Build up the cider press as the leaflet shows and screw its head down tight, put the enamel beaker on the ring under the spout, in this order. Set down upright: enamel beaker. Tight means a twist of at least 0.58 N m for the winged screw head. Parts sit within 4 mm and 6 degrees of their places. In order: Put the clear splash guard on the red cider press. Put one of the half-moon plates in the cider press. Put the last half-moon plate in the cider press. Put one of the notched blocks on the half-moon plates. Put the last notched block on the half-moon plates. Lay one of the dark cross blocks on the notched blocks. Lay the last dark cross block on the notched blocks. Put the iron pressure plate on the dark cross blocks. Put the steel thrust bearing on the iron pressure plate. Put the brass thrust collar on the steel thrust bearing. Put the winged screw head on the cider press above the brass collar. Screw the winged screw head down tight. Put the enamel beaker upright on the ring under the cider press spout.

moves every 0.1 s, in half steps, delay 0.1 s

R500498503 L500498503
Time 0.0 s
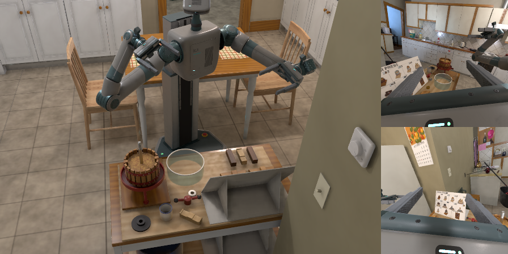C538 R477705630571514431431536437128e395768647 L598739643415507448449470580128e651781749

hold
R503498503
R507500504503498500500
R514504502504496498500e512506492
R520506501507494498500e520506486
R528510501508494497500e527508481
R535512499510492498500e527506481
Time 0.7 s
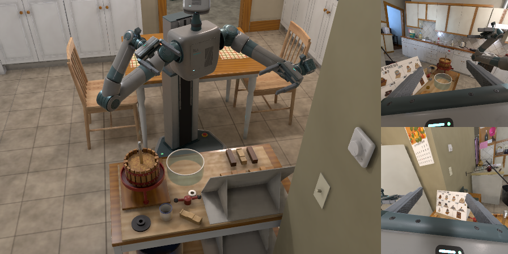C538 R478706629572515432433538437128e397768646 L598739643415507448449470580128e651781748

R543514500513490498500e528508479
R548516502513488498500e536508476
R557518504515486497500e545504472
R564518508517486499500e547506467
R572518509517484499500e551502468
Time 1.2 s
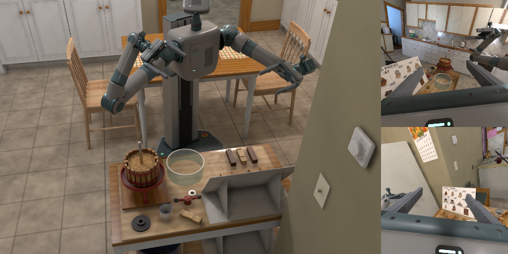C538 R486709629577519438438544436128e403769642 L598739643415507448449470580128e651781748

R579520512518482500500e560500464
R585520518517482502500e568498461
R593520524519480503500e571492460
R597520531519480506500e574484460
R601520536520480507500e579480460
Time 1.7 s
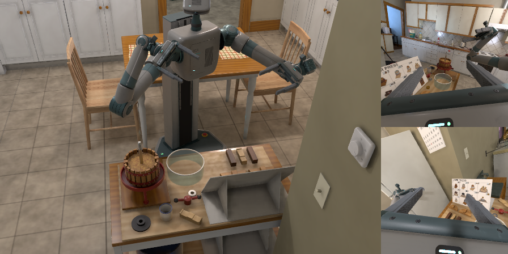C538 R504715631584527453446554435128e415768634 L598739643415507448449470580128e651781748

R603520543518480510500e582476460
R606520549516480511500e582470462
R606522554515480513500e584464467
R605522561513480516500e587454469
R602526566513482519500e587450472
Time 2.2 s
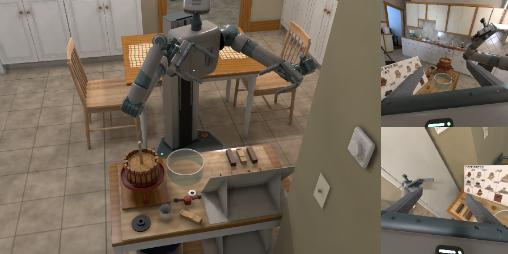C538 R527720639587539470451559436128e432761626 L598739643415507448449470580128e651781749

R598528570510484522500e590444475
R592532571509486523500e588440480
R586534571505488525500e584432485
R581538569502490525500e577426493
R572540567501492527500e576426497
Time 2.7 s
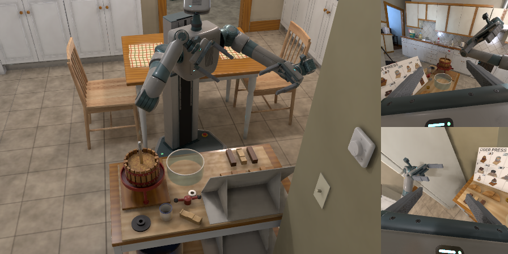C538 R548726653582555483449556435128e451748621 L598739643415507448449470580128e651781749

R564544563498496527500e577424503
R557546557497498529500e573422507
R549546550494502529500e567418510
R540548542492504528500e562420516
R531548534489506525500e554422520
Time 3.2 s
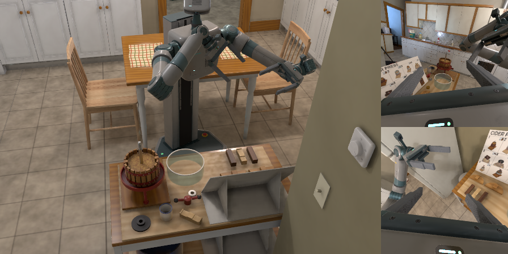C538 R562736665569571484440543432128e467730621 L598739643415507448449470580128e651781749

R523546525488506524500e549426523
R517544517488508524500e542426525
R512540510486510522500e542428528
R507536504486512522500e539434528
R504532498486512520500e533440529
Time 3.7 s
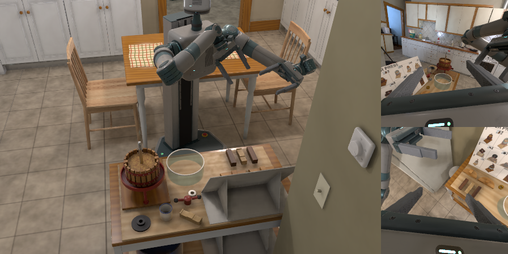C538 R568747670553580474430525433128e478712626 L598739643415507448449470580128e651781749

R501528493486512517500e529446528
R498524490485512514500e523450525
R495520488487512512500e520456523
R493516489488510511500e517462523
R492514488491510508500e513470519
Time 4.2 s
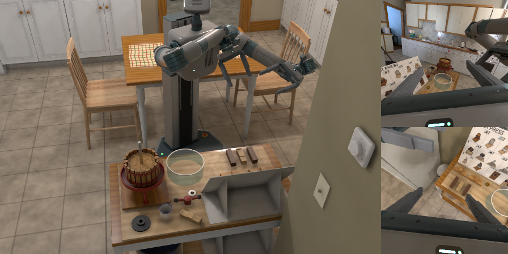C538 R568753669540583461422508438128e485700633 L598739643415507448449470580128e651781749

R493510489492508506500e511478515
R495506490493506505500e508482512
R495504493495504503500e506488508
hold
hold
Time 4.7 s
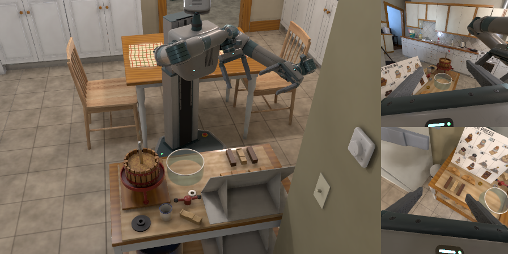C538 R568756666534582454418501442128e487694637 L599739643415507448449470580128e651781749

hold
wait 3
R496496502
hold
hold
hold
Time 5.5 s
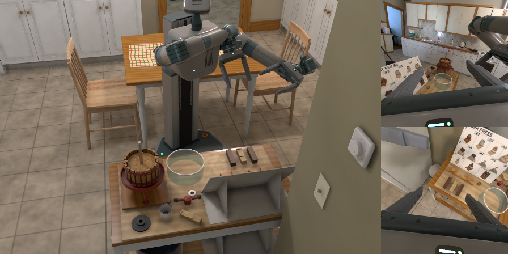C538 R567755666533582453418500443128e487693637 L598739643415507448449470580128e651781749

L489486485
L479470466
L465452439
L457442421
L451434410
L449430409
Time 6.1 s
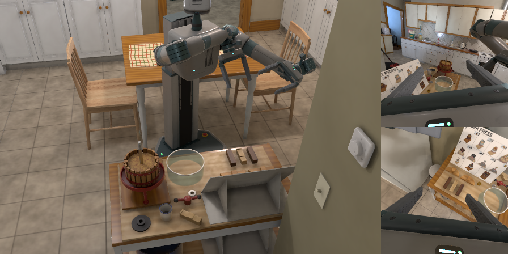C538 R567755666533582453418500443128e487693637 L594732634414507449449470581128e648775740

R497498503 L449428409
L449430409
L452434414
L457442424
L465452439
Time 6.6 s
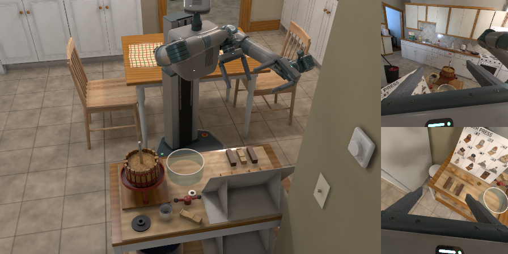C538 R567755666533582453418500443128e487693637 L584718615414507449450470581128e637759721

L475464455
L487476475
L495488490
hold
hold
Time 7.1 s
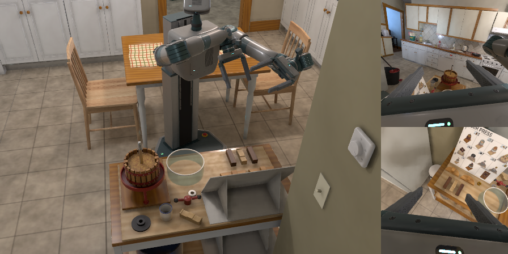C538 R567755666533582453418500443128e487693637 L579711605414507449449470581128e629750713

hold
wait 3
L498496506
hold
hold
hold
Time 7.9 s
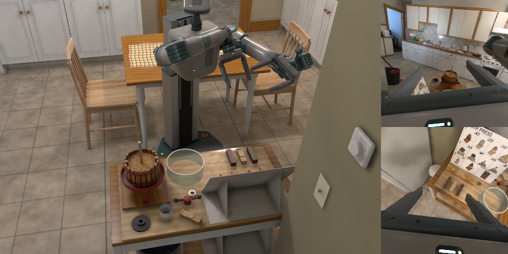C538 R567755666533582453418500443128e487693637 L579711605415507448449470580128e630750713

hold
R499496502 L499494502
R499486502e501490498 L497484503e495486496
R499470502e501476498 L497470503e495472496
R499452504e501458498 L499454504e495456496
R499440504e500450500 L499440504e495442496
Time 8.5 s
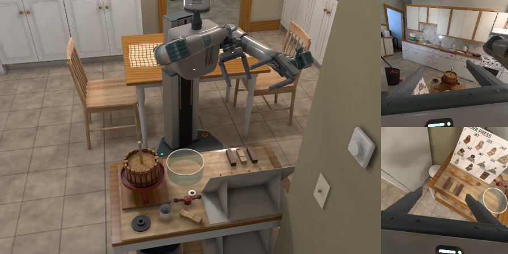C538 R567752666533582453418500443128e487691637 L579708605415507448449470580128e629748713

R499432504e499446502 L499430504e494434495
R499436502e498448499 L497434503e494436495
R499442502e501450498 L497442503e495442496
R499444502e503450497 L499444502e497444497
R499442502e503448497 L500444503e497442497
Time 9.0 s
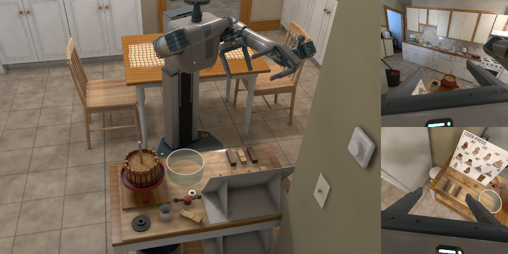C538 R567739666533582453418500443128e486679637 L579695605415507448449470580128e629735713

R497442503e501448498 L499442504e497442497
R497442503e501448498 L499440504e495442496
R499442504e501448498 L497440503e495442496
R500444503e503450497 L497444503e495444496
R500452503e504454495 L497452503e497450497
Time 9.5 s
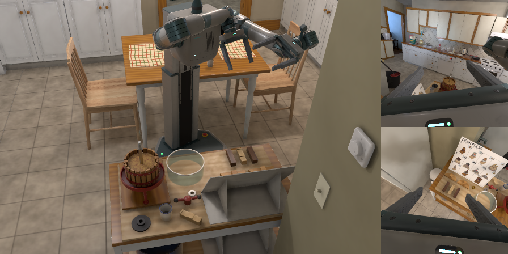C538 R567727666533582453418500443128e486667637 L579682605415507448449470580128e629723713

R499466502e504466495 L499466504e498464499
hold
hold
hold
hold
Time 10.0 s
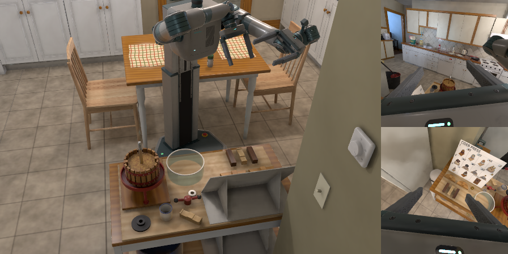C538 R567722666533582453418500443128e487659637 L579678605415507448449470580128e630717713

hold
hold
B501500500
B506499502
B514498504
B523497507
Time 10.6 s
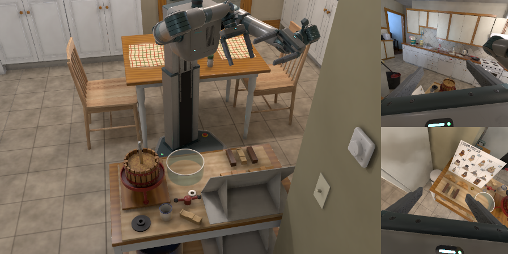C538 R568722665534582453418500442128e487659636 L580677605415507448448470580128e630717713

B531496510
B539495512
B545494514
B548494515
B550494516
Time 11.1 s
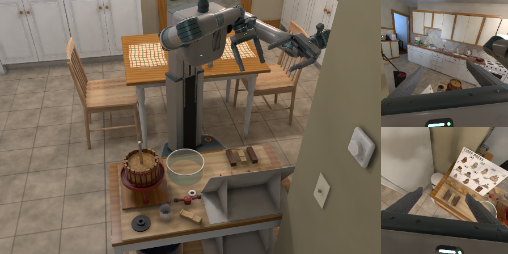C538 R581722651535582455421500439128e500660621 L596678591417507445445470578128e640716702

B550494515
B549494515
B546495514
B541495513
B534496511
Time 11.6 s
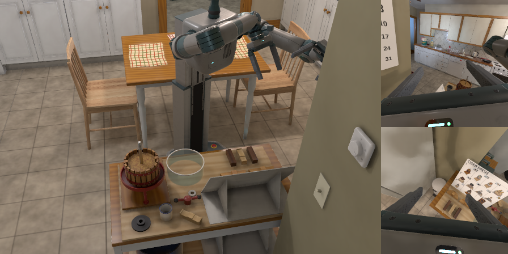C538 R600722633538582457424500435128e521659599 L617678574420507440441470575128e656717688

B526497509
B518498505
B509499502
hold
hold
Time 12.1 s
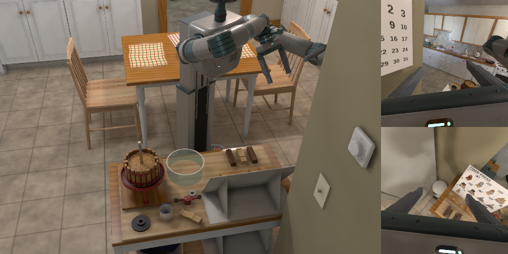C538 R608722627538582457425500433128e531659589 L627678568421507439440470574128e664717682

hold
hold
hold
R482520493503504503495
R461540487507510504486
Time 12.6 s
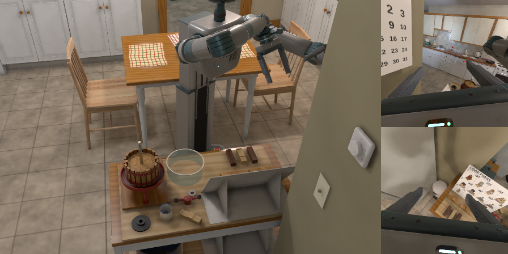C538 R607722627538582457425500433128e531659589 L626677568421507439440470574128e664717681

R436566477510516506500
R421582469515522507491
R414594466516524509500
R409600464518526510491e442568453
R409600464518524510500e436570458
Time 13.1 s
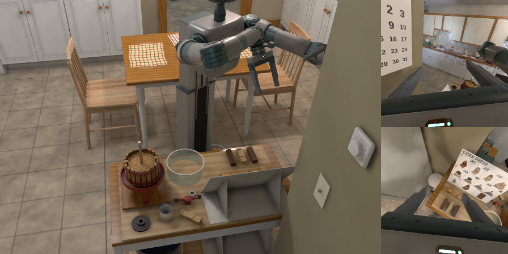C538 R595736622530587460418502443105e524668582 L626677568421507439440470574128e664716681

R408598466516526511491
R407596468518524510500 L498498506
R407594468518526510491
R405594463519526508500
R405590463518526510491e392578476
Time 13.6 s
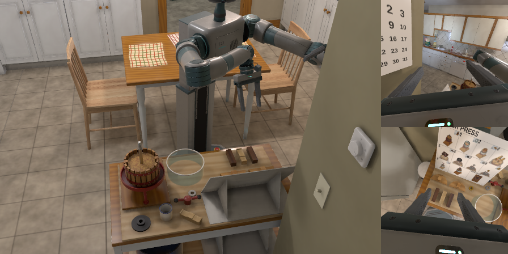C538 R574759613516594469408503461078e509684573 L626677568421507439440470574128e664717681

R405588461519524508500e381574488
R402584461518524507491e374572497
R398582463519524506500e362570508
R395578463517526504491e354564517
R395574463517526504500e355558528
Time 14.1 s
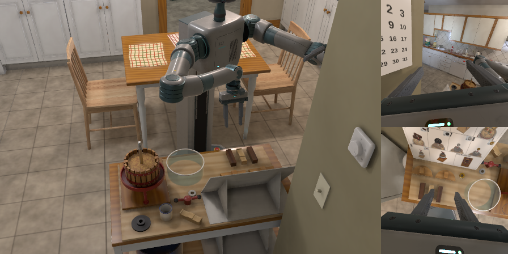C538 R553778604506598480402502479051e482700570 L626678568421507439440470574128e664717681

R395570460519526503491e354548541
R395568460519524503500
R398566460519524503493
R406566465516522503500
R418566469514520502500
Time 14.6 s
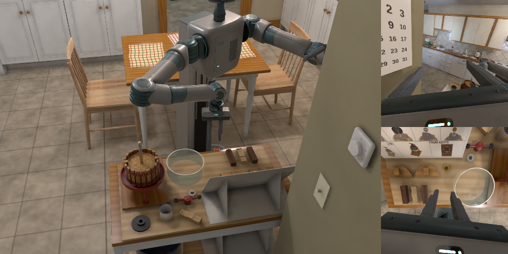C538 R533792596502600493400501496035e451711579 L626677568421507439440470574128e664717681

R443558477509514502500
R464550487506508502500
R484530494
R493514499500502500503
hold
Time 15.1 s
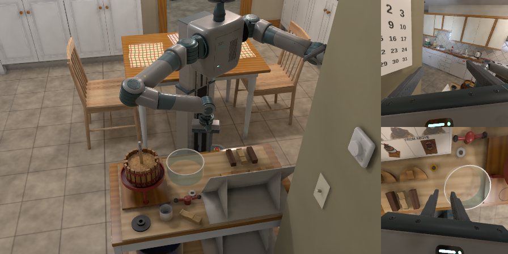C538 R520805591500600500400500505035e439715586 L626678568421507439440470574128e664717681

hold
R502498504500500500496
hold
hold
hold
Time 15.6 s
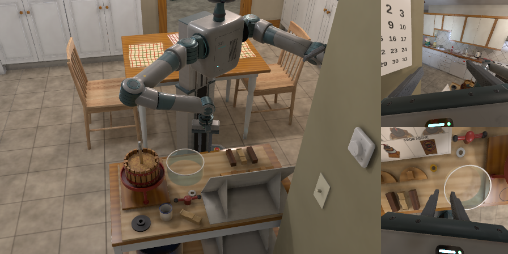C538 R520805591500600500400500506034e438715586 L626677568421507439440470574128e664717681

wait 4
R502496504
hold
hold
hold
R500520503
R499546502
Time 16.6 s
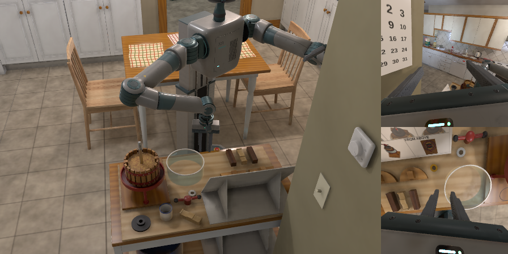C538 R521805591500600500400500506034e439715586 L626678568421507439440470574128e664717681

R499570502
R497578500
R497578500e522520487
R497574500e527520487
R499562502e523518488
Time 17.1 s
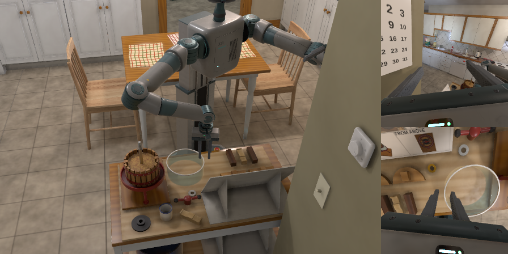C538 R520819591500600501400500506034e442719584 L626678568421507439440470574128e664717681

R500550503e519516490
R500528503
R499512502
hold
R499498504498498499474
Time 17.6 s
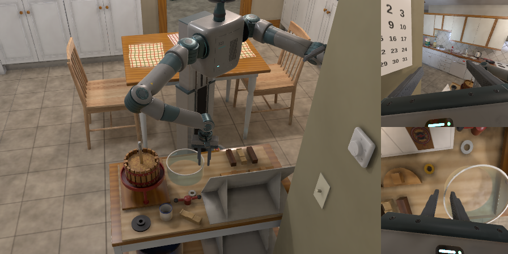C538 R520829590500600500400500506034e445722583 L626678568421507439440470574128e664717681

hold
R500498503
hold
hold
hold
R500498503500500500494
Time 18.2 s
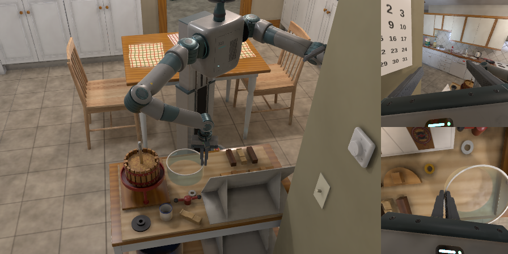C538 R520829590500600500400500505006e445722583 L626678568421507439440470574128e664717681

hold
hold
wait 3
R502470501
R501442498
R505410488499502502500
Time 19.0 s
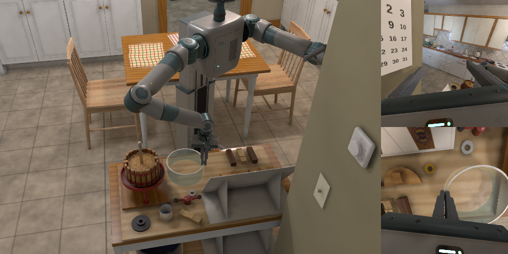C538 R520827590501600500400501505003e444722583 L626678568421507439440470574128e664717681

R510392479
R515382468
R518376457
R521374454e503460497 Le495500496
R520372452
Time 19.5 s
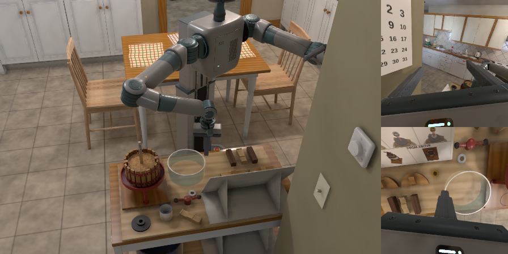C538 R522806585500600499400500506000e440716585 L626677568421507439440470574128e664717682

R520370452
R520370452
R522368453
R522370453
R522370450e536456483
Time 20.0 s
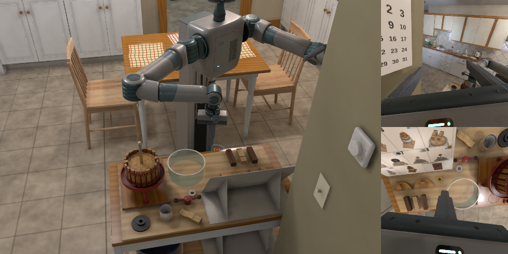C538 R527776573500600500400500506000e442708584 L626677568421507439440470574128e664717681

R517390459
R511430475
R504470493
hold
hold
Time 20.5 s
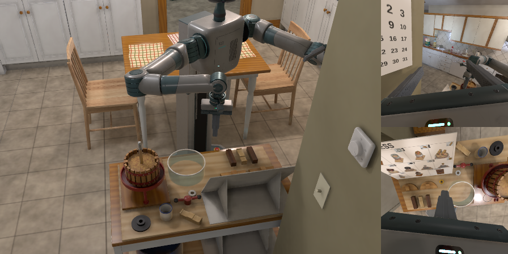C538 R530759566500600500400500506000e446701582 L626678568421507439440470574128e664717681

R495518515500500500514
R491542529500500500512
R484572547
R480592557500500500520
R478604566
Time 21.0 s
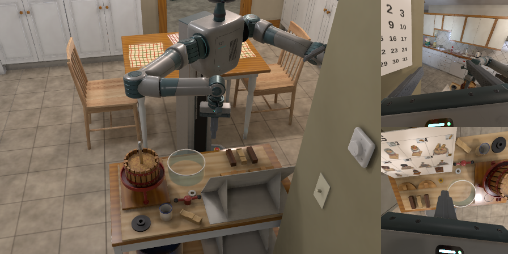C538 R528768571500600500400500506000e445703583 L626678568421507439440470574128e664717681

R478608568500500500528
R478606568
R479604564500500500505
R482600558e490524502
R484592549e494518500
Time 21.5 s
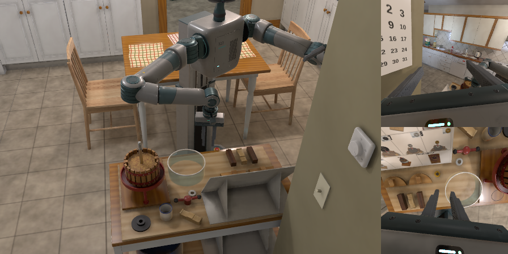C538 R523791584499600500400499506033e440711585 L626677568421507439440470574128e664717681

R487576536
R493558523
R497534510
R499514504500500497504
hold
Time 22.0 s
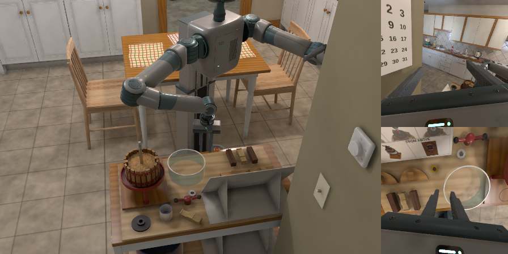C538 R521805590499600500400499506034e440715585 L626678568421507439440470574128e664717681

R499498504500500500497
hold
hold
hold
hold
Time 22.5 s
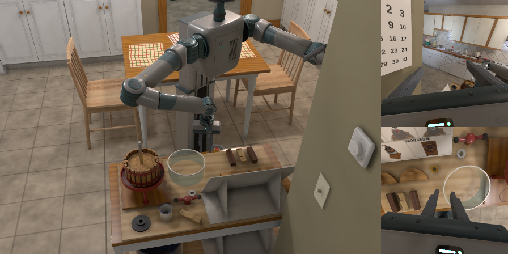C538 R521805590500600500400500506034e440715585 L626678568421507439440470574128e664717681

hold
R500520503
R500544503
R500568503
R500578503
R500578503498500499500
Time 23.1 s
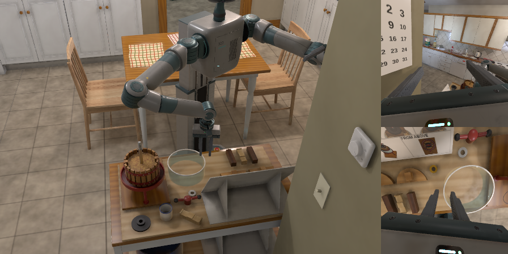C538 R521811590499600500400499506034e441717585 L626677568421507439440470574128e664717681

R500574503
R500562503
R500550503e516514490
R500528503e512504492
R500512503
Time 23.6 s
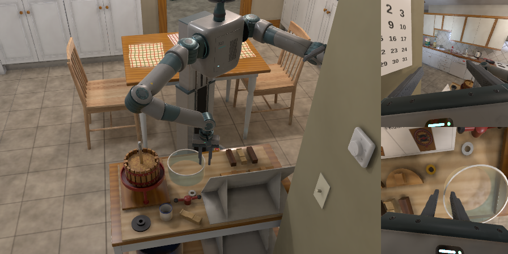C538 R521828590500600500400500506034e445722583 L626678568421507439440470574128e664717681

hold
R500498503500500500474
hold
hold
hold
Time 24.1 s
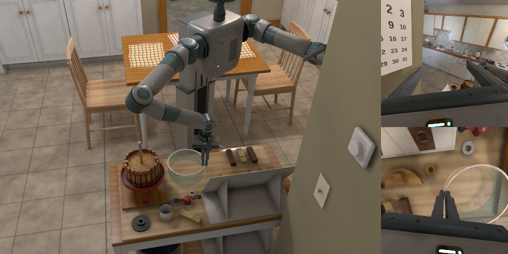C538 R521829590500600500400500506006e446722582 L626677568421507439440470574128e664717681

hold
hold
R500498503500500500494
hold
hold
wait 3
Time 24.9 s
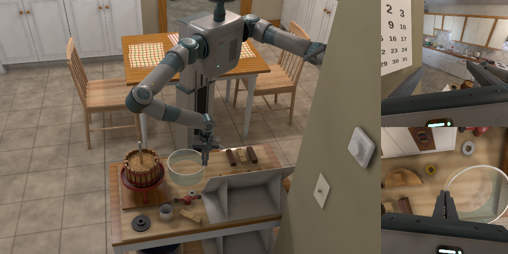C538 R521829590500600500400500506003e446722582 L626678568421507439440470574128e664717681

R502472501
R503444500
R506414490
R511396481
R519386469
R524380460
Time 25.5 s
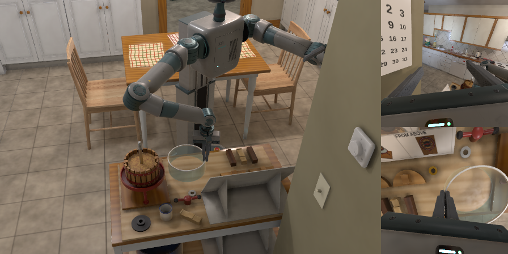C538 R522820589500600500400500506003e443718584 L626677568421507439440470574128e664717681

R526378454e509462492
R528376452e515460492
R529374454e523458488
R529374454
R529374454
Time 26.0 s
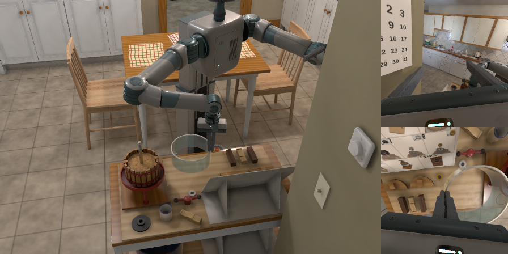C538 R528792578500600500400500506003e443710583 L626677568421507439440470574128e664716682

R528374452
R523376451
R517376449
R507378443e526458491
R492382438e520458496
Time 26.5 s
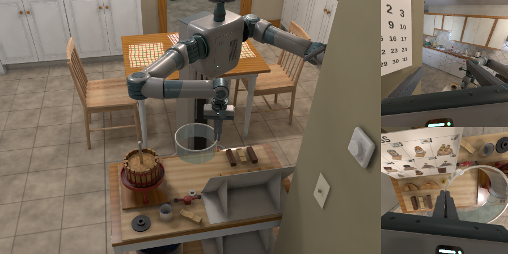C538 R533765567500600501400500506003e449703581 L626678568421507439440470574128e664717681

R470392430
R449406427
R425426425
R408446426
R392468429
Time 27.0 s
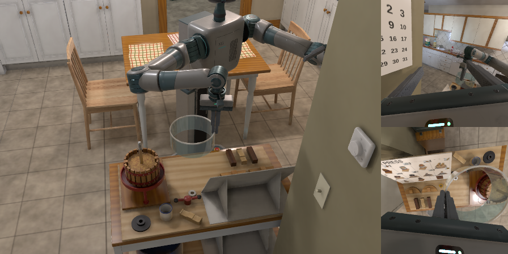C538 R527744552501600501400501505003e449697582 L626678568421507439440470574128e664717682

R386484436
R378494446
R373498457
R369500477
R370502504 L500498506
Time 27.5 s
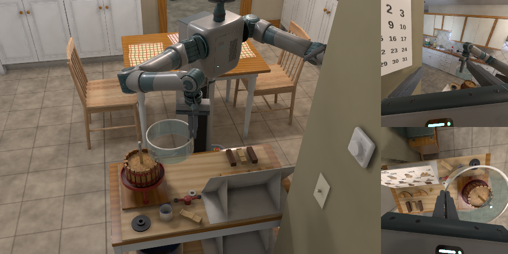C538 R502740538501600500400501505003e438701587 L626678568421507439440470574128e664717682

R381504540
R398504573
R425506581
R448508576
R464512567
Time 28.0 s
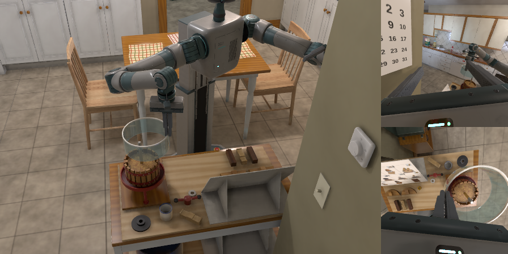C538 R478741545501600499400501506003e422709600 L626677568421507439440470574128e664717682

R469520561
R469544561e457520547
R470566556e455520556
R478586541
R486594525
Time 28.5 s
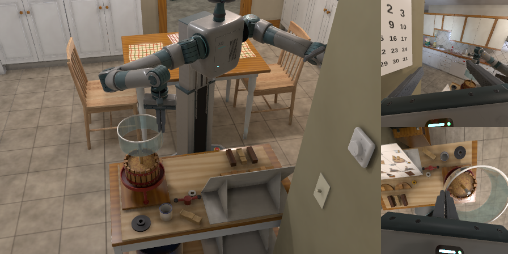C538 R471749558500600500400500506003e412714611 L626678568421507439440470574128e664717681

R497596510
R500592506
R500576503
R500556503
R499530504
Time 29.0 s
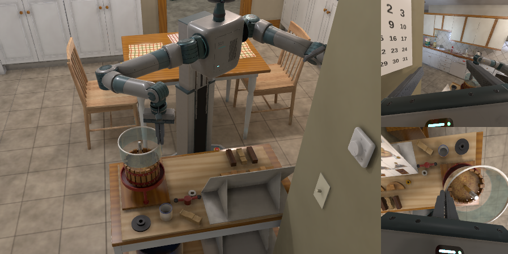C538 R470769561500600500400500506003e407716617 L626678568421507439440470574128e664717681

hold
hold
hold
R500518497502500504500
R501542490500500506500e513502482
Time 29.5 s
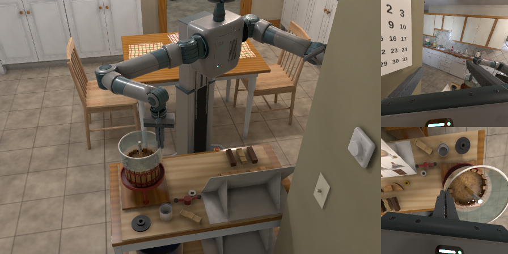C538 R469773561500600500400500506003e407716618 L626678568421507439440470574128e664717681

R502570491e513502482
R504580495500500503500e508502488
R502576501e505498491
R502560504e508502491
R502534504e505500491
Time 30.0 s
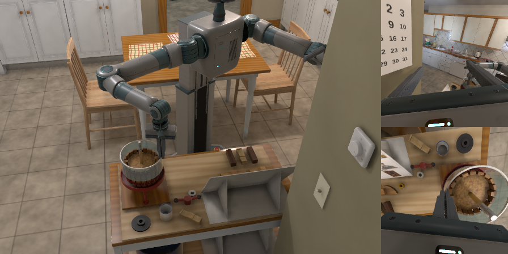C538 R470789559498600501400498506003e408716616 L626678568421507439440470574128e664717681

hold
hold
hold
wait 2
R497500503
R499504502
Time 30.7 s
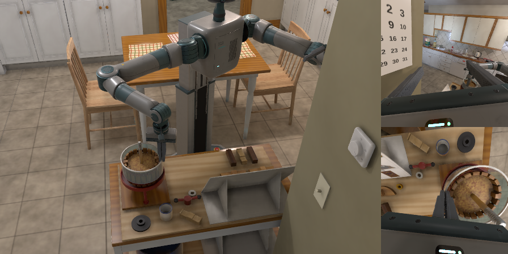C538 R470792559499600501400498506003e408716616 L626678568421507439440470574128e664717681

R499508502
R500510503
R499510504
R499508504
R497508503
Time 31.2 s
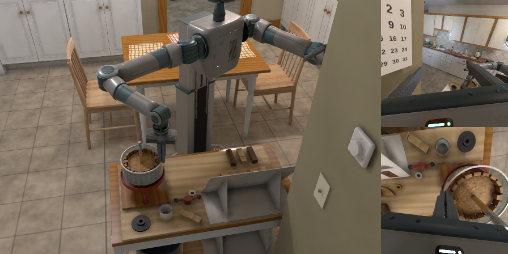C538 R470794559498600501400498506003e408716616 L626678568421507439440470574128e664717681

R497508503
R497510503
R500508503
R500508503
R500508503
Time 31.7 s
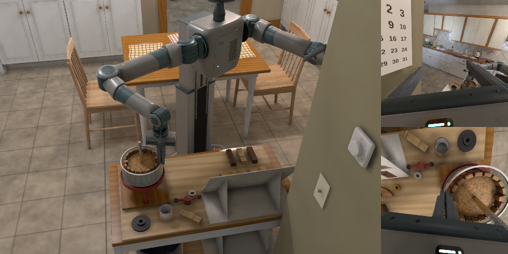C538 R470797559499600501400498506003e408716616 L626678568421507439440470574128e664717681

R499510504
R500510503
R500508503
R500508503
R500508503
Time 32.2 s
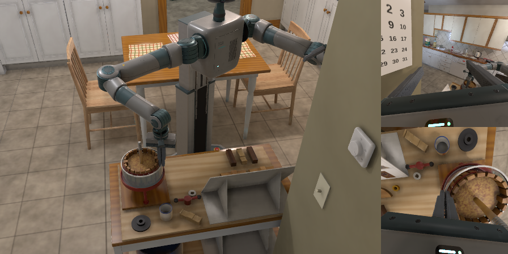C538 R470800559499600501400498506003e409716615 L626678568421507439440470574128e664717681

R500508503
R500504503
R499502504500500503500
hold
R500496503500500500500
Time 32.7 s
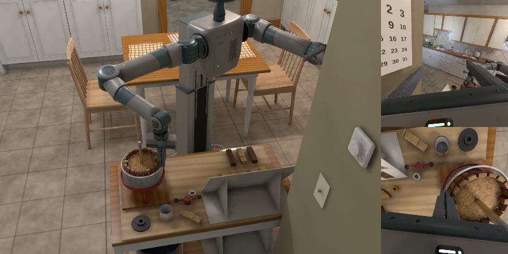C538 R470801559498600500400498506003e409716615 L626677569421507439440470574128e664717681

R499496502500500500500
hold
hold
hold
hold
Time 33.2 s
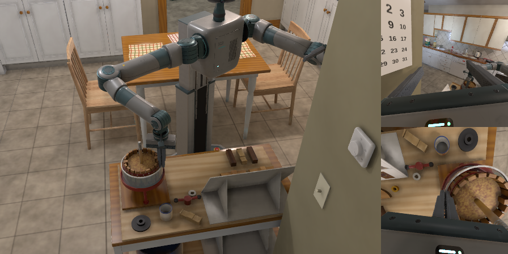C538 R470801559499600501400498506003e409716615 L626678568421507439440470574128e664717681

R500498503500500500514
R499498504500500500506
hold
hold
hold
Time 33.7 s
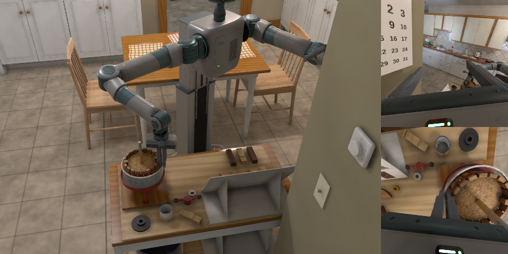C538 R470801559499600501400499506007e409716615 L627678568421507439440470574128e664717682

R497484503500500503500
R500468503
R511460502
R526464501
R533486502
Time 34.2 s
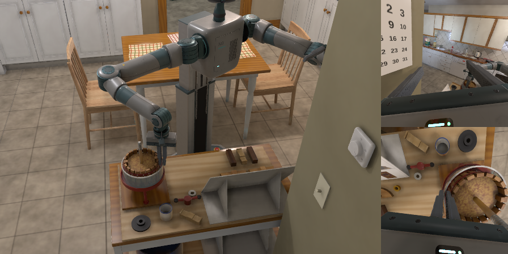C538 R470798559498600501400498506008e409716615 L626678568421507439440470574128e664717681

R531510500
R517524502
R503526503
R492516503
R488508505
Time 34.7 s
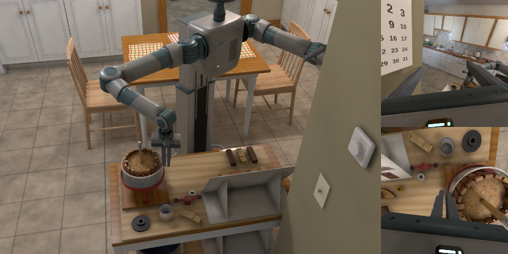C538 R475800558498600501400498506008e411715611 L626678568421507439440470574128e664717681

hold
R495498503
hold
hold
hold
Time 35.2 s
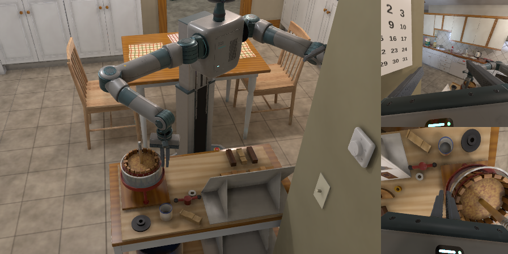C538 R473800559498600501400498506008e411715612 L626678568421507439440470574128e664717681

R507476504
R520454504498500499504
R548448509496498499500
R575464517490496499505
R598496524484494500500
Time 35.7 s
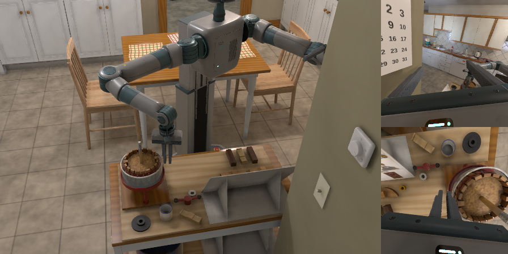C538 R478794559499600499400499505017e411715612 L626677568421507439440470574128e664717681

R610522531480492499506
R613538534479490497500
R613544537479488497506
R613544537480488496500
R613544537480490496505
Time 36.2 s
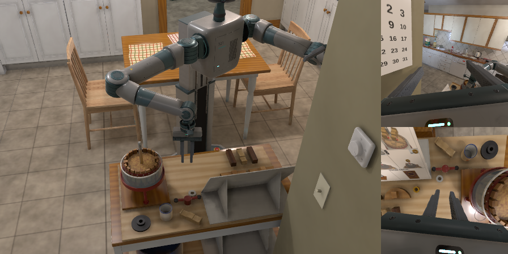C538 R499799564499599486400499500029e420714601 L626678568421507439440470574128e664717681

R613542537480490496500e597508420
R615542535477490496506e609510419
R615542535477490496500
R613542537477490496506
R615542538479490497500
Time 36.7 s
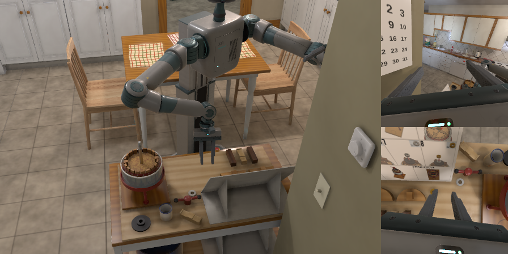C538 R523809571503596471400500492040e441716584 L626678568421507439440470574128e664717681

R613542537479490497505e650546442
R613544537479490497500e655550451
R609544536479490497504
R600544533481490497500
R589544529484492497500
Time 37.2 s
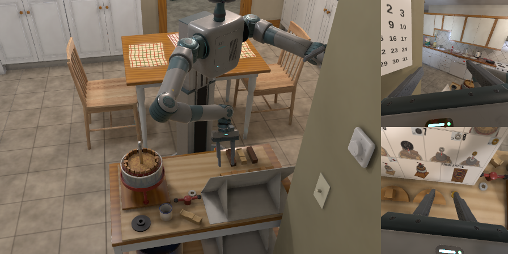C538 R549820579507589455401500484055e473726572 L626678568421507439440470574128e664717681

R561544521489494498500
R536540513e556536503
R515526507496498499500e526518501
hold
R502502504
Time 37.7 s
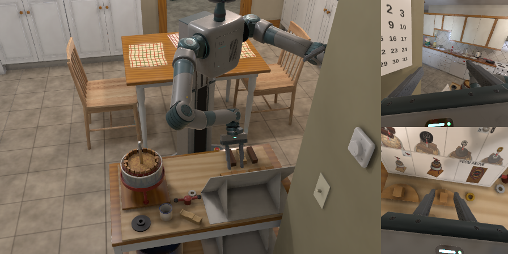C538 R560828582510586449402500481055e490736572 L626678568421507439440470574128e664717681

hold
R500498503
R499500502
R499514502500498500500
R497530500
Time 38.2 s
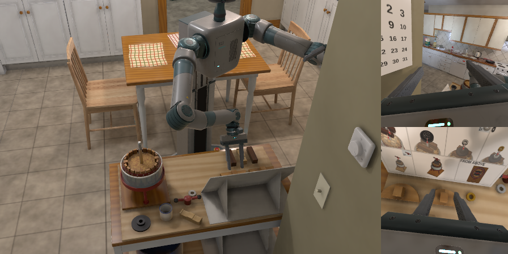C538 R560829583510586449402500481055e491737572 L626678568421507439440470574128e664717681

R499542502
R497542503
R500536503
R500530503e509512502
R500518503
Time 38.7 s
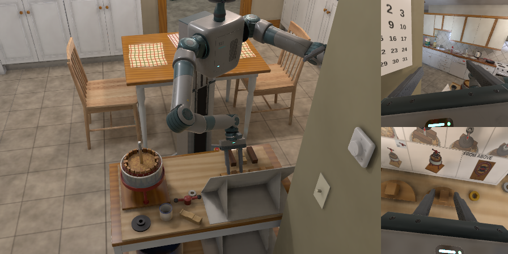C538 R560837582510586450402500480055e491741573 L626678568421507439440470574128e664717681

R500508503
hold
R500500503500500500460
R500498503500500500460
R500498503500500500463
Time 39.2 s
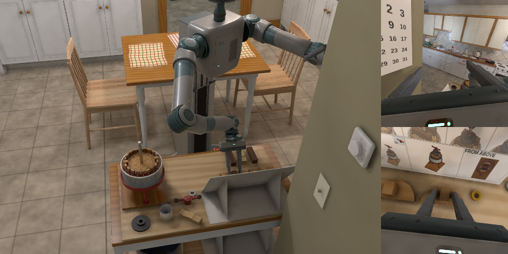C538 R560839582510586449402500480031e492742573 L626678568421507439440470574128e664717681

hold
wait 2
R494472500
R488446495
R469422484
R447414473e421436493
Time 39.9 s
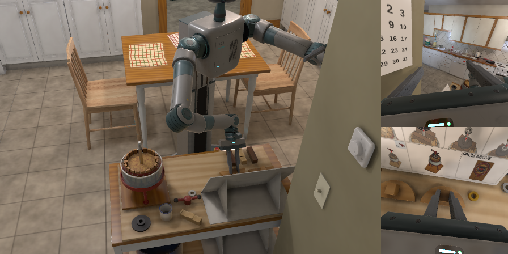C538 R559834582510586450402500480026e490740573 L626678568421507439440470574128e664717681

R422414462e394428501
R408418453e373428513
R400422448e362432526
R398424447e354434538
R398422447
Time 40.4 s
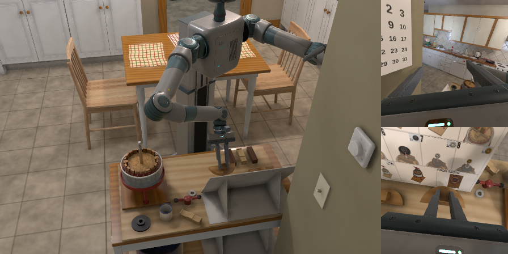C538 R544819574511586450402500480026e467726574 L626678568421507439440470574128e664717681

R398422447
R398422447
R398422447
R398422447
R398422447
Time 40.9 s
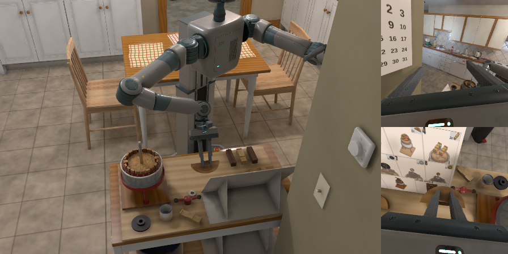C538 R520801560510586450402500480026e435716589 L626678568421507439440470574128e664717681

R397424448
R397424448
R393426450e426512592
R389430455
R385436462
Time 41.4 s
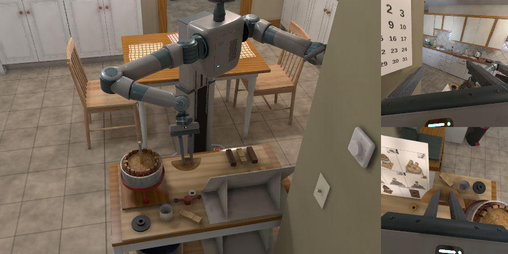C538 R497785549510586450402500480026e413715610 L626678568421507439440470574128e664717681

R380442468
R374454479e453518589
R369466490
R366486509
R369502524
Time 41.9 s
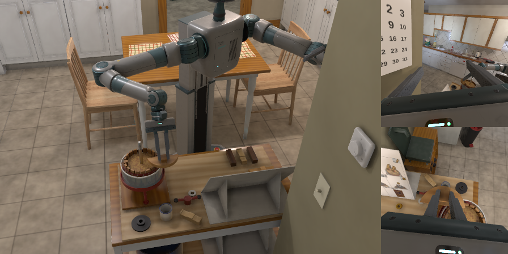C538 R471775543511586450402500480026e400719631 L626678568421507439440470574128e664717681

R381520535e468512599
R398532536e474516591
R430542532e485516564
R461542527500502500500e493514539
R487530518e497508516
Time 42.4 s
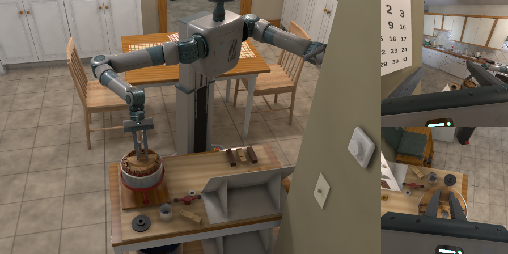C538 R449781549511586449402500480026e393722652 L626677568421507439440470574128e664716681

hold
hold
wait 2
R499500504
R499504504
R499508504
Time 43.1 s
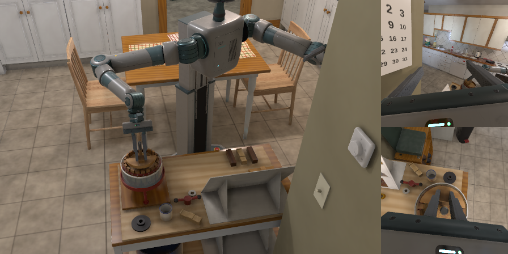C538 R448784550510586450402500481026e392723655 L626678568421507439440470574128e664717681

R500508503
R500508503
R500508503
R500510503
R500510503
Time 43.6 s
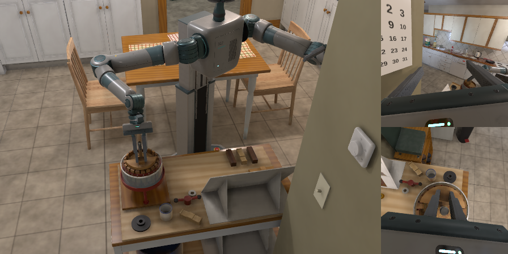C538 R448787550510586449402500481026e392724655 L626678568421507439440470574128e664717681

R500510503
R500508503
R500510503
R500510503
R500510503
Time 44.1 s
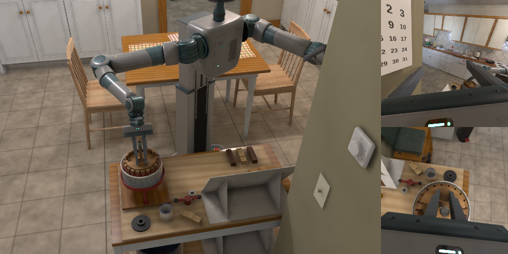C538 R448790550510586450402500481026e393724655 L626678568421507439440470574128e664717681

R500508503
R500508503
R500510503
R500508503
hold
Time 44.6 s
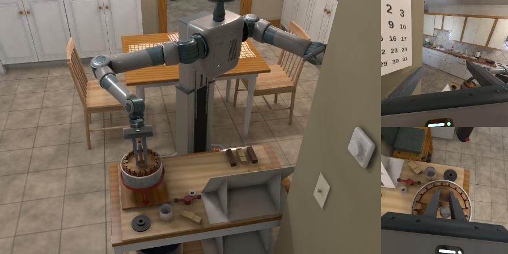C538 R448792550510586450402500481026e393724654 L626678568421507439440470574128e664717681

hold
R500498503
hold
hold
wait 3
R499498504500500500516
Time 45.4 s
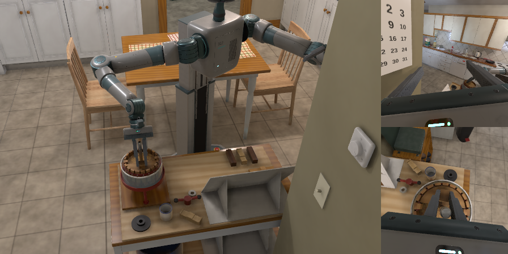C538 R448793550510586449402500481026e393724654 L626678568421507439440470574128e664717681

hold
hold
hold
R499482507
R498456514500498500500
R497424521502492501500
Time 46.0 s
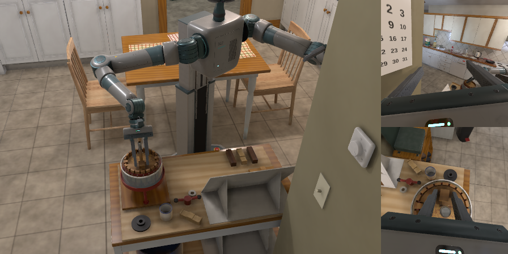C538 R447792551510586449402500481042e393724655 L626678568421507439440470574128e664717681

R500398524503482503500e493470518
R502402520503478503500e498474506
R504434511502482501500e499486502
Re501498496
hold
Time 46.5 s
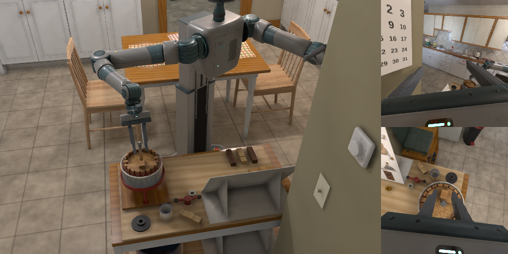C538 R448775554515587452405499470042e391719658 L626678569421507439440470574128e664717681

R499498502
R499498504500500500500
R499496504
R502478504502492501504
R502440504504478501500
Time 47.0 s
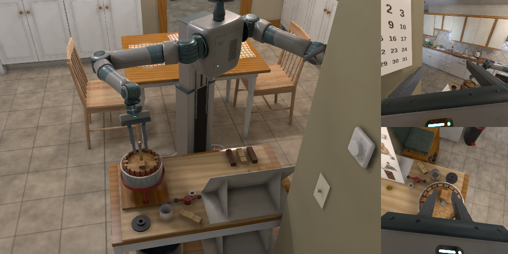C538 R447775554515587452405499469042e391720658 L626678568421507439440470574128e664717681

R508404507506464502500e503478479
R518388510507456504500e505478467
R532396515506452505500
R548412518506452505500
R564430521505452507503
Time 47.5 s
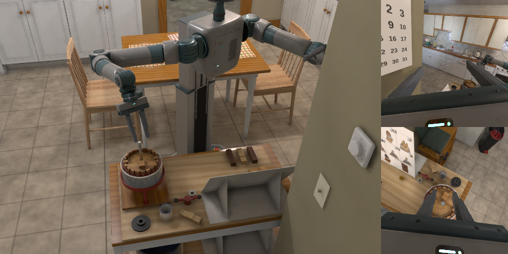C538 R451756555525589462417499444046e392716654 L626678568421507439440470574128e664717681

R577444524505454507500
R589458526503452508497e520488428
R599468529503452508500e524496423
R605478532503452508500
R612484532502454507500
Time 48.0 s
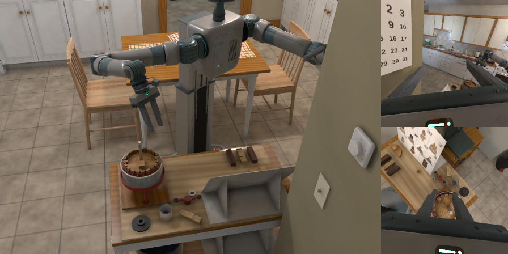C538 R468746560531592474442497419046e396712641 L626678568421507439440470574128e664717681

R615492535502452507500
R618494535502452507500
R618498535503452508505
R619498533502454510500
R619498533501454508500
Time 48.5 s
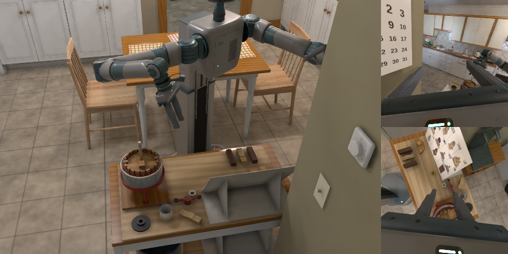C538 R493744567532594487473496404051e404710623 L626678568421507439440470574128e664717681

R618498535501452508497
R618498535502452507500
R618500535502452507500
R616502534502454507500
R616504534501454508500e611494408
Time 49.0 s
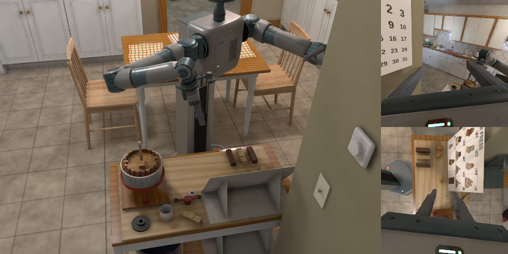C538 R518745573528596499509496400048e421709600 L626678568421507439440470574128e664717681

R613512534501452508500e614494413
R612518532499452507505
R606530530498452506503
R602538529498452506500
R596548527498454506500
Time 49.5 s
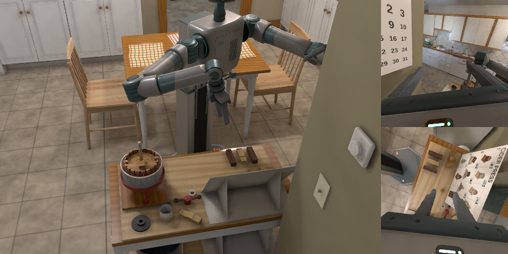C538 R542749579521598507543498410051e445708582 L626678568421507439440470574128e664717682

R591556526495454506500
R587566524495454506500
R583574523493452505500
R577582521495452503505
R570590520493452502500
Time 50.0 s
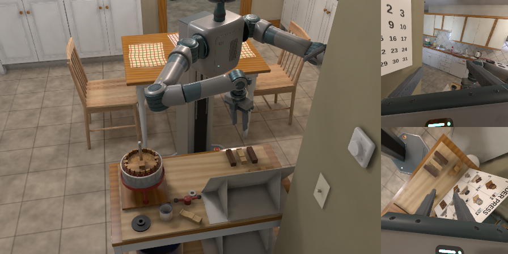C538 R561763584513599511572498430051e468713573 L626678568421507439440470574128e664717682

R564596518492454503500e578538485
R559600517490454502497
R558602515490454502500
R558604515490452502500
R558604515492452503500
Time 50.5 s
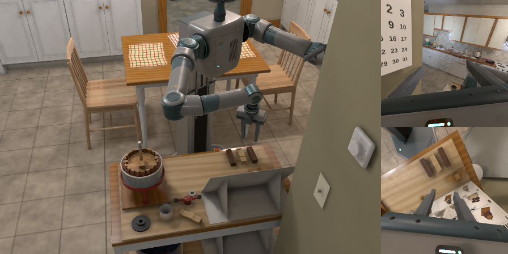C538 R575784587507599509591497459053e485721570 L626678568421507439440470574128e664717681

R559604514492454503500
R559606514492454503500
R559606514490454502505
R558606515492454501500
R558606515492456501500
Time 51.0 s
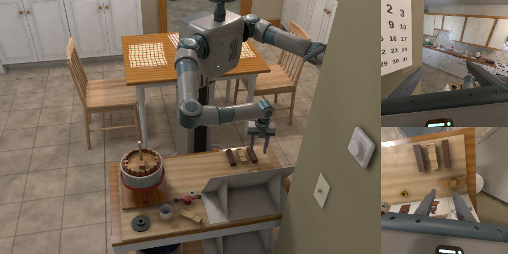C538 R588808590501600505600499494053e501733571 L626678568421507439440470574128e664717681

R552604513492460501503
R542600510493468502500
R528580508494478500500
R515548505
hold
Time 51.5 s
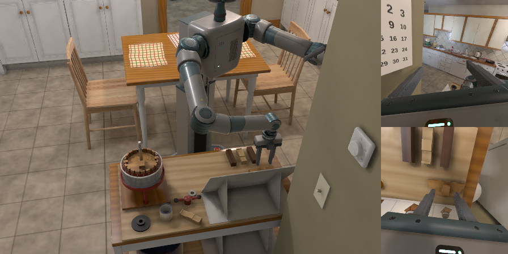C538 R597829591499600500598501519056e515744575 L626678568421507439440470574128e664717682

hold
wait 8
R499498502
hold
hold
R500514503
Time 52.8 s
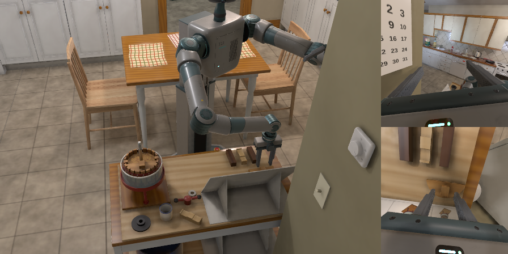C538 R597830591500600500598500519056e515745575 L626678568421507439440470574128e664717681

R502530501500498500500
R502542501
R502542501
R499538502
R499532502
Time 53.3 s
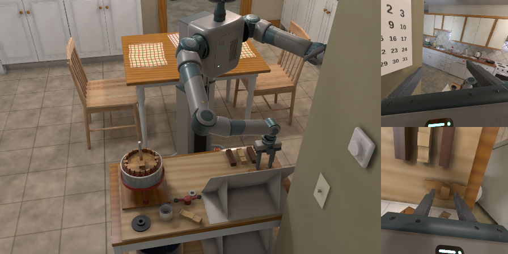C538 R597836591500600500598500520056e516748577 L626678568421507439440470574128e664717681

R499520502
hold
R499500504
R499498504500500500460
R499498504500500500460
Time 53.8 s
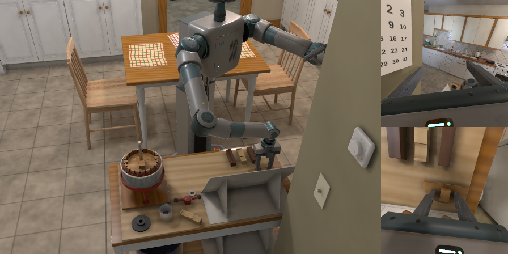C538 R597841591500600500598500520056e516750578 L626678568421507439440470574128e664717682

R499498502500500500460
R499498502500500500484
hold
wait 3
R496472502500502500500
R486446501500506500500
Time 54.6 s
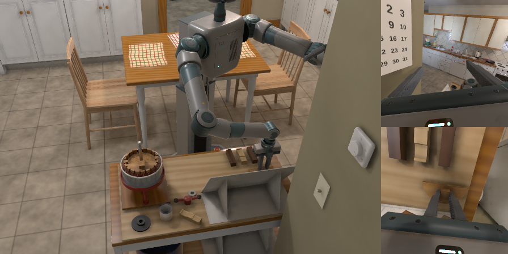C538 R597841591500600500598500520026e516750578 L626678568421507439440470574128e664717682

R461426503500518500500
R434426504500530500500e437460478
R415436507500542500500
R408448506500546500500
R408458506502548501500
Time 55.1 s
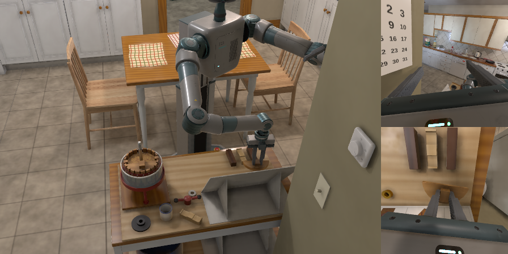C538 R586827592501600500600499502026e506744574 L626677568421507439440470574128e664717682

R410460504502548501500
R414462505502548501500
R415462507502548501500
R418464506502548501500
R421464506500548500500
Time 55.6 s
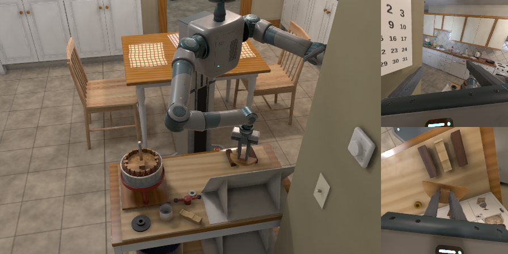C538 R567819592500600500594500467026e487740573 L626678568421507439440470574128e664717681

R422464505499548502500
R422466505499548502500
R425466504502548501500
R425466504502548501500
R427466506500548500500
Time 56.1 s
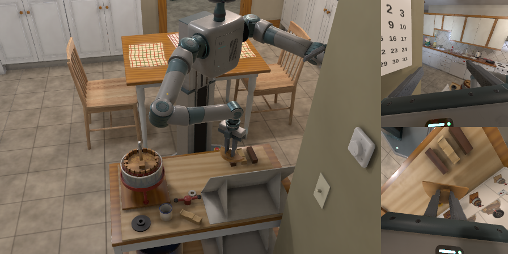C538 R552813593500600500579500438026e470735575 L626678568421507439440470574128e664717681

R427466506500548500500
R427468506500548500500
R427468506502548501500
R427466506502548501500
R427466506499548502500
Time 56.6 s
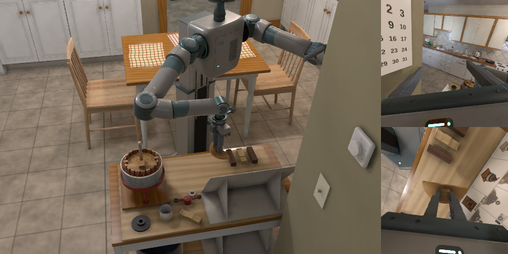C538 R535805593501600500549500413026e453729580 L626678568421507439440470574128e664717681

R427466506499546502500
R424466506500546500500
R424466506500548500500
R422464505500548500500
R422464505500548500500
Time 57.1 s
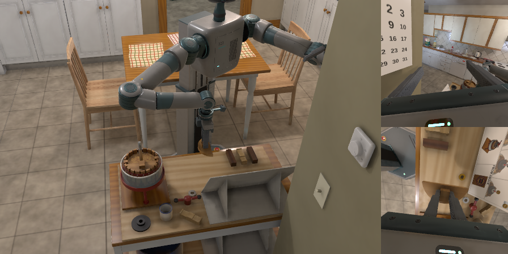C538 R520799594501600500519500402026e436722588 L626678568421507439440470574128e664717681

R420464505502548501500
R420464505502548501500
R418464504502548501500
R416464499499548502500
R413466497499548502500e432464579
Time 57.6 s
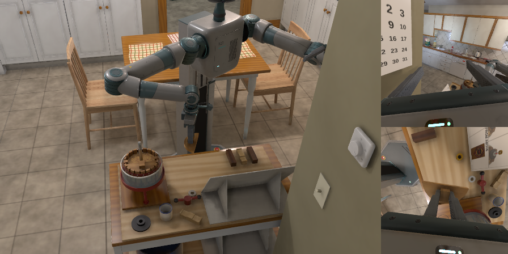C538 R502791594500600501479501402026e419712602 L626678568421507439440470574128e664717681

R412466495500548500500e437466586
R411468493500548500500
R411470490500548500500
R412470486499548502500
R412472480499548502500
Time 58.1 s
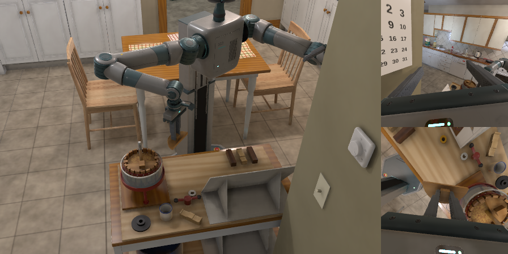C538 R485786592501600500449501414026e405703621 L626678568421507439440470574128e664717681

R413476476500548500500
R414480471500548500500e477486557
R417482468500548500500e481490550
R421486464499548502500e487492536
R422488459499548502500e492496525
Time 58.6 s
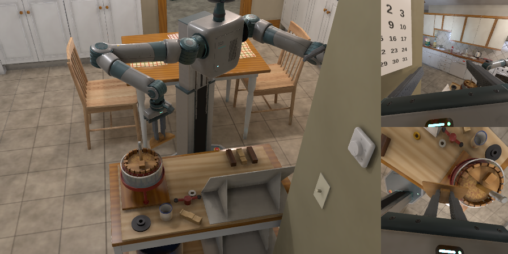C538 R464781586501600500420501440026e398698636 L626678568421507439440470574128e664717681

R424490456499548502500
R423494455499546502500
R427504453499544502500
R434514454499540502500
R457528461499530502500
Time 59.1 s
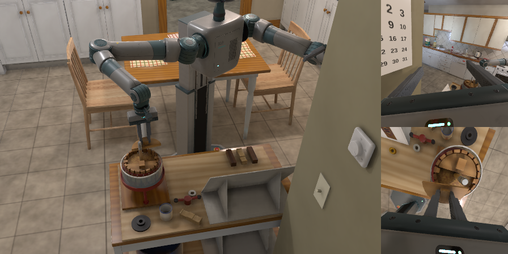C538 R448780575501600500404501471026e396697642 L626678568421507439440470574128e664717681

R478536471
R493528484499506502500
hold
hold
hold
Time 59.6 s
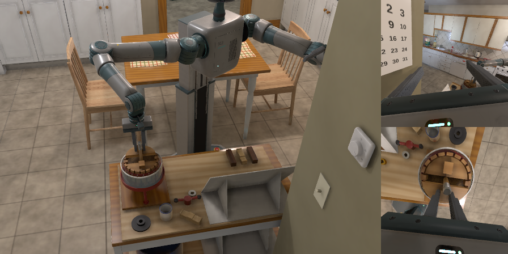C538 R444786570500600500402500481026e397697639 L626678568421507439440470574128e664717681

hold
R500498503
R499502502500498500500
R499506502
R499508502498496499500
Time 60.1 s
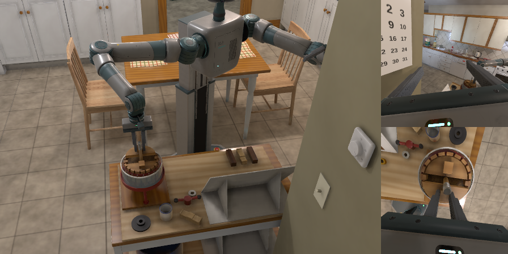C538 R444786570500600500402500481026e397697639 L626678568421507439440470574128e664717681

R500508503498498499500
R500508503e500510497
R500510503
R500510503
R500510503
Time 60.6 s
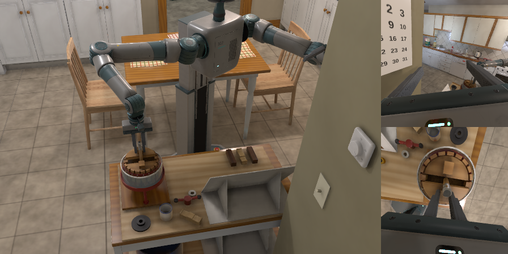C538 R444789570500600500402500479026e397698639 L626678568421507439440470574128e664717681

R500508503
R500510503
R500510503
R500510503
R500508503
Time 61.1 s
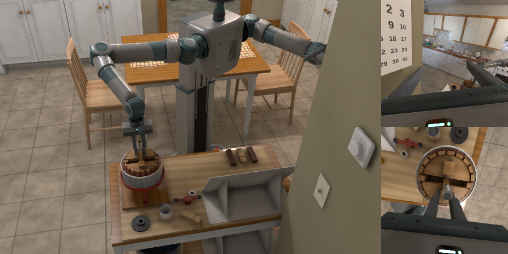C538 R444792570500600500402500479026e398699638 L626678568421507439440470574128e664717681

R500508503
R499510504
R499510504
hold
R500496503
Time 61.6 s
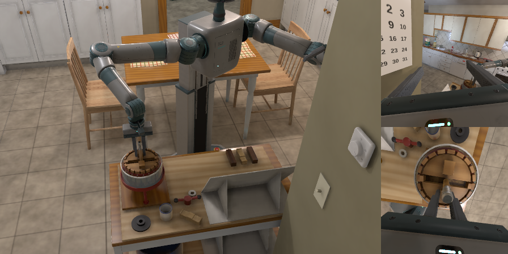C538 R443794570500600500402500480026e398699637 L626678568421507439440470574128e664717681

hold
hold
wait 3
R500498503500500500516
hold
hold
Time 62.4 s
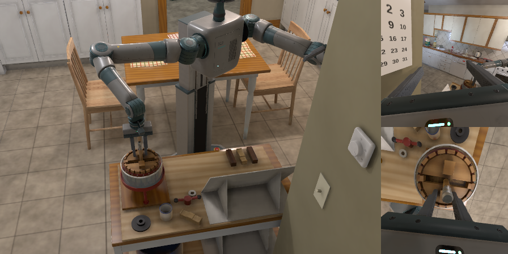C538 R444794570500600500402500479042e398699637 L626678568421507439440470574128e664717681

R500482503
R502456501500500500503
R504424495498496499500
R507400485497488500505
R512384474496482499500e501500496
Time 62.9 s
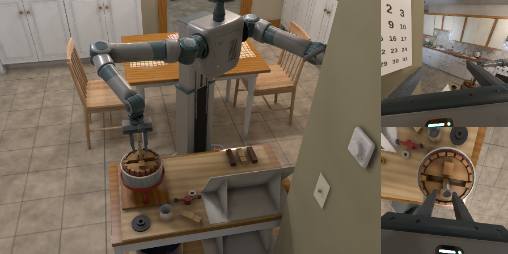C538 R444788570501600500402500479045e398698638 L626678568421507439440470574128e664717681

R516376463494476498505e505506485
R521372457493472496500e509508474
R526370457493468496508e512504468
R541382467491464495500e515506461
R562402480490460494507e519514453
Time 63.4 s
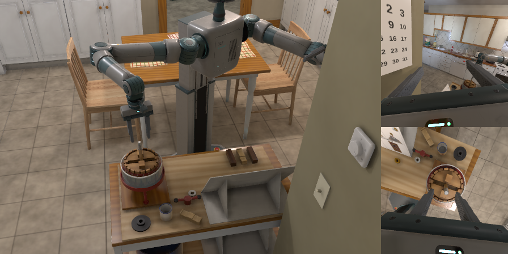C538 R448760561503600495408501460063e398697637 L626678568421507439440470574128e664717681

R587440500491458492500
R608480521492456491505
R617518539492458491500
R617544550495462490505
R613558555495466490500
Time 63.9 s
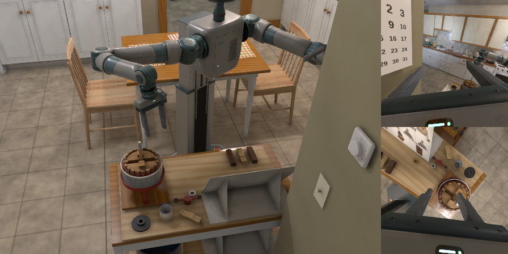C538 R468753562511599490425502434080e401700630 L626678568421507439440470574128e664717681

R608566558496470489504
R607570560496470489500e517516467
R607572560498470490505e518520460
R607570560498470490500
R607572560498470490505
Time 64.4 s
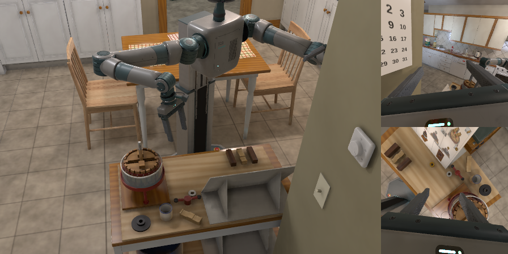C538 R491767574519598491442504419089e404702624 L626678568421507439440470574128e664717681

R607570560496470489500
R605570561496470489504
R605570561496470489500
R604570560495470490505
R605570559495470490500
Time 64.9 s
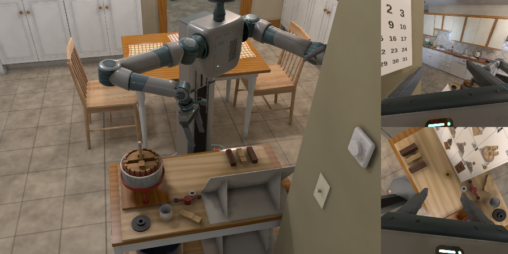C538 R513783586527596494462505408103e411707612 L626678568421507439440470574128e664717681

R604570560497470492505
R605570561498470490500
R605570561498472490505
R604570560496472489500e597570430
R603570562495472490504e601572434
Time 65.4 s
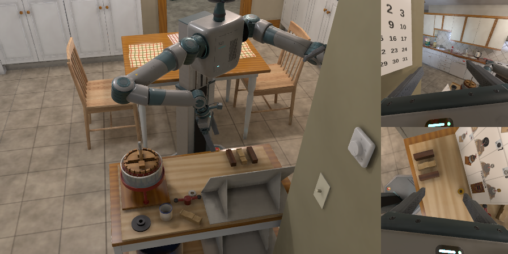C538 R534797597534594498481505402113e427718595 L626678568421507439440470574128e664717681

R604570560495470490500e606574441
R604570560497470492505e610580449
R604570560497472492500e613582457
R601570560497474492503
R594570557497476492500
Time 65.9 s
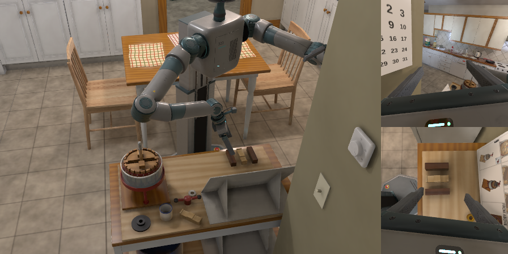C538 R558815611540592504505502400125e450734582 L626678568421507439440470574128e664717681

R586568553497476492500
R567564542498482493500
R545556528498488496500
R522540514
R508520507498498499500
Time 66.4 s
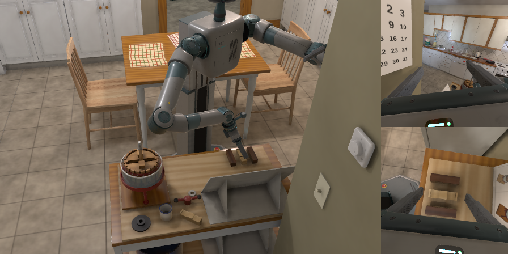C538 R573829620543590509519501402125e468750580 L626678568421507439440470574128e664717681

hold
hold
hold
R500514503
R499530504e506510502
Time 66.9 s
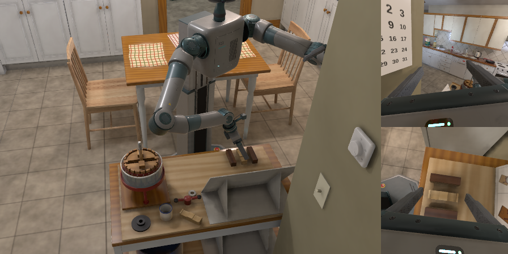C538 R574831620543590509519500402125e469752580 L626678568421507439440470574128e664717681

R499542504
R499542504
R500538503
R500530503
R500518503
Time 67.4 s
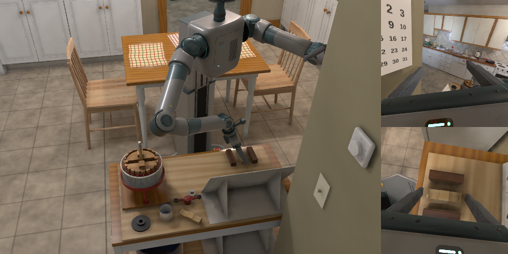C538 R574839620543590509519500402125e470755582 L626678568421507439440470574128e664717681

hold
hold
R500498503500500500462
hold
hold
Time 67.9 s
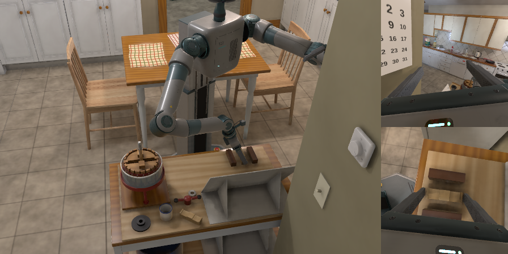C538 R574841620543590509519500402103e470756582 L626678568421507439440470574128e664717681

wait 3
R494470498500502500500
R487442491500506500500
R467422471500516500500
R446424456500526500500e435440499
R426432439500536500500e414434508
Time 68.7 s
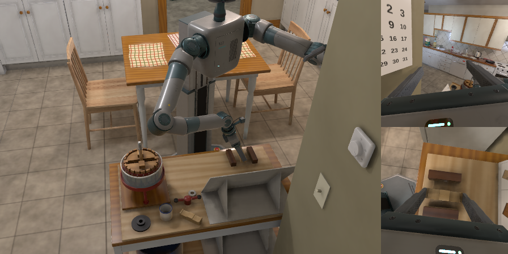C538 R572834618543590507516500401103e467753581 L626678568421507439440470574128e664717681

R417436431500542500500e405432516
R415442430500546500500e407436523
R416446428500548500500e411436527
R419448431499548502500
R421450432499548502500
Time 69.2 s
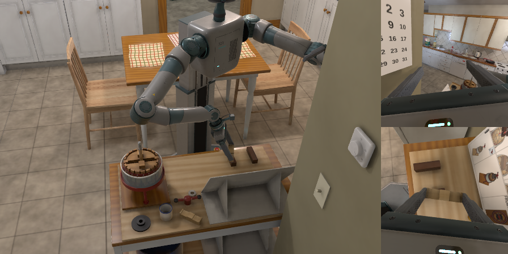C538 R555820604544590494486501401103e447738585 L626678568421507439440470574128e664717681

R421450435499548502500
R423452436498548499500
R423454439498548499500
R426454439498546499500
R426454442500546500500
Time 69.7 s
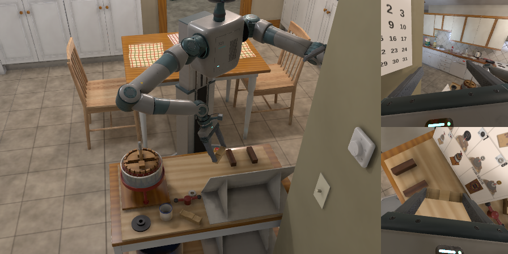C538 R538810589539590479452500412103e431725592 L626678568421507439440470574128e664717681

R429454442500548500500
R428456443499548502500
R428456443499548502500
R428456446499548502500
R428456446500548500500
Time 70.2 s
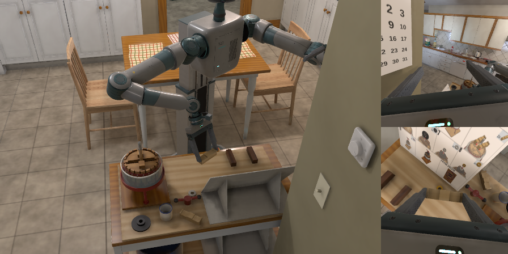C538 R522801576529590467424500434103e422715600 L626678568421507439440470574128e664717681

R429456447500548500500
R428456446500548500500
R428456446499548502500
R428456446499548502500
R426456448499546502500
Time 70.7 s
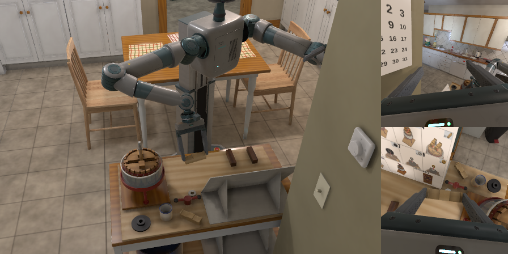C538 R507792564516590459406501465103e416708606 L626678568421507439440470574128e664717681

R426454448500546500500e489492516
R425454446500548500500e487494515
R423454445499548502500e492500509
R423454445499548502500
R421452445499548502500
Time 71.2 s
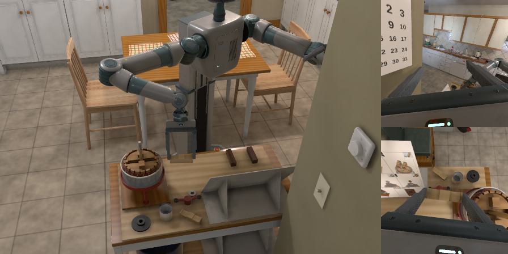C538 R491783552501590457400501500103e412705611 L626677568421507439440470574128e664717681

R419450444499548502500
R416450444499548502500
R416450447499548502500
R417454453500548500500
R416456460499548502500
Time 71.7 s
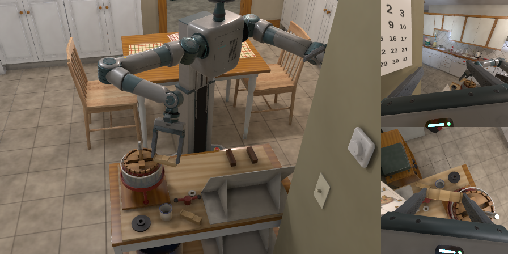C538 R474773539485590459406500535103e411704612 L626678568421507439440470574128e664717681

R417462468499548502500
R419468478499548502500
R421474490499548502500
R425482507499546502500
R430492524499546502500
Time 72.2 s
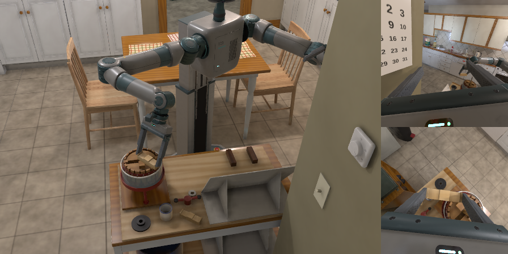C538 R456766532472590467424500565103e412704612 L626678568421507439440470574128e664717682

R435506545500548500500e490496515
R443518564500548500500e483498523
R449528581500548500500e480494530
R456536591500546500500e481486531
R459548597502546501500
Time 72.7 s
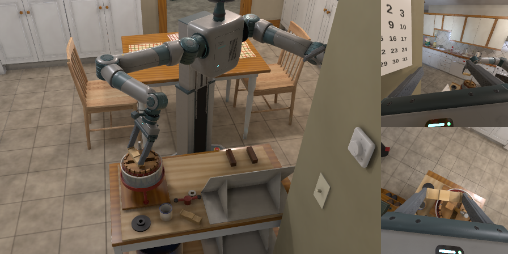C538 R442768541462590478452501588103e408702617 L626677568421507439440470574128e664716682

R468556596502544501500
R483562575502534501500
R498562551501522498500
R506544526
hold
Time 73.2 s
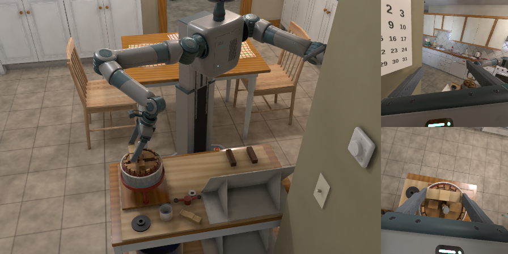C538 R436780558457590490478500598103e405699622 L626677568421507439440470574128e664717681

hold
hold
hold
hold
hold
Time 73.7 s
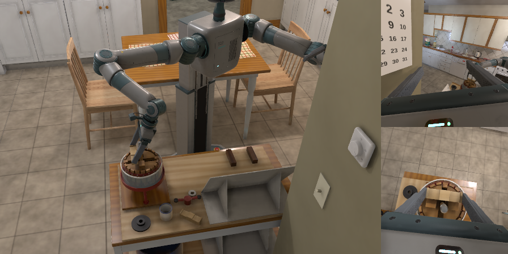C538 R437783559457590491480500598103e406699621 L626677568421507439440470574128e664717681

R502500501
R502502501499502502500
R500506503
R500508503
R500510503
R500510503
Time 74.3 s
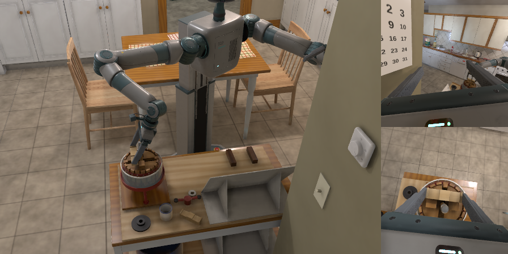C538 R437784559457590491481500598103e406699621 L626678568421507439440470574128e664717681

R502510504
R502510504
R502510504
R500510503
R500510503
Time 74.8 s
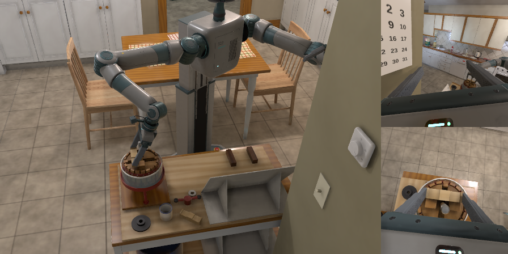C538 R437787559457590491481500598103e406700620 L626678568421507439440470574128e664717681

R500508503
R500508503
R500508503
R500508503
hold
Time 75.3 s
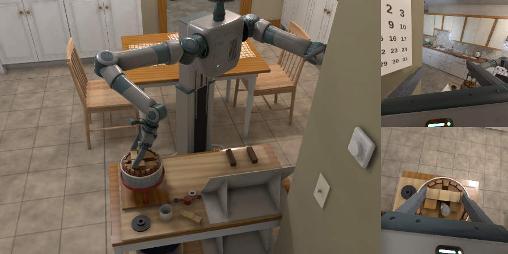C538 R437790559457590491481500598103e407700619 L626678568421507439440470574128e664717682

R500498503
hold
hold
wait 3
R500498503500500500515
hold
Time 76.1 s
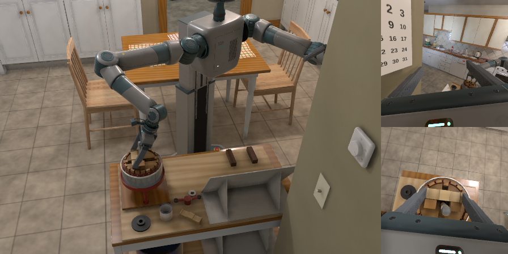C538 R437790559457590491481500598106e407700619 L626678568421507439440470574128e664717681

R500496503
R505480504
R513456506
R537438503500496497500
R565434498502488491504
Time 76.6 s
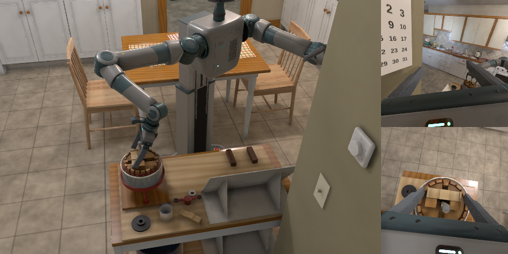C538 R439787559457590491481500598118e407700619 L626678568421507439440470574128e664717681

R597448488505480485500
R622468481507474482500
R636486474510470479500
R639498469511466478500
R633516461512464476500
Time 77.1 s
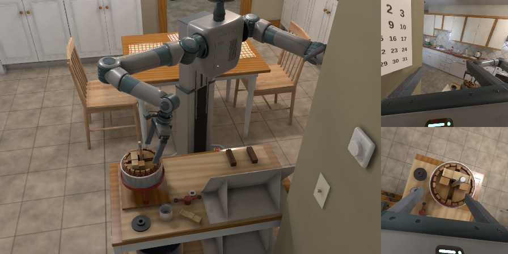C538 R461779555469594490465499594122e411704612 L626678568421507439440470574128e664717681

R624536454512462476500
R609558443512462476500
R594574436515462476504
R578586433515464479500
R567594431517464480500
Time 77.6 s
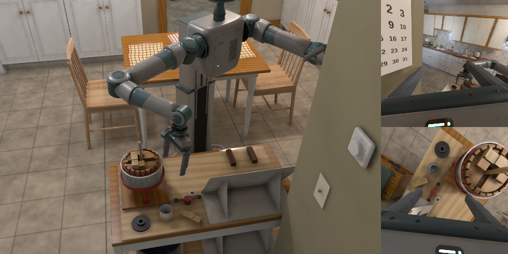C538 R486789544488599494440497580126e423713598 L626678568421507439440470574128e664717682

R557600430516466482500
R550604429516466482500e580554447
R546604431513468482500
R543604431513470482500
R539600436513472485500
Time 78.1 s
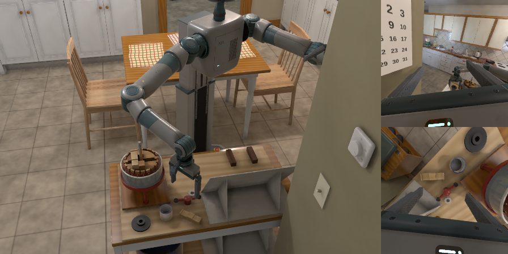C538 R498811528502600507421497562126e439724587 L626677568421507439440470574128e664716682

R535596443512474486500
R525582458508480491500
R514568475502488494500
R503544490500494497500
hold
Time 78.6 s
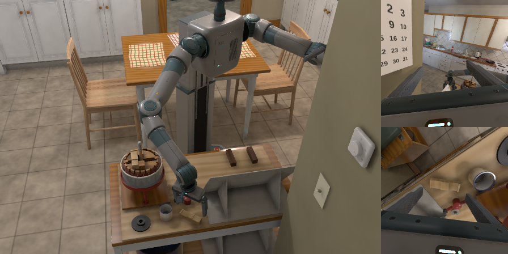C538 R504830518508598516413500549126e458737580 L626678568421507439440470574128e664717682

hold
R499498502
hold
hold
R500508500
R498524499
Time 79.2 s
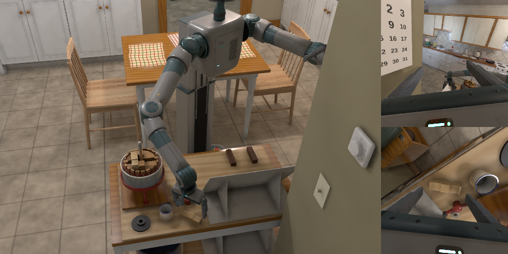C538 R504832518508598515412500548126e459739580 L626678568421507439440470574128e664717682

R498536499500498500500
R498542499
R499538502
R499532502
R500522503
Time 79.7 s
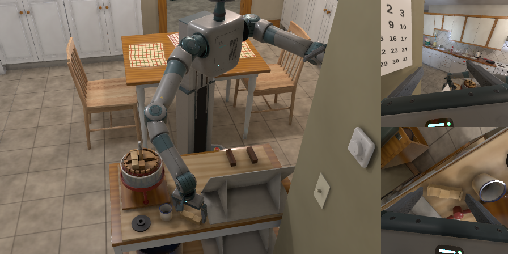C538 R504840517508598516412500547126e463743579 L626678568421507439440470574128e664717682

hold
hold
R500496503499500502461
hold
R500496503
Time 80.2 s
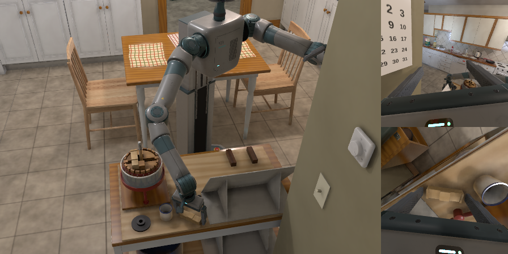C538 R504842517508598515412500547108e464744579 L626678568421507439440470574128e664717682

hold
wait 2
R498472506
R495446509500504500500
R486416517500510500500
R475402529501516498500
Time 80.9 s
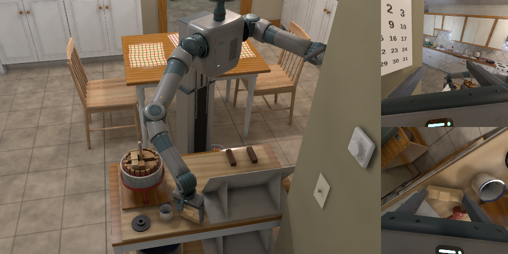C538 R503837517508599515413500548103e462742579 L626678568421507439440470574128e664717682

R463392540501524498500
R454390548501528498500
R449388554501532498500
R448388555501534498500
R446386557501536498500
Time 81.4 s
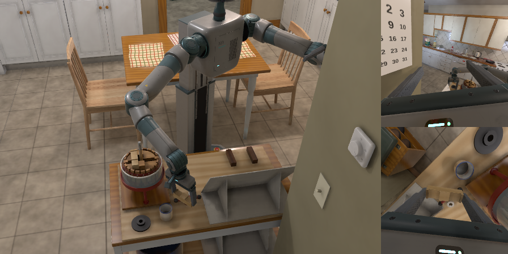C538 R495815526511599512423500564103e443729585 L626678568421507439440470574128e664717682

R446386557501536498500
R445388558503536500500
R442392561503534500500
R440394564503536500500
R436398566501536498500e430444572
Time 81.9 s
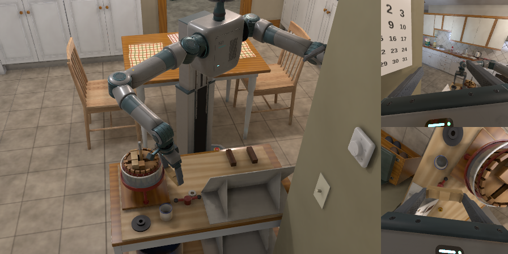C538 R484794536513599510440500580103e424714597 L626678568421507439440470574128e664717682

R430408572501538498500e432450579
R424424577501538498500e432448592
R417450584501538498500e434442602
R410478589503534500500e443444601
R415508580503530500500
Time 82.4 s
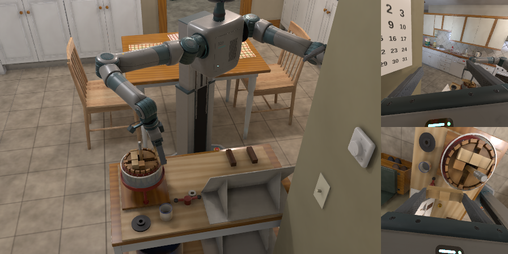C538 R467776553516599505467501595103e408701617 L626678568421507439440470574128e664717682

R424528564501524498500
R443542538
R464542517500508500500
R483530504
R493514502
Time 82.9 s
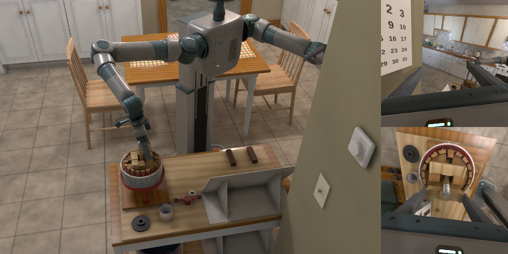C538 R454783563518598503480500598103e401693632 L626678568421507439440470574128e664717681

hold
hold
hold
R500496503
hold
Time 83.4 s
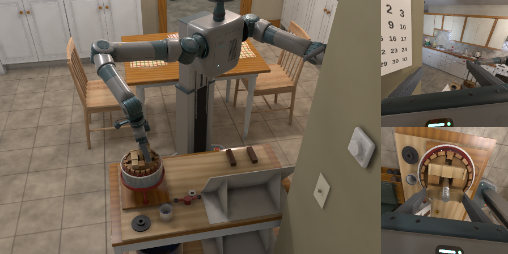C538 R453784563517598503481500598103e401693632 L626677568421507439440470574128e664717682

hold
R503496503
hold
hold
R500498503
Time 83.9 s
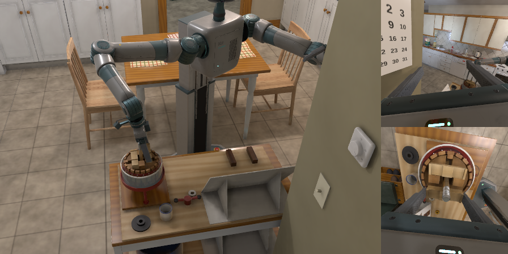C538 R454784563517598503481500598103e401693632 L626678568421507439440470574128e664717681

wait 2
R500500503
R497502503
R497506503
R497508503
R500510503
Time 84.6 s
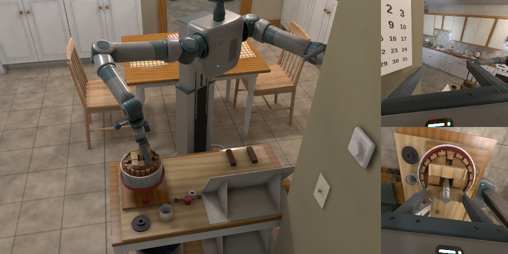C538 R453785563517598503481500598103e401693632 L626678568421507439440470574128e664717682

R500510503
R500510503
R500510503
R500510503
R500510503
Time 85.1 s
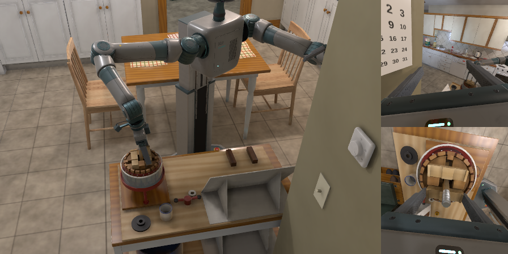C538 R453788562517598503481500598103e401694631 L626678568421507439440470574128e664717681

R500510503
R500510503
R500510503
R500510503
R499508504
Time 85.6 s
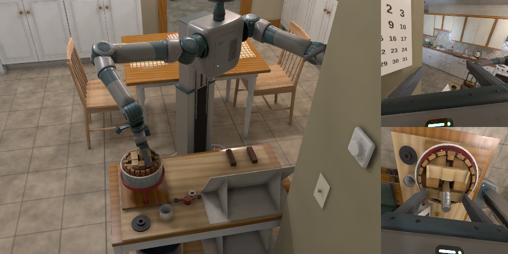C538 R453791562517598503481500598103e402694630 L626678568421507439440470574128e664717681

hold
R500498503
hold
hold
hold
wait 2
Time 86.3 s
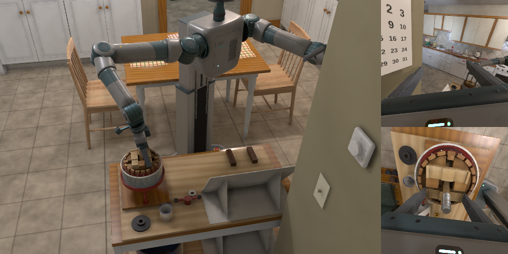C538 R453792562517598503481500598103e402694630 L626678568421507439440470574128e664717681

R499498504500500500515
hold
hold
hold
R500492503
R500466503499498502500
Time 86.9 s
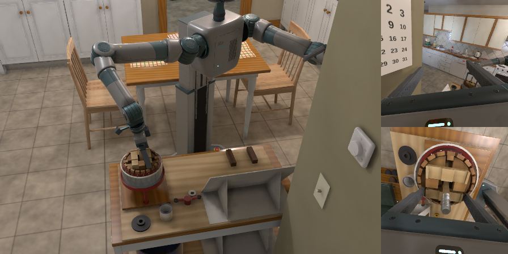C538 R453792563517598504481500598118e402694630 L626678568421507439440470574128e664717681

R503442505499496502500
R524446515496482502500
R550472527490468502500
R572504536487458502500
R581520538486454501504e508516478
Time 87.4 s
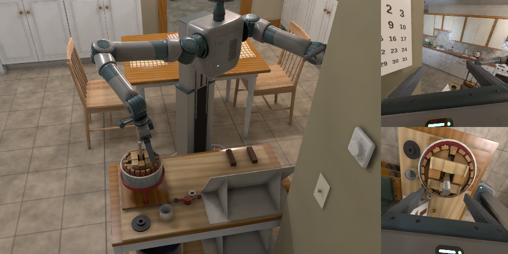C538 R458784565515599502469503595118e401692631 L626677568421507439440470574128e664717682

R581528535486452501500
R578528535486452501497
R574526534486452501500
R571526534487454502500
R569526533487452502500
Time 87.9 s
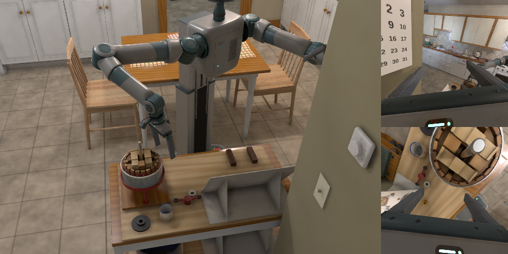C538 R475790572514599497438511578119e403695627 L626678568421507439440470574128e664717681

R569526533487452502500
R569524530486452501500
R566524530486454501505
R565524529485454503500
R563524531485454503497
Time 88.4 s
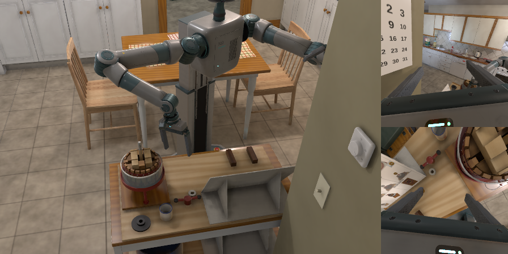C538 R489796578514599492415516550124e407699619 L626678568421507439440470574128e664717681

R565522529485452503500
R565522529486452501500
R565522529487452502500
R565522529487454502500
R565522529486454501500
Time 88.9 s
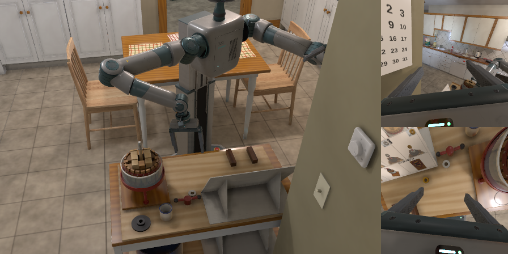C538 R503802584516598487403518515121e413705610 L626678568421507439440470574128e664717681

R565522532486452501505
R563524531485452503500
R566524530485452503497
R568524532486454501500
R568524532487454502500
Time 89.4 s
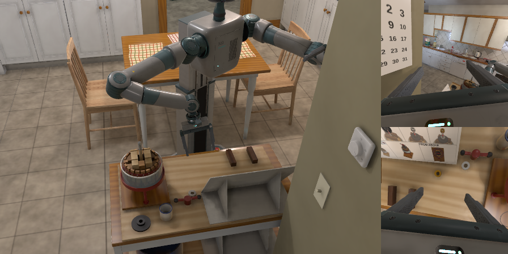C538 R515806589519597483403516482123e422715600 L626678568421507439440470574128e664717682

R569524533487454502500
R571524531486452501500e565556458
R574524534486452501500e568554458
R575524535486452501504
R578524538487452500500
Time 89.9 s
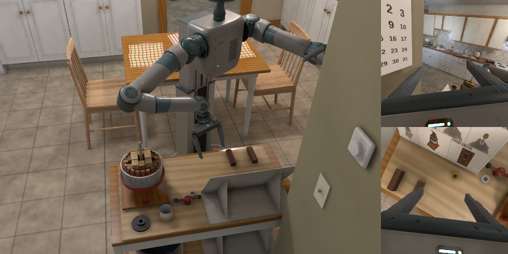C538 R532813596525595481417511445123e434727591 L626678568421507439440470574128e664717681

R578524538487452500500
R582524539489452498500
R582524539489452498500
R584524540490452497500
R584522543490452494500e572542480
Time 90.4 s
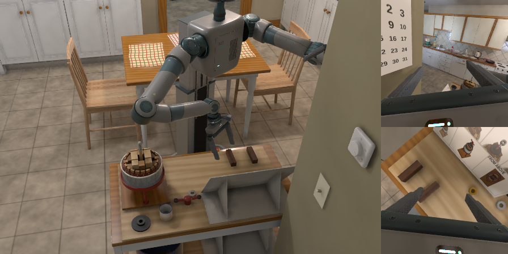C538 R549818604532593483442505419127e449739584 L626678568421507439440470574128e664717682

R586518544491452492500e572534480
R585516542492452493500
R585514542494452492500
R583512542495452490500
R579510544496452489500
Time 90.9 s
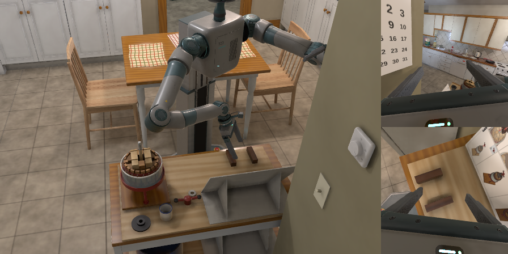C538 R568823612541591490474501403127e465747580 L626678568421507439440470574128e664717681

R577510542499452489500e554508489
R576512544499452489500e557506488
R576516541499454489500e559506490
R562528535498462490500e552512495
R548534528499470492500
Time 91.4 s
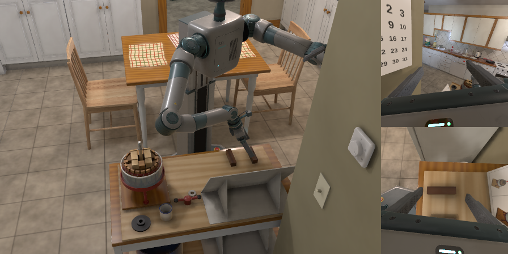C538 R584826621549587505510501400127e477750578 L626678568421507439440470574128e664717681

R525528516
R511514509500492497500
R502502504
hold
hold
R500516503
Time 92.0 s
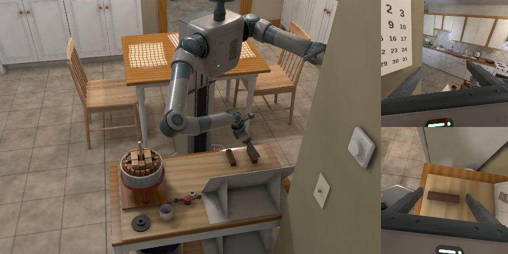C538 R589831623551586510520500402127e482752578 L626678568421507439440470574128e664717682

R500534503
R500546503
R500546503
R499540502
R500534503
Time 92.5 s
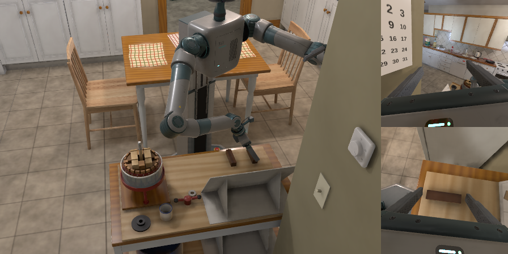C538 R589837623550586510520500402127e482756579 L626678568421507439440470574128e664717682

R500522503
R500510503
hold
R499498502500500500466
hold
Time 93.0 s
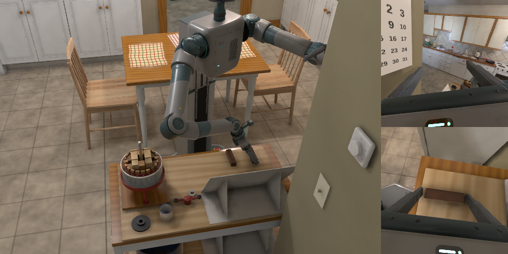C538 R589842623551586510520500402127e482759581 L626678568421507439440470574128e664717682

hold
hold
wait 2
R497474500500502500500e503482490
R491448495500504500500
R471426478500510500500
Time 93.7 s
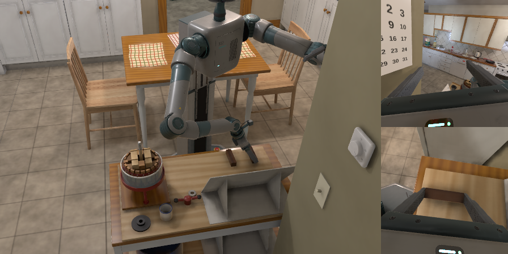C538 R589842623551586510520500402109e482758581 L626678568421507439440470574128e664717682

R447422463499518502500
R425426446500526500500
R410432436500530500500e394438507
R402436430500534500500e388432514
R401438428500534500500e388426520
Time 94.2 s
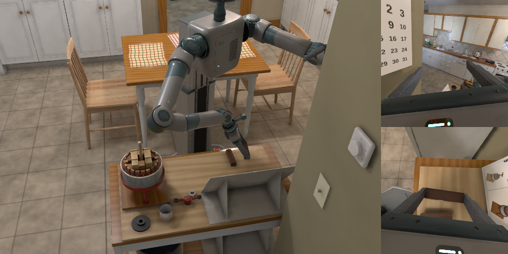C538 R575825613552586502504500400109e468748579 L626678568421507439440470574128e664717681

R401438428500536500500
R401440428500536500500
R402438427499536502500
R399438427499536502500
R399438427499536502500
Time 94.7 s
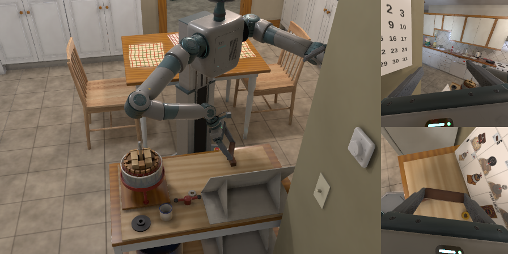C538 R554812597550586489477500403109e443732586 L626678568421507439440470574128e664717682

R398438428500536500500
R399438427498536499500
R398438428498538499500
R398438428499538502500
R398438428499536502500
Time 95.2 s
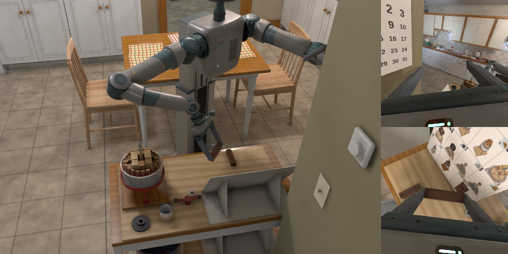C538 R532799581545586475452500412109e423716599 L626678568421507439440470574128e664717682

R398438428500536500500e442454571
R397438430500536500500e447456571
R394440433500536500500e449462572
R390442435499536502500
R385446438499538502500
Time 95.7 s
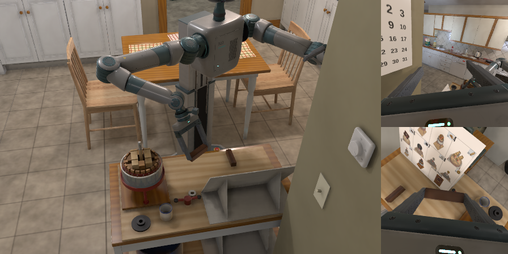C538 R510787565537586465430501428109e409704615 L626677568421507439440470574128e664716681

R382448444499538502500
R377456450500538500500
R373460457498536499500
R368470466498536499500e474472570
R365478476499536502500e474476570
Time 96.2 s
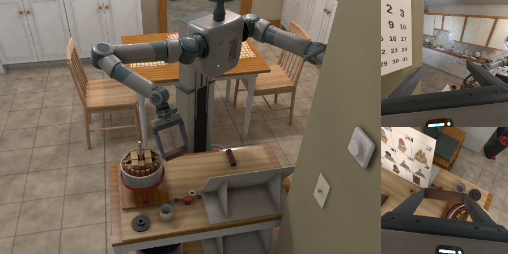C538 R484777553526586456413501450109e401696631 L626678568421507439440470574128e664717681

R361486487499536502500e478480568
R363494494499536502500e481480565
R372506501499534502500e483482559
R387520509500528500500e488492548
R422532515500520500500
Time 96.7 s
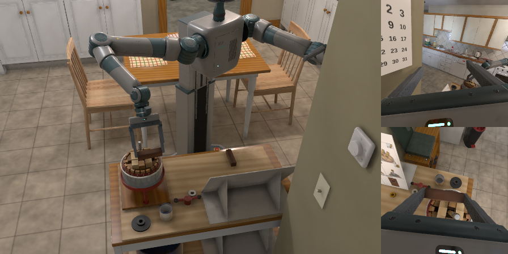C538 R455776550514586450403500474109e396691646 L626678568421507439440470574128e664717681

R457538519
R485528514
R498514509
hold
hold
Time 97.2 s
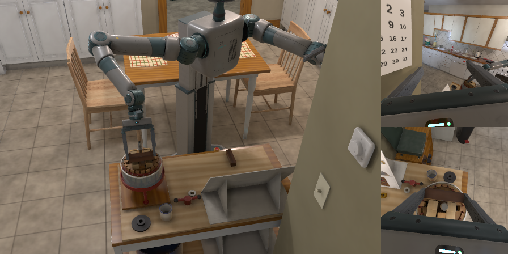C538 R447782552510586449402500480109e395691651 L626678568421507439440470574128e664717681

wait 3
R500498503
R499502502
R497504503499498502500
R497506503
R499504502
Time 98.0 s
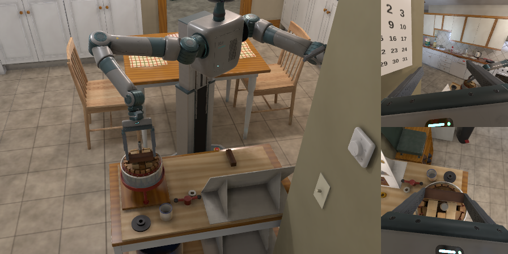C538 R447783552510586449402500480109e395691651 L626678568421507439440470574128e664717681

R500504503500500500500
R500504503
R500504503
R500504503
R500502503
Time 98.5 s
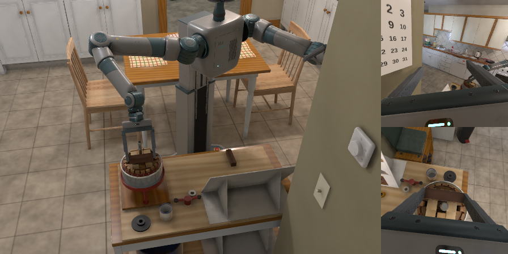C538 R447785552510586449402500480109e395692650 L626678568421507439440470574128e664717681

R500504503
hold
R500502503
hold
hold
R500500503500500500515
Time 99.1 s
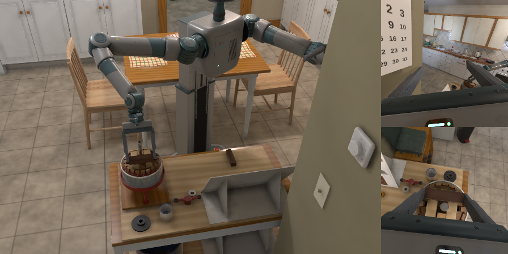C538 R447786552510586449402500480109e395692650 L626678568421507439440470574128e664717681

hold
hold
hold
R499492504
R498472511
R500450518
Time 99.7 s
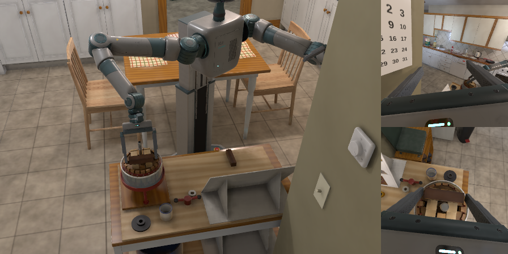C538 R447786552511586449402500480124e395692650 L626678568421507439440470574128e664717681

R520436514500492500500
R547438503500482500500
R584458485500472500500
R611482474500464500500
R631498486500458500500
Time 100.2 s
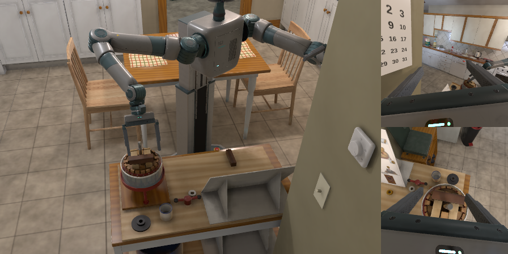C538 R453775553514586450404500472124e395688651 L626677569421507439440470574128e664717681

R638502508500454500500
R638500536500454500500e515526439
R633500556498456499500
R626508568498458499500
R622518573498458499500
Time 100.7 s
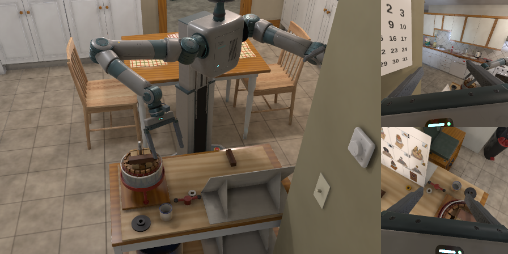C538 R482776555529586458418499443124e399693636 L626678568421507439440470574128e664717681

R617532576501456498500
R612542578501456498500
R605552580501456498500
R601558582500458500500
R597564583500458500500
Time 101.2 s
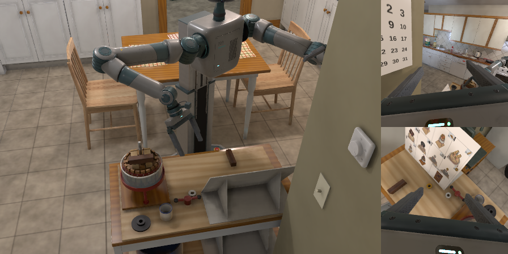C538 R507783570541586469440500420124e405698623 L626678568421507439440470574128e664717681

R596566585500458500503
R592570584500458500500
R592572584500458500500
R589572584500458500500
R589572584501458498500
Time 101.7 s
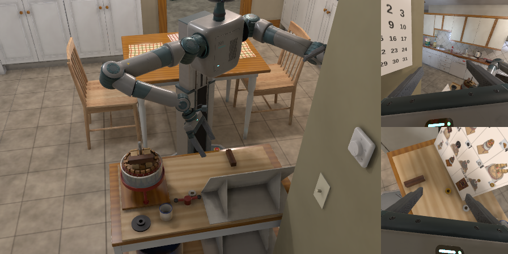C538 R527798587548586483468499405127e415709606 L626678568421507439440470574128e664717681

R586572584503458500500
R587572583500458500500
R586574581500458500500e599588437
R584572580500460500500e601586444
R577572574500464500500e598578453
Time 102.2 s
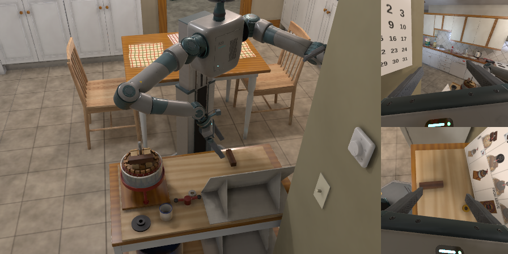C538 R546814605551586499498500400127e433727591 L626678568421507439440470574128e664717682

R566568564500468500500
R546562547500478500500
R528552532500486500500
R513532516
hold
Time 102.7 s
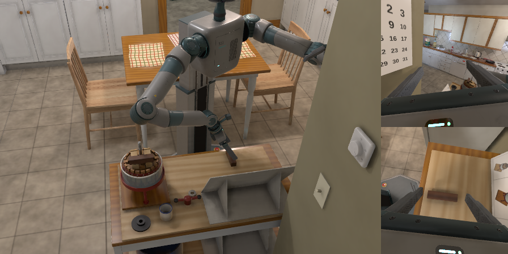C538 R559829617550586510520500402127e449741585 L626678568421507439440470574128e664717682

R500502503
hold
hold
hold
R500516503
R500534503500502500500
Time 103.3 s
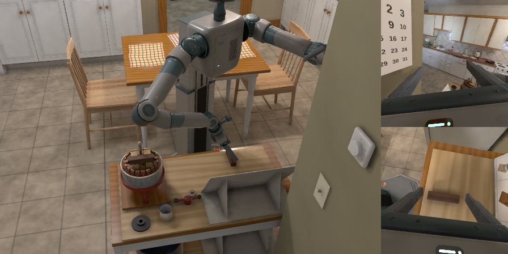C538 R559831617550586511521500402127e450743585 L626678568421507439440470574128e664717682

R500546503
R500544500
R500540503
R499534502
R500522503
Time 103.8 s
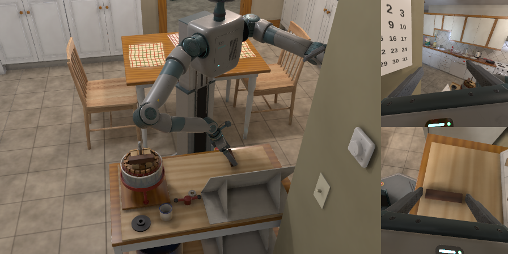C538 R559840617550586510520500402127e452747586 L626678568421507439440470574128e664717682

hold
hold
R500498503500500500466
hold
hold
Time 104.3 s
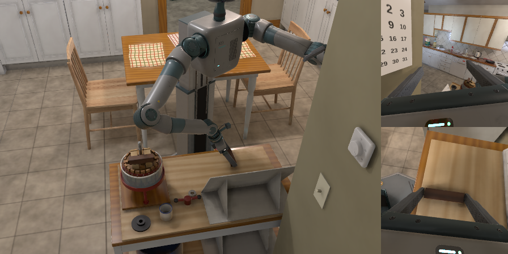C538 R559842617550586510520500402109e452749586 L626678568421507439440470574128e664717682

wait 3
R496472502e498482493
R490446497500504500500e487466494
R472420484500510500500e460444500
R448414471500518500500e436430513
R426412458500526500500e413418528
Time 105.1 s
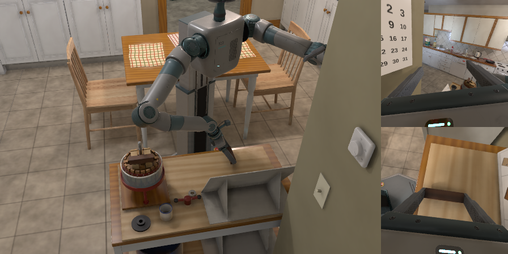C538 R558835616551586509518500402109e449744585 L626678568421507439440470574128e664717681

R412414449498532499500e402408540
R406414443500534500500
R405416442500536500500
R403418441500536500500
R403418441500538500500
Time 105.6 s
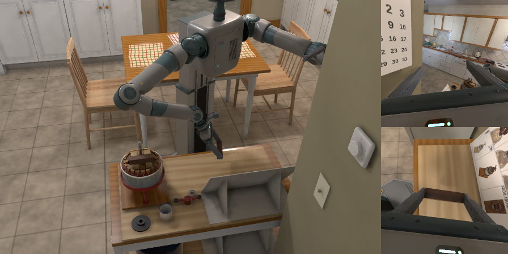C538 R540817605551586498495500400109e429724594 L626678568421507439440470574128e664717682

R403418441500538500500
R403416441499538502500
R403416441497538500500
R400416441499538502500e440420598
R400418441500538500500
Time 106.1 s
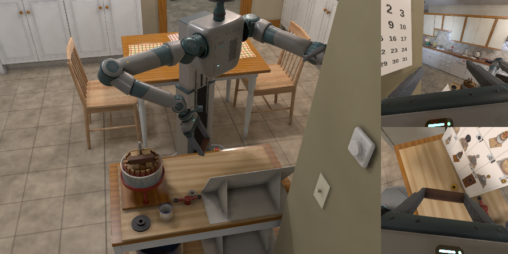C538 R519800592548586483468500405109e411703613 L626678568421507439440470574128e664717682

R400418441500538500500
R400416441498538499500
R400416441498538499500
R399416440498538499500
R399416443500538500500
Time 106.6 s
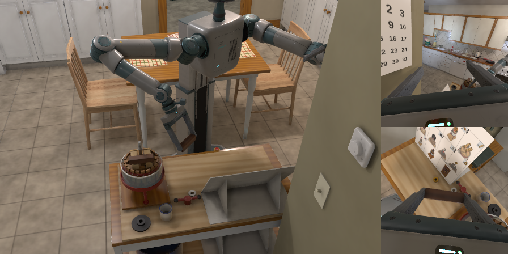C538 R500784580543586472445500417109e401687634 L626678568421507439440470574128e664717681

R398416441499538502500e488460569
R398416444499538502500e492466562
R398418444499538502500
R395418447500540500500
R391420452500540500500
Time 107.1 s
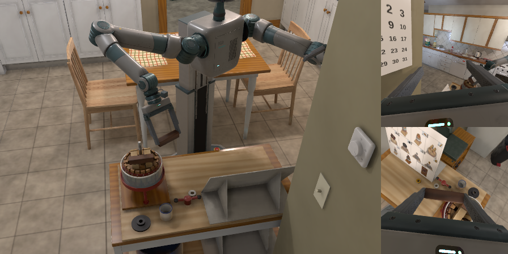C538 R476765565532586460422500438109e399677651 L626678568421507439440470574128e664716681

R388426459499542502500
R390444484499544502500
R397472512499546502500
R420516542499540502500
R445558558499532502500e496500541
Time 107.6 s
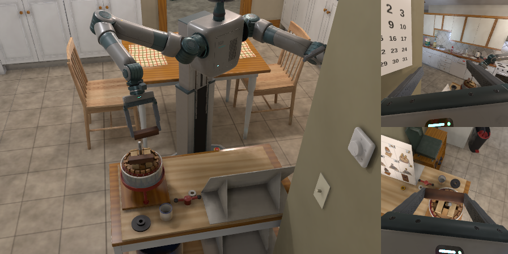C538 R452752558518586452406500465109e399669662 L626678568421507439440470574128e664717681

R469590552500520500500e489524516
R484602537500512500500
R492606519
R499600510500502500500
R500584506
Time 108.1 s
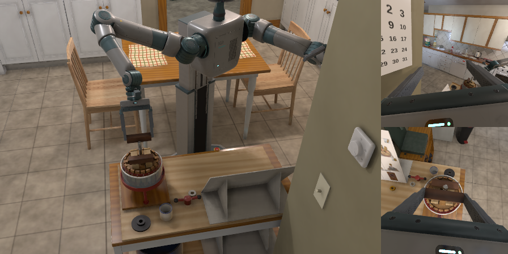C538 R444769567510586449402500480109e397674666 L626678568421507439440470574128e664716681

R502564504
R500536506
R500516506
hold
hold
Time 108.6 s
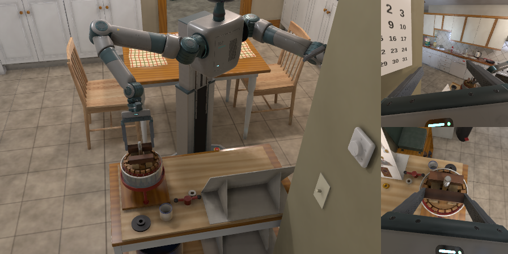C538 R444782567510586449402500481109e395683663 L626678568421507439440470574128e664717681

hold
hold
R499500502500498500500
R500504500
R500506500
R500506500500498500500
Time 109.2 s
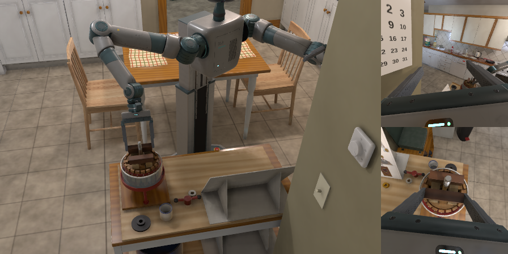C538 R444783567510586450402500480109e395683662 L626678568421507439440470574128e664717681

R499504502
R499504504
R499504504
R500504503
R500504503
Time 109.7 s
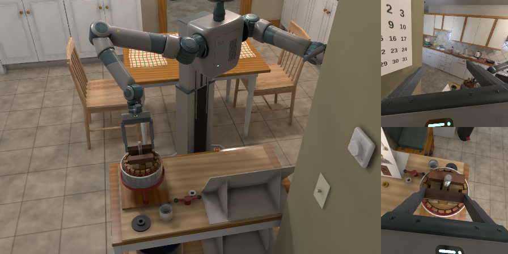C538 R444785567511586450402500479109e395684661 L626678568421507439440470574128e664717681

R500502503
R500502503
R500502503
hold
hold
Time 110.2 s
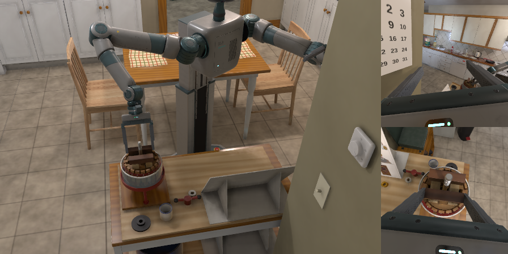C538 R444786567511586450402500479109e394685661 L626678568421507439440470574128e664717681

R500500503500500500515
hold
hold
hold
R500494506
R498476511
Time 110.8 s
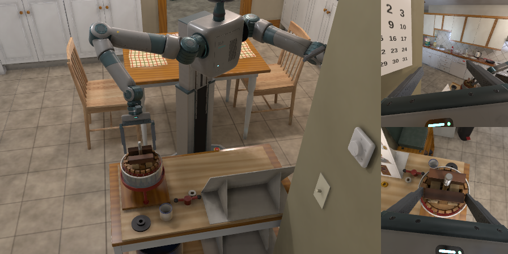C538 R444786567511586450402500479124e394685661 L626678568421507439440470574128e664717681

R497454519
R495432525
R496422526
R497428519
R498440511
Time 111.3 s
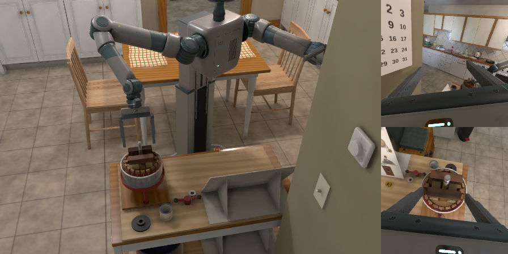C538 R444777570511586450402500479124e396677666 L626678568421507439440470574128e664717681

R500464506
hold
hold
hold
hold
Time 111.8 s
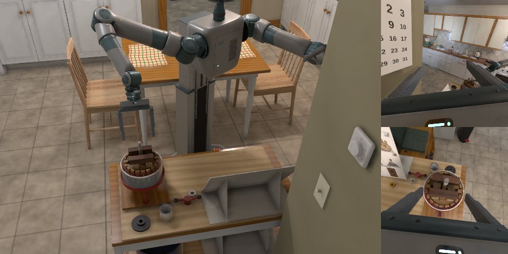C538 R444769571511586450402500479124e398671670 L626678568421507439440470574128e664717681

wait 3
R499498504
hold
hold
B499498498
B497492493
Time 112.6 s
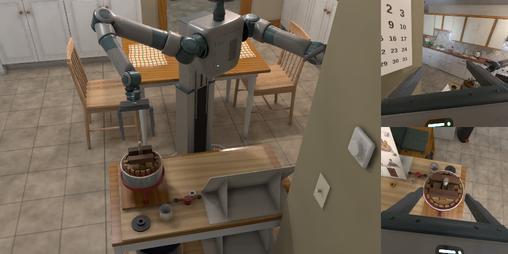C538 R443769571511586450402500479124e398671670 L626678568421507439440470574128e664717681

B494482485
B491472476
B488463467
B484455460
B481448455
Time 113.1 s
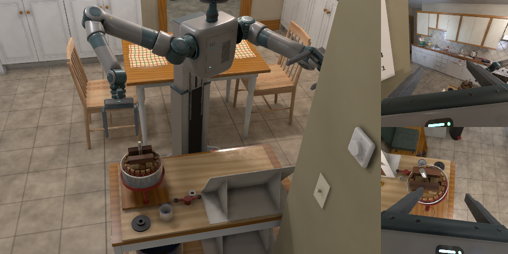C538 R424769573507586449401500485124e384671675 L607678559418507444445470578128e651716669

B479443450
B478440446
B477437443
B476436442
B476436443
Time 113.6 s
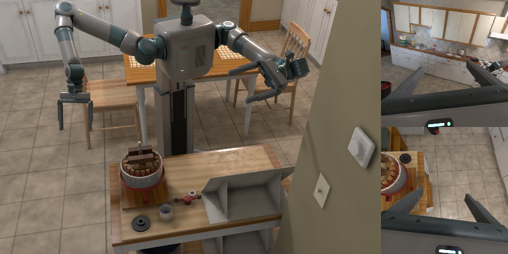C538 R362769586497586449400500505124e348671692 L538678536408507461461470587128e609716638

B477438445
B479442448
B481447452
B483453458
B486460465
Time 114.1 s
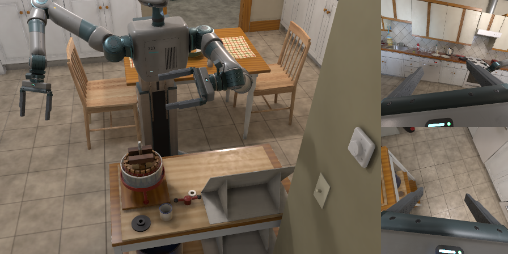C538 R308770609488586450403500523124e313671716 L471677528402507479478470593128e560717614

B489469472
B493478480
B496488489
hold
hold
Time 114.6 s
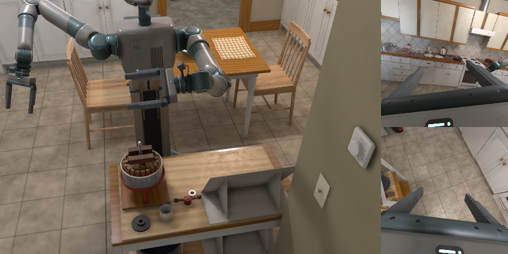C538 R288770622485586451405500531124e299671730 L444678528401507486485470594128e535717607

hold
hold
hold
hold
hold
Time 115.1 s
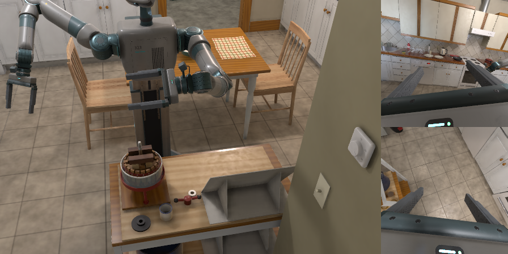C538 R288770622484586451405500531124e299671730 L445678528401507486485470594128e535716607

hold
hold
hold
hold
hold
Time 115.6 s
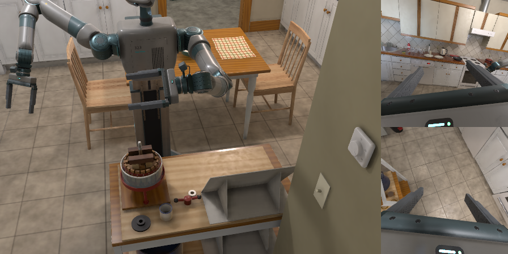C538 R289769622484586451405500531124e299671730 L446678528401507486485470594128e535717607

R520502483500494500503
R544506461500488500495
R570512434499480502500
R586516415497476500496
R596518406497472500500
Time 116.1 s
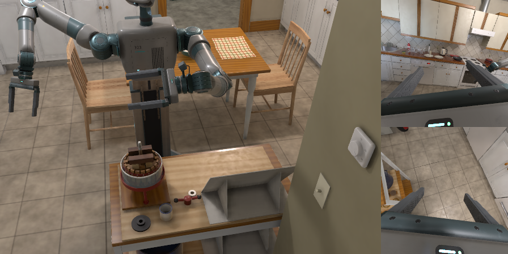C538 R296771614488586450403500523115e295674725 L445678528401507486485470594128e535716607

R600518404498470499497
R600518404498470499500
R600518404497470500497
R602518403497470500500
R602518403497470500496
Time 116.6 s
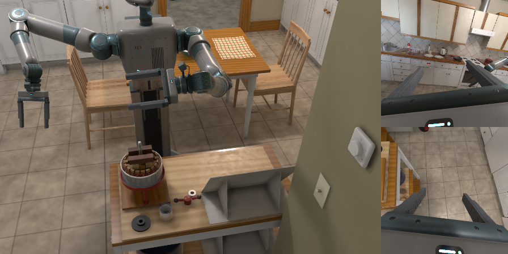C538 R315775595498585448400500504109e285685703 L445678528401507486485470594128e535717607

R602518403497470500500
R602520406497470500497
R603520407497470500500
R604520410498470499497
R605522411498470499500
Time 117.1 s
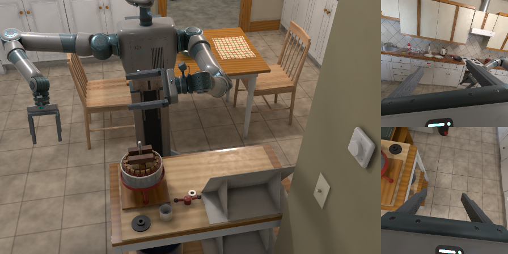C538 R338780572511585448402500480099e281700676 L445678528401507486485470594128e535717607

R605526414497470500496
R608528416497470500500
R610530421496470499497
R612534425497470500500
R614538429497470500496
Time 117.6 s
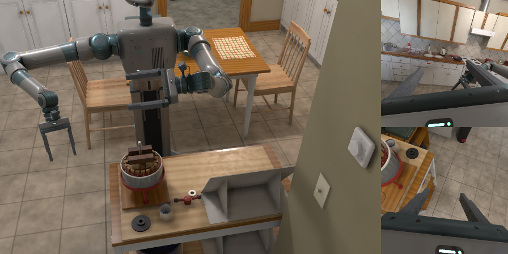C538 R361787553523584451409500458092e286718650 L445678527401507486485470594128e535717607

R615540433498470499500e563570393
R617542437498470499497e565560400
R619546441497470497500
R621546445496470499497
R620550450497470500500
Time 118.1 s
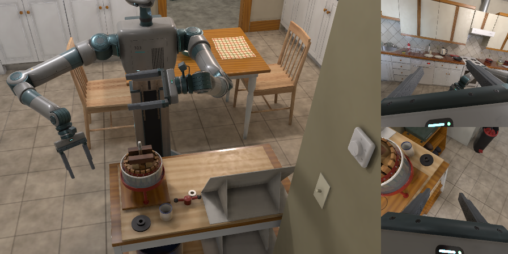C538 R386797539534584457421501439082e299732628 L445678527401507486485470594128e535717607

R620550450498470499496
R618550451498470499500
R618550451498472499497
R618550451497472500500
R618550451498472499496
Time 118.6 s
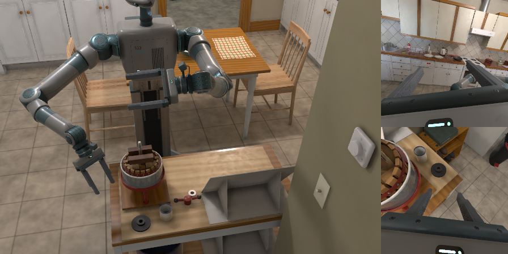C538 R411808527543583465437501423075e317744611 L445678527401507486485470594128e535717607

R618550451497470497500
R618550451497470497497
R617552453496470499500
R614552453497472500500
R606552456497474500500
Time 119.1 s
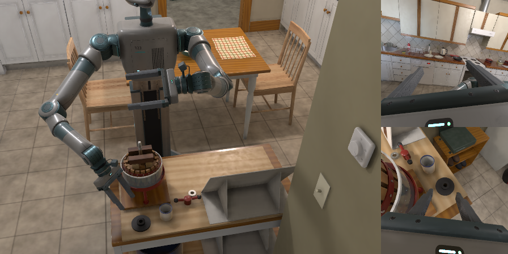C538 R436820516551582475456501410068e342752597 L445678527401507486485470594128e535717607

R593552462497478500500
R567552474497484500500
R541546485497492500503
R517530496
R504512501500500500495
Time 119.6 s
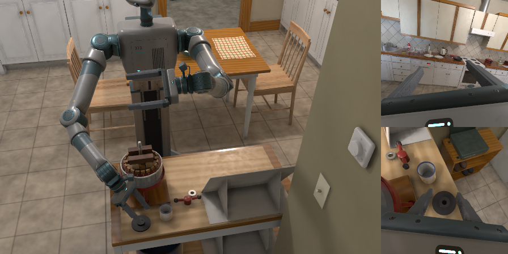C538 R452831510554582482469500405071e367758591 L446678527401507486485470594128e535717607

hold
R500498503500500500500 L502498504
hold
hold
hold
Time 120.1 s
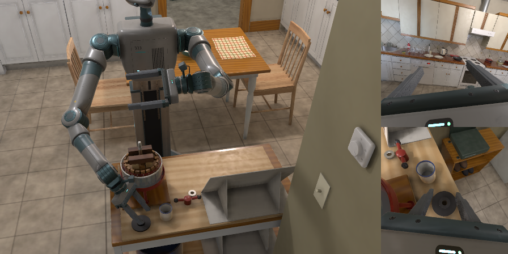C538 R453832509554582482469500405066e368759591 L446678528401507486485470594128e535717607

hold
hold
hold
R499496502
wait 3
R487506502 L509524508503494497497
R475516502 L519552511504490493490
R473528501 L534590516509482487494
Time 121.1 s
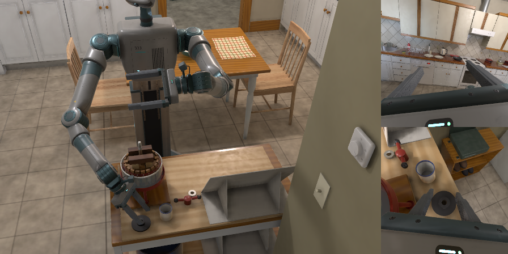C538 R452832509555582482469500405066e368759591 L446678528401507486484470594127e536717607

R486532501 L544612519509478484497
R497536503 L550626522511474481500
R502532504 L551632523511474481490
R500520503 L550632522513474479500
R497508503 L549634523513474479485
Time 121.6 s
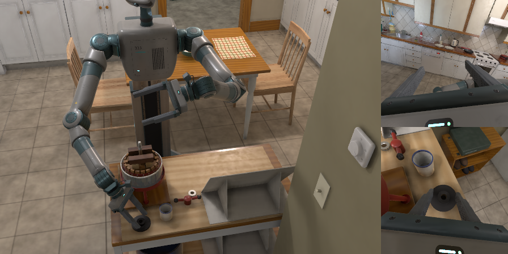C538 R449840509555582482469500405066e369762592 L454701531407520471465466587121e553730615

L549632523514472478500
R499498504500500500460 L550632522512472476480
R500496503500500500460 L551632523512472476500
R500498503500500500460 L551632523512472476495
R500498503499500502484 L551634523514472478500
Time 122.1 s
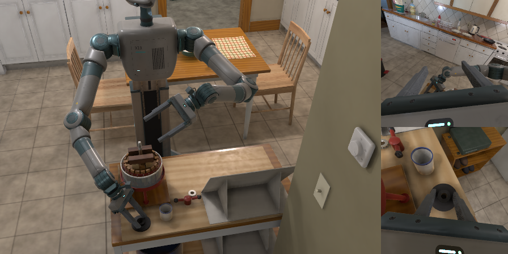C538 R449841509555582482469500405037e370762592 L465730535419538455442466575101e569737627

L551634523514472478495
L551632523514470478500
L553632524514470478495
L553630524512470476500
L554632526512472476495
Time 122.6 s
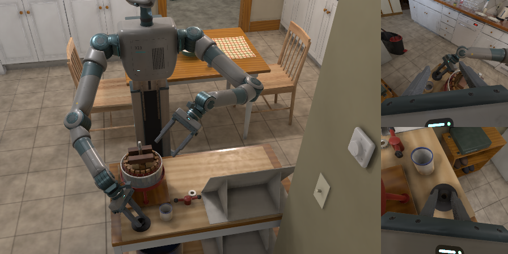C538 R449841509554582482469500405037e370762592 L476759539438555444423471556086e576742636

L553630524512472476500
L553632527514470478495
L553630527513470479500
L553630527513470479495e487550518
L553630527513472479500e484548515
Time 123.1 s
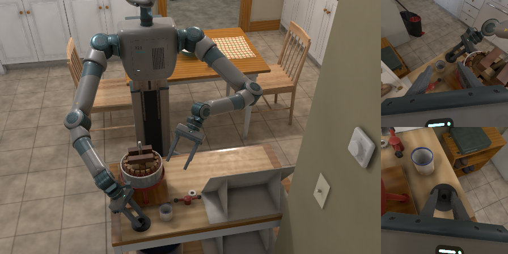C538 R449841509554582482469500405037e370762592 L488788544461569439409480536076e577753641

L553628527511472478495e481546513
L552628529511474478500
L550624527511474478497
L547618525511476481500
L541608522509480484500
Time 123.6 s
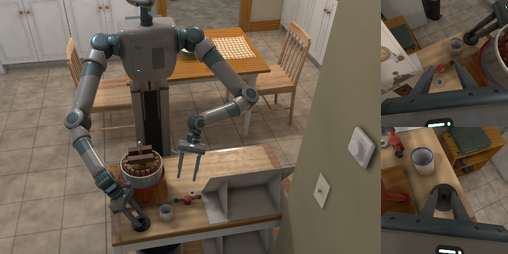C538 R449841509554582482469500405037e370762592 L498813549482578439402491517063e574763646

L530590518506486490500
L518568513504490493500
L508538507
hold
hold
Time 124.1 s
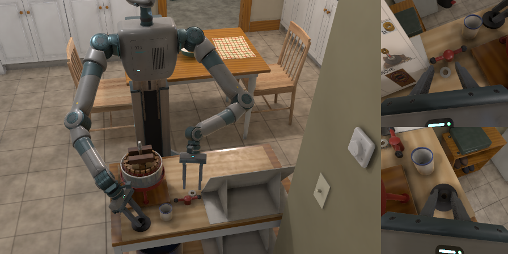C538 R449841509554582482469500405037e370762592 L505835553497582443400500504063e569772648

L499498502
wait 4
L500498500
hold
hold
hold
R500470503
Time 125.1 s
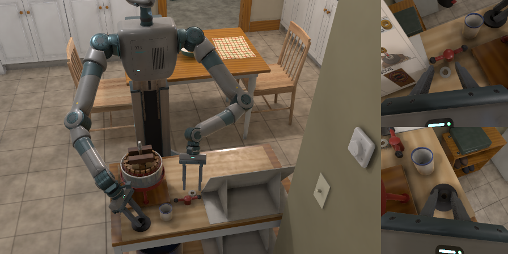C538 R449841509554582482469500405037e370762592 L505835552498582443400500504063e569772648

R500442506498502499500
R499406510498506499500
R496384520498510499500
R497372531500512500500
R499366538501514498500
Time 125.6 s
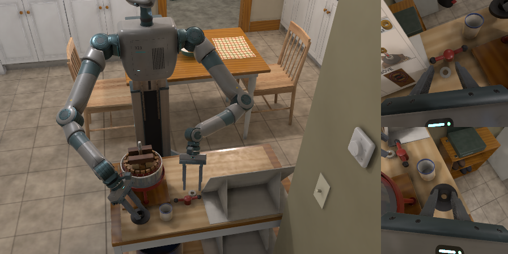C538 R449830510553582480466499406037e362757592 L505835552498582443400500504063e569772648

R498364543501516498500
R498362543500518497500
R498362543501518498500
R499362544501518498500e463436494
R499360544501518498500
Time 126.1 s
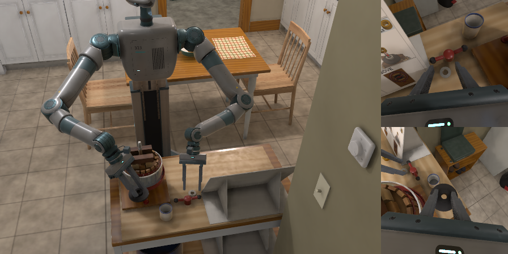C538 R448799519550582473453500412037e348745591 L505835552498582443400500504063e569772648

R498362546500520500500
R498364548500520500500
R499366554498520499500
R498370561500520497500
R496378573501522498500
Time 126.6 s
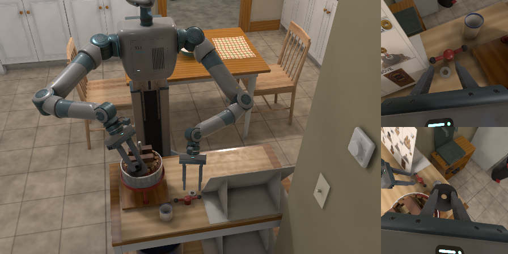C538 R447774528546582466442499419037e342732590 L505835552498582443400500504063e569772648

R497400592500522500500
R497428608500522500500
R496466618500520500500e490480502
R496498612501518498500e493496502 Le501492496
R497520590
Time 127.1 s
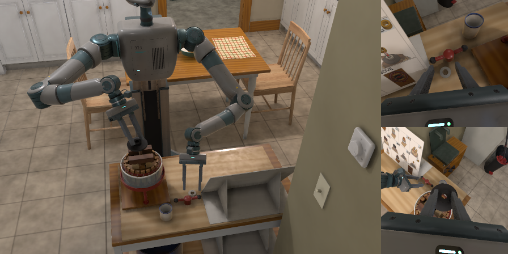C538 R446755550540582458428499430037e339723590 L505835552498582443400500504063e569772648

R499528560501508498500
R500522531
hold
hold
hold
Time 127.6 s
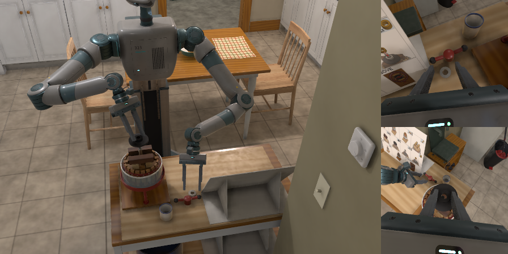C538 R446760560538582457425500434037e338725591 L505835552498582443400500504063e569771648

hold
R502496504
R503500505499500502500
R505504507
R503508505
R502510504500500500500
R499510504
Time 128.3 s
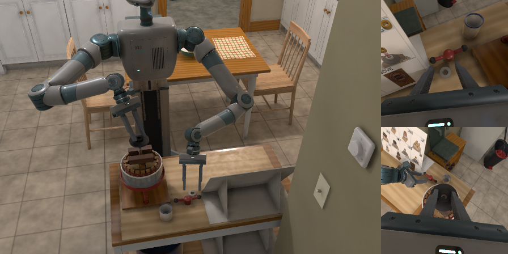C538 R447761560538582457425500434037e339726591 L505835552498582443400500504063e569771648

R499510504
R499508504
R500508503
R500508503
R500510503
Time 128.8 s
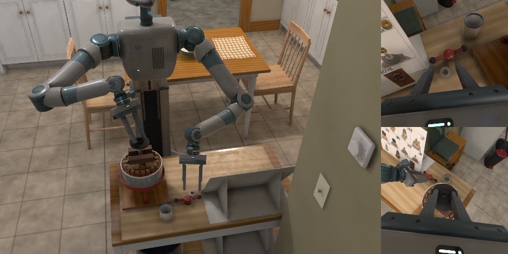C538 R447764560538582457425500434037e339728591 L505835552498582443400500504063e569771648

R500510503
R500508503
R500508503
R499508504
R499510504
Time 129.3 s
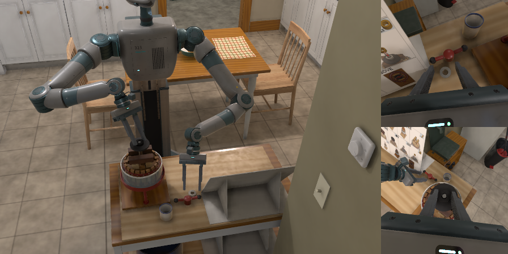C538 R447767560538582457425500434037e339729592 L505835552498582443400500504063e569771648

R499510504
R500510503
R500508503
R500508503
R500508503
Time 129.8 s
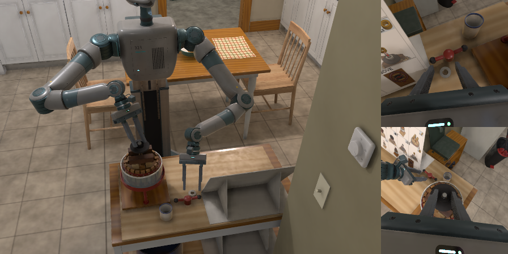C538 R447770560538582457425500434037e338731592 L505835552498582443400500504063e569771648

R500510503
R500510503
R500510503
R500508503
R499508504
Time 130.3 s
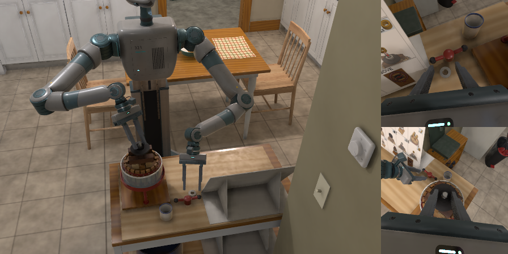C538 R447773560538582457425500434037e338733593 L505835552498582443400500504063e569771648

R499508504
R499510504
R500510503
R500510503
R500508503e500502500
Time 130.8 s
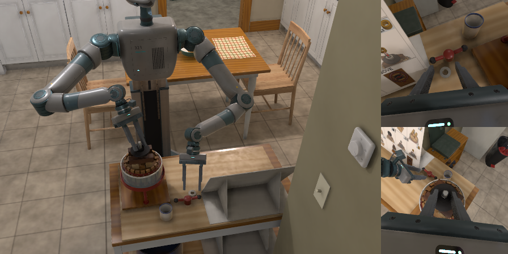C538 R447776560538582457425500434037e338735593 L505835552498582443400500504063e569771648

R500508503
R500506503
hold
hold
hold
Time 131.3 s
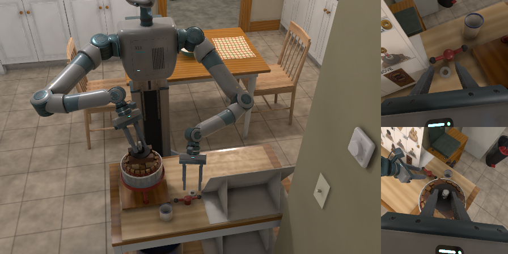C538 R447778560538582457425500434037e338736593 L505835552498582443400500504063e569771648

R500500503500500500516
hold
hold
hold
R496488505 L500506503
R490466512 L502524504
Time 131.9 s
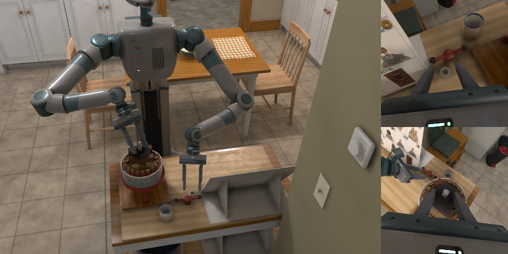C538 R447778560538582457425500434053e337736594 L505835552498582443400500504063e569771648

R478438513500506500500 L503540505
R462414510500514500500 L502544504
R439410500500524500500e475442505 L500534503
R413426491499530502500e459448517
R390454484499536502500e440464533
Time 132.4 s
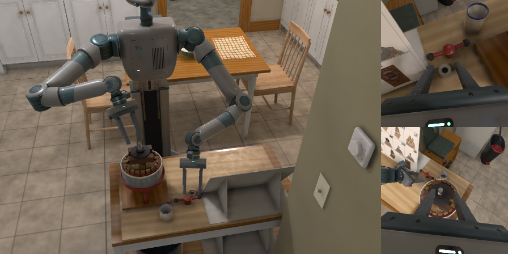C538 R441766562535582455421500439053e335729594 L505842553498582443400500504063e568774649

R377484481500536500500e426486550 L500498503
R371506479500536500500e417496560 L500498503500500500460
R371522479500536500500e421500564 L500498503500500500460
R372532480500536500500 L500498503500500500463
R374536481500536500500
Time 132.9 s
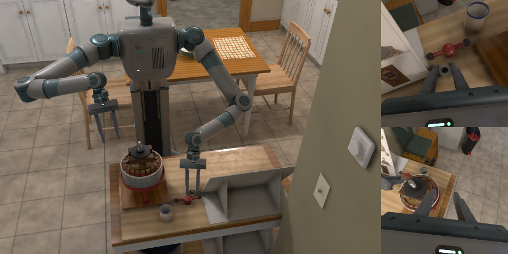C538 R413763557521582446407500464053e319724604 L505843553498582443400500504037e568775649

R378536482500534500500
R387534485499532502500
R404530486499528502500
R427524490500522503500 L502498501
R451514495502514501500
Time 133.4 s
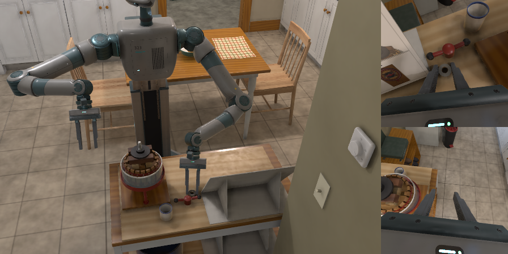C538 R389771553508582443401500487053e305726619 L505843553498582443400500504037e568775649

R477506499
R492500501
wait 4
R503498503
L503498503
hold
hold
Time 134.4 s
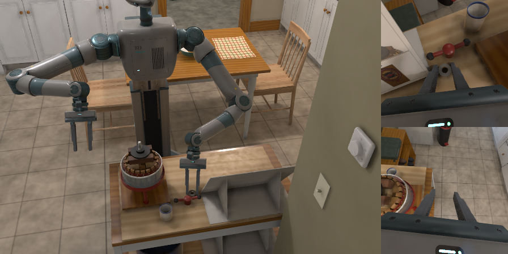C538 R384772552505582443400500491053e302726622 L505843553498582443400500504037e568775649

hold
L499474502
L495446503500502500500
L486416504499504502500
L476400506e512458474
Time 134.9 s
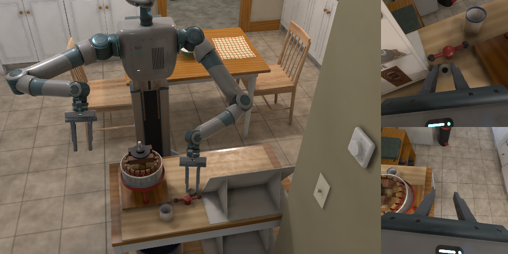C538 R384772552505582443400500491053e302726622 L505838553498582443400500505037e569774649

L462390507500506500500
L452380507500508500500
L447378507500510500500
L444376507502510501500
L444376507502510501500
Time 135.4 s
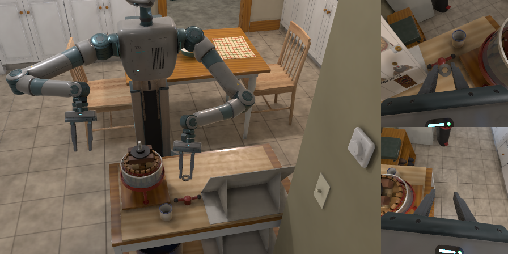C538 R384772552505582443400500491053e302726622 L496814554494582442401500510037e570765643

L443376509500510500500e480442443
L443378509500510500500
L438380510500510500500
L434382509500510500500
L428384510500510500500
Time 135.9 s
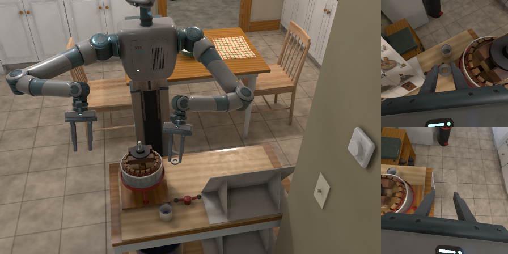C538 R384772552505582443400500491053e302726622 L483789555490582443402500517037e566753631

L421390512500510500500
L413398512500510500500
L402412513500510500500
L392424515500510500500
L389442516500510500500
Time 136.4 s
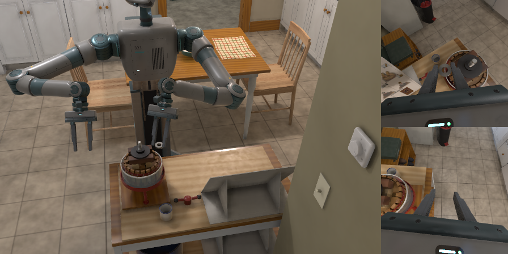C538 R384772552505582443400500491053e302726622 L465767557486582444403500525037e553741618

L396458517500510500500
L419482512
L447500510499506502500
L474508506
hold
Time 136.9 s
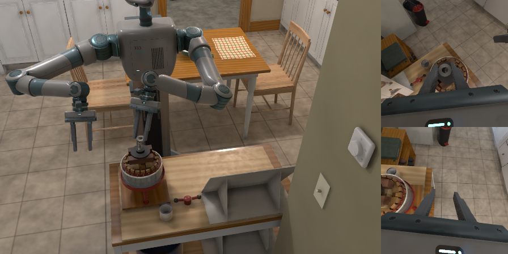C538 R384772552505582443400500491053e302726621 L446761559483582445405500530037e536736610

hold
hold
hold
hold
L500502503
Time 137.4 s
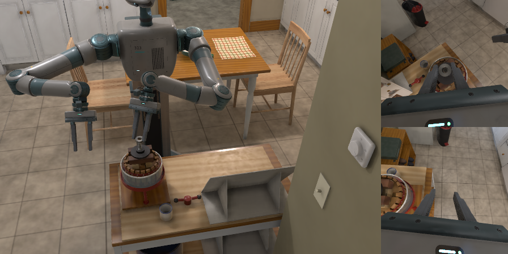C538 R384772552505582443400500491053e302726621 L445762560482582445405500531037e536737610

L500506500
L500510500501500498500
L499510502
L500512503
L500512503
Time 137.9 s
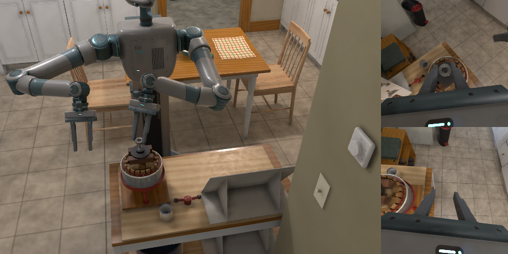C538 R384772552505582443400500491053e302726621 L445764559483582446405500531037e535738610

L503512503
L502512504
L502512504
L502512504
L502512501
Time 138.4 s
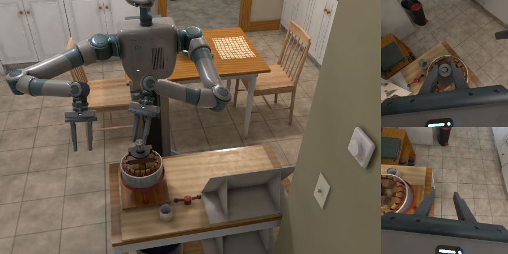C538 R384772552505582443400500491053e302726621 L445767559483582446405500531037e535740610

L503512503
L503512503
L503510503
L500510503
L500512503
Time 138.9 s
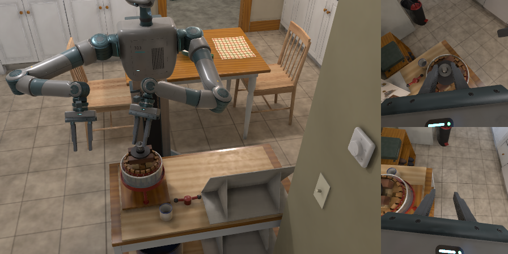C538 R384772552505582443400500491053e302726621 L445770559483582446405500531037e536742611

L500512503
L503512503
L503512503
L503512503
L502512504
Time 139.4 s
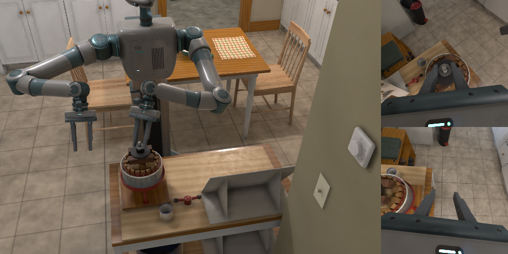C538 R384772552505582443400500491053e302726621 L445773559483582446405500531037e536744612

L502510504
L502508504
hold
L502500501
hold
L502500501500500500500
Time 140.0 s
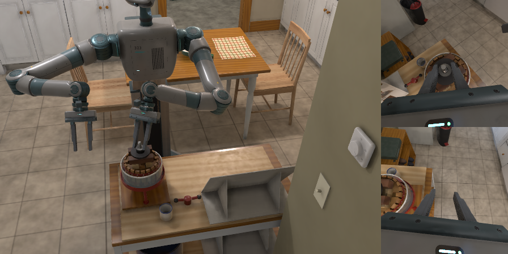C538 R384772552505582443400500491053e302726621 L445775559483582445405500531037e536745612

L502500501500500500517
hold
hold
hold
L503494505
L507478519e507486498
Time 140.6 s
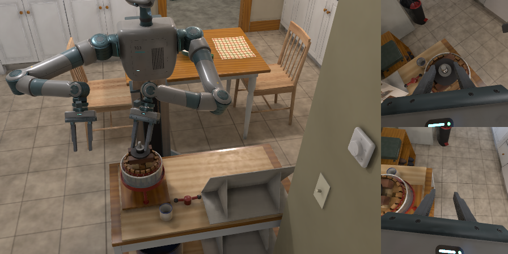C538 R384772552505582443400500491053e302726621 L445775559483582446405500531054e536745612

L514466539e514482499
L525484569499496502500e525498508
L540516592500494500504
L562540600500492500500
L585542591500490500497e582510539
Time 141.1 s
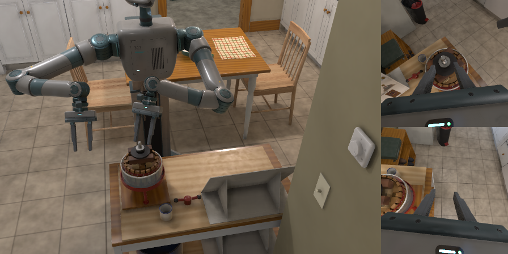C538 R384772552505582443400500491053e302726621 L448773568483582445404500529058e540745613

L609534570500490500500e606494549
L625526544501490498500e621486559
L634530522503492500500e624500577
L633542508503492500500
L628558499503492500500
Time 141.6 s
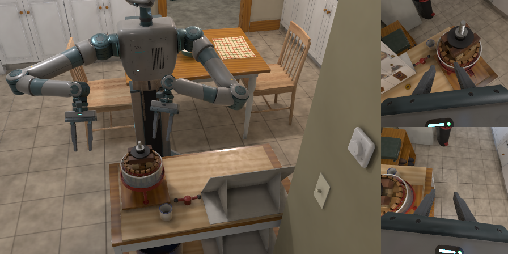C538 R384772552505582443400500491053e302726622 L470780582487581443403500523055e561746625

L621570493500490500505
L615578488500490500500
L611582487500492500496e574518595
L608586485500492500500e564514589
L607588483498492499497e555512584
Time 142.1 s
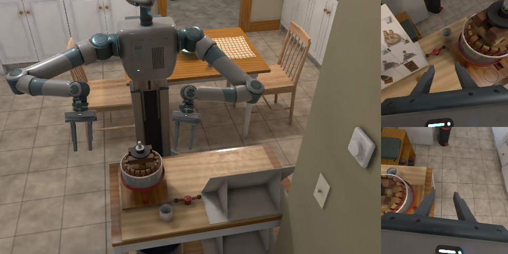C538 R384772552505582443400500491053e302726622 L496795580490582444401500516060e582751646

L604592483498492499500e546516579
L604590483498492499500e538514572
L602590482500492500500e532512564
L599590482500492500500e524512555
L591588483500492500504e518514547
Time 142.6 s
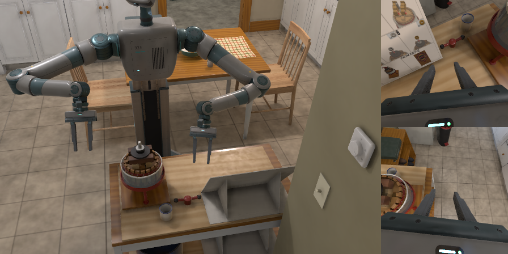C538 R384772552505582443400500491053e302726622 L518815576494582443401500511057e592753662

L580584487e511514536
L557570491497494500497e503516524
L537556497e498516514
L516534500e495514506
L504516501500500500500e494508498
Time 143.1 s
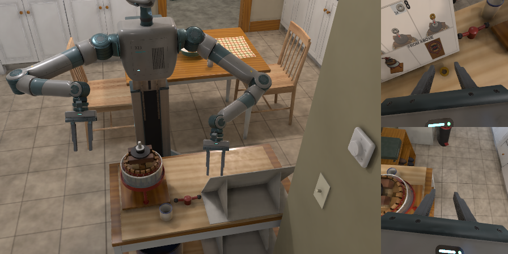C538 R384772552505582443400500491053e302726622 L534832573496582443400500506058e594756670

Le497504497
hold
hold
L500498503
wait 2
L502518501
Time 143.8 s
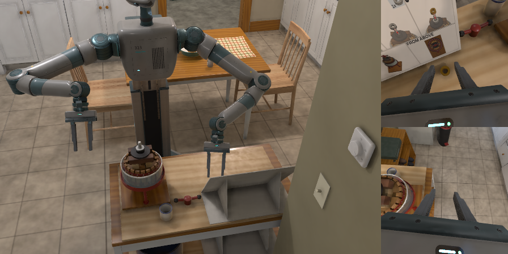C538 R384772552505582443400500491053e302726622 L534834573496582443400500506058e594757671

L503538500
L503550500
L503544500
L502528501
hold
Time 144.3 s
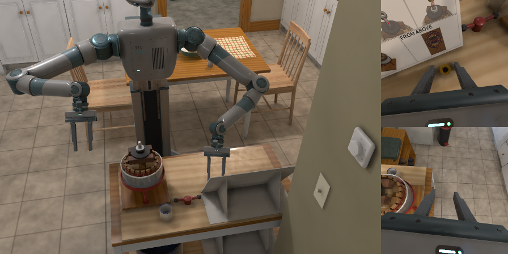C538 R384772552505582443400500491053e302726622 L535842572496582443400500506058e592761671

hold
L499498502500500500460
L499498502500500500460
L499498502500500500464
L502498501
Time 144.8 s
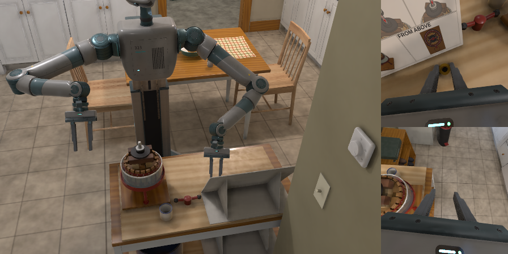C538 R384772552505582443400500491053e302726622 L534843572496582443400500506032e592762671

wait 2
L499474502
L492448501
L476422498500502500500e508468481
L459410496500504500500e502468467
L438404492500506500500e494470455
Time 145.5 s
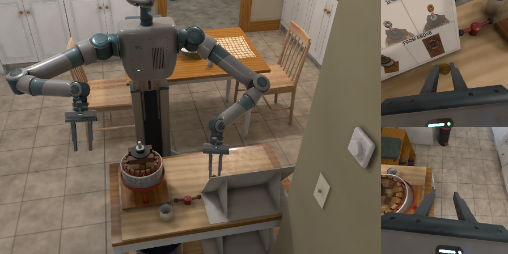C538 R384772552505582443400500491053e302726622 L532835572496582443400500506032e593759670

L423402492500506500500e483478446
L414402490500508500500e475480437
L411402490500508500500e471480433
L411404490500508500500e466480429
L411402490500508500500e462476425
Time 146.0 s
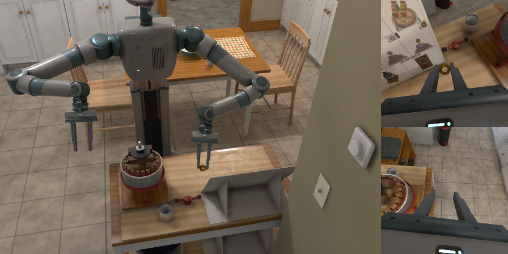C538 R384772552505582443400500491053e302726622 L516814569493582443401500512032e590754659

L411402490500508500500e459472422
L411402490500508500500e453468420
L413402488500508500500e448466419
L411402490500508500500e446460419
L411402490500508500500
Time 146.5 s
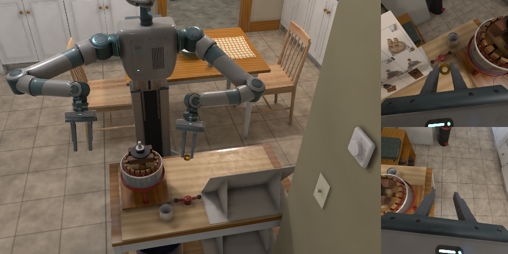C538 R384772552505582443400500491053e302726622 L499796567491582443401500517032e581748643

L411404490500508500500
L410406489500508500500
L407408489500508500500
L404410489500508500500
L398414489499510502500
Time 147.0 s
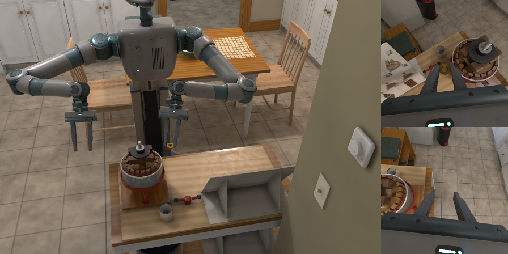C538 R384772552505582443400500491053e302726622 L477774564487582445403500523032e567738626

L394424488499510502500
L390436487499510502500e408454442
L391454489
L397474488499506502500
L421498493499506502500
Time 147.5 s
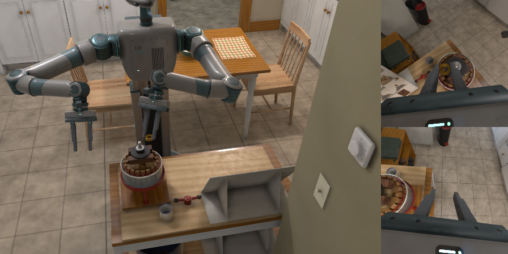C538 R384772552505582443400500491053e302726622 L456761561484582445404500529032e548728613

L449512495
L477514499
hold
hold
hold
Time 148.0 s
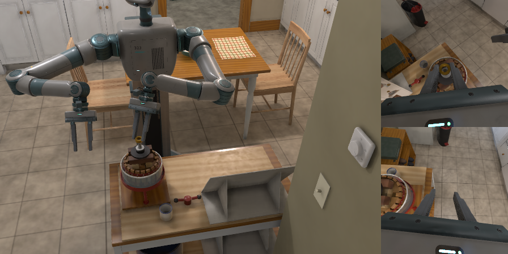C538 R384772552505582443400500491053e302726621 L445762559482582445405500531032e538729609

hold
L502500504
L502504504
L503508505
L502510504
L502510504
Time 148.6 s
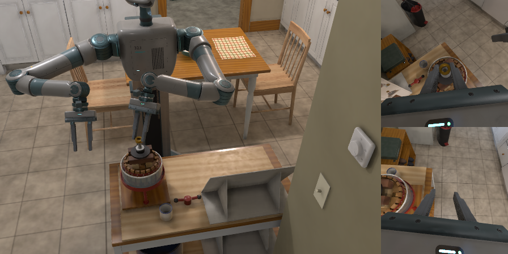C538 R384772552505582443400500491053e302726622 L445763560482582445405500531032e538730609

L500510503
L500510503
L503510503
L502512504501500498500
L503512503
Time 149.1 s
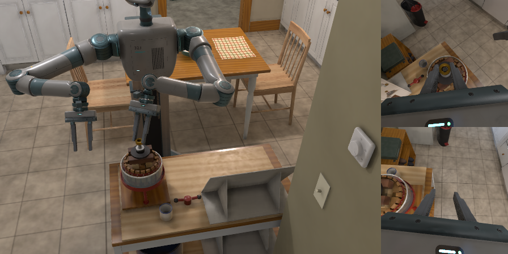C538 R384772552505582443400500491053e302726621 L445765560482582445405500531032e538731609

L500510503
L500510503
L502510504
L502510504
L502510504
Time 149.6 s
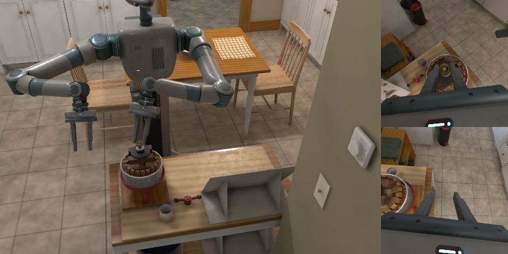C538 R384772552505582443400500491053e302726622 L445768560483582446405500531032e538733610

L502510501
L502510501
L502510501
L502510504
L502512504
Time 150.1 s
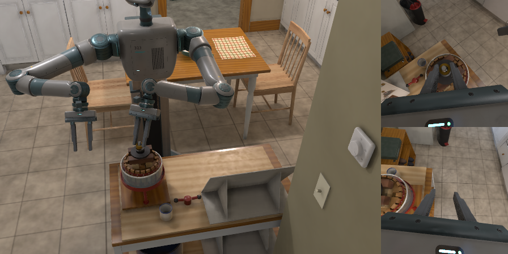C538 R384772552505582443400500491053e302726622 L445771560482582446405500531032e538735610

hold
L502504504
hold
hold
L502502504500500500520
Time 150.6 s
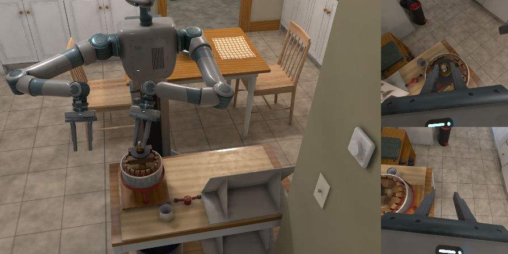C538 R384772552505582443400500491053e302726622 L445773560482582446405500531032e538736610

hold
L502500501
hold
L505484507
L508460515500502500500
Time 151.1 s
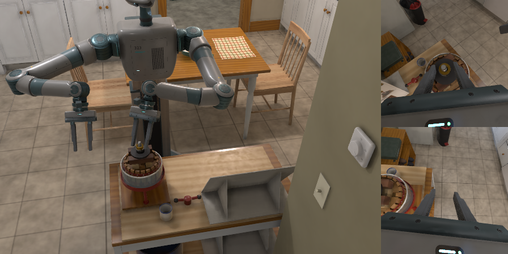C538 R384772552505582443400500491053e302726622 L445773560482582446405500531052e538736611

L524438512504508498500
L546426502511518496500
L572438483516528493505
L593464469518536492500
L599504464519538487500
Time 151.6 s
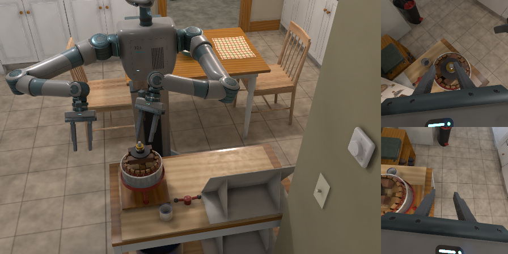C538 R384772552505582443400500491053e302726621 L453762559479586453409501542057e545728611

L594542464517540486500
L584572469517540483500
L576592473516540482500
L569602478514540480500
L568608479514540480500
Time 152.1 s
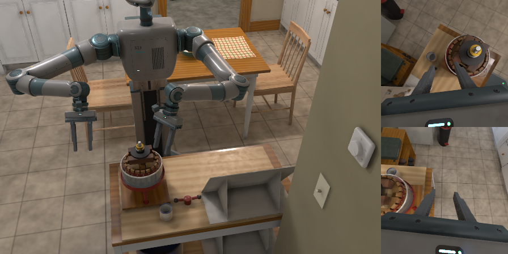C538 R384772552505582443400500491053e302726622 L471773552478593471426503567057e556728616

L567612481514540480500
L565612479513540482500
L562616480511540481504
L562616480513540479500
L561614481511538478500
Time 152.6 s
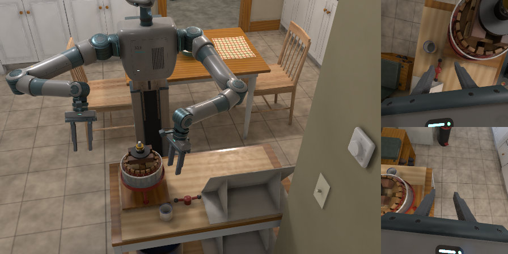C538 R384772552505582443400500491053e302726622 L485798547485598487449504586061e555734617

L561614481513538479500
L560610483511536481500
L554604483509532484500
L542592488506526487500
L528574492502516491503
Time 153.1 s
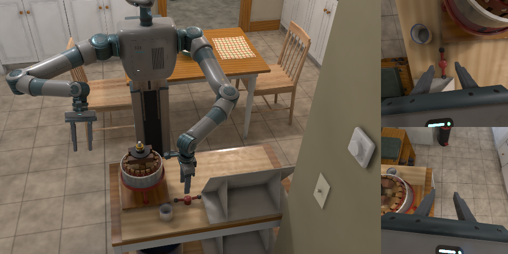C538 R384772552505582443400500491053e302726622 L497822542497600499474500597061e546741615

L515548497501508496500
L507526501500504497496
hold
L502498501498500499500
hold
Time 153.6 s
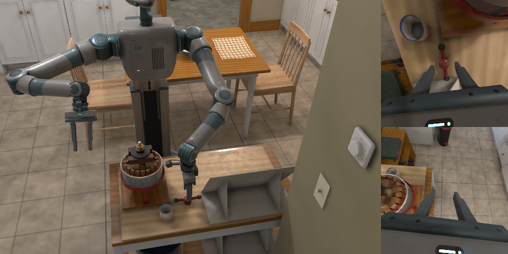C538 R384772552505582443400500491053e302726622 L500831541500600500480500598060e541745614

hold
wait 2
L500516503
L502534501
L500548503
L500546503
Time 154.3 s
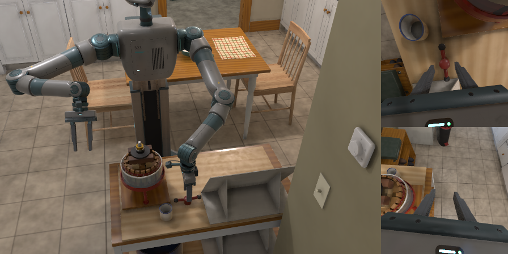C538 R384772552505582443400500491053e302726622 L500833541500600500480500598060e540746614

L500542503
L503534503
L502522504
hold
hold
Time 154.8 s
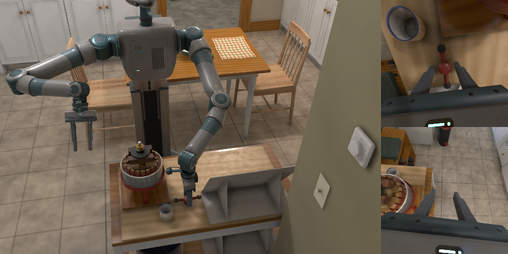C538 R384772552505582443400500491053e302726622 L500842541500600500480500598060e537751615

L502498501500500500460
L503498503500500500460
L502498501500500500464
hold
hold
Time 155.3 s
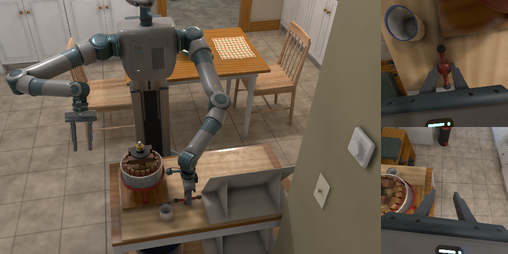C538 R384772552505582443400500491053e302726622 L500842541500600500480500598036e537751615

hold
L500472503
L500446503
L502414501
L502396504
L502382504
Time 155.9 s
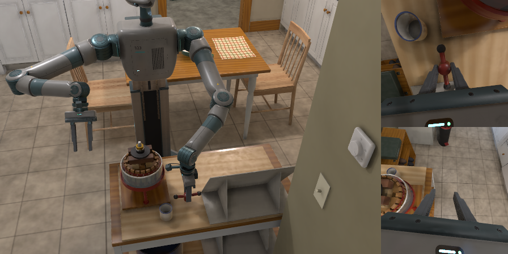C538 R384772552505582443400500491053e302726622 L500834541501600500480500598036e539748614

L500374503
L500370503
L497368503
L491368508
L481370510
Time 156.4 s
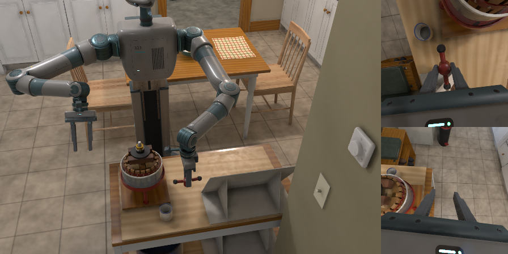C538 R384772552505582443400500491053e302726622 L499808541501600500480500598036e546734613

L464376517
L446382523
L430392530
L419402533
L409416538
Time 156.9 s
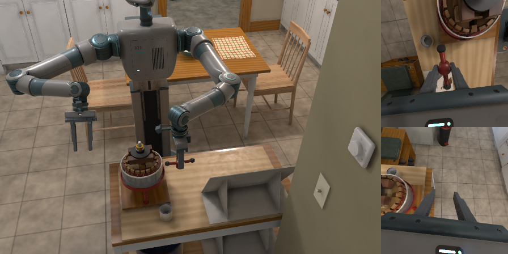C538 R384772552505582443400500491053e302726622 L490783545501600500480500598036e545721611

L401426539
L397432541499500502500
L394438544
L391440544
L391444544
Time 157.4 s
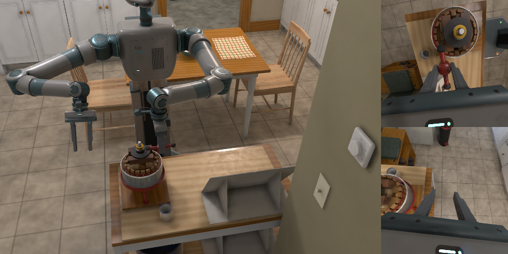C538 R384772552505582443400500491053e302726622 L468768553500600499480501598036e535713607

L397450541
L408458537e431458488
L430478530e450466494
L455496522
L477506515
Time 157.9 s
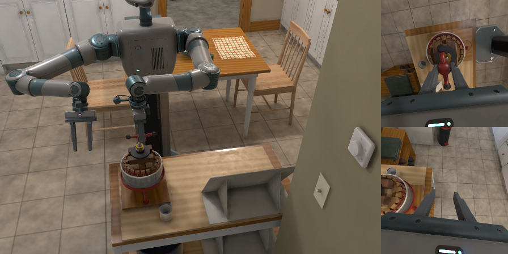C538 R384772552505582443400500491053e302726621 L448760560501600500480501598036e521705604

hold
hold
hold
hold
hold
L503502503
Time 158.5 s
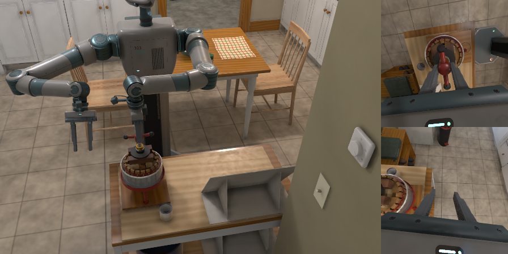C538 R384772552505582443400500491053e302726621 L446761561500600500480500598036e519705603

L503506503
L503508503
L503508503
L502508504
L502508504
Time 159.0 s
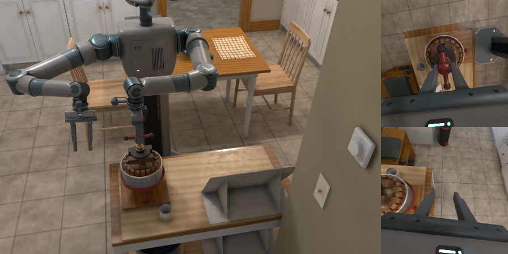C538 R384772552505582443400500491053e302726621 L446763561500600500480500598036e519706603

L502508504
L503506503
hold
hold
L502498504500500500500
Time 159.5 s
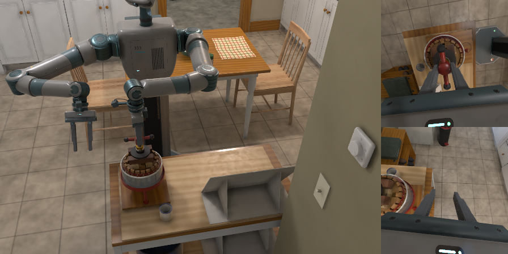C538 R384772552505582443400500491053e302726621 L446765561500600500480500598036e520707603

hold
hold
L502500504500500500514
L502500504500500500512
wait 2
L502484501
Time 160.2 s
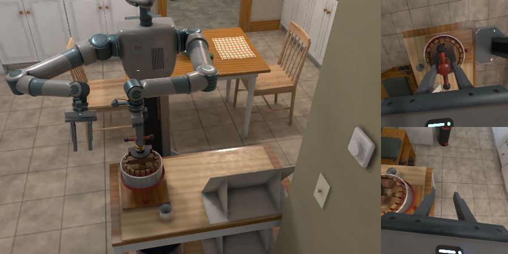C538 R384772552505582443400500491053e302726621 L446765561500600500480500598048e520707603

L500460503
L505446515500500500471
L512450542
L517460560500500500490
L522474576502500501490
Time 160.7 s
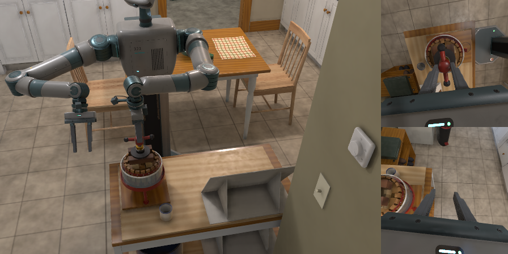C538 R384773550505582444400500491053e302726621 L446761562500600499479501598036e520705604

R505488515497500500500 L519498577503502500490
L512530544
R501502498 L508536507503496500500
L514526483503486500500
L528510474502480501500
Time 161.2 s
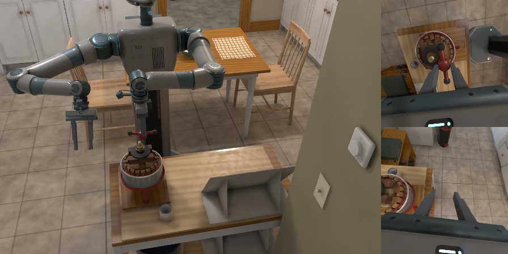C538 R384772553505582443400500491053e302726622 L449763572500600500479500598035e526706605

L542498470499476502500
L544494458497476500500
L533494436497476500500
L507496421498476499500
L473498414500476500500
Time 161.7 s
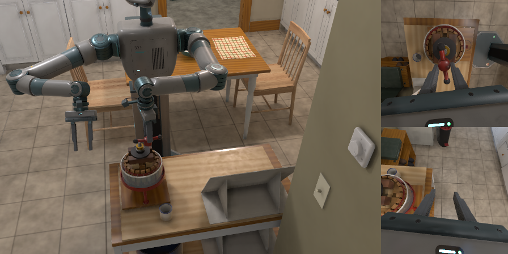C538 R384772552505582443400500491053e302726622 L456764562500600500462500593035e529707605

L442498432498476499500
L419498459497476500500
L410496497496476499500
L412494532497476500500
L430496561497474500500
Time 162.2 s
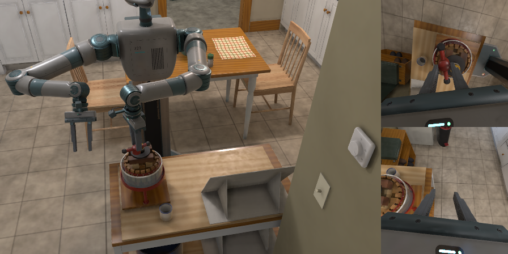C538 R384773552505582443400500491053e302726622 L442764551500600501446500584035e512706603

L455496583499474502500
L489498593500476503500
L526498593502476501500
L557498578502476501500
L581498553502476501500
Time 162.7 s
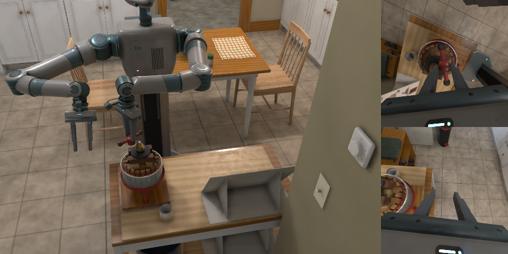C538 R384772552505582443400500491053e302726621 L437764568500600499431501573035e513706603

L592498518502476501500
L592498484503476500500
L579498451503474500500
L555498426501474498500
L520498415500474500500
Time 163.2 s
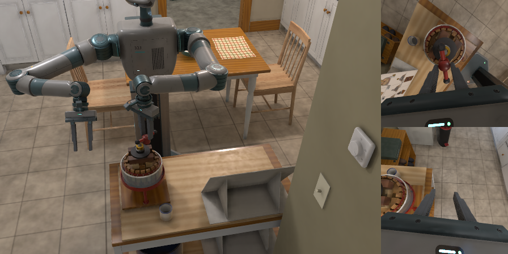C538 R384772552505582443400500491053e302726622 L454765567499600500419499559035e530707605

L485498413498476499500
L452496427497476500500
L425496449496476499500
L412496483497476500500
L408496516497476500500
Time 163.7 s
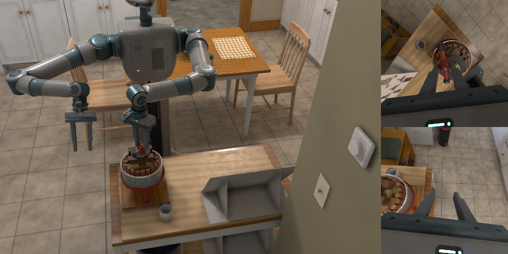C538 R384773552505582443400500491053e302726622 L448765551500600501410499543035e518707603

L421496549497476500500
L441496578499476502500
L476498593499476502500
L513498595502476501500
L548498583502476501500e570520505
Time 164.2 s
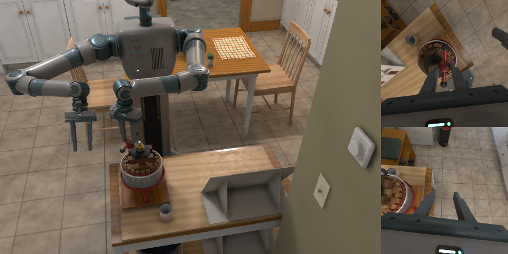C538 R384772552505582443400500491053e302726622 L435765563500600499403500526035e510706603

L574498564503476500500e580518508
L574498540503480500500e569514509
L550498522e542502507
Le516504503
L511496502500496497500
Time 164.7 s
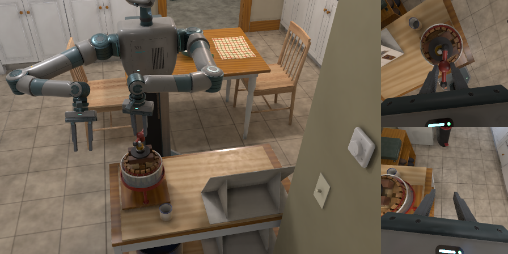C538 R384773552505582443400500491053e302726622 L446766573498600500401498513035e525709604

hold
L510496501
hold
L525496492500494497500
L554496477500486497500
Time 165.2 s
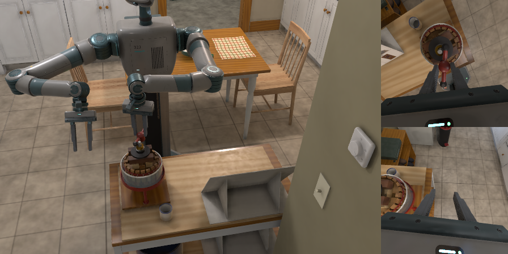C538 R384772552505582443400500491053e302725622 L446765573499600500401499513035e526709604

L573498452500478497500
L574502426500472497500
L537502413500474500474
L497502411500474500500
L472498428498480499500
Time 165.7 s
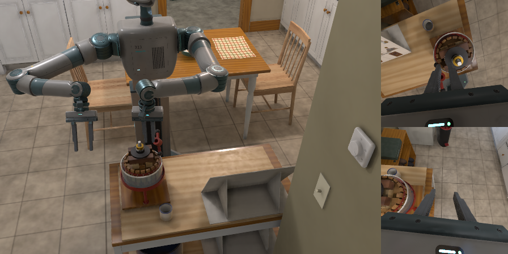C538 R385772552505582443400500491053e303725621 L457766560499600501400499497005e530709605

L474498459
hold
L503498500497498500500
hold
hold
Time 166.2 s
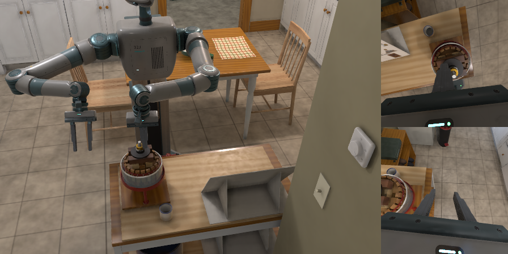C538 R384772552505582443400500491053e302725622 L453766553500600500401500489000e521708604

hold
L497498503
L502498504
hold
hold
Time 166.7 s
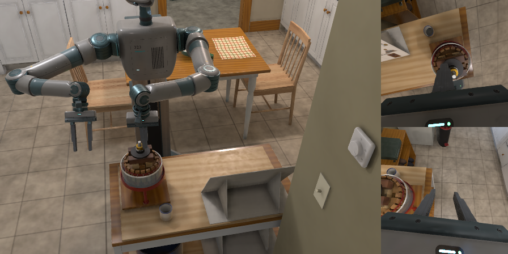C538 R384772552505582443400500491053e302725622 L453766553500600500401500489000e521708604

L503498503
L500488506
L498464511
L502444528500500500514
L514440557500500500507
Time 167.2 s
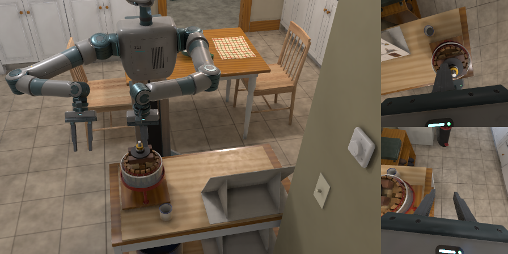C538 R384772552505582443400500491053e302725622 L453763554500600500401500489000e522707604

L527456586500500500509
L540480610
L545504620500500500506e584500522
L542526626e584508525
L537542626503500500506e573522523
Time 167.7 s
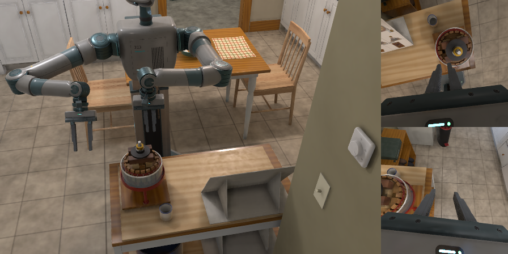C538 R384772552505582443400500491053e302725622 L459757573500600499401500489018e534704607

L528558624e560538519
L519570619503500500504
L513580614
L507586609503502500504
L504592606
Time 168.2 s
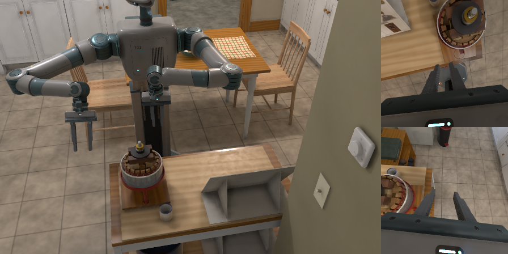C538 R384772552505582443400500491053e302725622 L464771598500600499401500489032e547710611

L502594602503500500504
L499596599502500501500
L499594599502500501504
L499594599
L499594599500500500504
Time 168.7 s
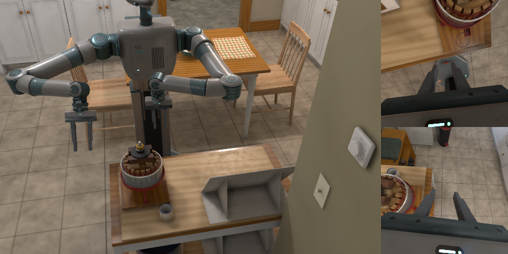C538 R384772552505582443400500491053e302725622 L464791619500600500401500490040e548725612

L499596599
L498596598500500500504
L497598595e482590521
L499600591e482590527
L500604587e484592534
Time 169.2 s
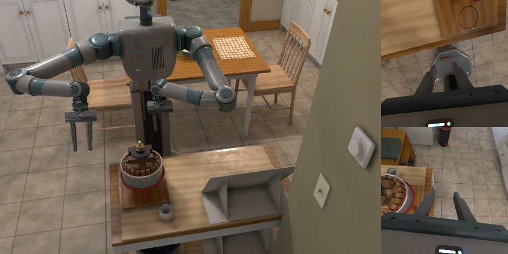C538 R384772552505582443400500491053e302725622 L463813639500600500401500489048e545744615

R503498503 L499606584502502501505e486596541
L499610578e489594546
L497616571e491592550
L496620563500500500500e494586553
L496624554e496580554
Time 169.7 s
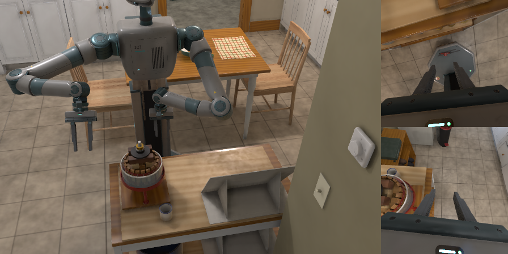C538 R384772552505582443400500491053e302725622 L462837655500600500400500490053e542764624

L498626546500500500500e497570553
L496628539e497564553
L497630531502500501500e497558550
L497630529e494556550
L498632524502500501500e491552548
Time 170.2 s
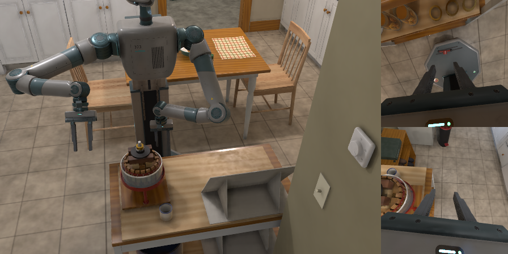C538 R384772552505582443400500491053e302725622 L461864664500600501400500490053e540780635

L497630521502500501500e487550546
L497632519503500503500e482546545
L498632517504500501500e478546544
L498632514504500501500e472544542
L500632513504500501500e465544541
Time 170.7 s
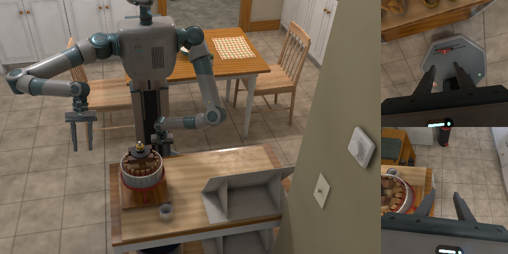C538 R384772552505582443400500491053e302725622 L461893668500600504400501490053e536791645

L499632510503500503500e459542541
L501630508503500503500e454540542
L501622508503500503500e451540542
L499608507503500503500e449536538
L499584507
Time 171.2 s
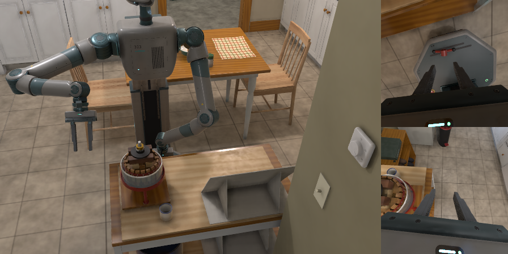C538 R384772552505582443400500491053e302725622 L460922670500600507400500490053e527800654

L499558504502500501500
L500530503
hold
hold
hold
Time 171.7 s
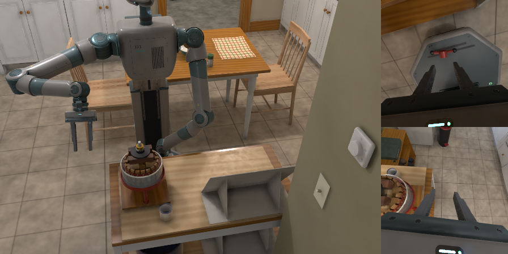C538 R384772552505582443400500491053e303725621 L460932671499600509400500490053e520804659

R502500504 L500502500
R500510503e500514500 L500512500e497514497
R500528503e500532500 L500530500e498532499
R502548501e500550500 L502548501e497548500
R502562501e500558500 L502562501e493556505
R503560503e500558500 L502560501e492556503
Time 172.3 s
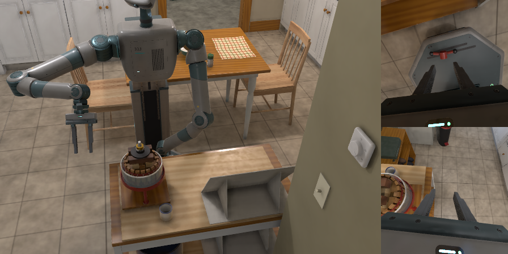C538 R384777552505582443400500491053e302729622 L460936670499600509400500490053e520809659

R502556504e500556500 L502556501e495554503
R503546503e501550498 L500548500e498550499
R502540501e501548498 L499544502e503548497
R502528501e500540497 L499532502e507542492
hold
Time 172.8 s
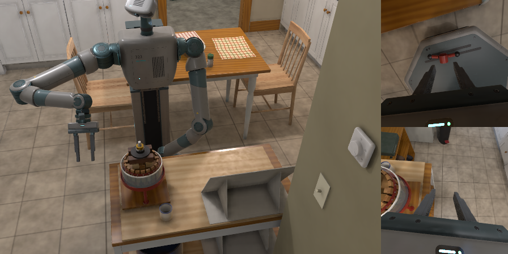C538 R384789552505582443400500491053e302741622 L460948670499600509400500490053e519820660

hold
hold
hold
L502500501
hold
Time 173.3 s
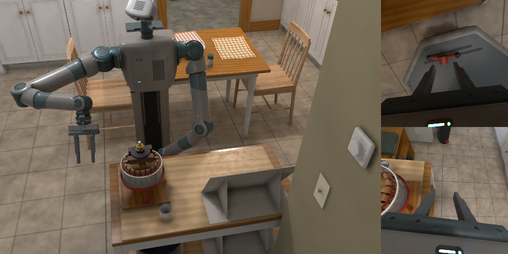C538 R384791552505582443400500491053e302744622 L460950671499600509400500490053e520823659

L502508504
L503528508
L503548515
L503562518500502500500
L503562518
L504558514
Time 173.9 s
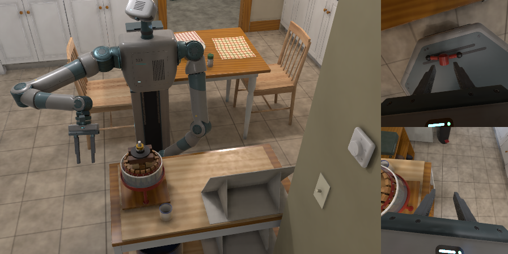C538 R384791552505582443400500491053e302744622 L460957672499600509400500490053e517826663

L502550510
L500542506
L499538504
L500534503
L502528504
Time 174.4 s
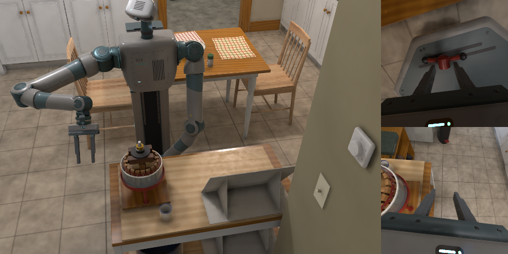C538 R384791552505582443400500491053e302744622 L461968674499600509400500491053e507830671

hold
hold
hold
hold
hold
hold
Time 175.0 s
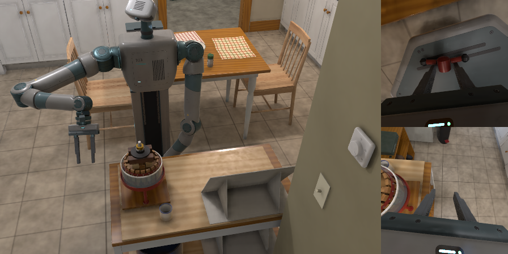C538 R384791552505582443400500491053e303744621 L461972675499600509400500491053e503831674

L500500500
hold
hold
hold
L499498502500500500466
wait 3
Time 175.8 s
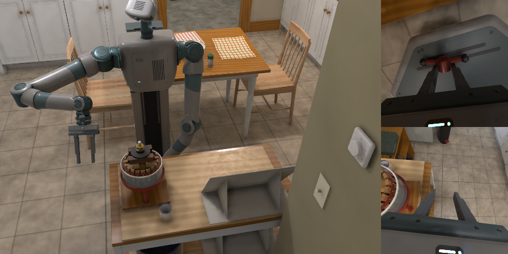C538 R384791552505582443400500491053e303744621 L461972675499600509400500491035e503831674

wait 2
R503494503 L502496501
R503482503e500486500 L502484501e500486500
R503464503e500468500 L500466500e500468500
R500444503e500452500 L500446500e507450495
R500436503e500446500 L500434500e515444489
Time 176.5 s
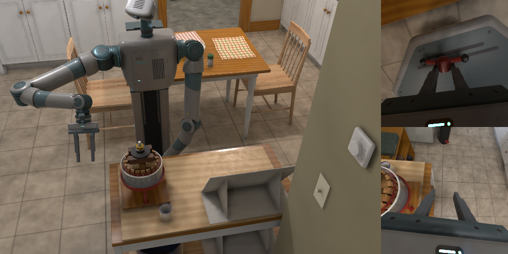C538 R384788552505582443400500491053e303742621 L461969675499600509400500491035e503829674

R500438503e500448500 L502436501e513444490
R502442501e501448498 L500440500e508446494
R502448501e501450498 L502446501e501448498
R502452501e500450500 L500452500e493450505
R502466504e499460502 L502466501e484458510
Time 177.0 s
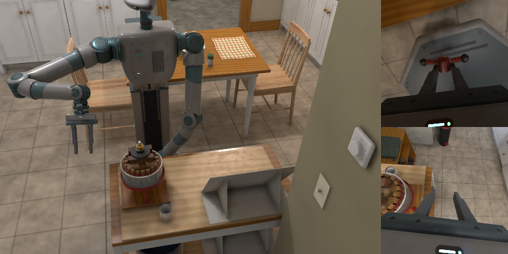C538 R384775552505582443400500491053e303730621 L461956675499600509400500491035e505817673

Le482476511
R502494504
hold
L500496497
hold
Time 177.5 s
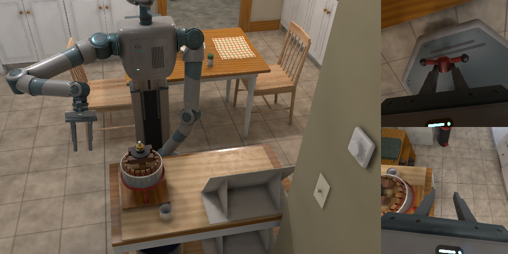C538 R384773552505582443400500491053e303725621 L461953675499600509400500491035e503812675

hold
L500470500497500500500
L500440497
L501402493496500499500
L501380490497500500500e598464434
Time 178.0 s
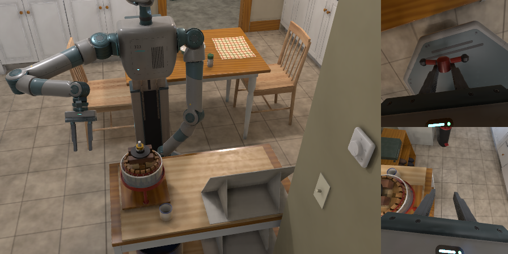C538 R384772552505582443400500491053e303725621 L461947674500600508400500491035e508811672

L499366489496500502500e594458433
L500360487496500502500e583454437
L501360490496500499500e571456445
L501360490496502499500e560456449
L501360490496502499500e550456451
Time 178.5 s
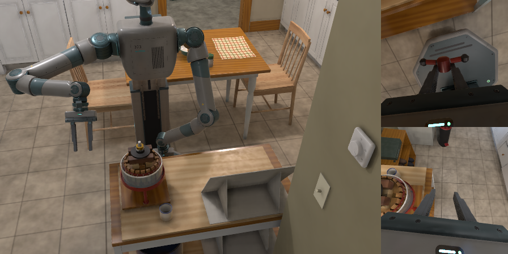C538 R384772552505582443400500491053e302725622 L461919671499600504400500491035e527803659

L500360487e543456453
L502360486496502499500e536454452
L500362484496504499500e529454451
L503362484496506499500e523452449
L504362480497508500500e518448445
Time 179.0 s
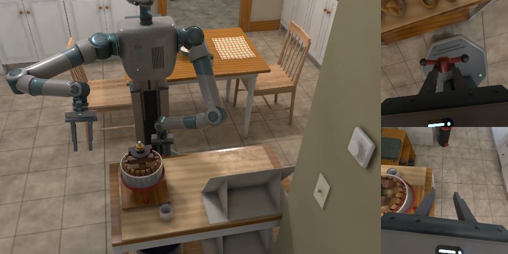C538 R384772552505582443400500491053e302725622 L461889668500600500400500493035e537793649

L504362477497512500500e512442439
L502362473497516500500e505438436
L503364469496520499500e499432433
L504366464496522499500e498426432
L506368456494524500500e499418433
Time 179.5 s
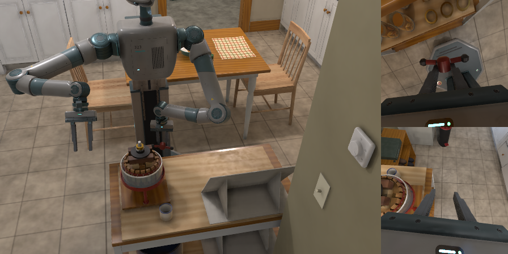C538 R384772552505582443400500491053e302725622 L461860662499600498400499503035e540781637

L506370447492524501500e503410432
L506376434490526502500e509400434
L505382423486526504500e515394439
L506390410482526506500e526388448
L507396403479526509500e538386462
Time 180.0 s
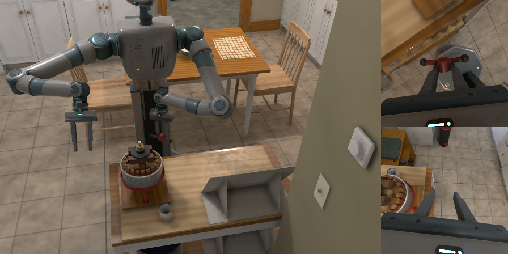C538 R384772552505582443400500491053e302725622 L462836651497600492402499520035e542762623

L506402395477528509500e547386472
L504406390475528510500e554388483
L505410386475526510500e561392494
L505410386474526512500e564398505
L504410385473526513500e569404515
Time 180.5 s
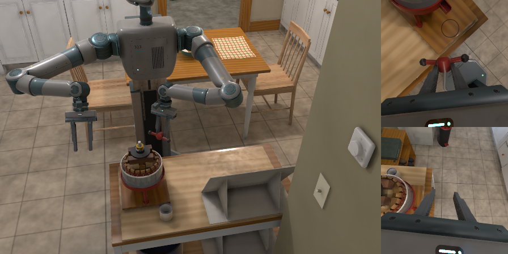C538 R384772552505582443400500491053e302725622 L463814626486596476409497541035e551738617

L503408386471528515500e567410523
L500406389470528516500e571422531
L495404395467528520500e568434537
L488406406466526524500e569456543
L485410416467524527500e562472545
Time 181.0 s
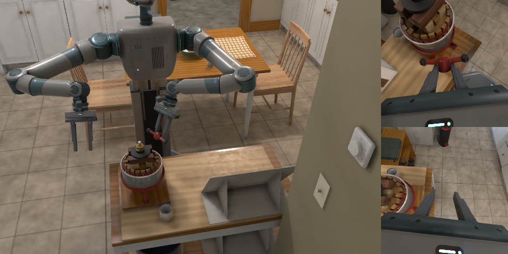C538 R384772552505582443400500491053e302725622 L463794601469587462420498560035e565720621

L482416429468522528500e559490545
L480418438468522531500e555502547
L476422448468522531500e547512543
L474424454469520534500e543524542
L473428458469520534500e534530537
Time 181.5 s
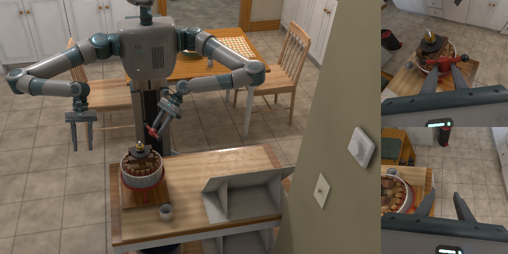C538 R384772552505582443400500491053e302725622 L458777586445568451432498573035e577716630

L473432458470518535500e531552537
L470434456470518535500e523578535
L466438450470514535500e508608531
L463446439469512536500e489630525
L461456432469508539500e470640519
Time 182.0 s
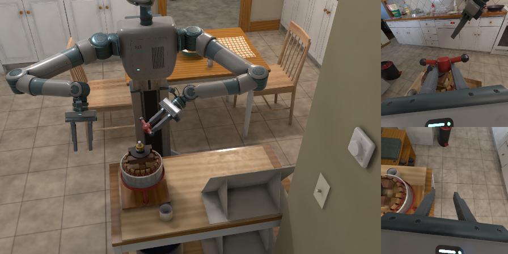C538 R384772552505582443400500491053e302725622 L451763576425541448443499582035e583727637

L460470426472504539500e453646515
L463486429476500537500e441642513
L472510447482498527500e444622516
L482526469490498518500e456594518
L493526489e474558515
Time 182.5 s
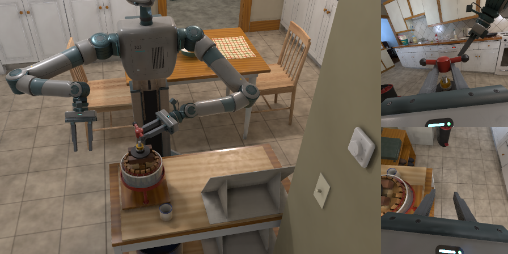C538 R384772552505582443400500491053e302725622 L444759562417513446445501584035e574755640

hold
hold
hold
hold
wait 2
L500494506
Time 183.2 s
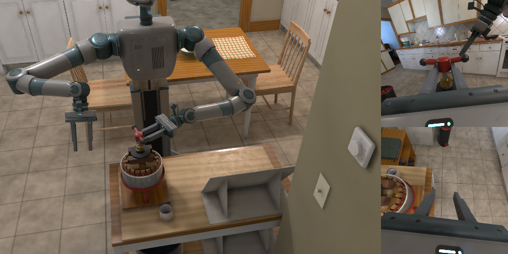C538 R384772552505582443400500491053e302725622 L443763560417509445445500583035e571762642

hold
hold
hold
L502502501
L503506500500500500500
L503512500501500498500e496506502
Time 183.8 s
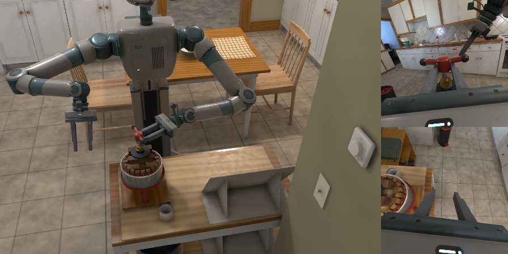C538 R384772552505582443400500491053e302725622 L443762560417509445445500583035e571762642

L504510501e496508502
L503506503
L503502503
hold
hold
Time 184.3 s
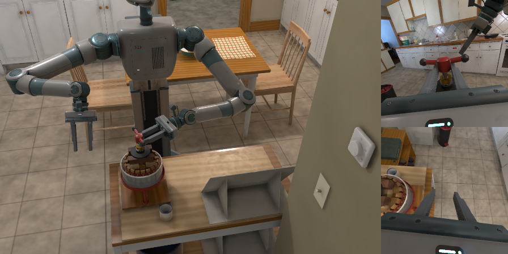C538 R384772552505582443400500491053e302725622 L443765560417511445445500583035e571764643

hold
L500498503
L502502501
L502506501e493508502
L502508501e493512505
L500508503
L502506504
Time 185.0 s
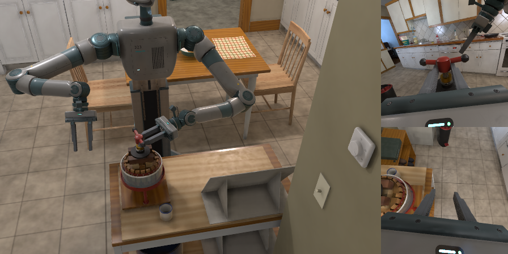C538 R384772552505582443400500491053e302725622 L443766560417511445445500583035e570765644

L502504504
hold
hold
hold
L500500503500500497517
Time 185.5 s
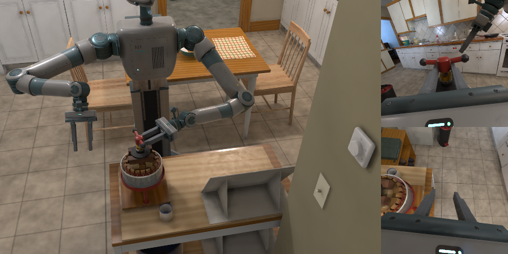C538 R384772552505582443400500491053e302725622 L443767560417510445445500583035e570767645

hold
hold
L503498503500500500500
hold
L503498503
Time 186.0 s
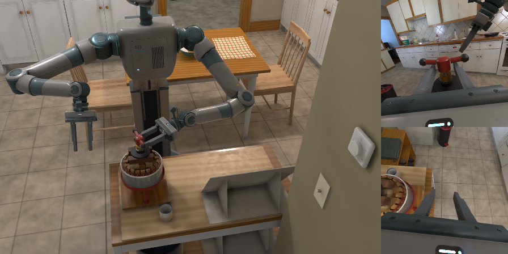C538 R384772552505582443400500491053e302725622 L443768560417511445445500583052e570766644

hold
hold
L515498513
L530498523
L545498533501500498500
L551496536504500495496
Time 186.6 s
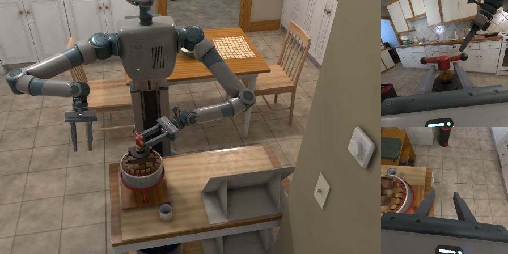C538 R384772552505582443400500491053e302725622 L446768562417511445445500583052e571766646

L551494536510500485500
L549494532516500475493
L536492523521500466500e541386467
L524492515525500461492e523376449
L515490507527500460500
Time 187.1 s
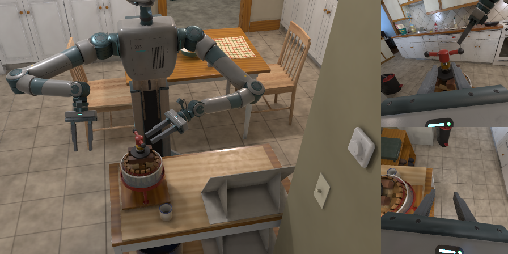C538 R384772552505582443400500491053e302725622 L456767568420528446444500583033e582754649

L510490503528500458493
L507490504528502458500
L506490502528502458493
L507490501527500460500
L506490500527500460495e447400436
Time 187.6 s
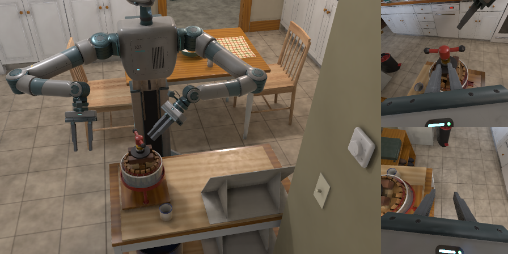C538 R384772552505582443400500491053e302725622 L458765568434560456445500583019e580730635

L504492498527500460500e438400437
L504492495527500460495e431408439
L504494495527500460500
L504494495527500460500
L502496494527500460500
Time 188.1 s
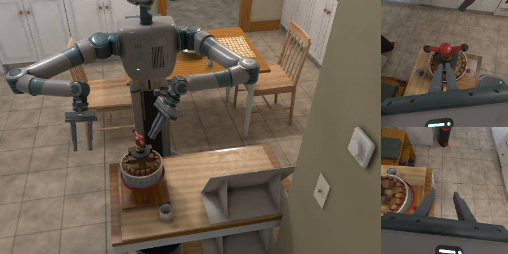C538 R384772552505582443400500491053e302725622 L458764566455584470445500583008e568710623

L502496491527500460492
L499496489527500460500
L498496487525498458500
L495494485523498461500
L492496485520500464500
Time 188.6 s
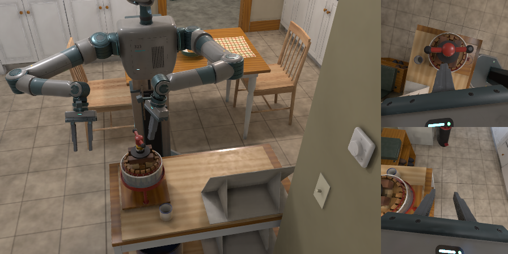C538 R384772552505582443400500491053e302725622 L458764564482598489445500583000e548698612

L493496486519500472500
L495498490514500478500
L497498495
hold
hold
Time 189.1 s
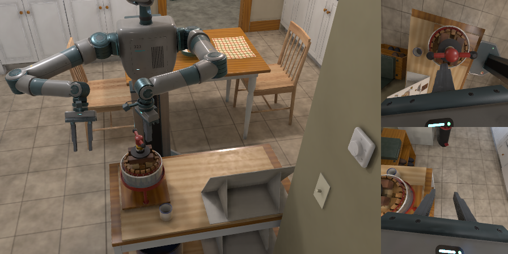C538 R384772552505582443400500491053e302725622 L456764561500600500444500583000e529693606

hold
L498498490500498500500
L493498478500494500500
L483498462500492500500
L474498454500492500500
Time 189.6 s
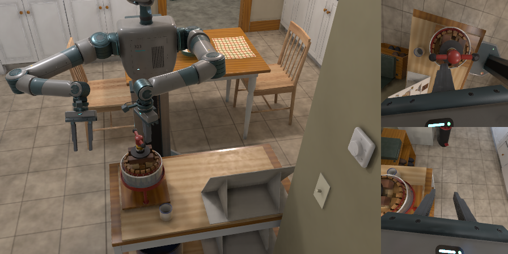C538 R384772552505582443400500491053e302725622 L456763559500600500443500582000e527693606

L452498454500492500500
L432500463497492500500
L414500490497492500500
L411500521497492500500
L425498557497492500500
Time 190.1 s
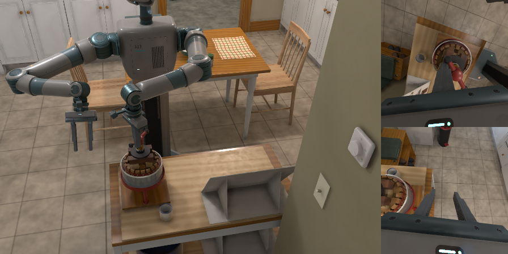C538 R384772552505582443400500491053e302725622 L443764551500600501438500578000e512695604

L449498581497490500500
L485498595499492502500
L520498596500492503500
L556498579500492503500
L580500558502490501500
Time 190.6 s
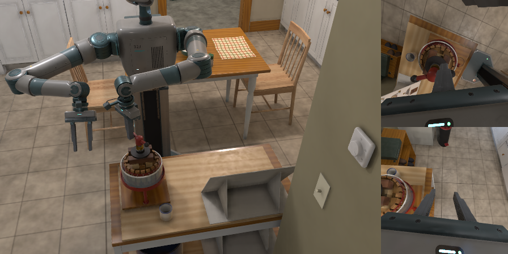C538 R384772552505582443400500491053e302725622 L436764567500600499433501575000e512692604

L594500523503490500500e582494515
L596500490503492500500
L580498453503492500500
L560500427501492498500
L526500411501490498500
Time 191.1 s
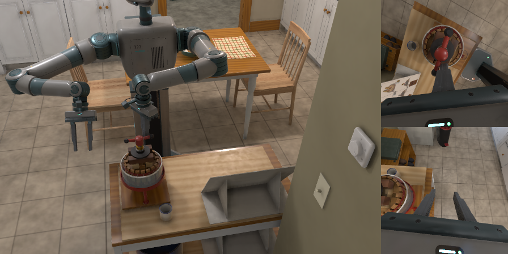C538 R384772552505582443400500491053e302725622 L454764568499600500429500570000e530691607

L494500408500490497500
L456500423498490499500
L428500443497492500500
L410500479497492500500
L406500512497492500500
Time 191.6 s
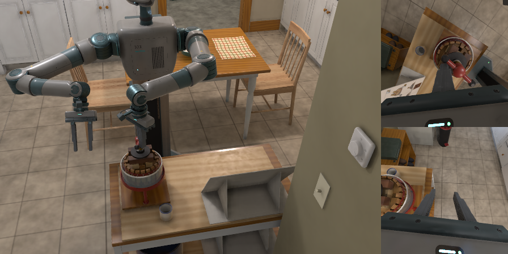C538 R384772552505582443400500491053e302725622 L448765551500600501424500565000e517694604

L420498547497492500500
L440498573497492500500
L472498592499492502500
L505500599500492503500
L544498587500492503500
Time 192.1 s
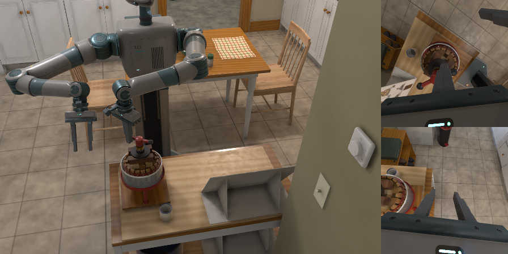C538 R384772552505582443400500491053e302725622 L435765562501600499421501561000e508693604

L572498570502492501500
L591498536503490500500
L597500501503490500500
L587500464503490500500
L569502438501492498500
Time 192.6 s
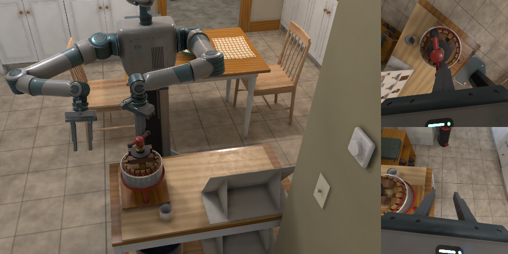C538 R384772552505582443400500491053e302725622 L450765571500600499417500556000e526691606

L537500416501492498500
L504500409500492500500
L465500415500492500500
L437500435498492499500
L415500467498492499500
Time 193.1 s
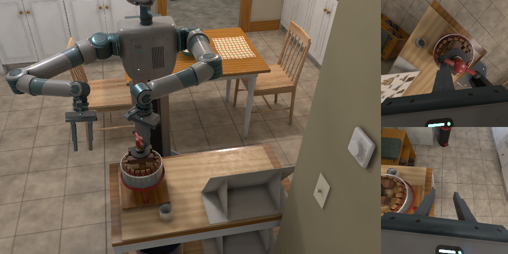C538 R384772552505582443400500491053e302725622 L455766555500600501414499551000e524694605

L410498494497492500500
L433498508497494500500
hold
hold
hold
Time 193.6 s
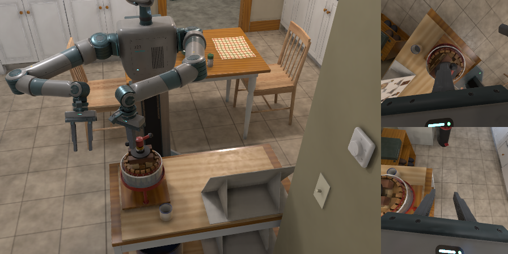C538 R384772552505582443400500491053e302725622 L439766551501600500411500546000e507695603

hold
L481498531499498502500
L466498561499494502500
L470500590500492500500
L494500600500492500500e533480505
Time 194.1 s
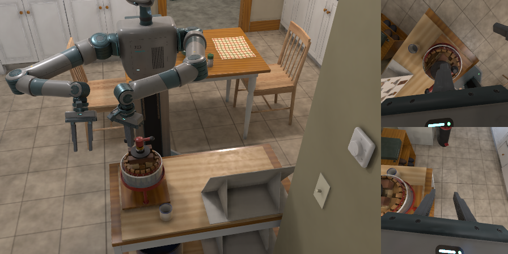C538 R384772552505582443400500491053e302725622 L436766556500600499411500545000e508694603

L530500591500492500500
L561498576502492501500
L587498546502490501500
L596500514503490500500
L592500476503490500500
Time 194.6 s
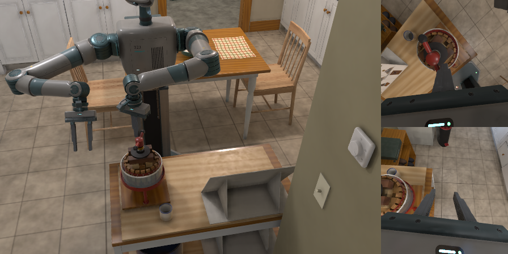C538 R384772552505582443400500491053e302725622 L444766572500600498408500539000e521690606

L577500447503492497500
L549500421501492498500
L517500409501492498500
L479500411500492500500
L449500425498492499500
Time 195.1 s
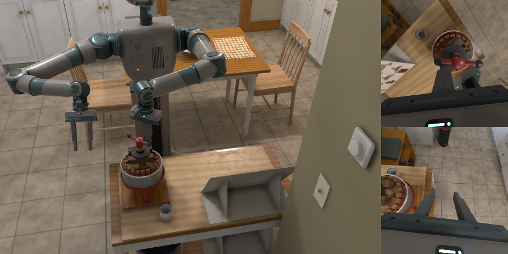C538 R384772552505582443400500491053e302725622 L456767559500600501406500533000e528692606

L421498454497492500500
L408500487497492500500
L411498524497490500500
L423500553497490500500
L449500581497492500500
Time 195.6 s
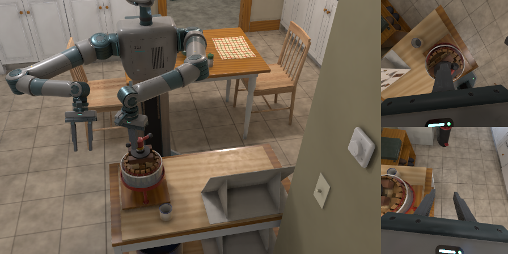C538 R384772552505582443400500491053e302725622 L440767552500600501404500527000e509695604

L481500597499492502500
L520498596499492502500
L551498585502492501500
L577498558502492501500
L593500527503492500500
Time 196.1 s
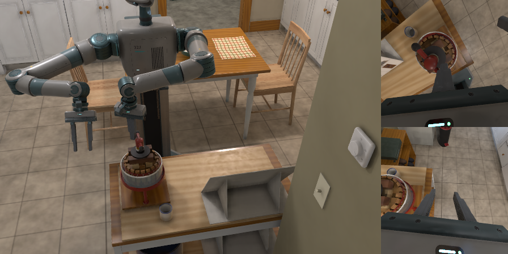C538 R384772552505582443400500491053e302725622 L438767568500600498402500522000e516691605

L594500488503490500500
L586500461501490498500
L559500440501490498500
L532500435501492498500
L507500443501492498500
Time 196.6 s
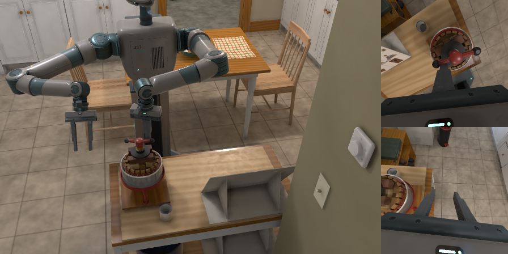C538 R384772552505582443400500491053e302725622 L456767565500600500401500515000e530692607

L495496456498492499500
L494478476
L497460495497496500519
L488450508
L474456518499500502540
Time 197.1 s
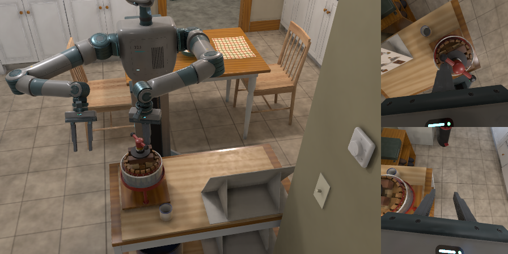C538 R384772552505582443400500491053e302725622 L456764558501600500401501511012e526692606

L460470519500500500522
L454484516500500500512
L460494513
L470498511
L485498508
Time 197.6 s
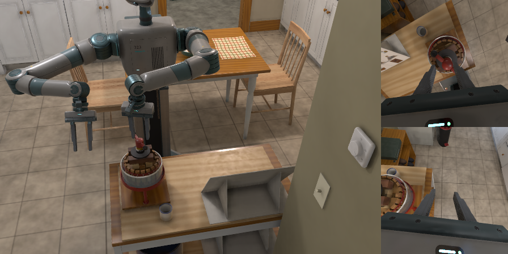C538 R384772552505582443400500491053e302725622 L448759561500600500401500510052e520688606

L495496506
hold
hold
hold
L502516504500496500500
L502534504500490500500
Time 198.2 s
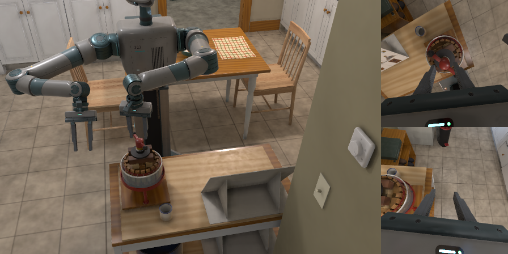C538 R384772552505582443400500491053e302725622 L445759561500600500401500510052e519688606

L503548505
L502546504500496500500e494522495
L502532504500512500500
L502514504498528499500
L502502504499538502500
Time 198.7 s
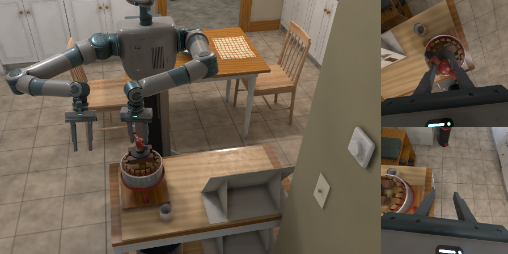C538 R384772552505582443400500491053e302725622 L446767562500600500400500506052e519692605

L502498504499542502500
L503498503500542500500
L502498501500544500500
L503498503500544500500
L502498504500544500500
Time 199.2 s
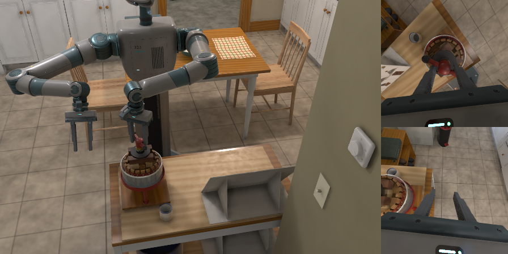C538 R384772552505582443400500491053e302725622 L445768562500600500407500537053e519693605

L502498504500542500500
L502498504500542500500
L502498504500544500500
L502498504500544500500
L502496504500544500500
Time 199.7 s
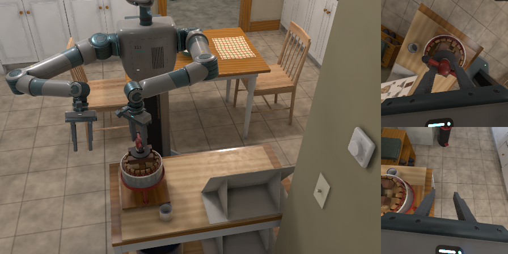C538 R384772552505582443400500491053e302725622 L445768562500600500423500564053e519694605

L502496504500544500500
L502496504500544500500
L500496503500546500500
L500496503500546500500
L500496503500544500500
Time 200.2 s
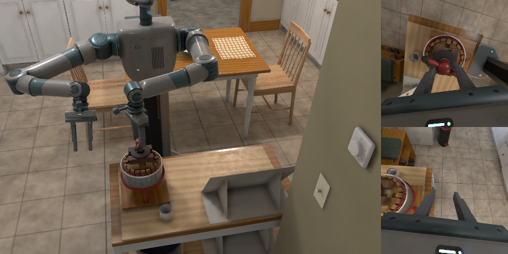C538 R384772552505582443400500491053e302725622 L445768562500600500446500584053e520695604

L500496503500532500500
hold
hold
hold
L502496504500508500519
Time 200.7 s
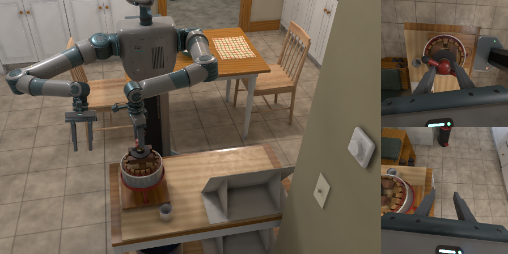C538 R384772552505582443400500491053e302725622 L446768562500600500461500592053e519696604

hold
hold
hold
hold
hold
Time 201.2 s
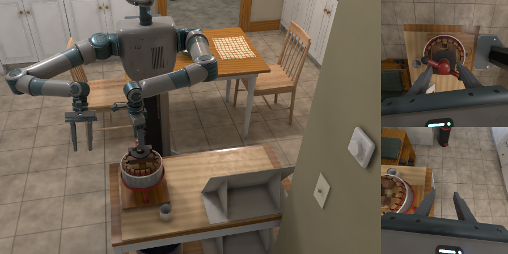C538 R384772552505582443400500491053e302725622 L445768562501600500464500593072e519696604

L502494501
L502474501499492502500
L504452498499482502500
L517434480498476506500
L535432456495474509505
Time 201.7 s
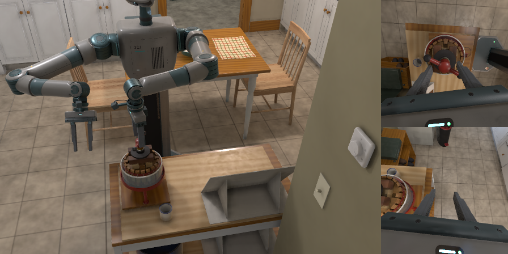C538 R384772552505582443400500491053e302725622 L446763561500600499459500591072e520694605

L555444426493476515500
L569462407490478518500
L576486396487480521500
L576506396485480521500
L565542408482478521500
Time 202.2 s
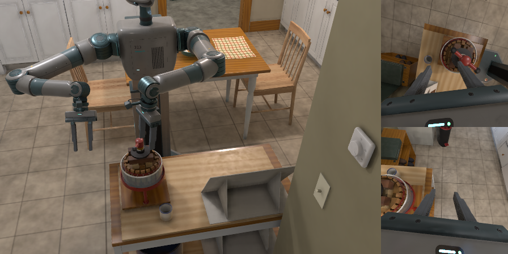C538 R384772552505582443400500491053e302725622 L458755544489599493444500583077e527692606

L552576424480478520504
L539606442479478519500
L532620454480478517500
L524626463480480517500
L520628467480480517500
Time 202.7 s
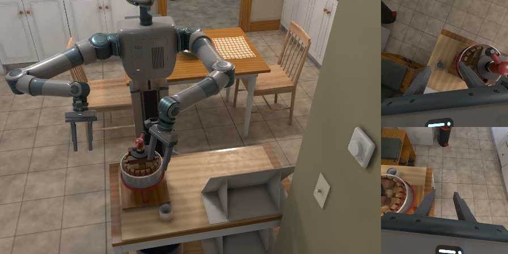C538 R384772552505582443400500491053e302725622 L468773528478595477431501572081e538705608

L518628470480482517500e530588515
L516628472480480517505
L516626475481482516500
L515624476481482516500
L514618478484484515500
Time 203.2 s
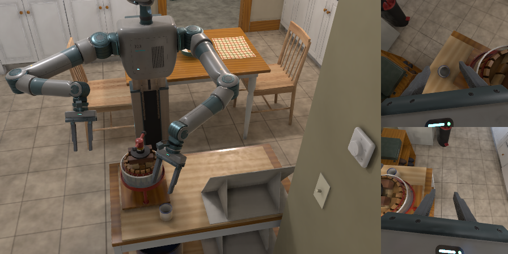C538 R384772552505582443400500491053e302724622 L472801521471588461421502562086e545723611

L513608482487486512500
L510588488489490509500
L505566494
L501536498496498502503
hold
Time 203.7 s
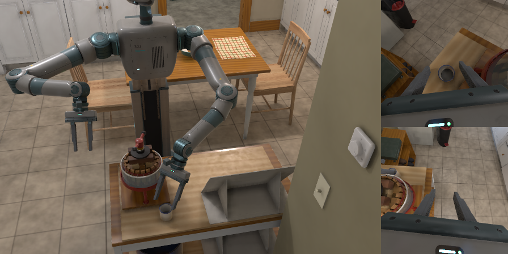C538 R384772552505582443400500491053e302724622 L474821517469582453417500555086e545740615

L500502503499500502494
hold
hold
hold
hold
L502516504
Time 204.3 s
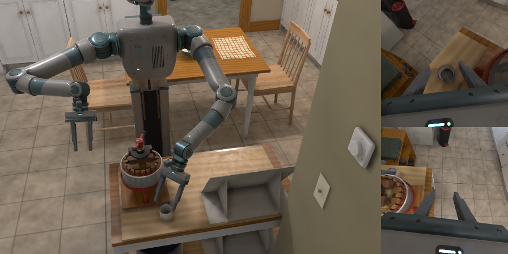C538 R384772552505582443400500491053e302724622 L474822517468582452417500555084e545742615

L500534506
L500548506
L502548504498498499500
L502544504
L502542504
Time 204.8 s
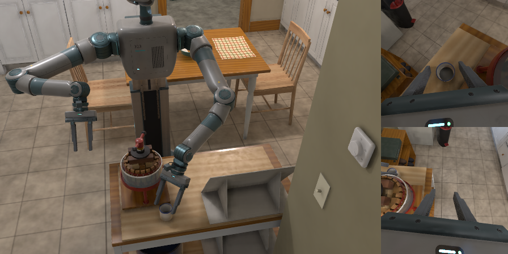C538 R384772552505582443400500491053e302724622 L474829518468582452417500555084e542746616

L502538504500500500500
L502534501
L500522503
hold
hold
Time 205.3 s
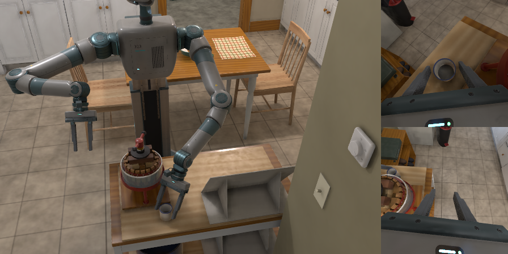C538 R384772552505582443400500491053e302724622 L474837518469582452416500555084e539751616

L502498504500500500474
hold
hold
hold
L502496501500500500490
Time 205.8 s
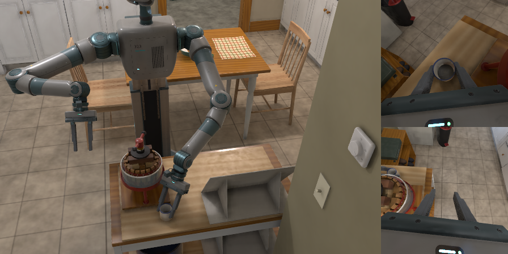C538 R384772552505582443400500491053e302724622 L474838518469582452416500555058e539751616

L502496501500500500490
L502496501500500500490
hold
hold
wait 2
L503474508e515482497
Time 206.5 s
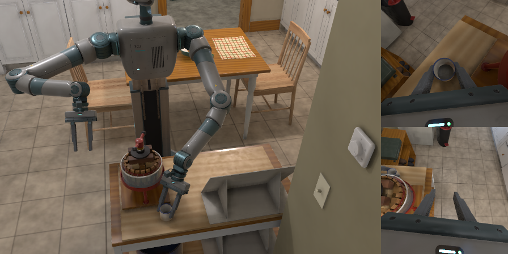C538 R384772552505582443400500491053e302724622 L474838517469582452416500555057e539751616

L508452518
L523438544500502500500
L535446572500504500500
L550462598500506500500
L557474612502508501500
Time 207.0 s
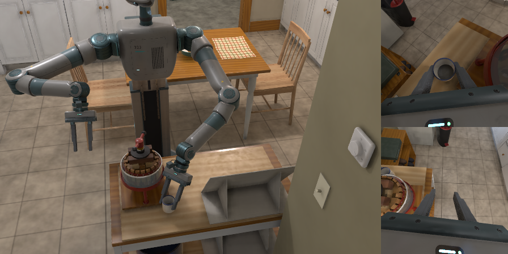C538 R384772552505582443400500491053e302725622 L477829525469582452417501556057e549745618

L560482620502508501500
L556486625502510501500e602488569
L548488628502510501500e592492571
L537490632502510501500e582494570
L522492634502508501500e571502568
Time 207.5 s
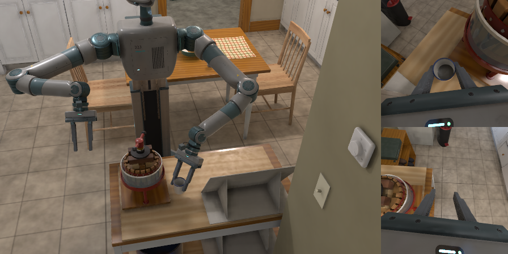C538 R384772552505582443400500491053e302725622 L489825550466582454420501561057e572742632

L505494636502508501500e558510565
L485496635502508501500e541520556
L466496632500510500500e526524543
L446498625500510500500e508532528
L432496616500508500500e492536512
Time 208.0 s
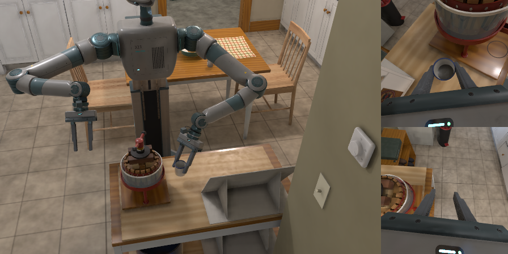C538 R384772552505582443400500491053e302725622 L488824578463582456424501565057e584745646

L416494602502508501500
L402490590502508501500
L391486575500508500500
L383482563500508500500e422546446
L378480551500508500500e408540435
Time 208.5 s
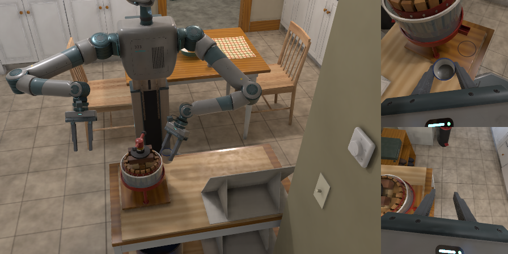C538 R384772552505582443400500491053e302725622 L468823597460582458428501569057e579754645

L376480544500508500500e398534431
L375484538500508500500e390534435
L379490533500508500500
L397516522
L423542510500506500500
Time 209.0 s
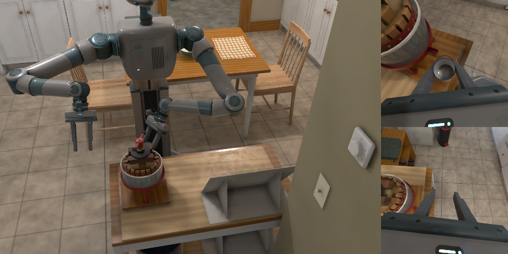C538 R384772552505582443400500491053e302725622 L442820606458582461432501573057e557763631

L457556500
L485552495
L501534496
hold
L502502501
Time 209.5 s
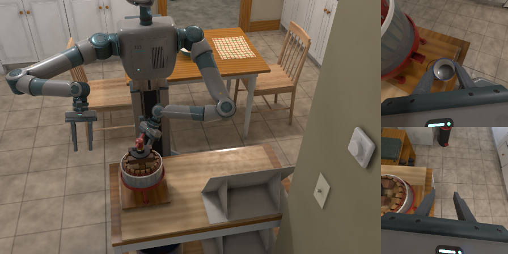C538 R384772552505582443400500491053e302725622 L434830605457582462434500575057e547771631

hold
hold
L503500487e502488491
L506502474e503482490
L510504464e506480490
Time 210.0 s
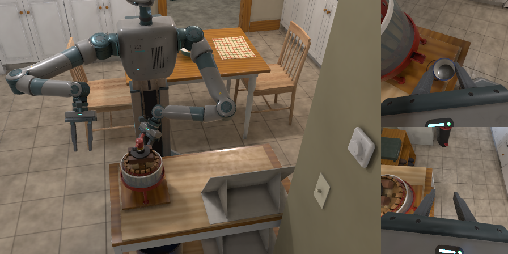C538 R384772552505582443400500491053e302725622 L434830604458582462434501575057e547771631

L510504467e507484492
L509506471
L507508477
L505512485
L504512493
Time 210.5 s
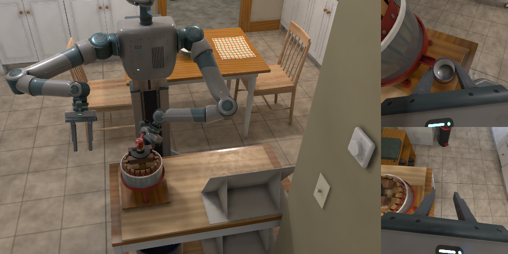C538 R384772552505582443400500491053e302725622 L436832597457582462434500575057e548768630

hold
L503502500
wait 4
L502500501
hold
hold
L502500501500500500521
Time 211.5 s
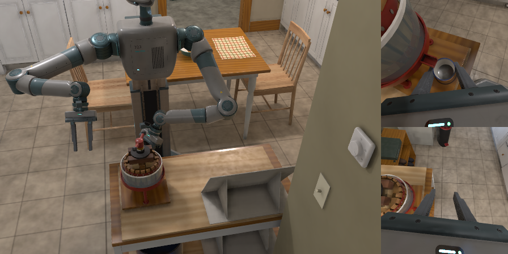C538 R384772552505582443400500491053e302725622 L436834596457582462434500575057e549768630

hold
hold
hold
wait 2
L511490509
L524478521
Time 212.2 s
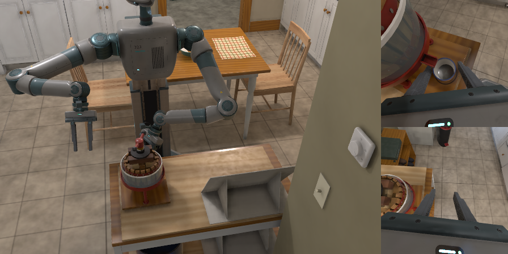C538 R384772552505582443400500491053e302725622 L436834596457582462434500575078e549768630

L540462537
L548450549e549476513
L551436560e552470513
L549422566e549462508
L544412569e543464505
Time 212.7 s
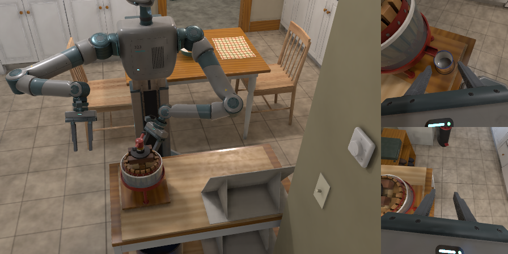C538 R384772552505582443400500491053e302725622 L443826603457582462434500575078e557765633

L539410568e533464502
L532422561e525468498
L525438548e518472497
L517458533
L508478518
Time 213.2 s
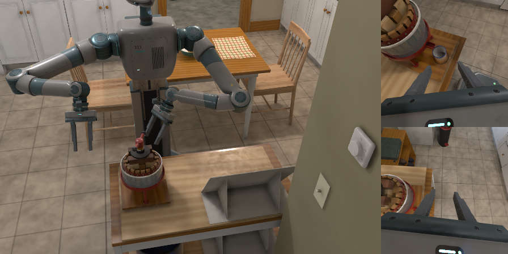C538 R384772552505582443400500491053e302725622 L451809616457582462434500575078e564758633

hold
hold
hold
hold
L502498504
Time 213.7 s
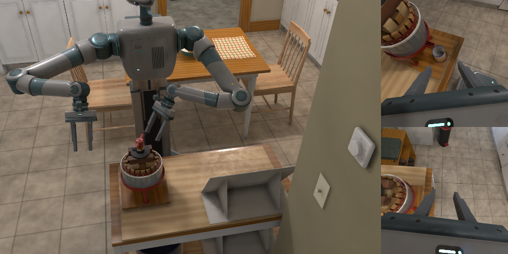C538 R384772552505582443400500491053e302725622 L452806618457582462434500575078e565757633

hold
hold
hold
hold
hold
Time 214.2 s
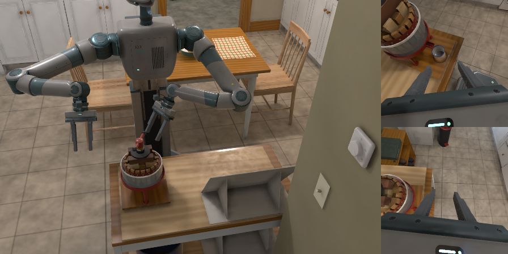C538 R384772552505582443400500491053e302725622 L452806619457582462434500575078e565757633

done
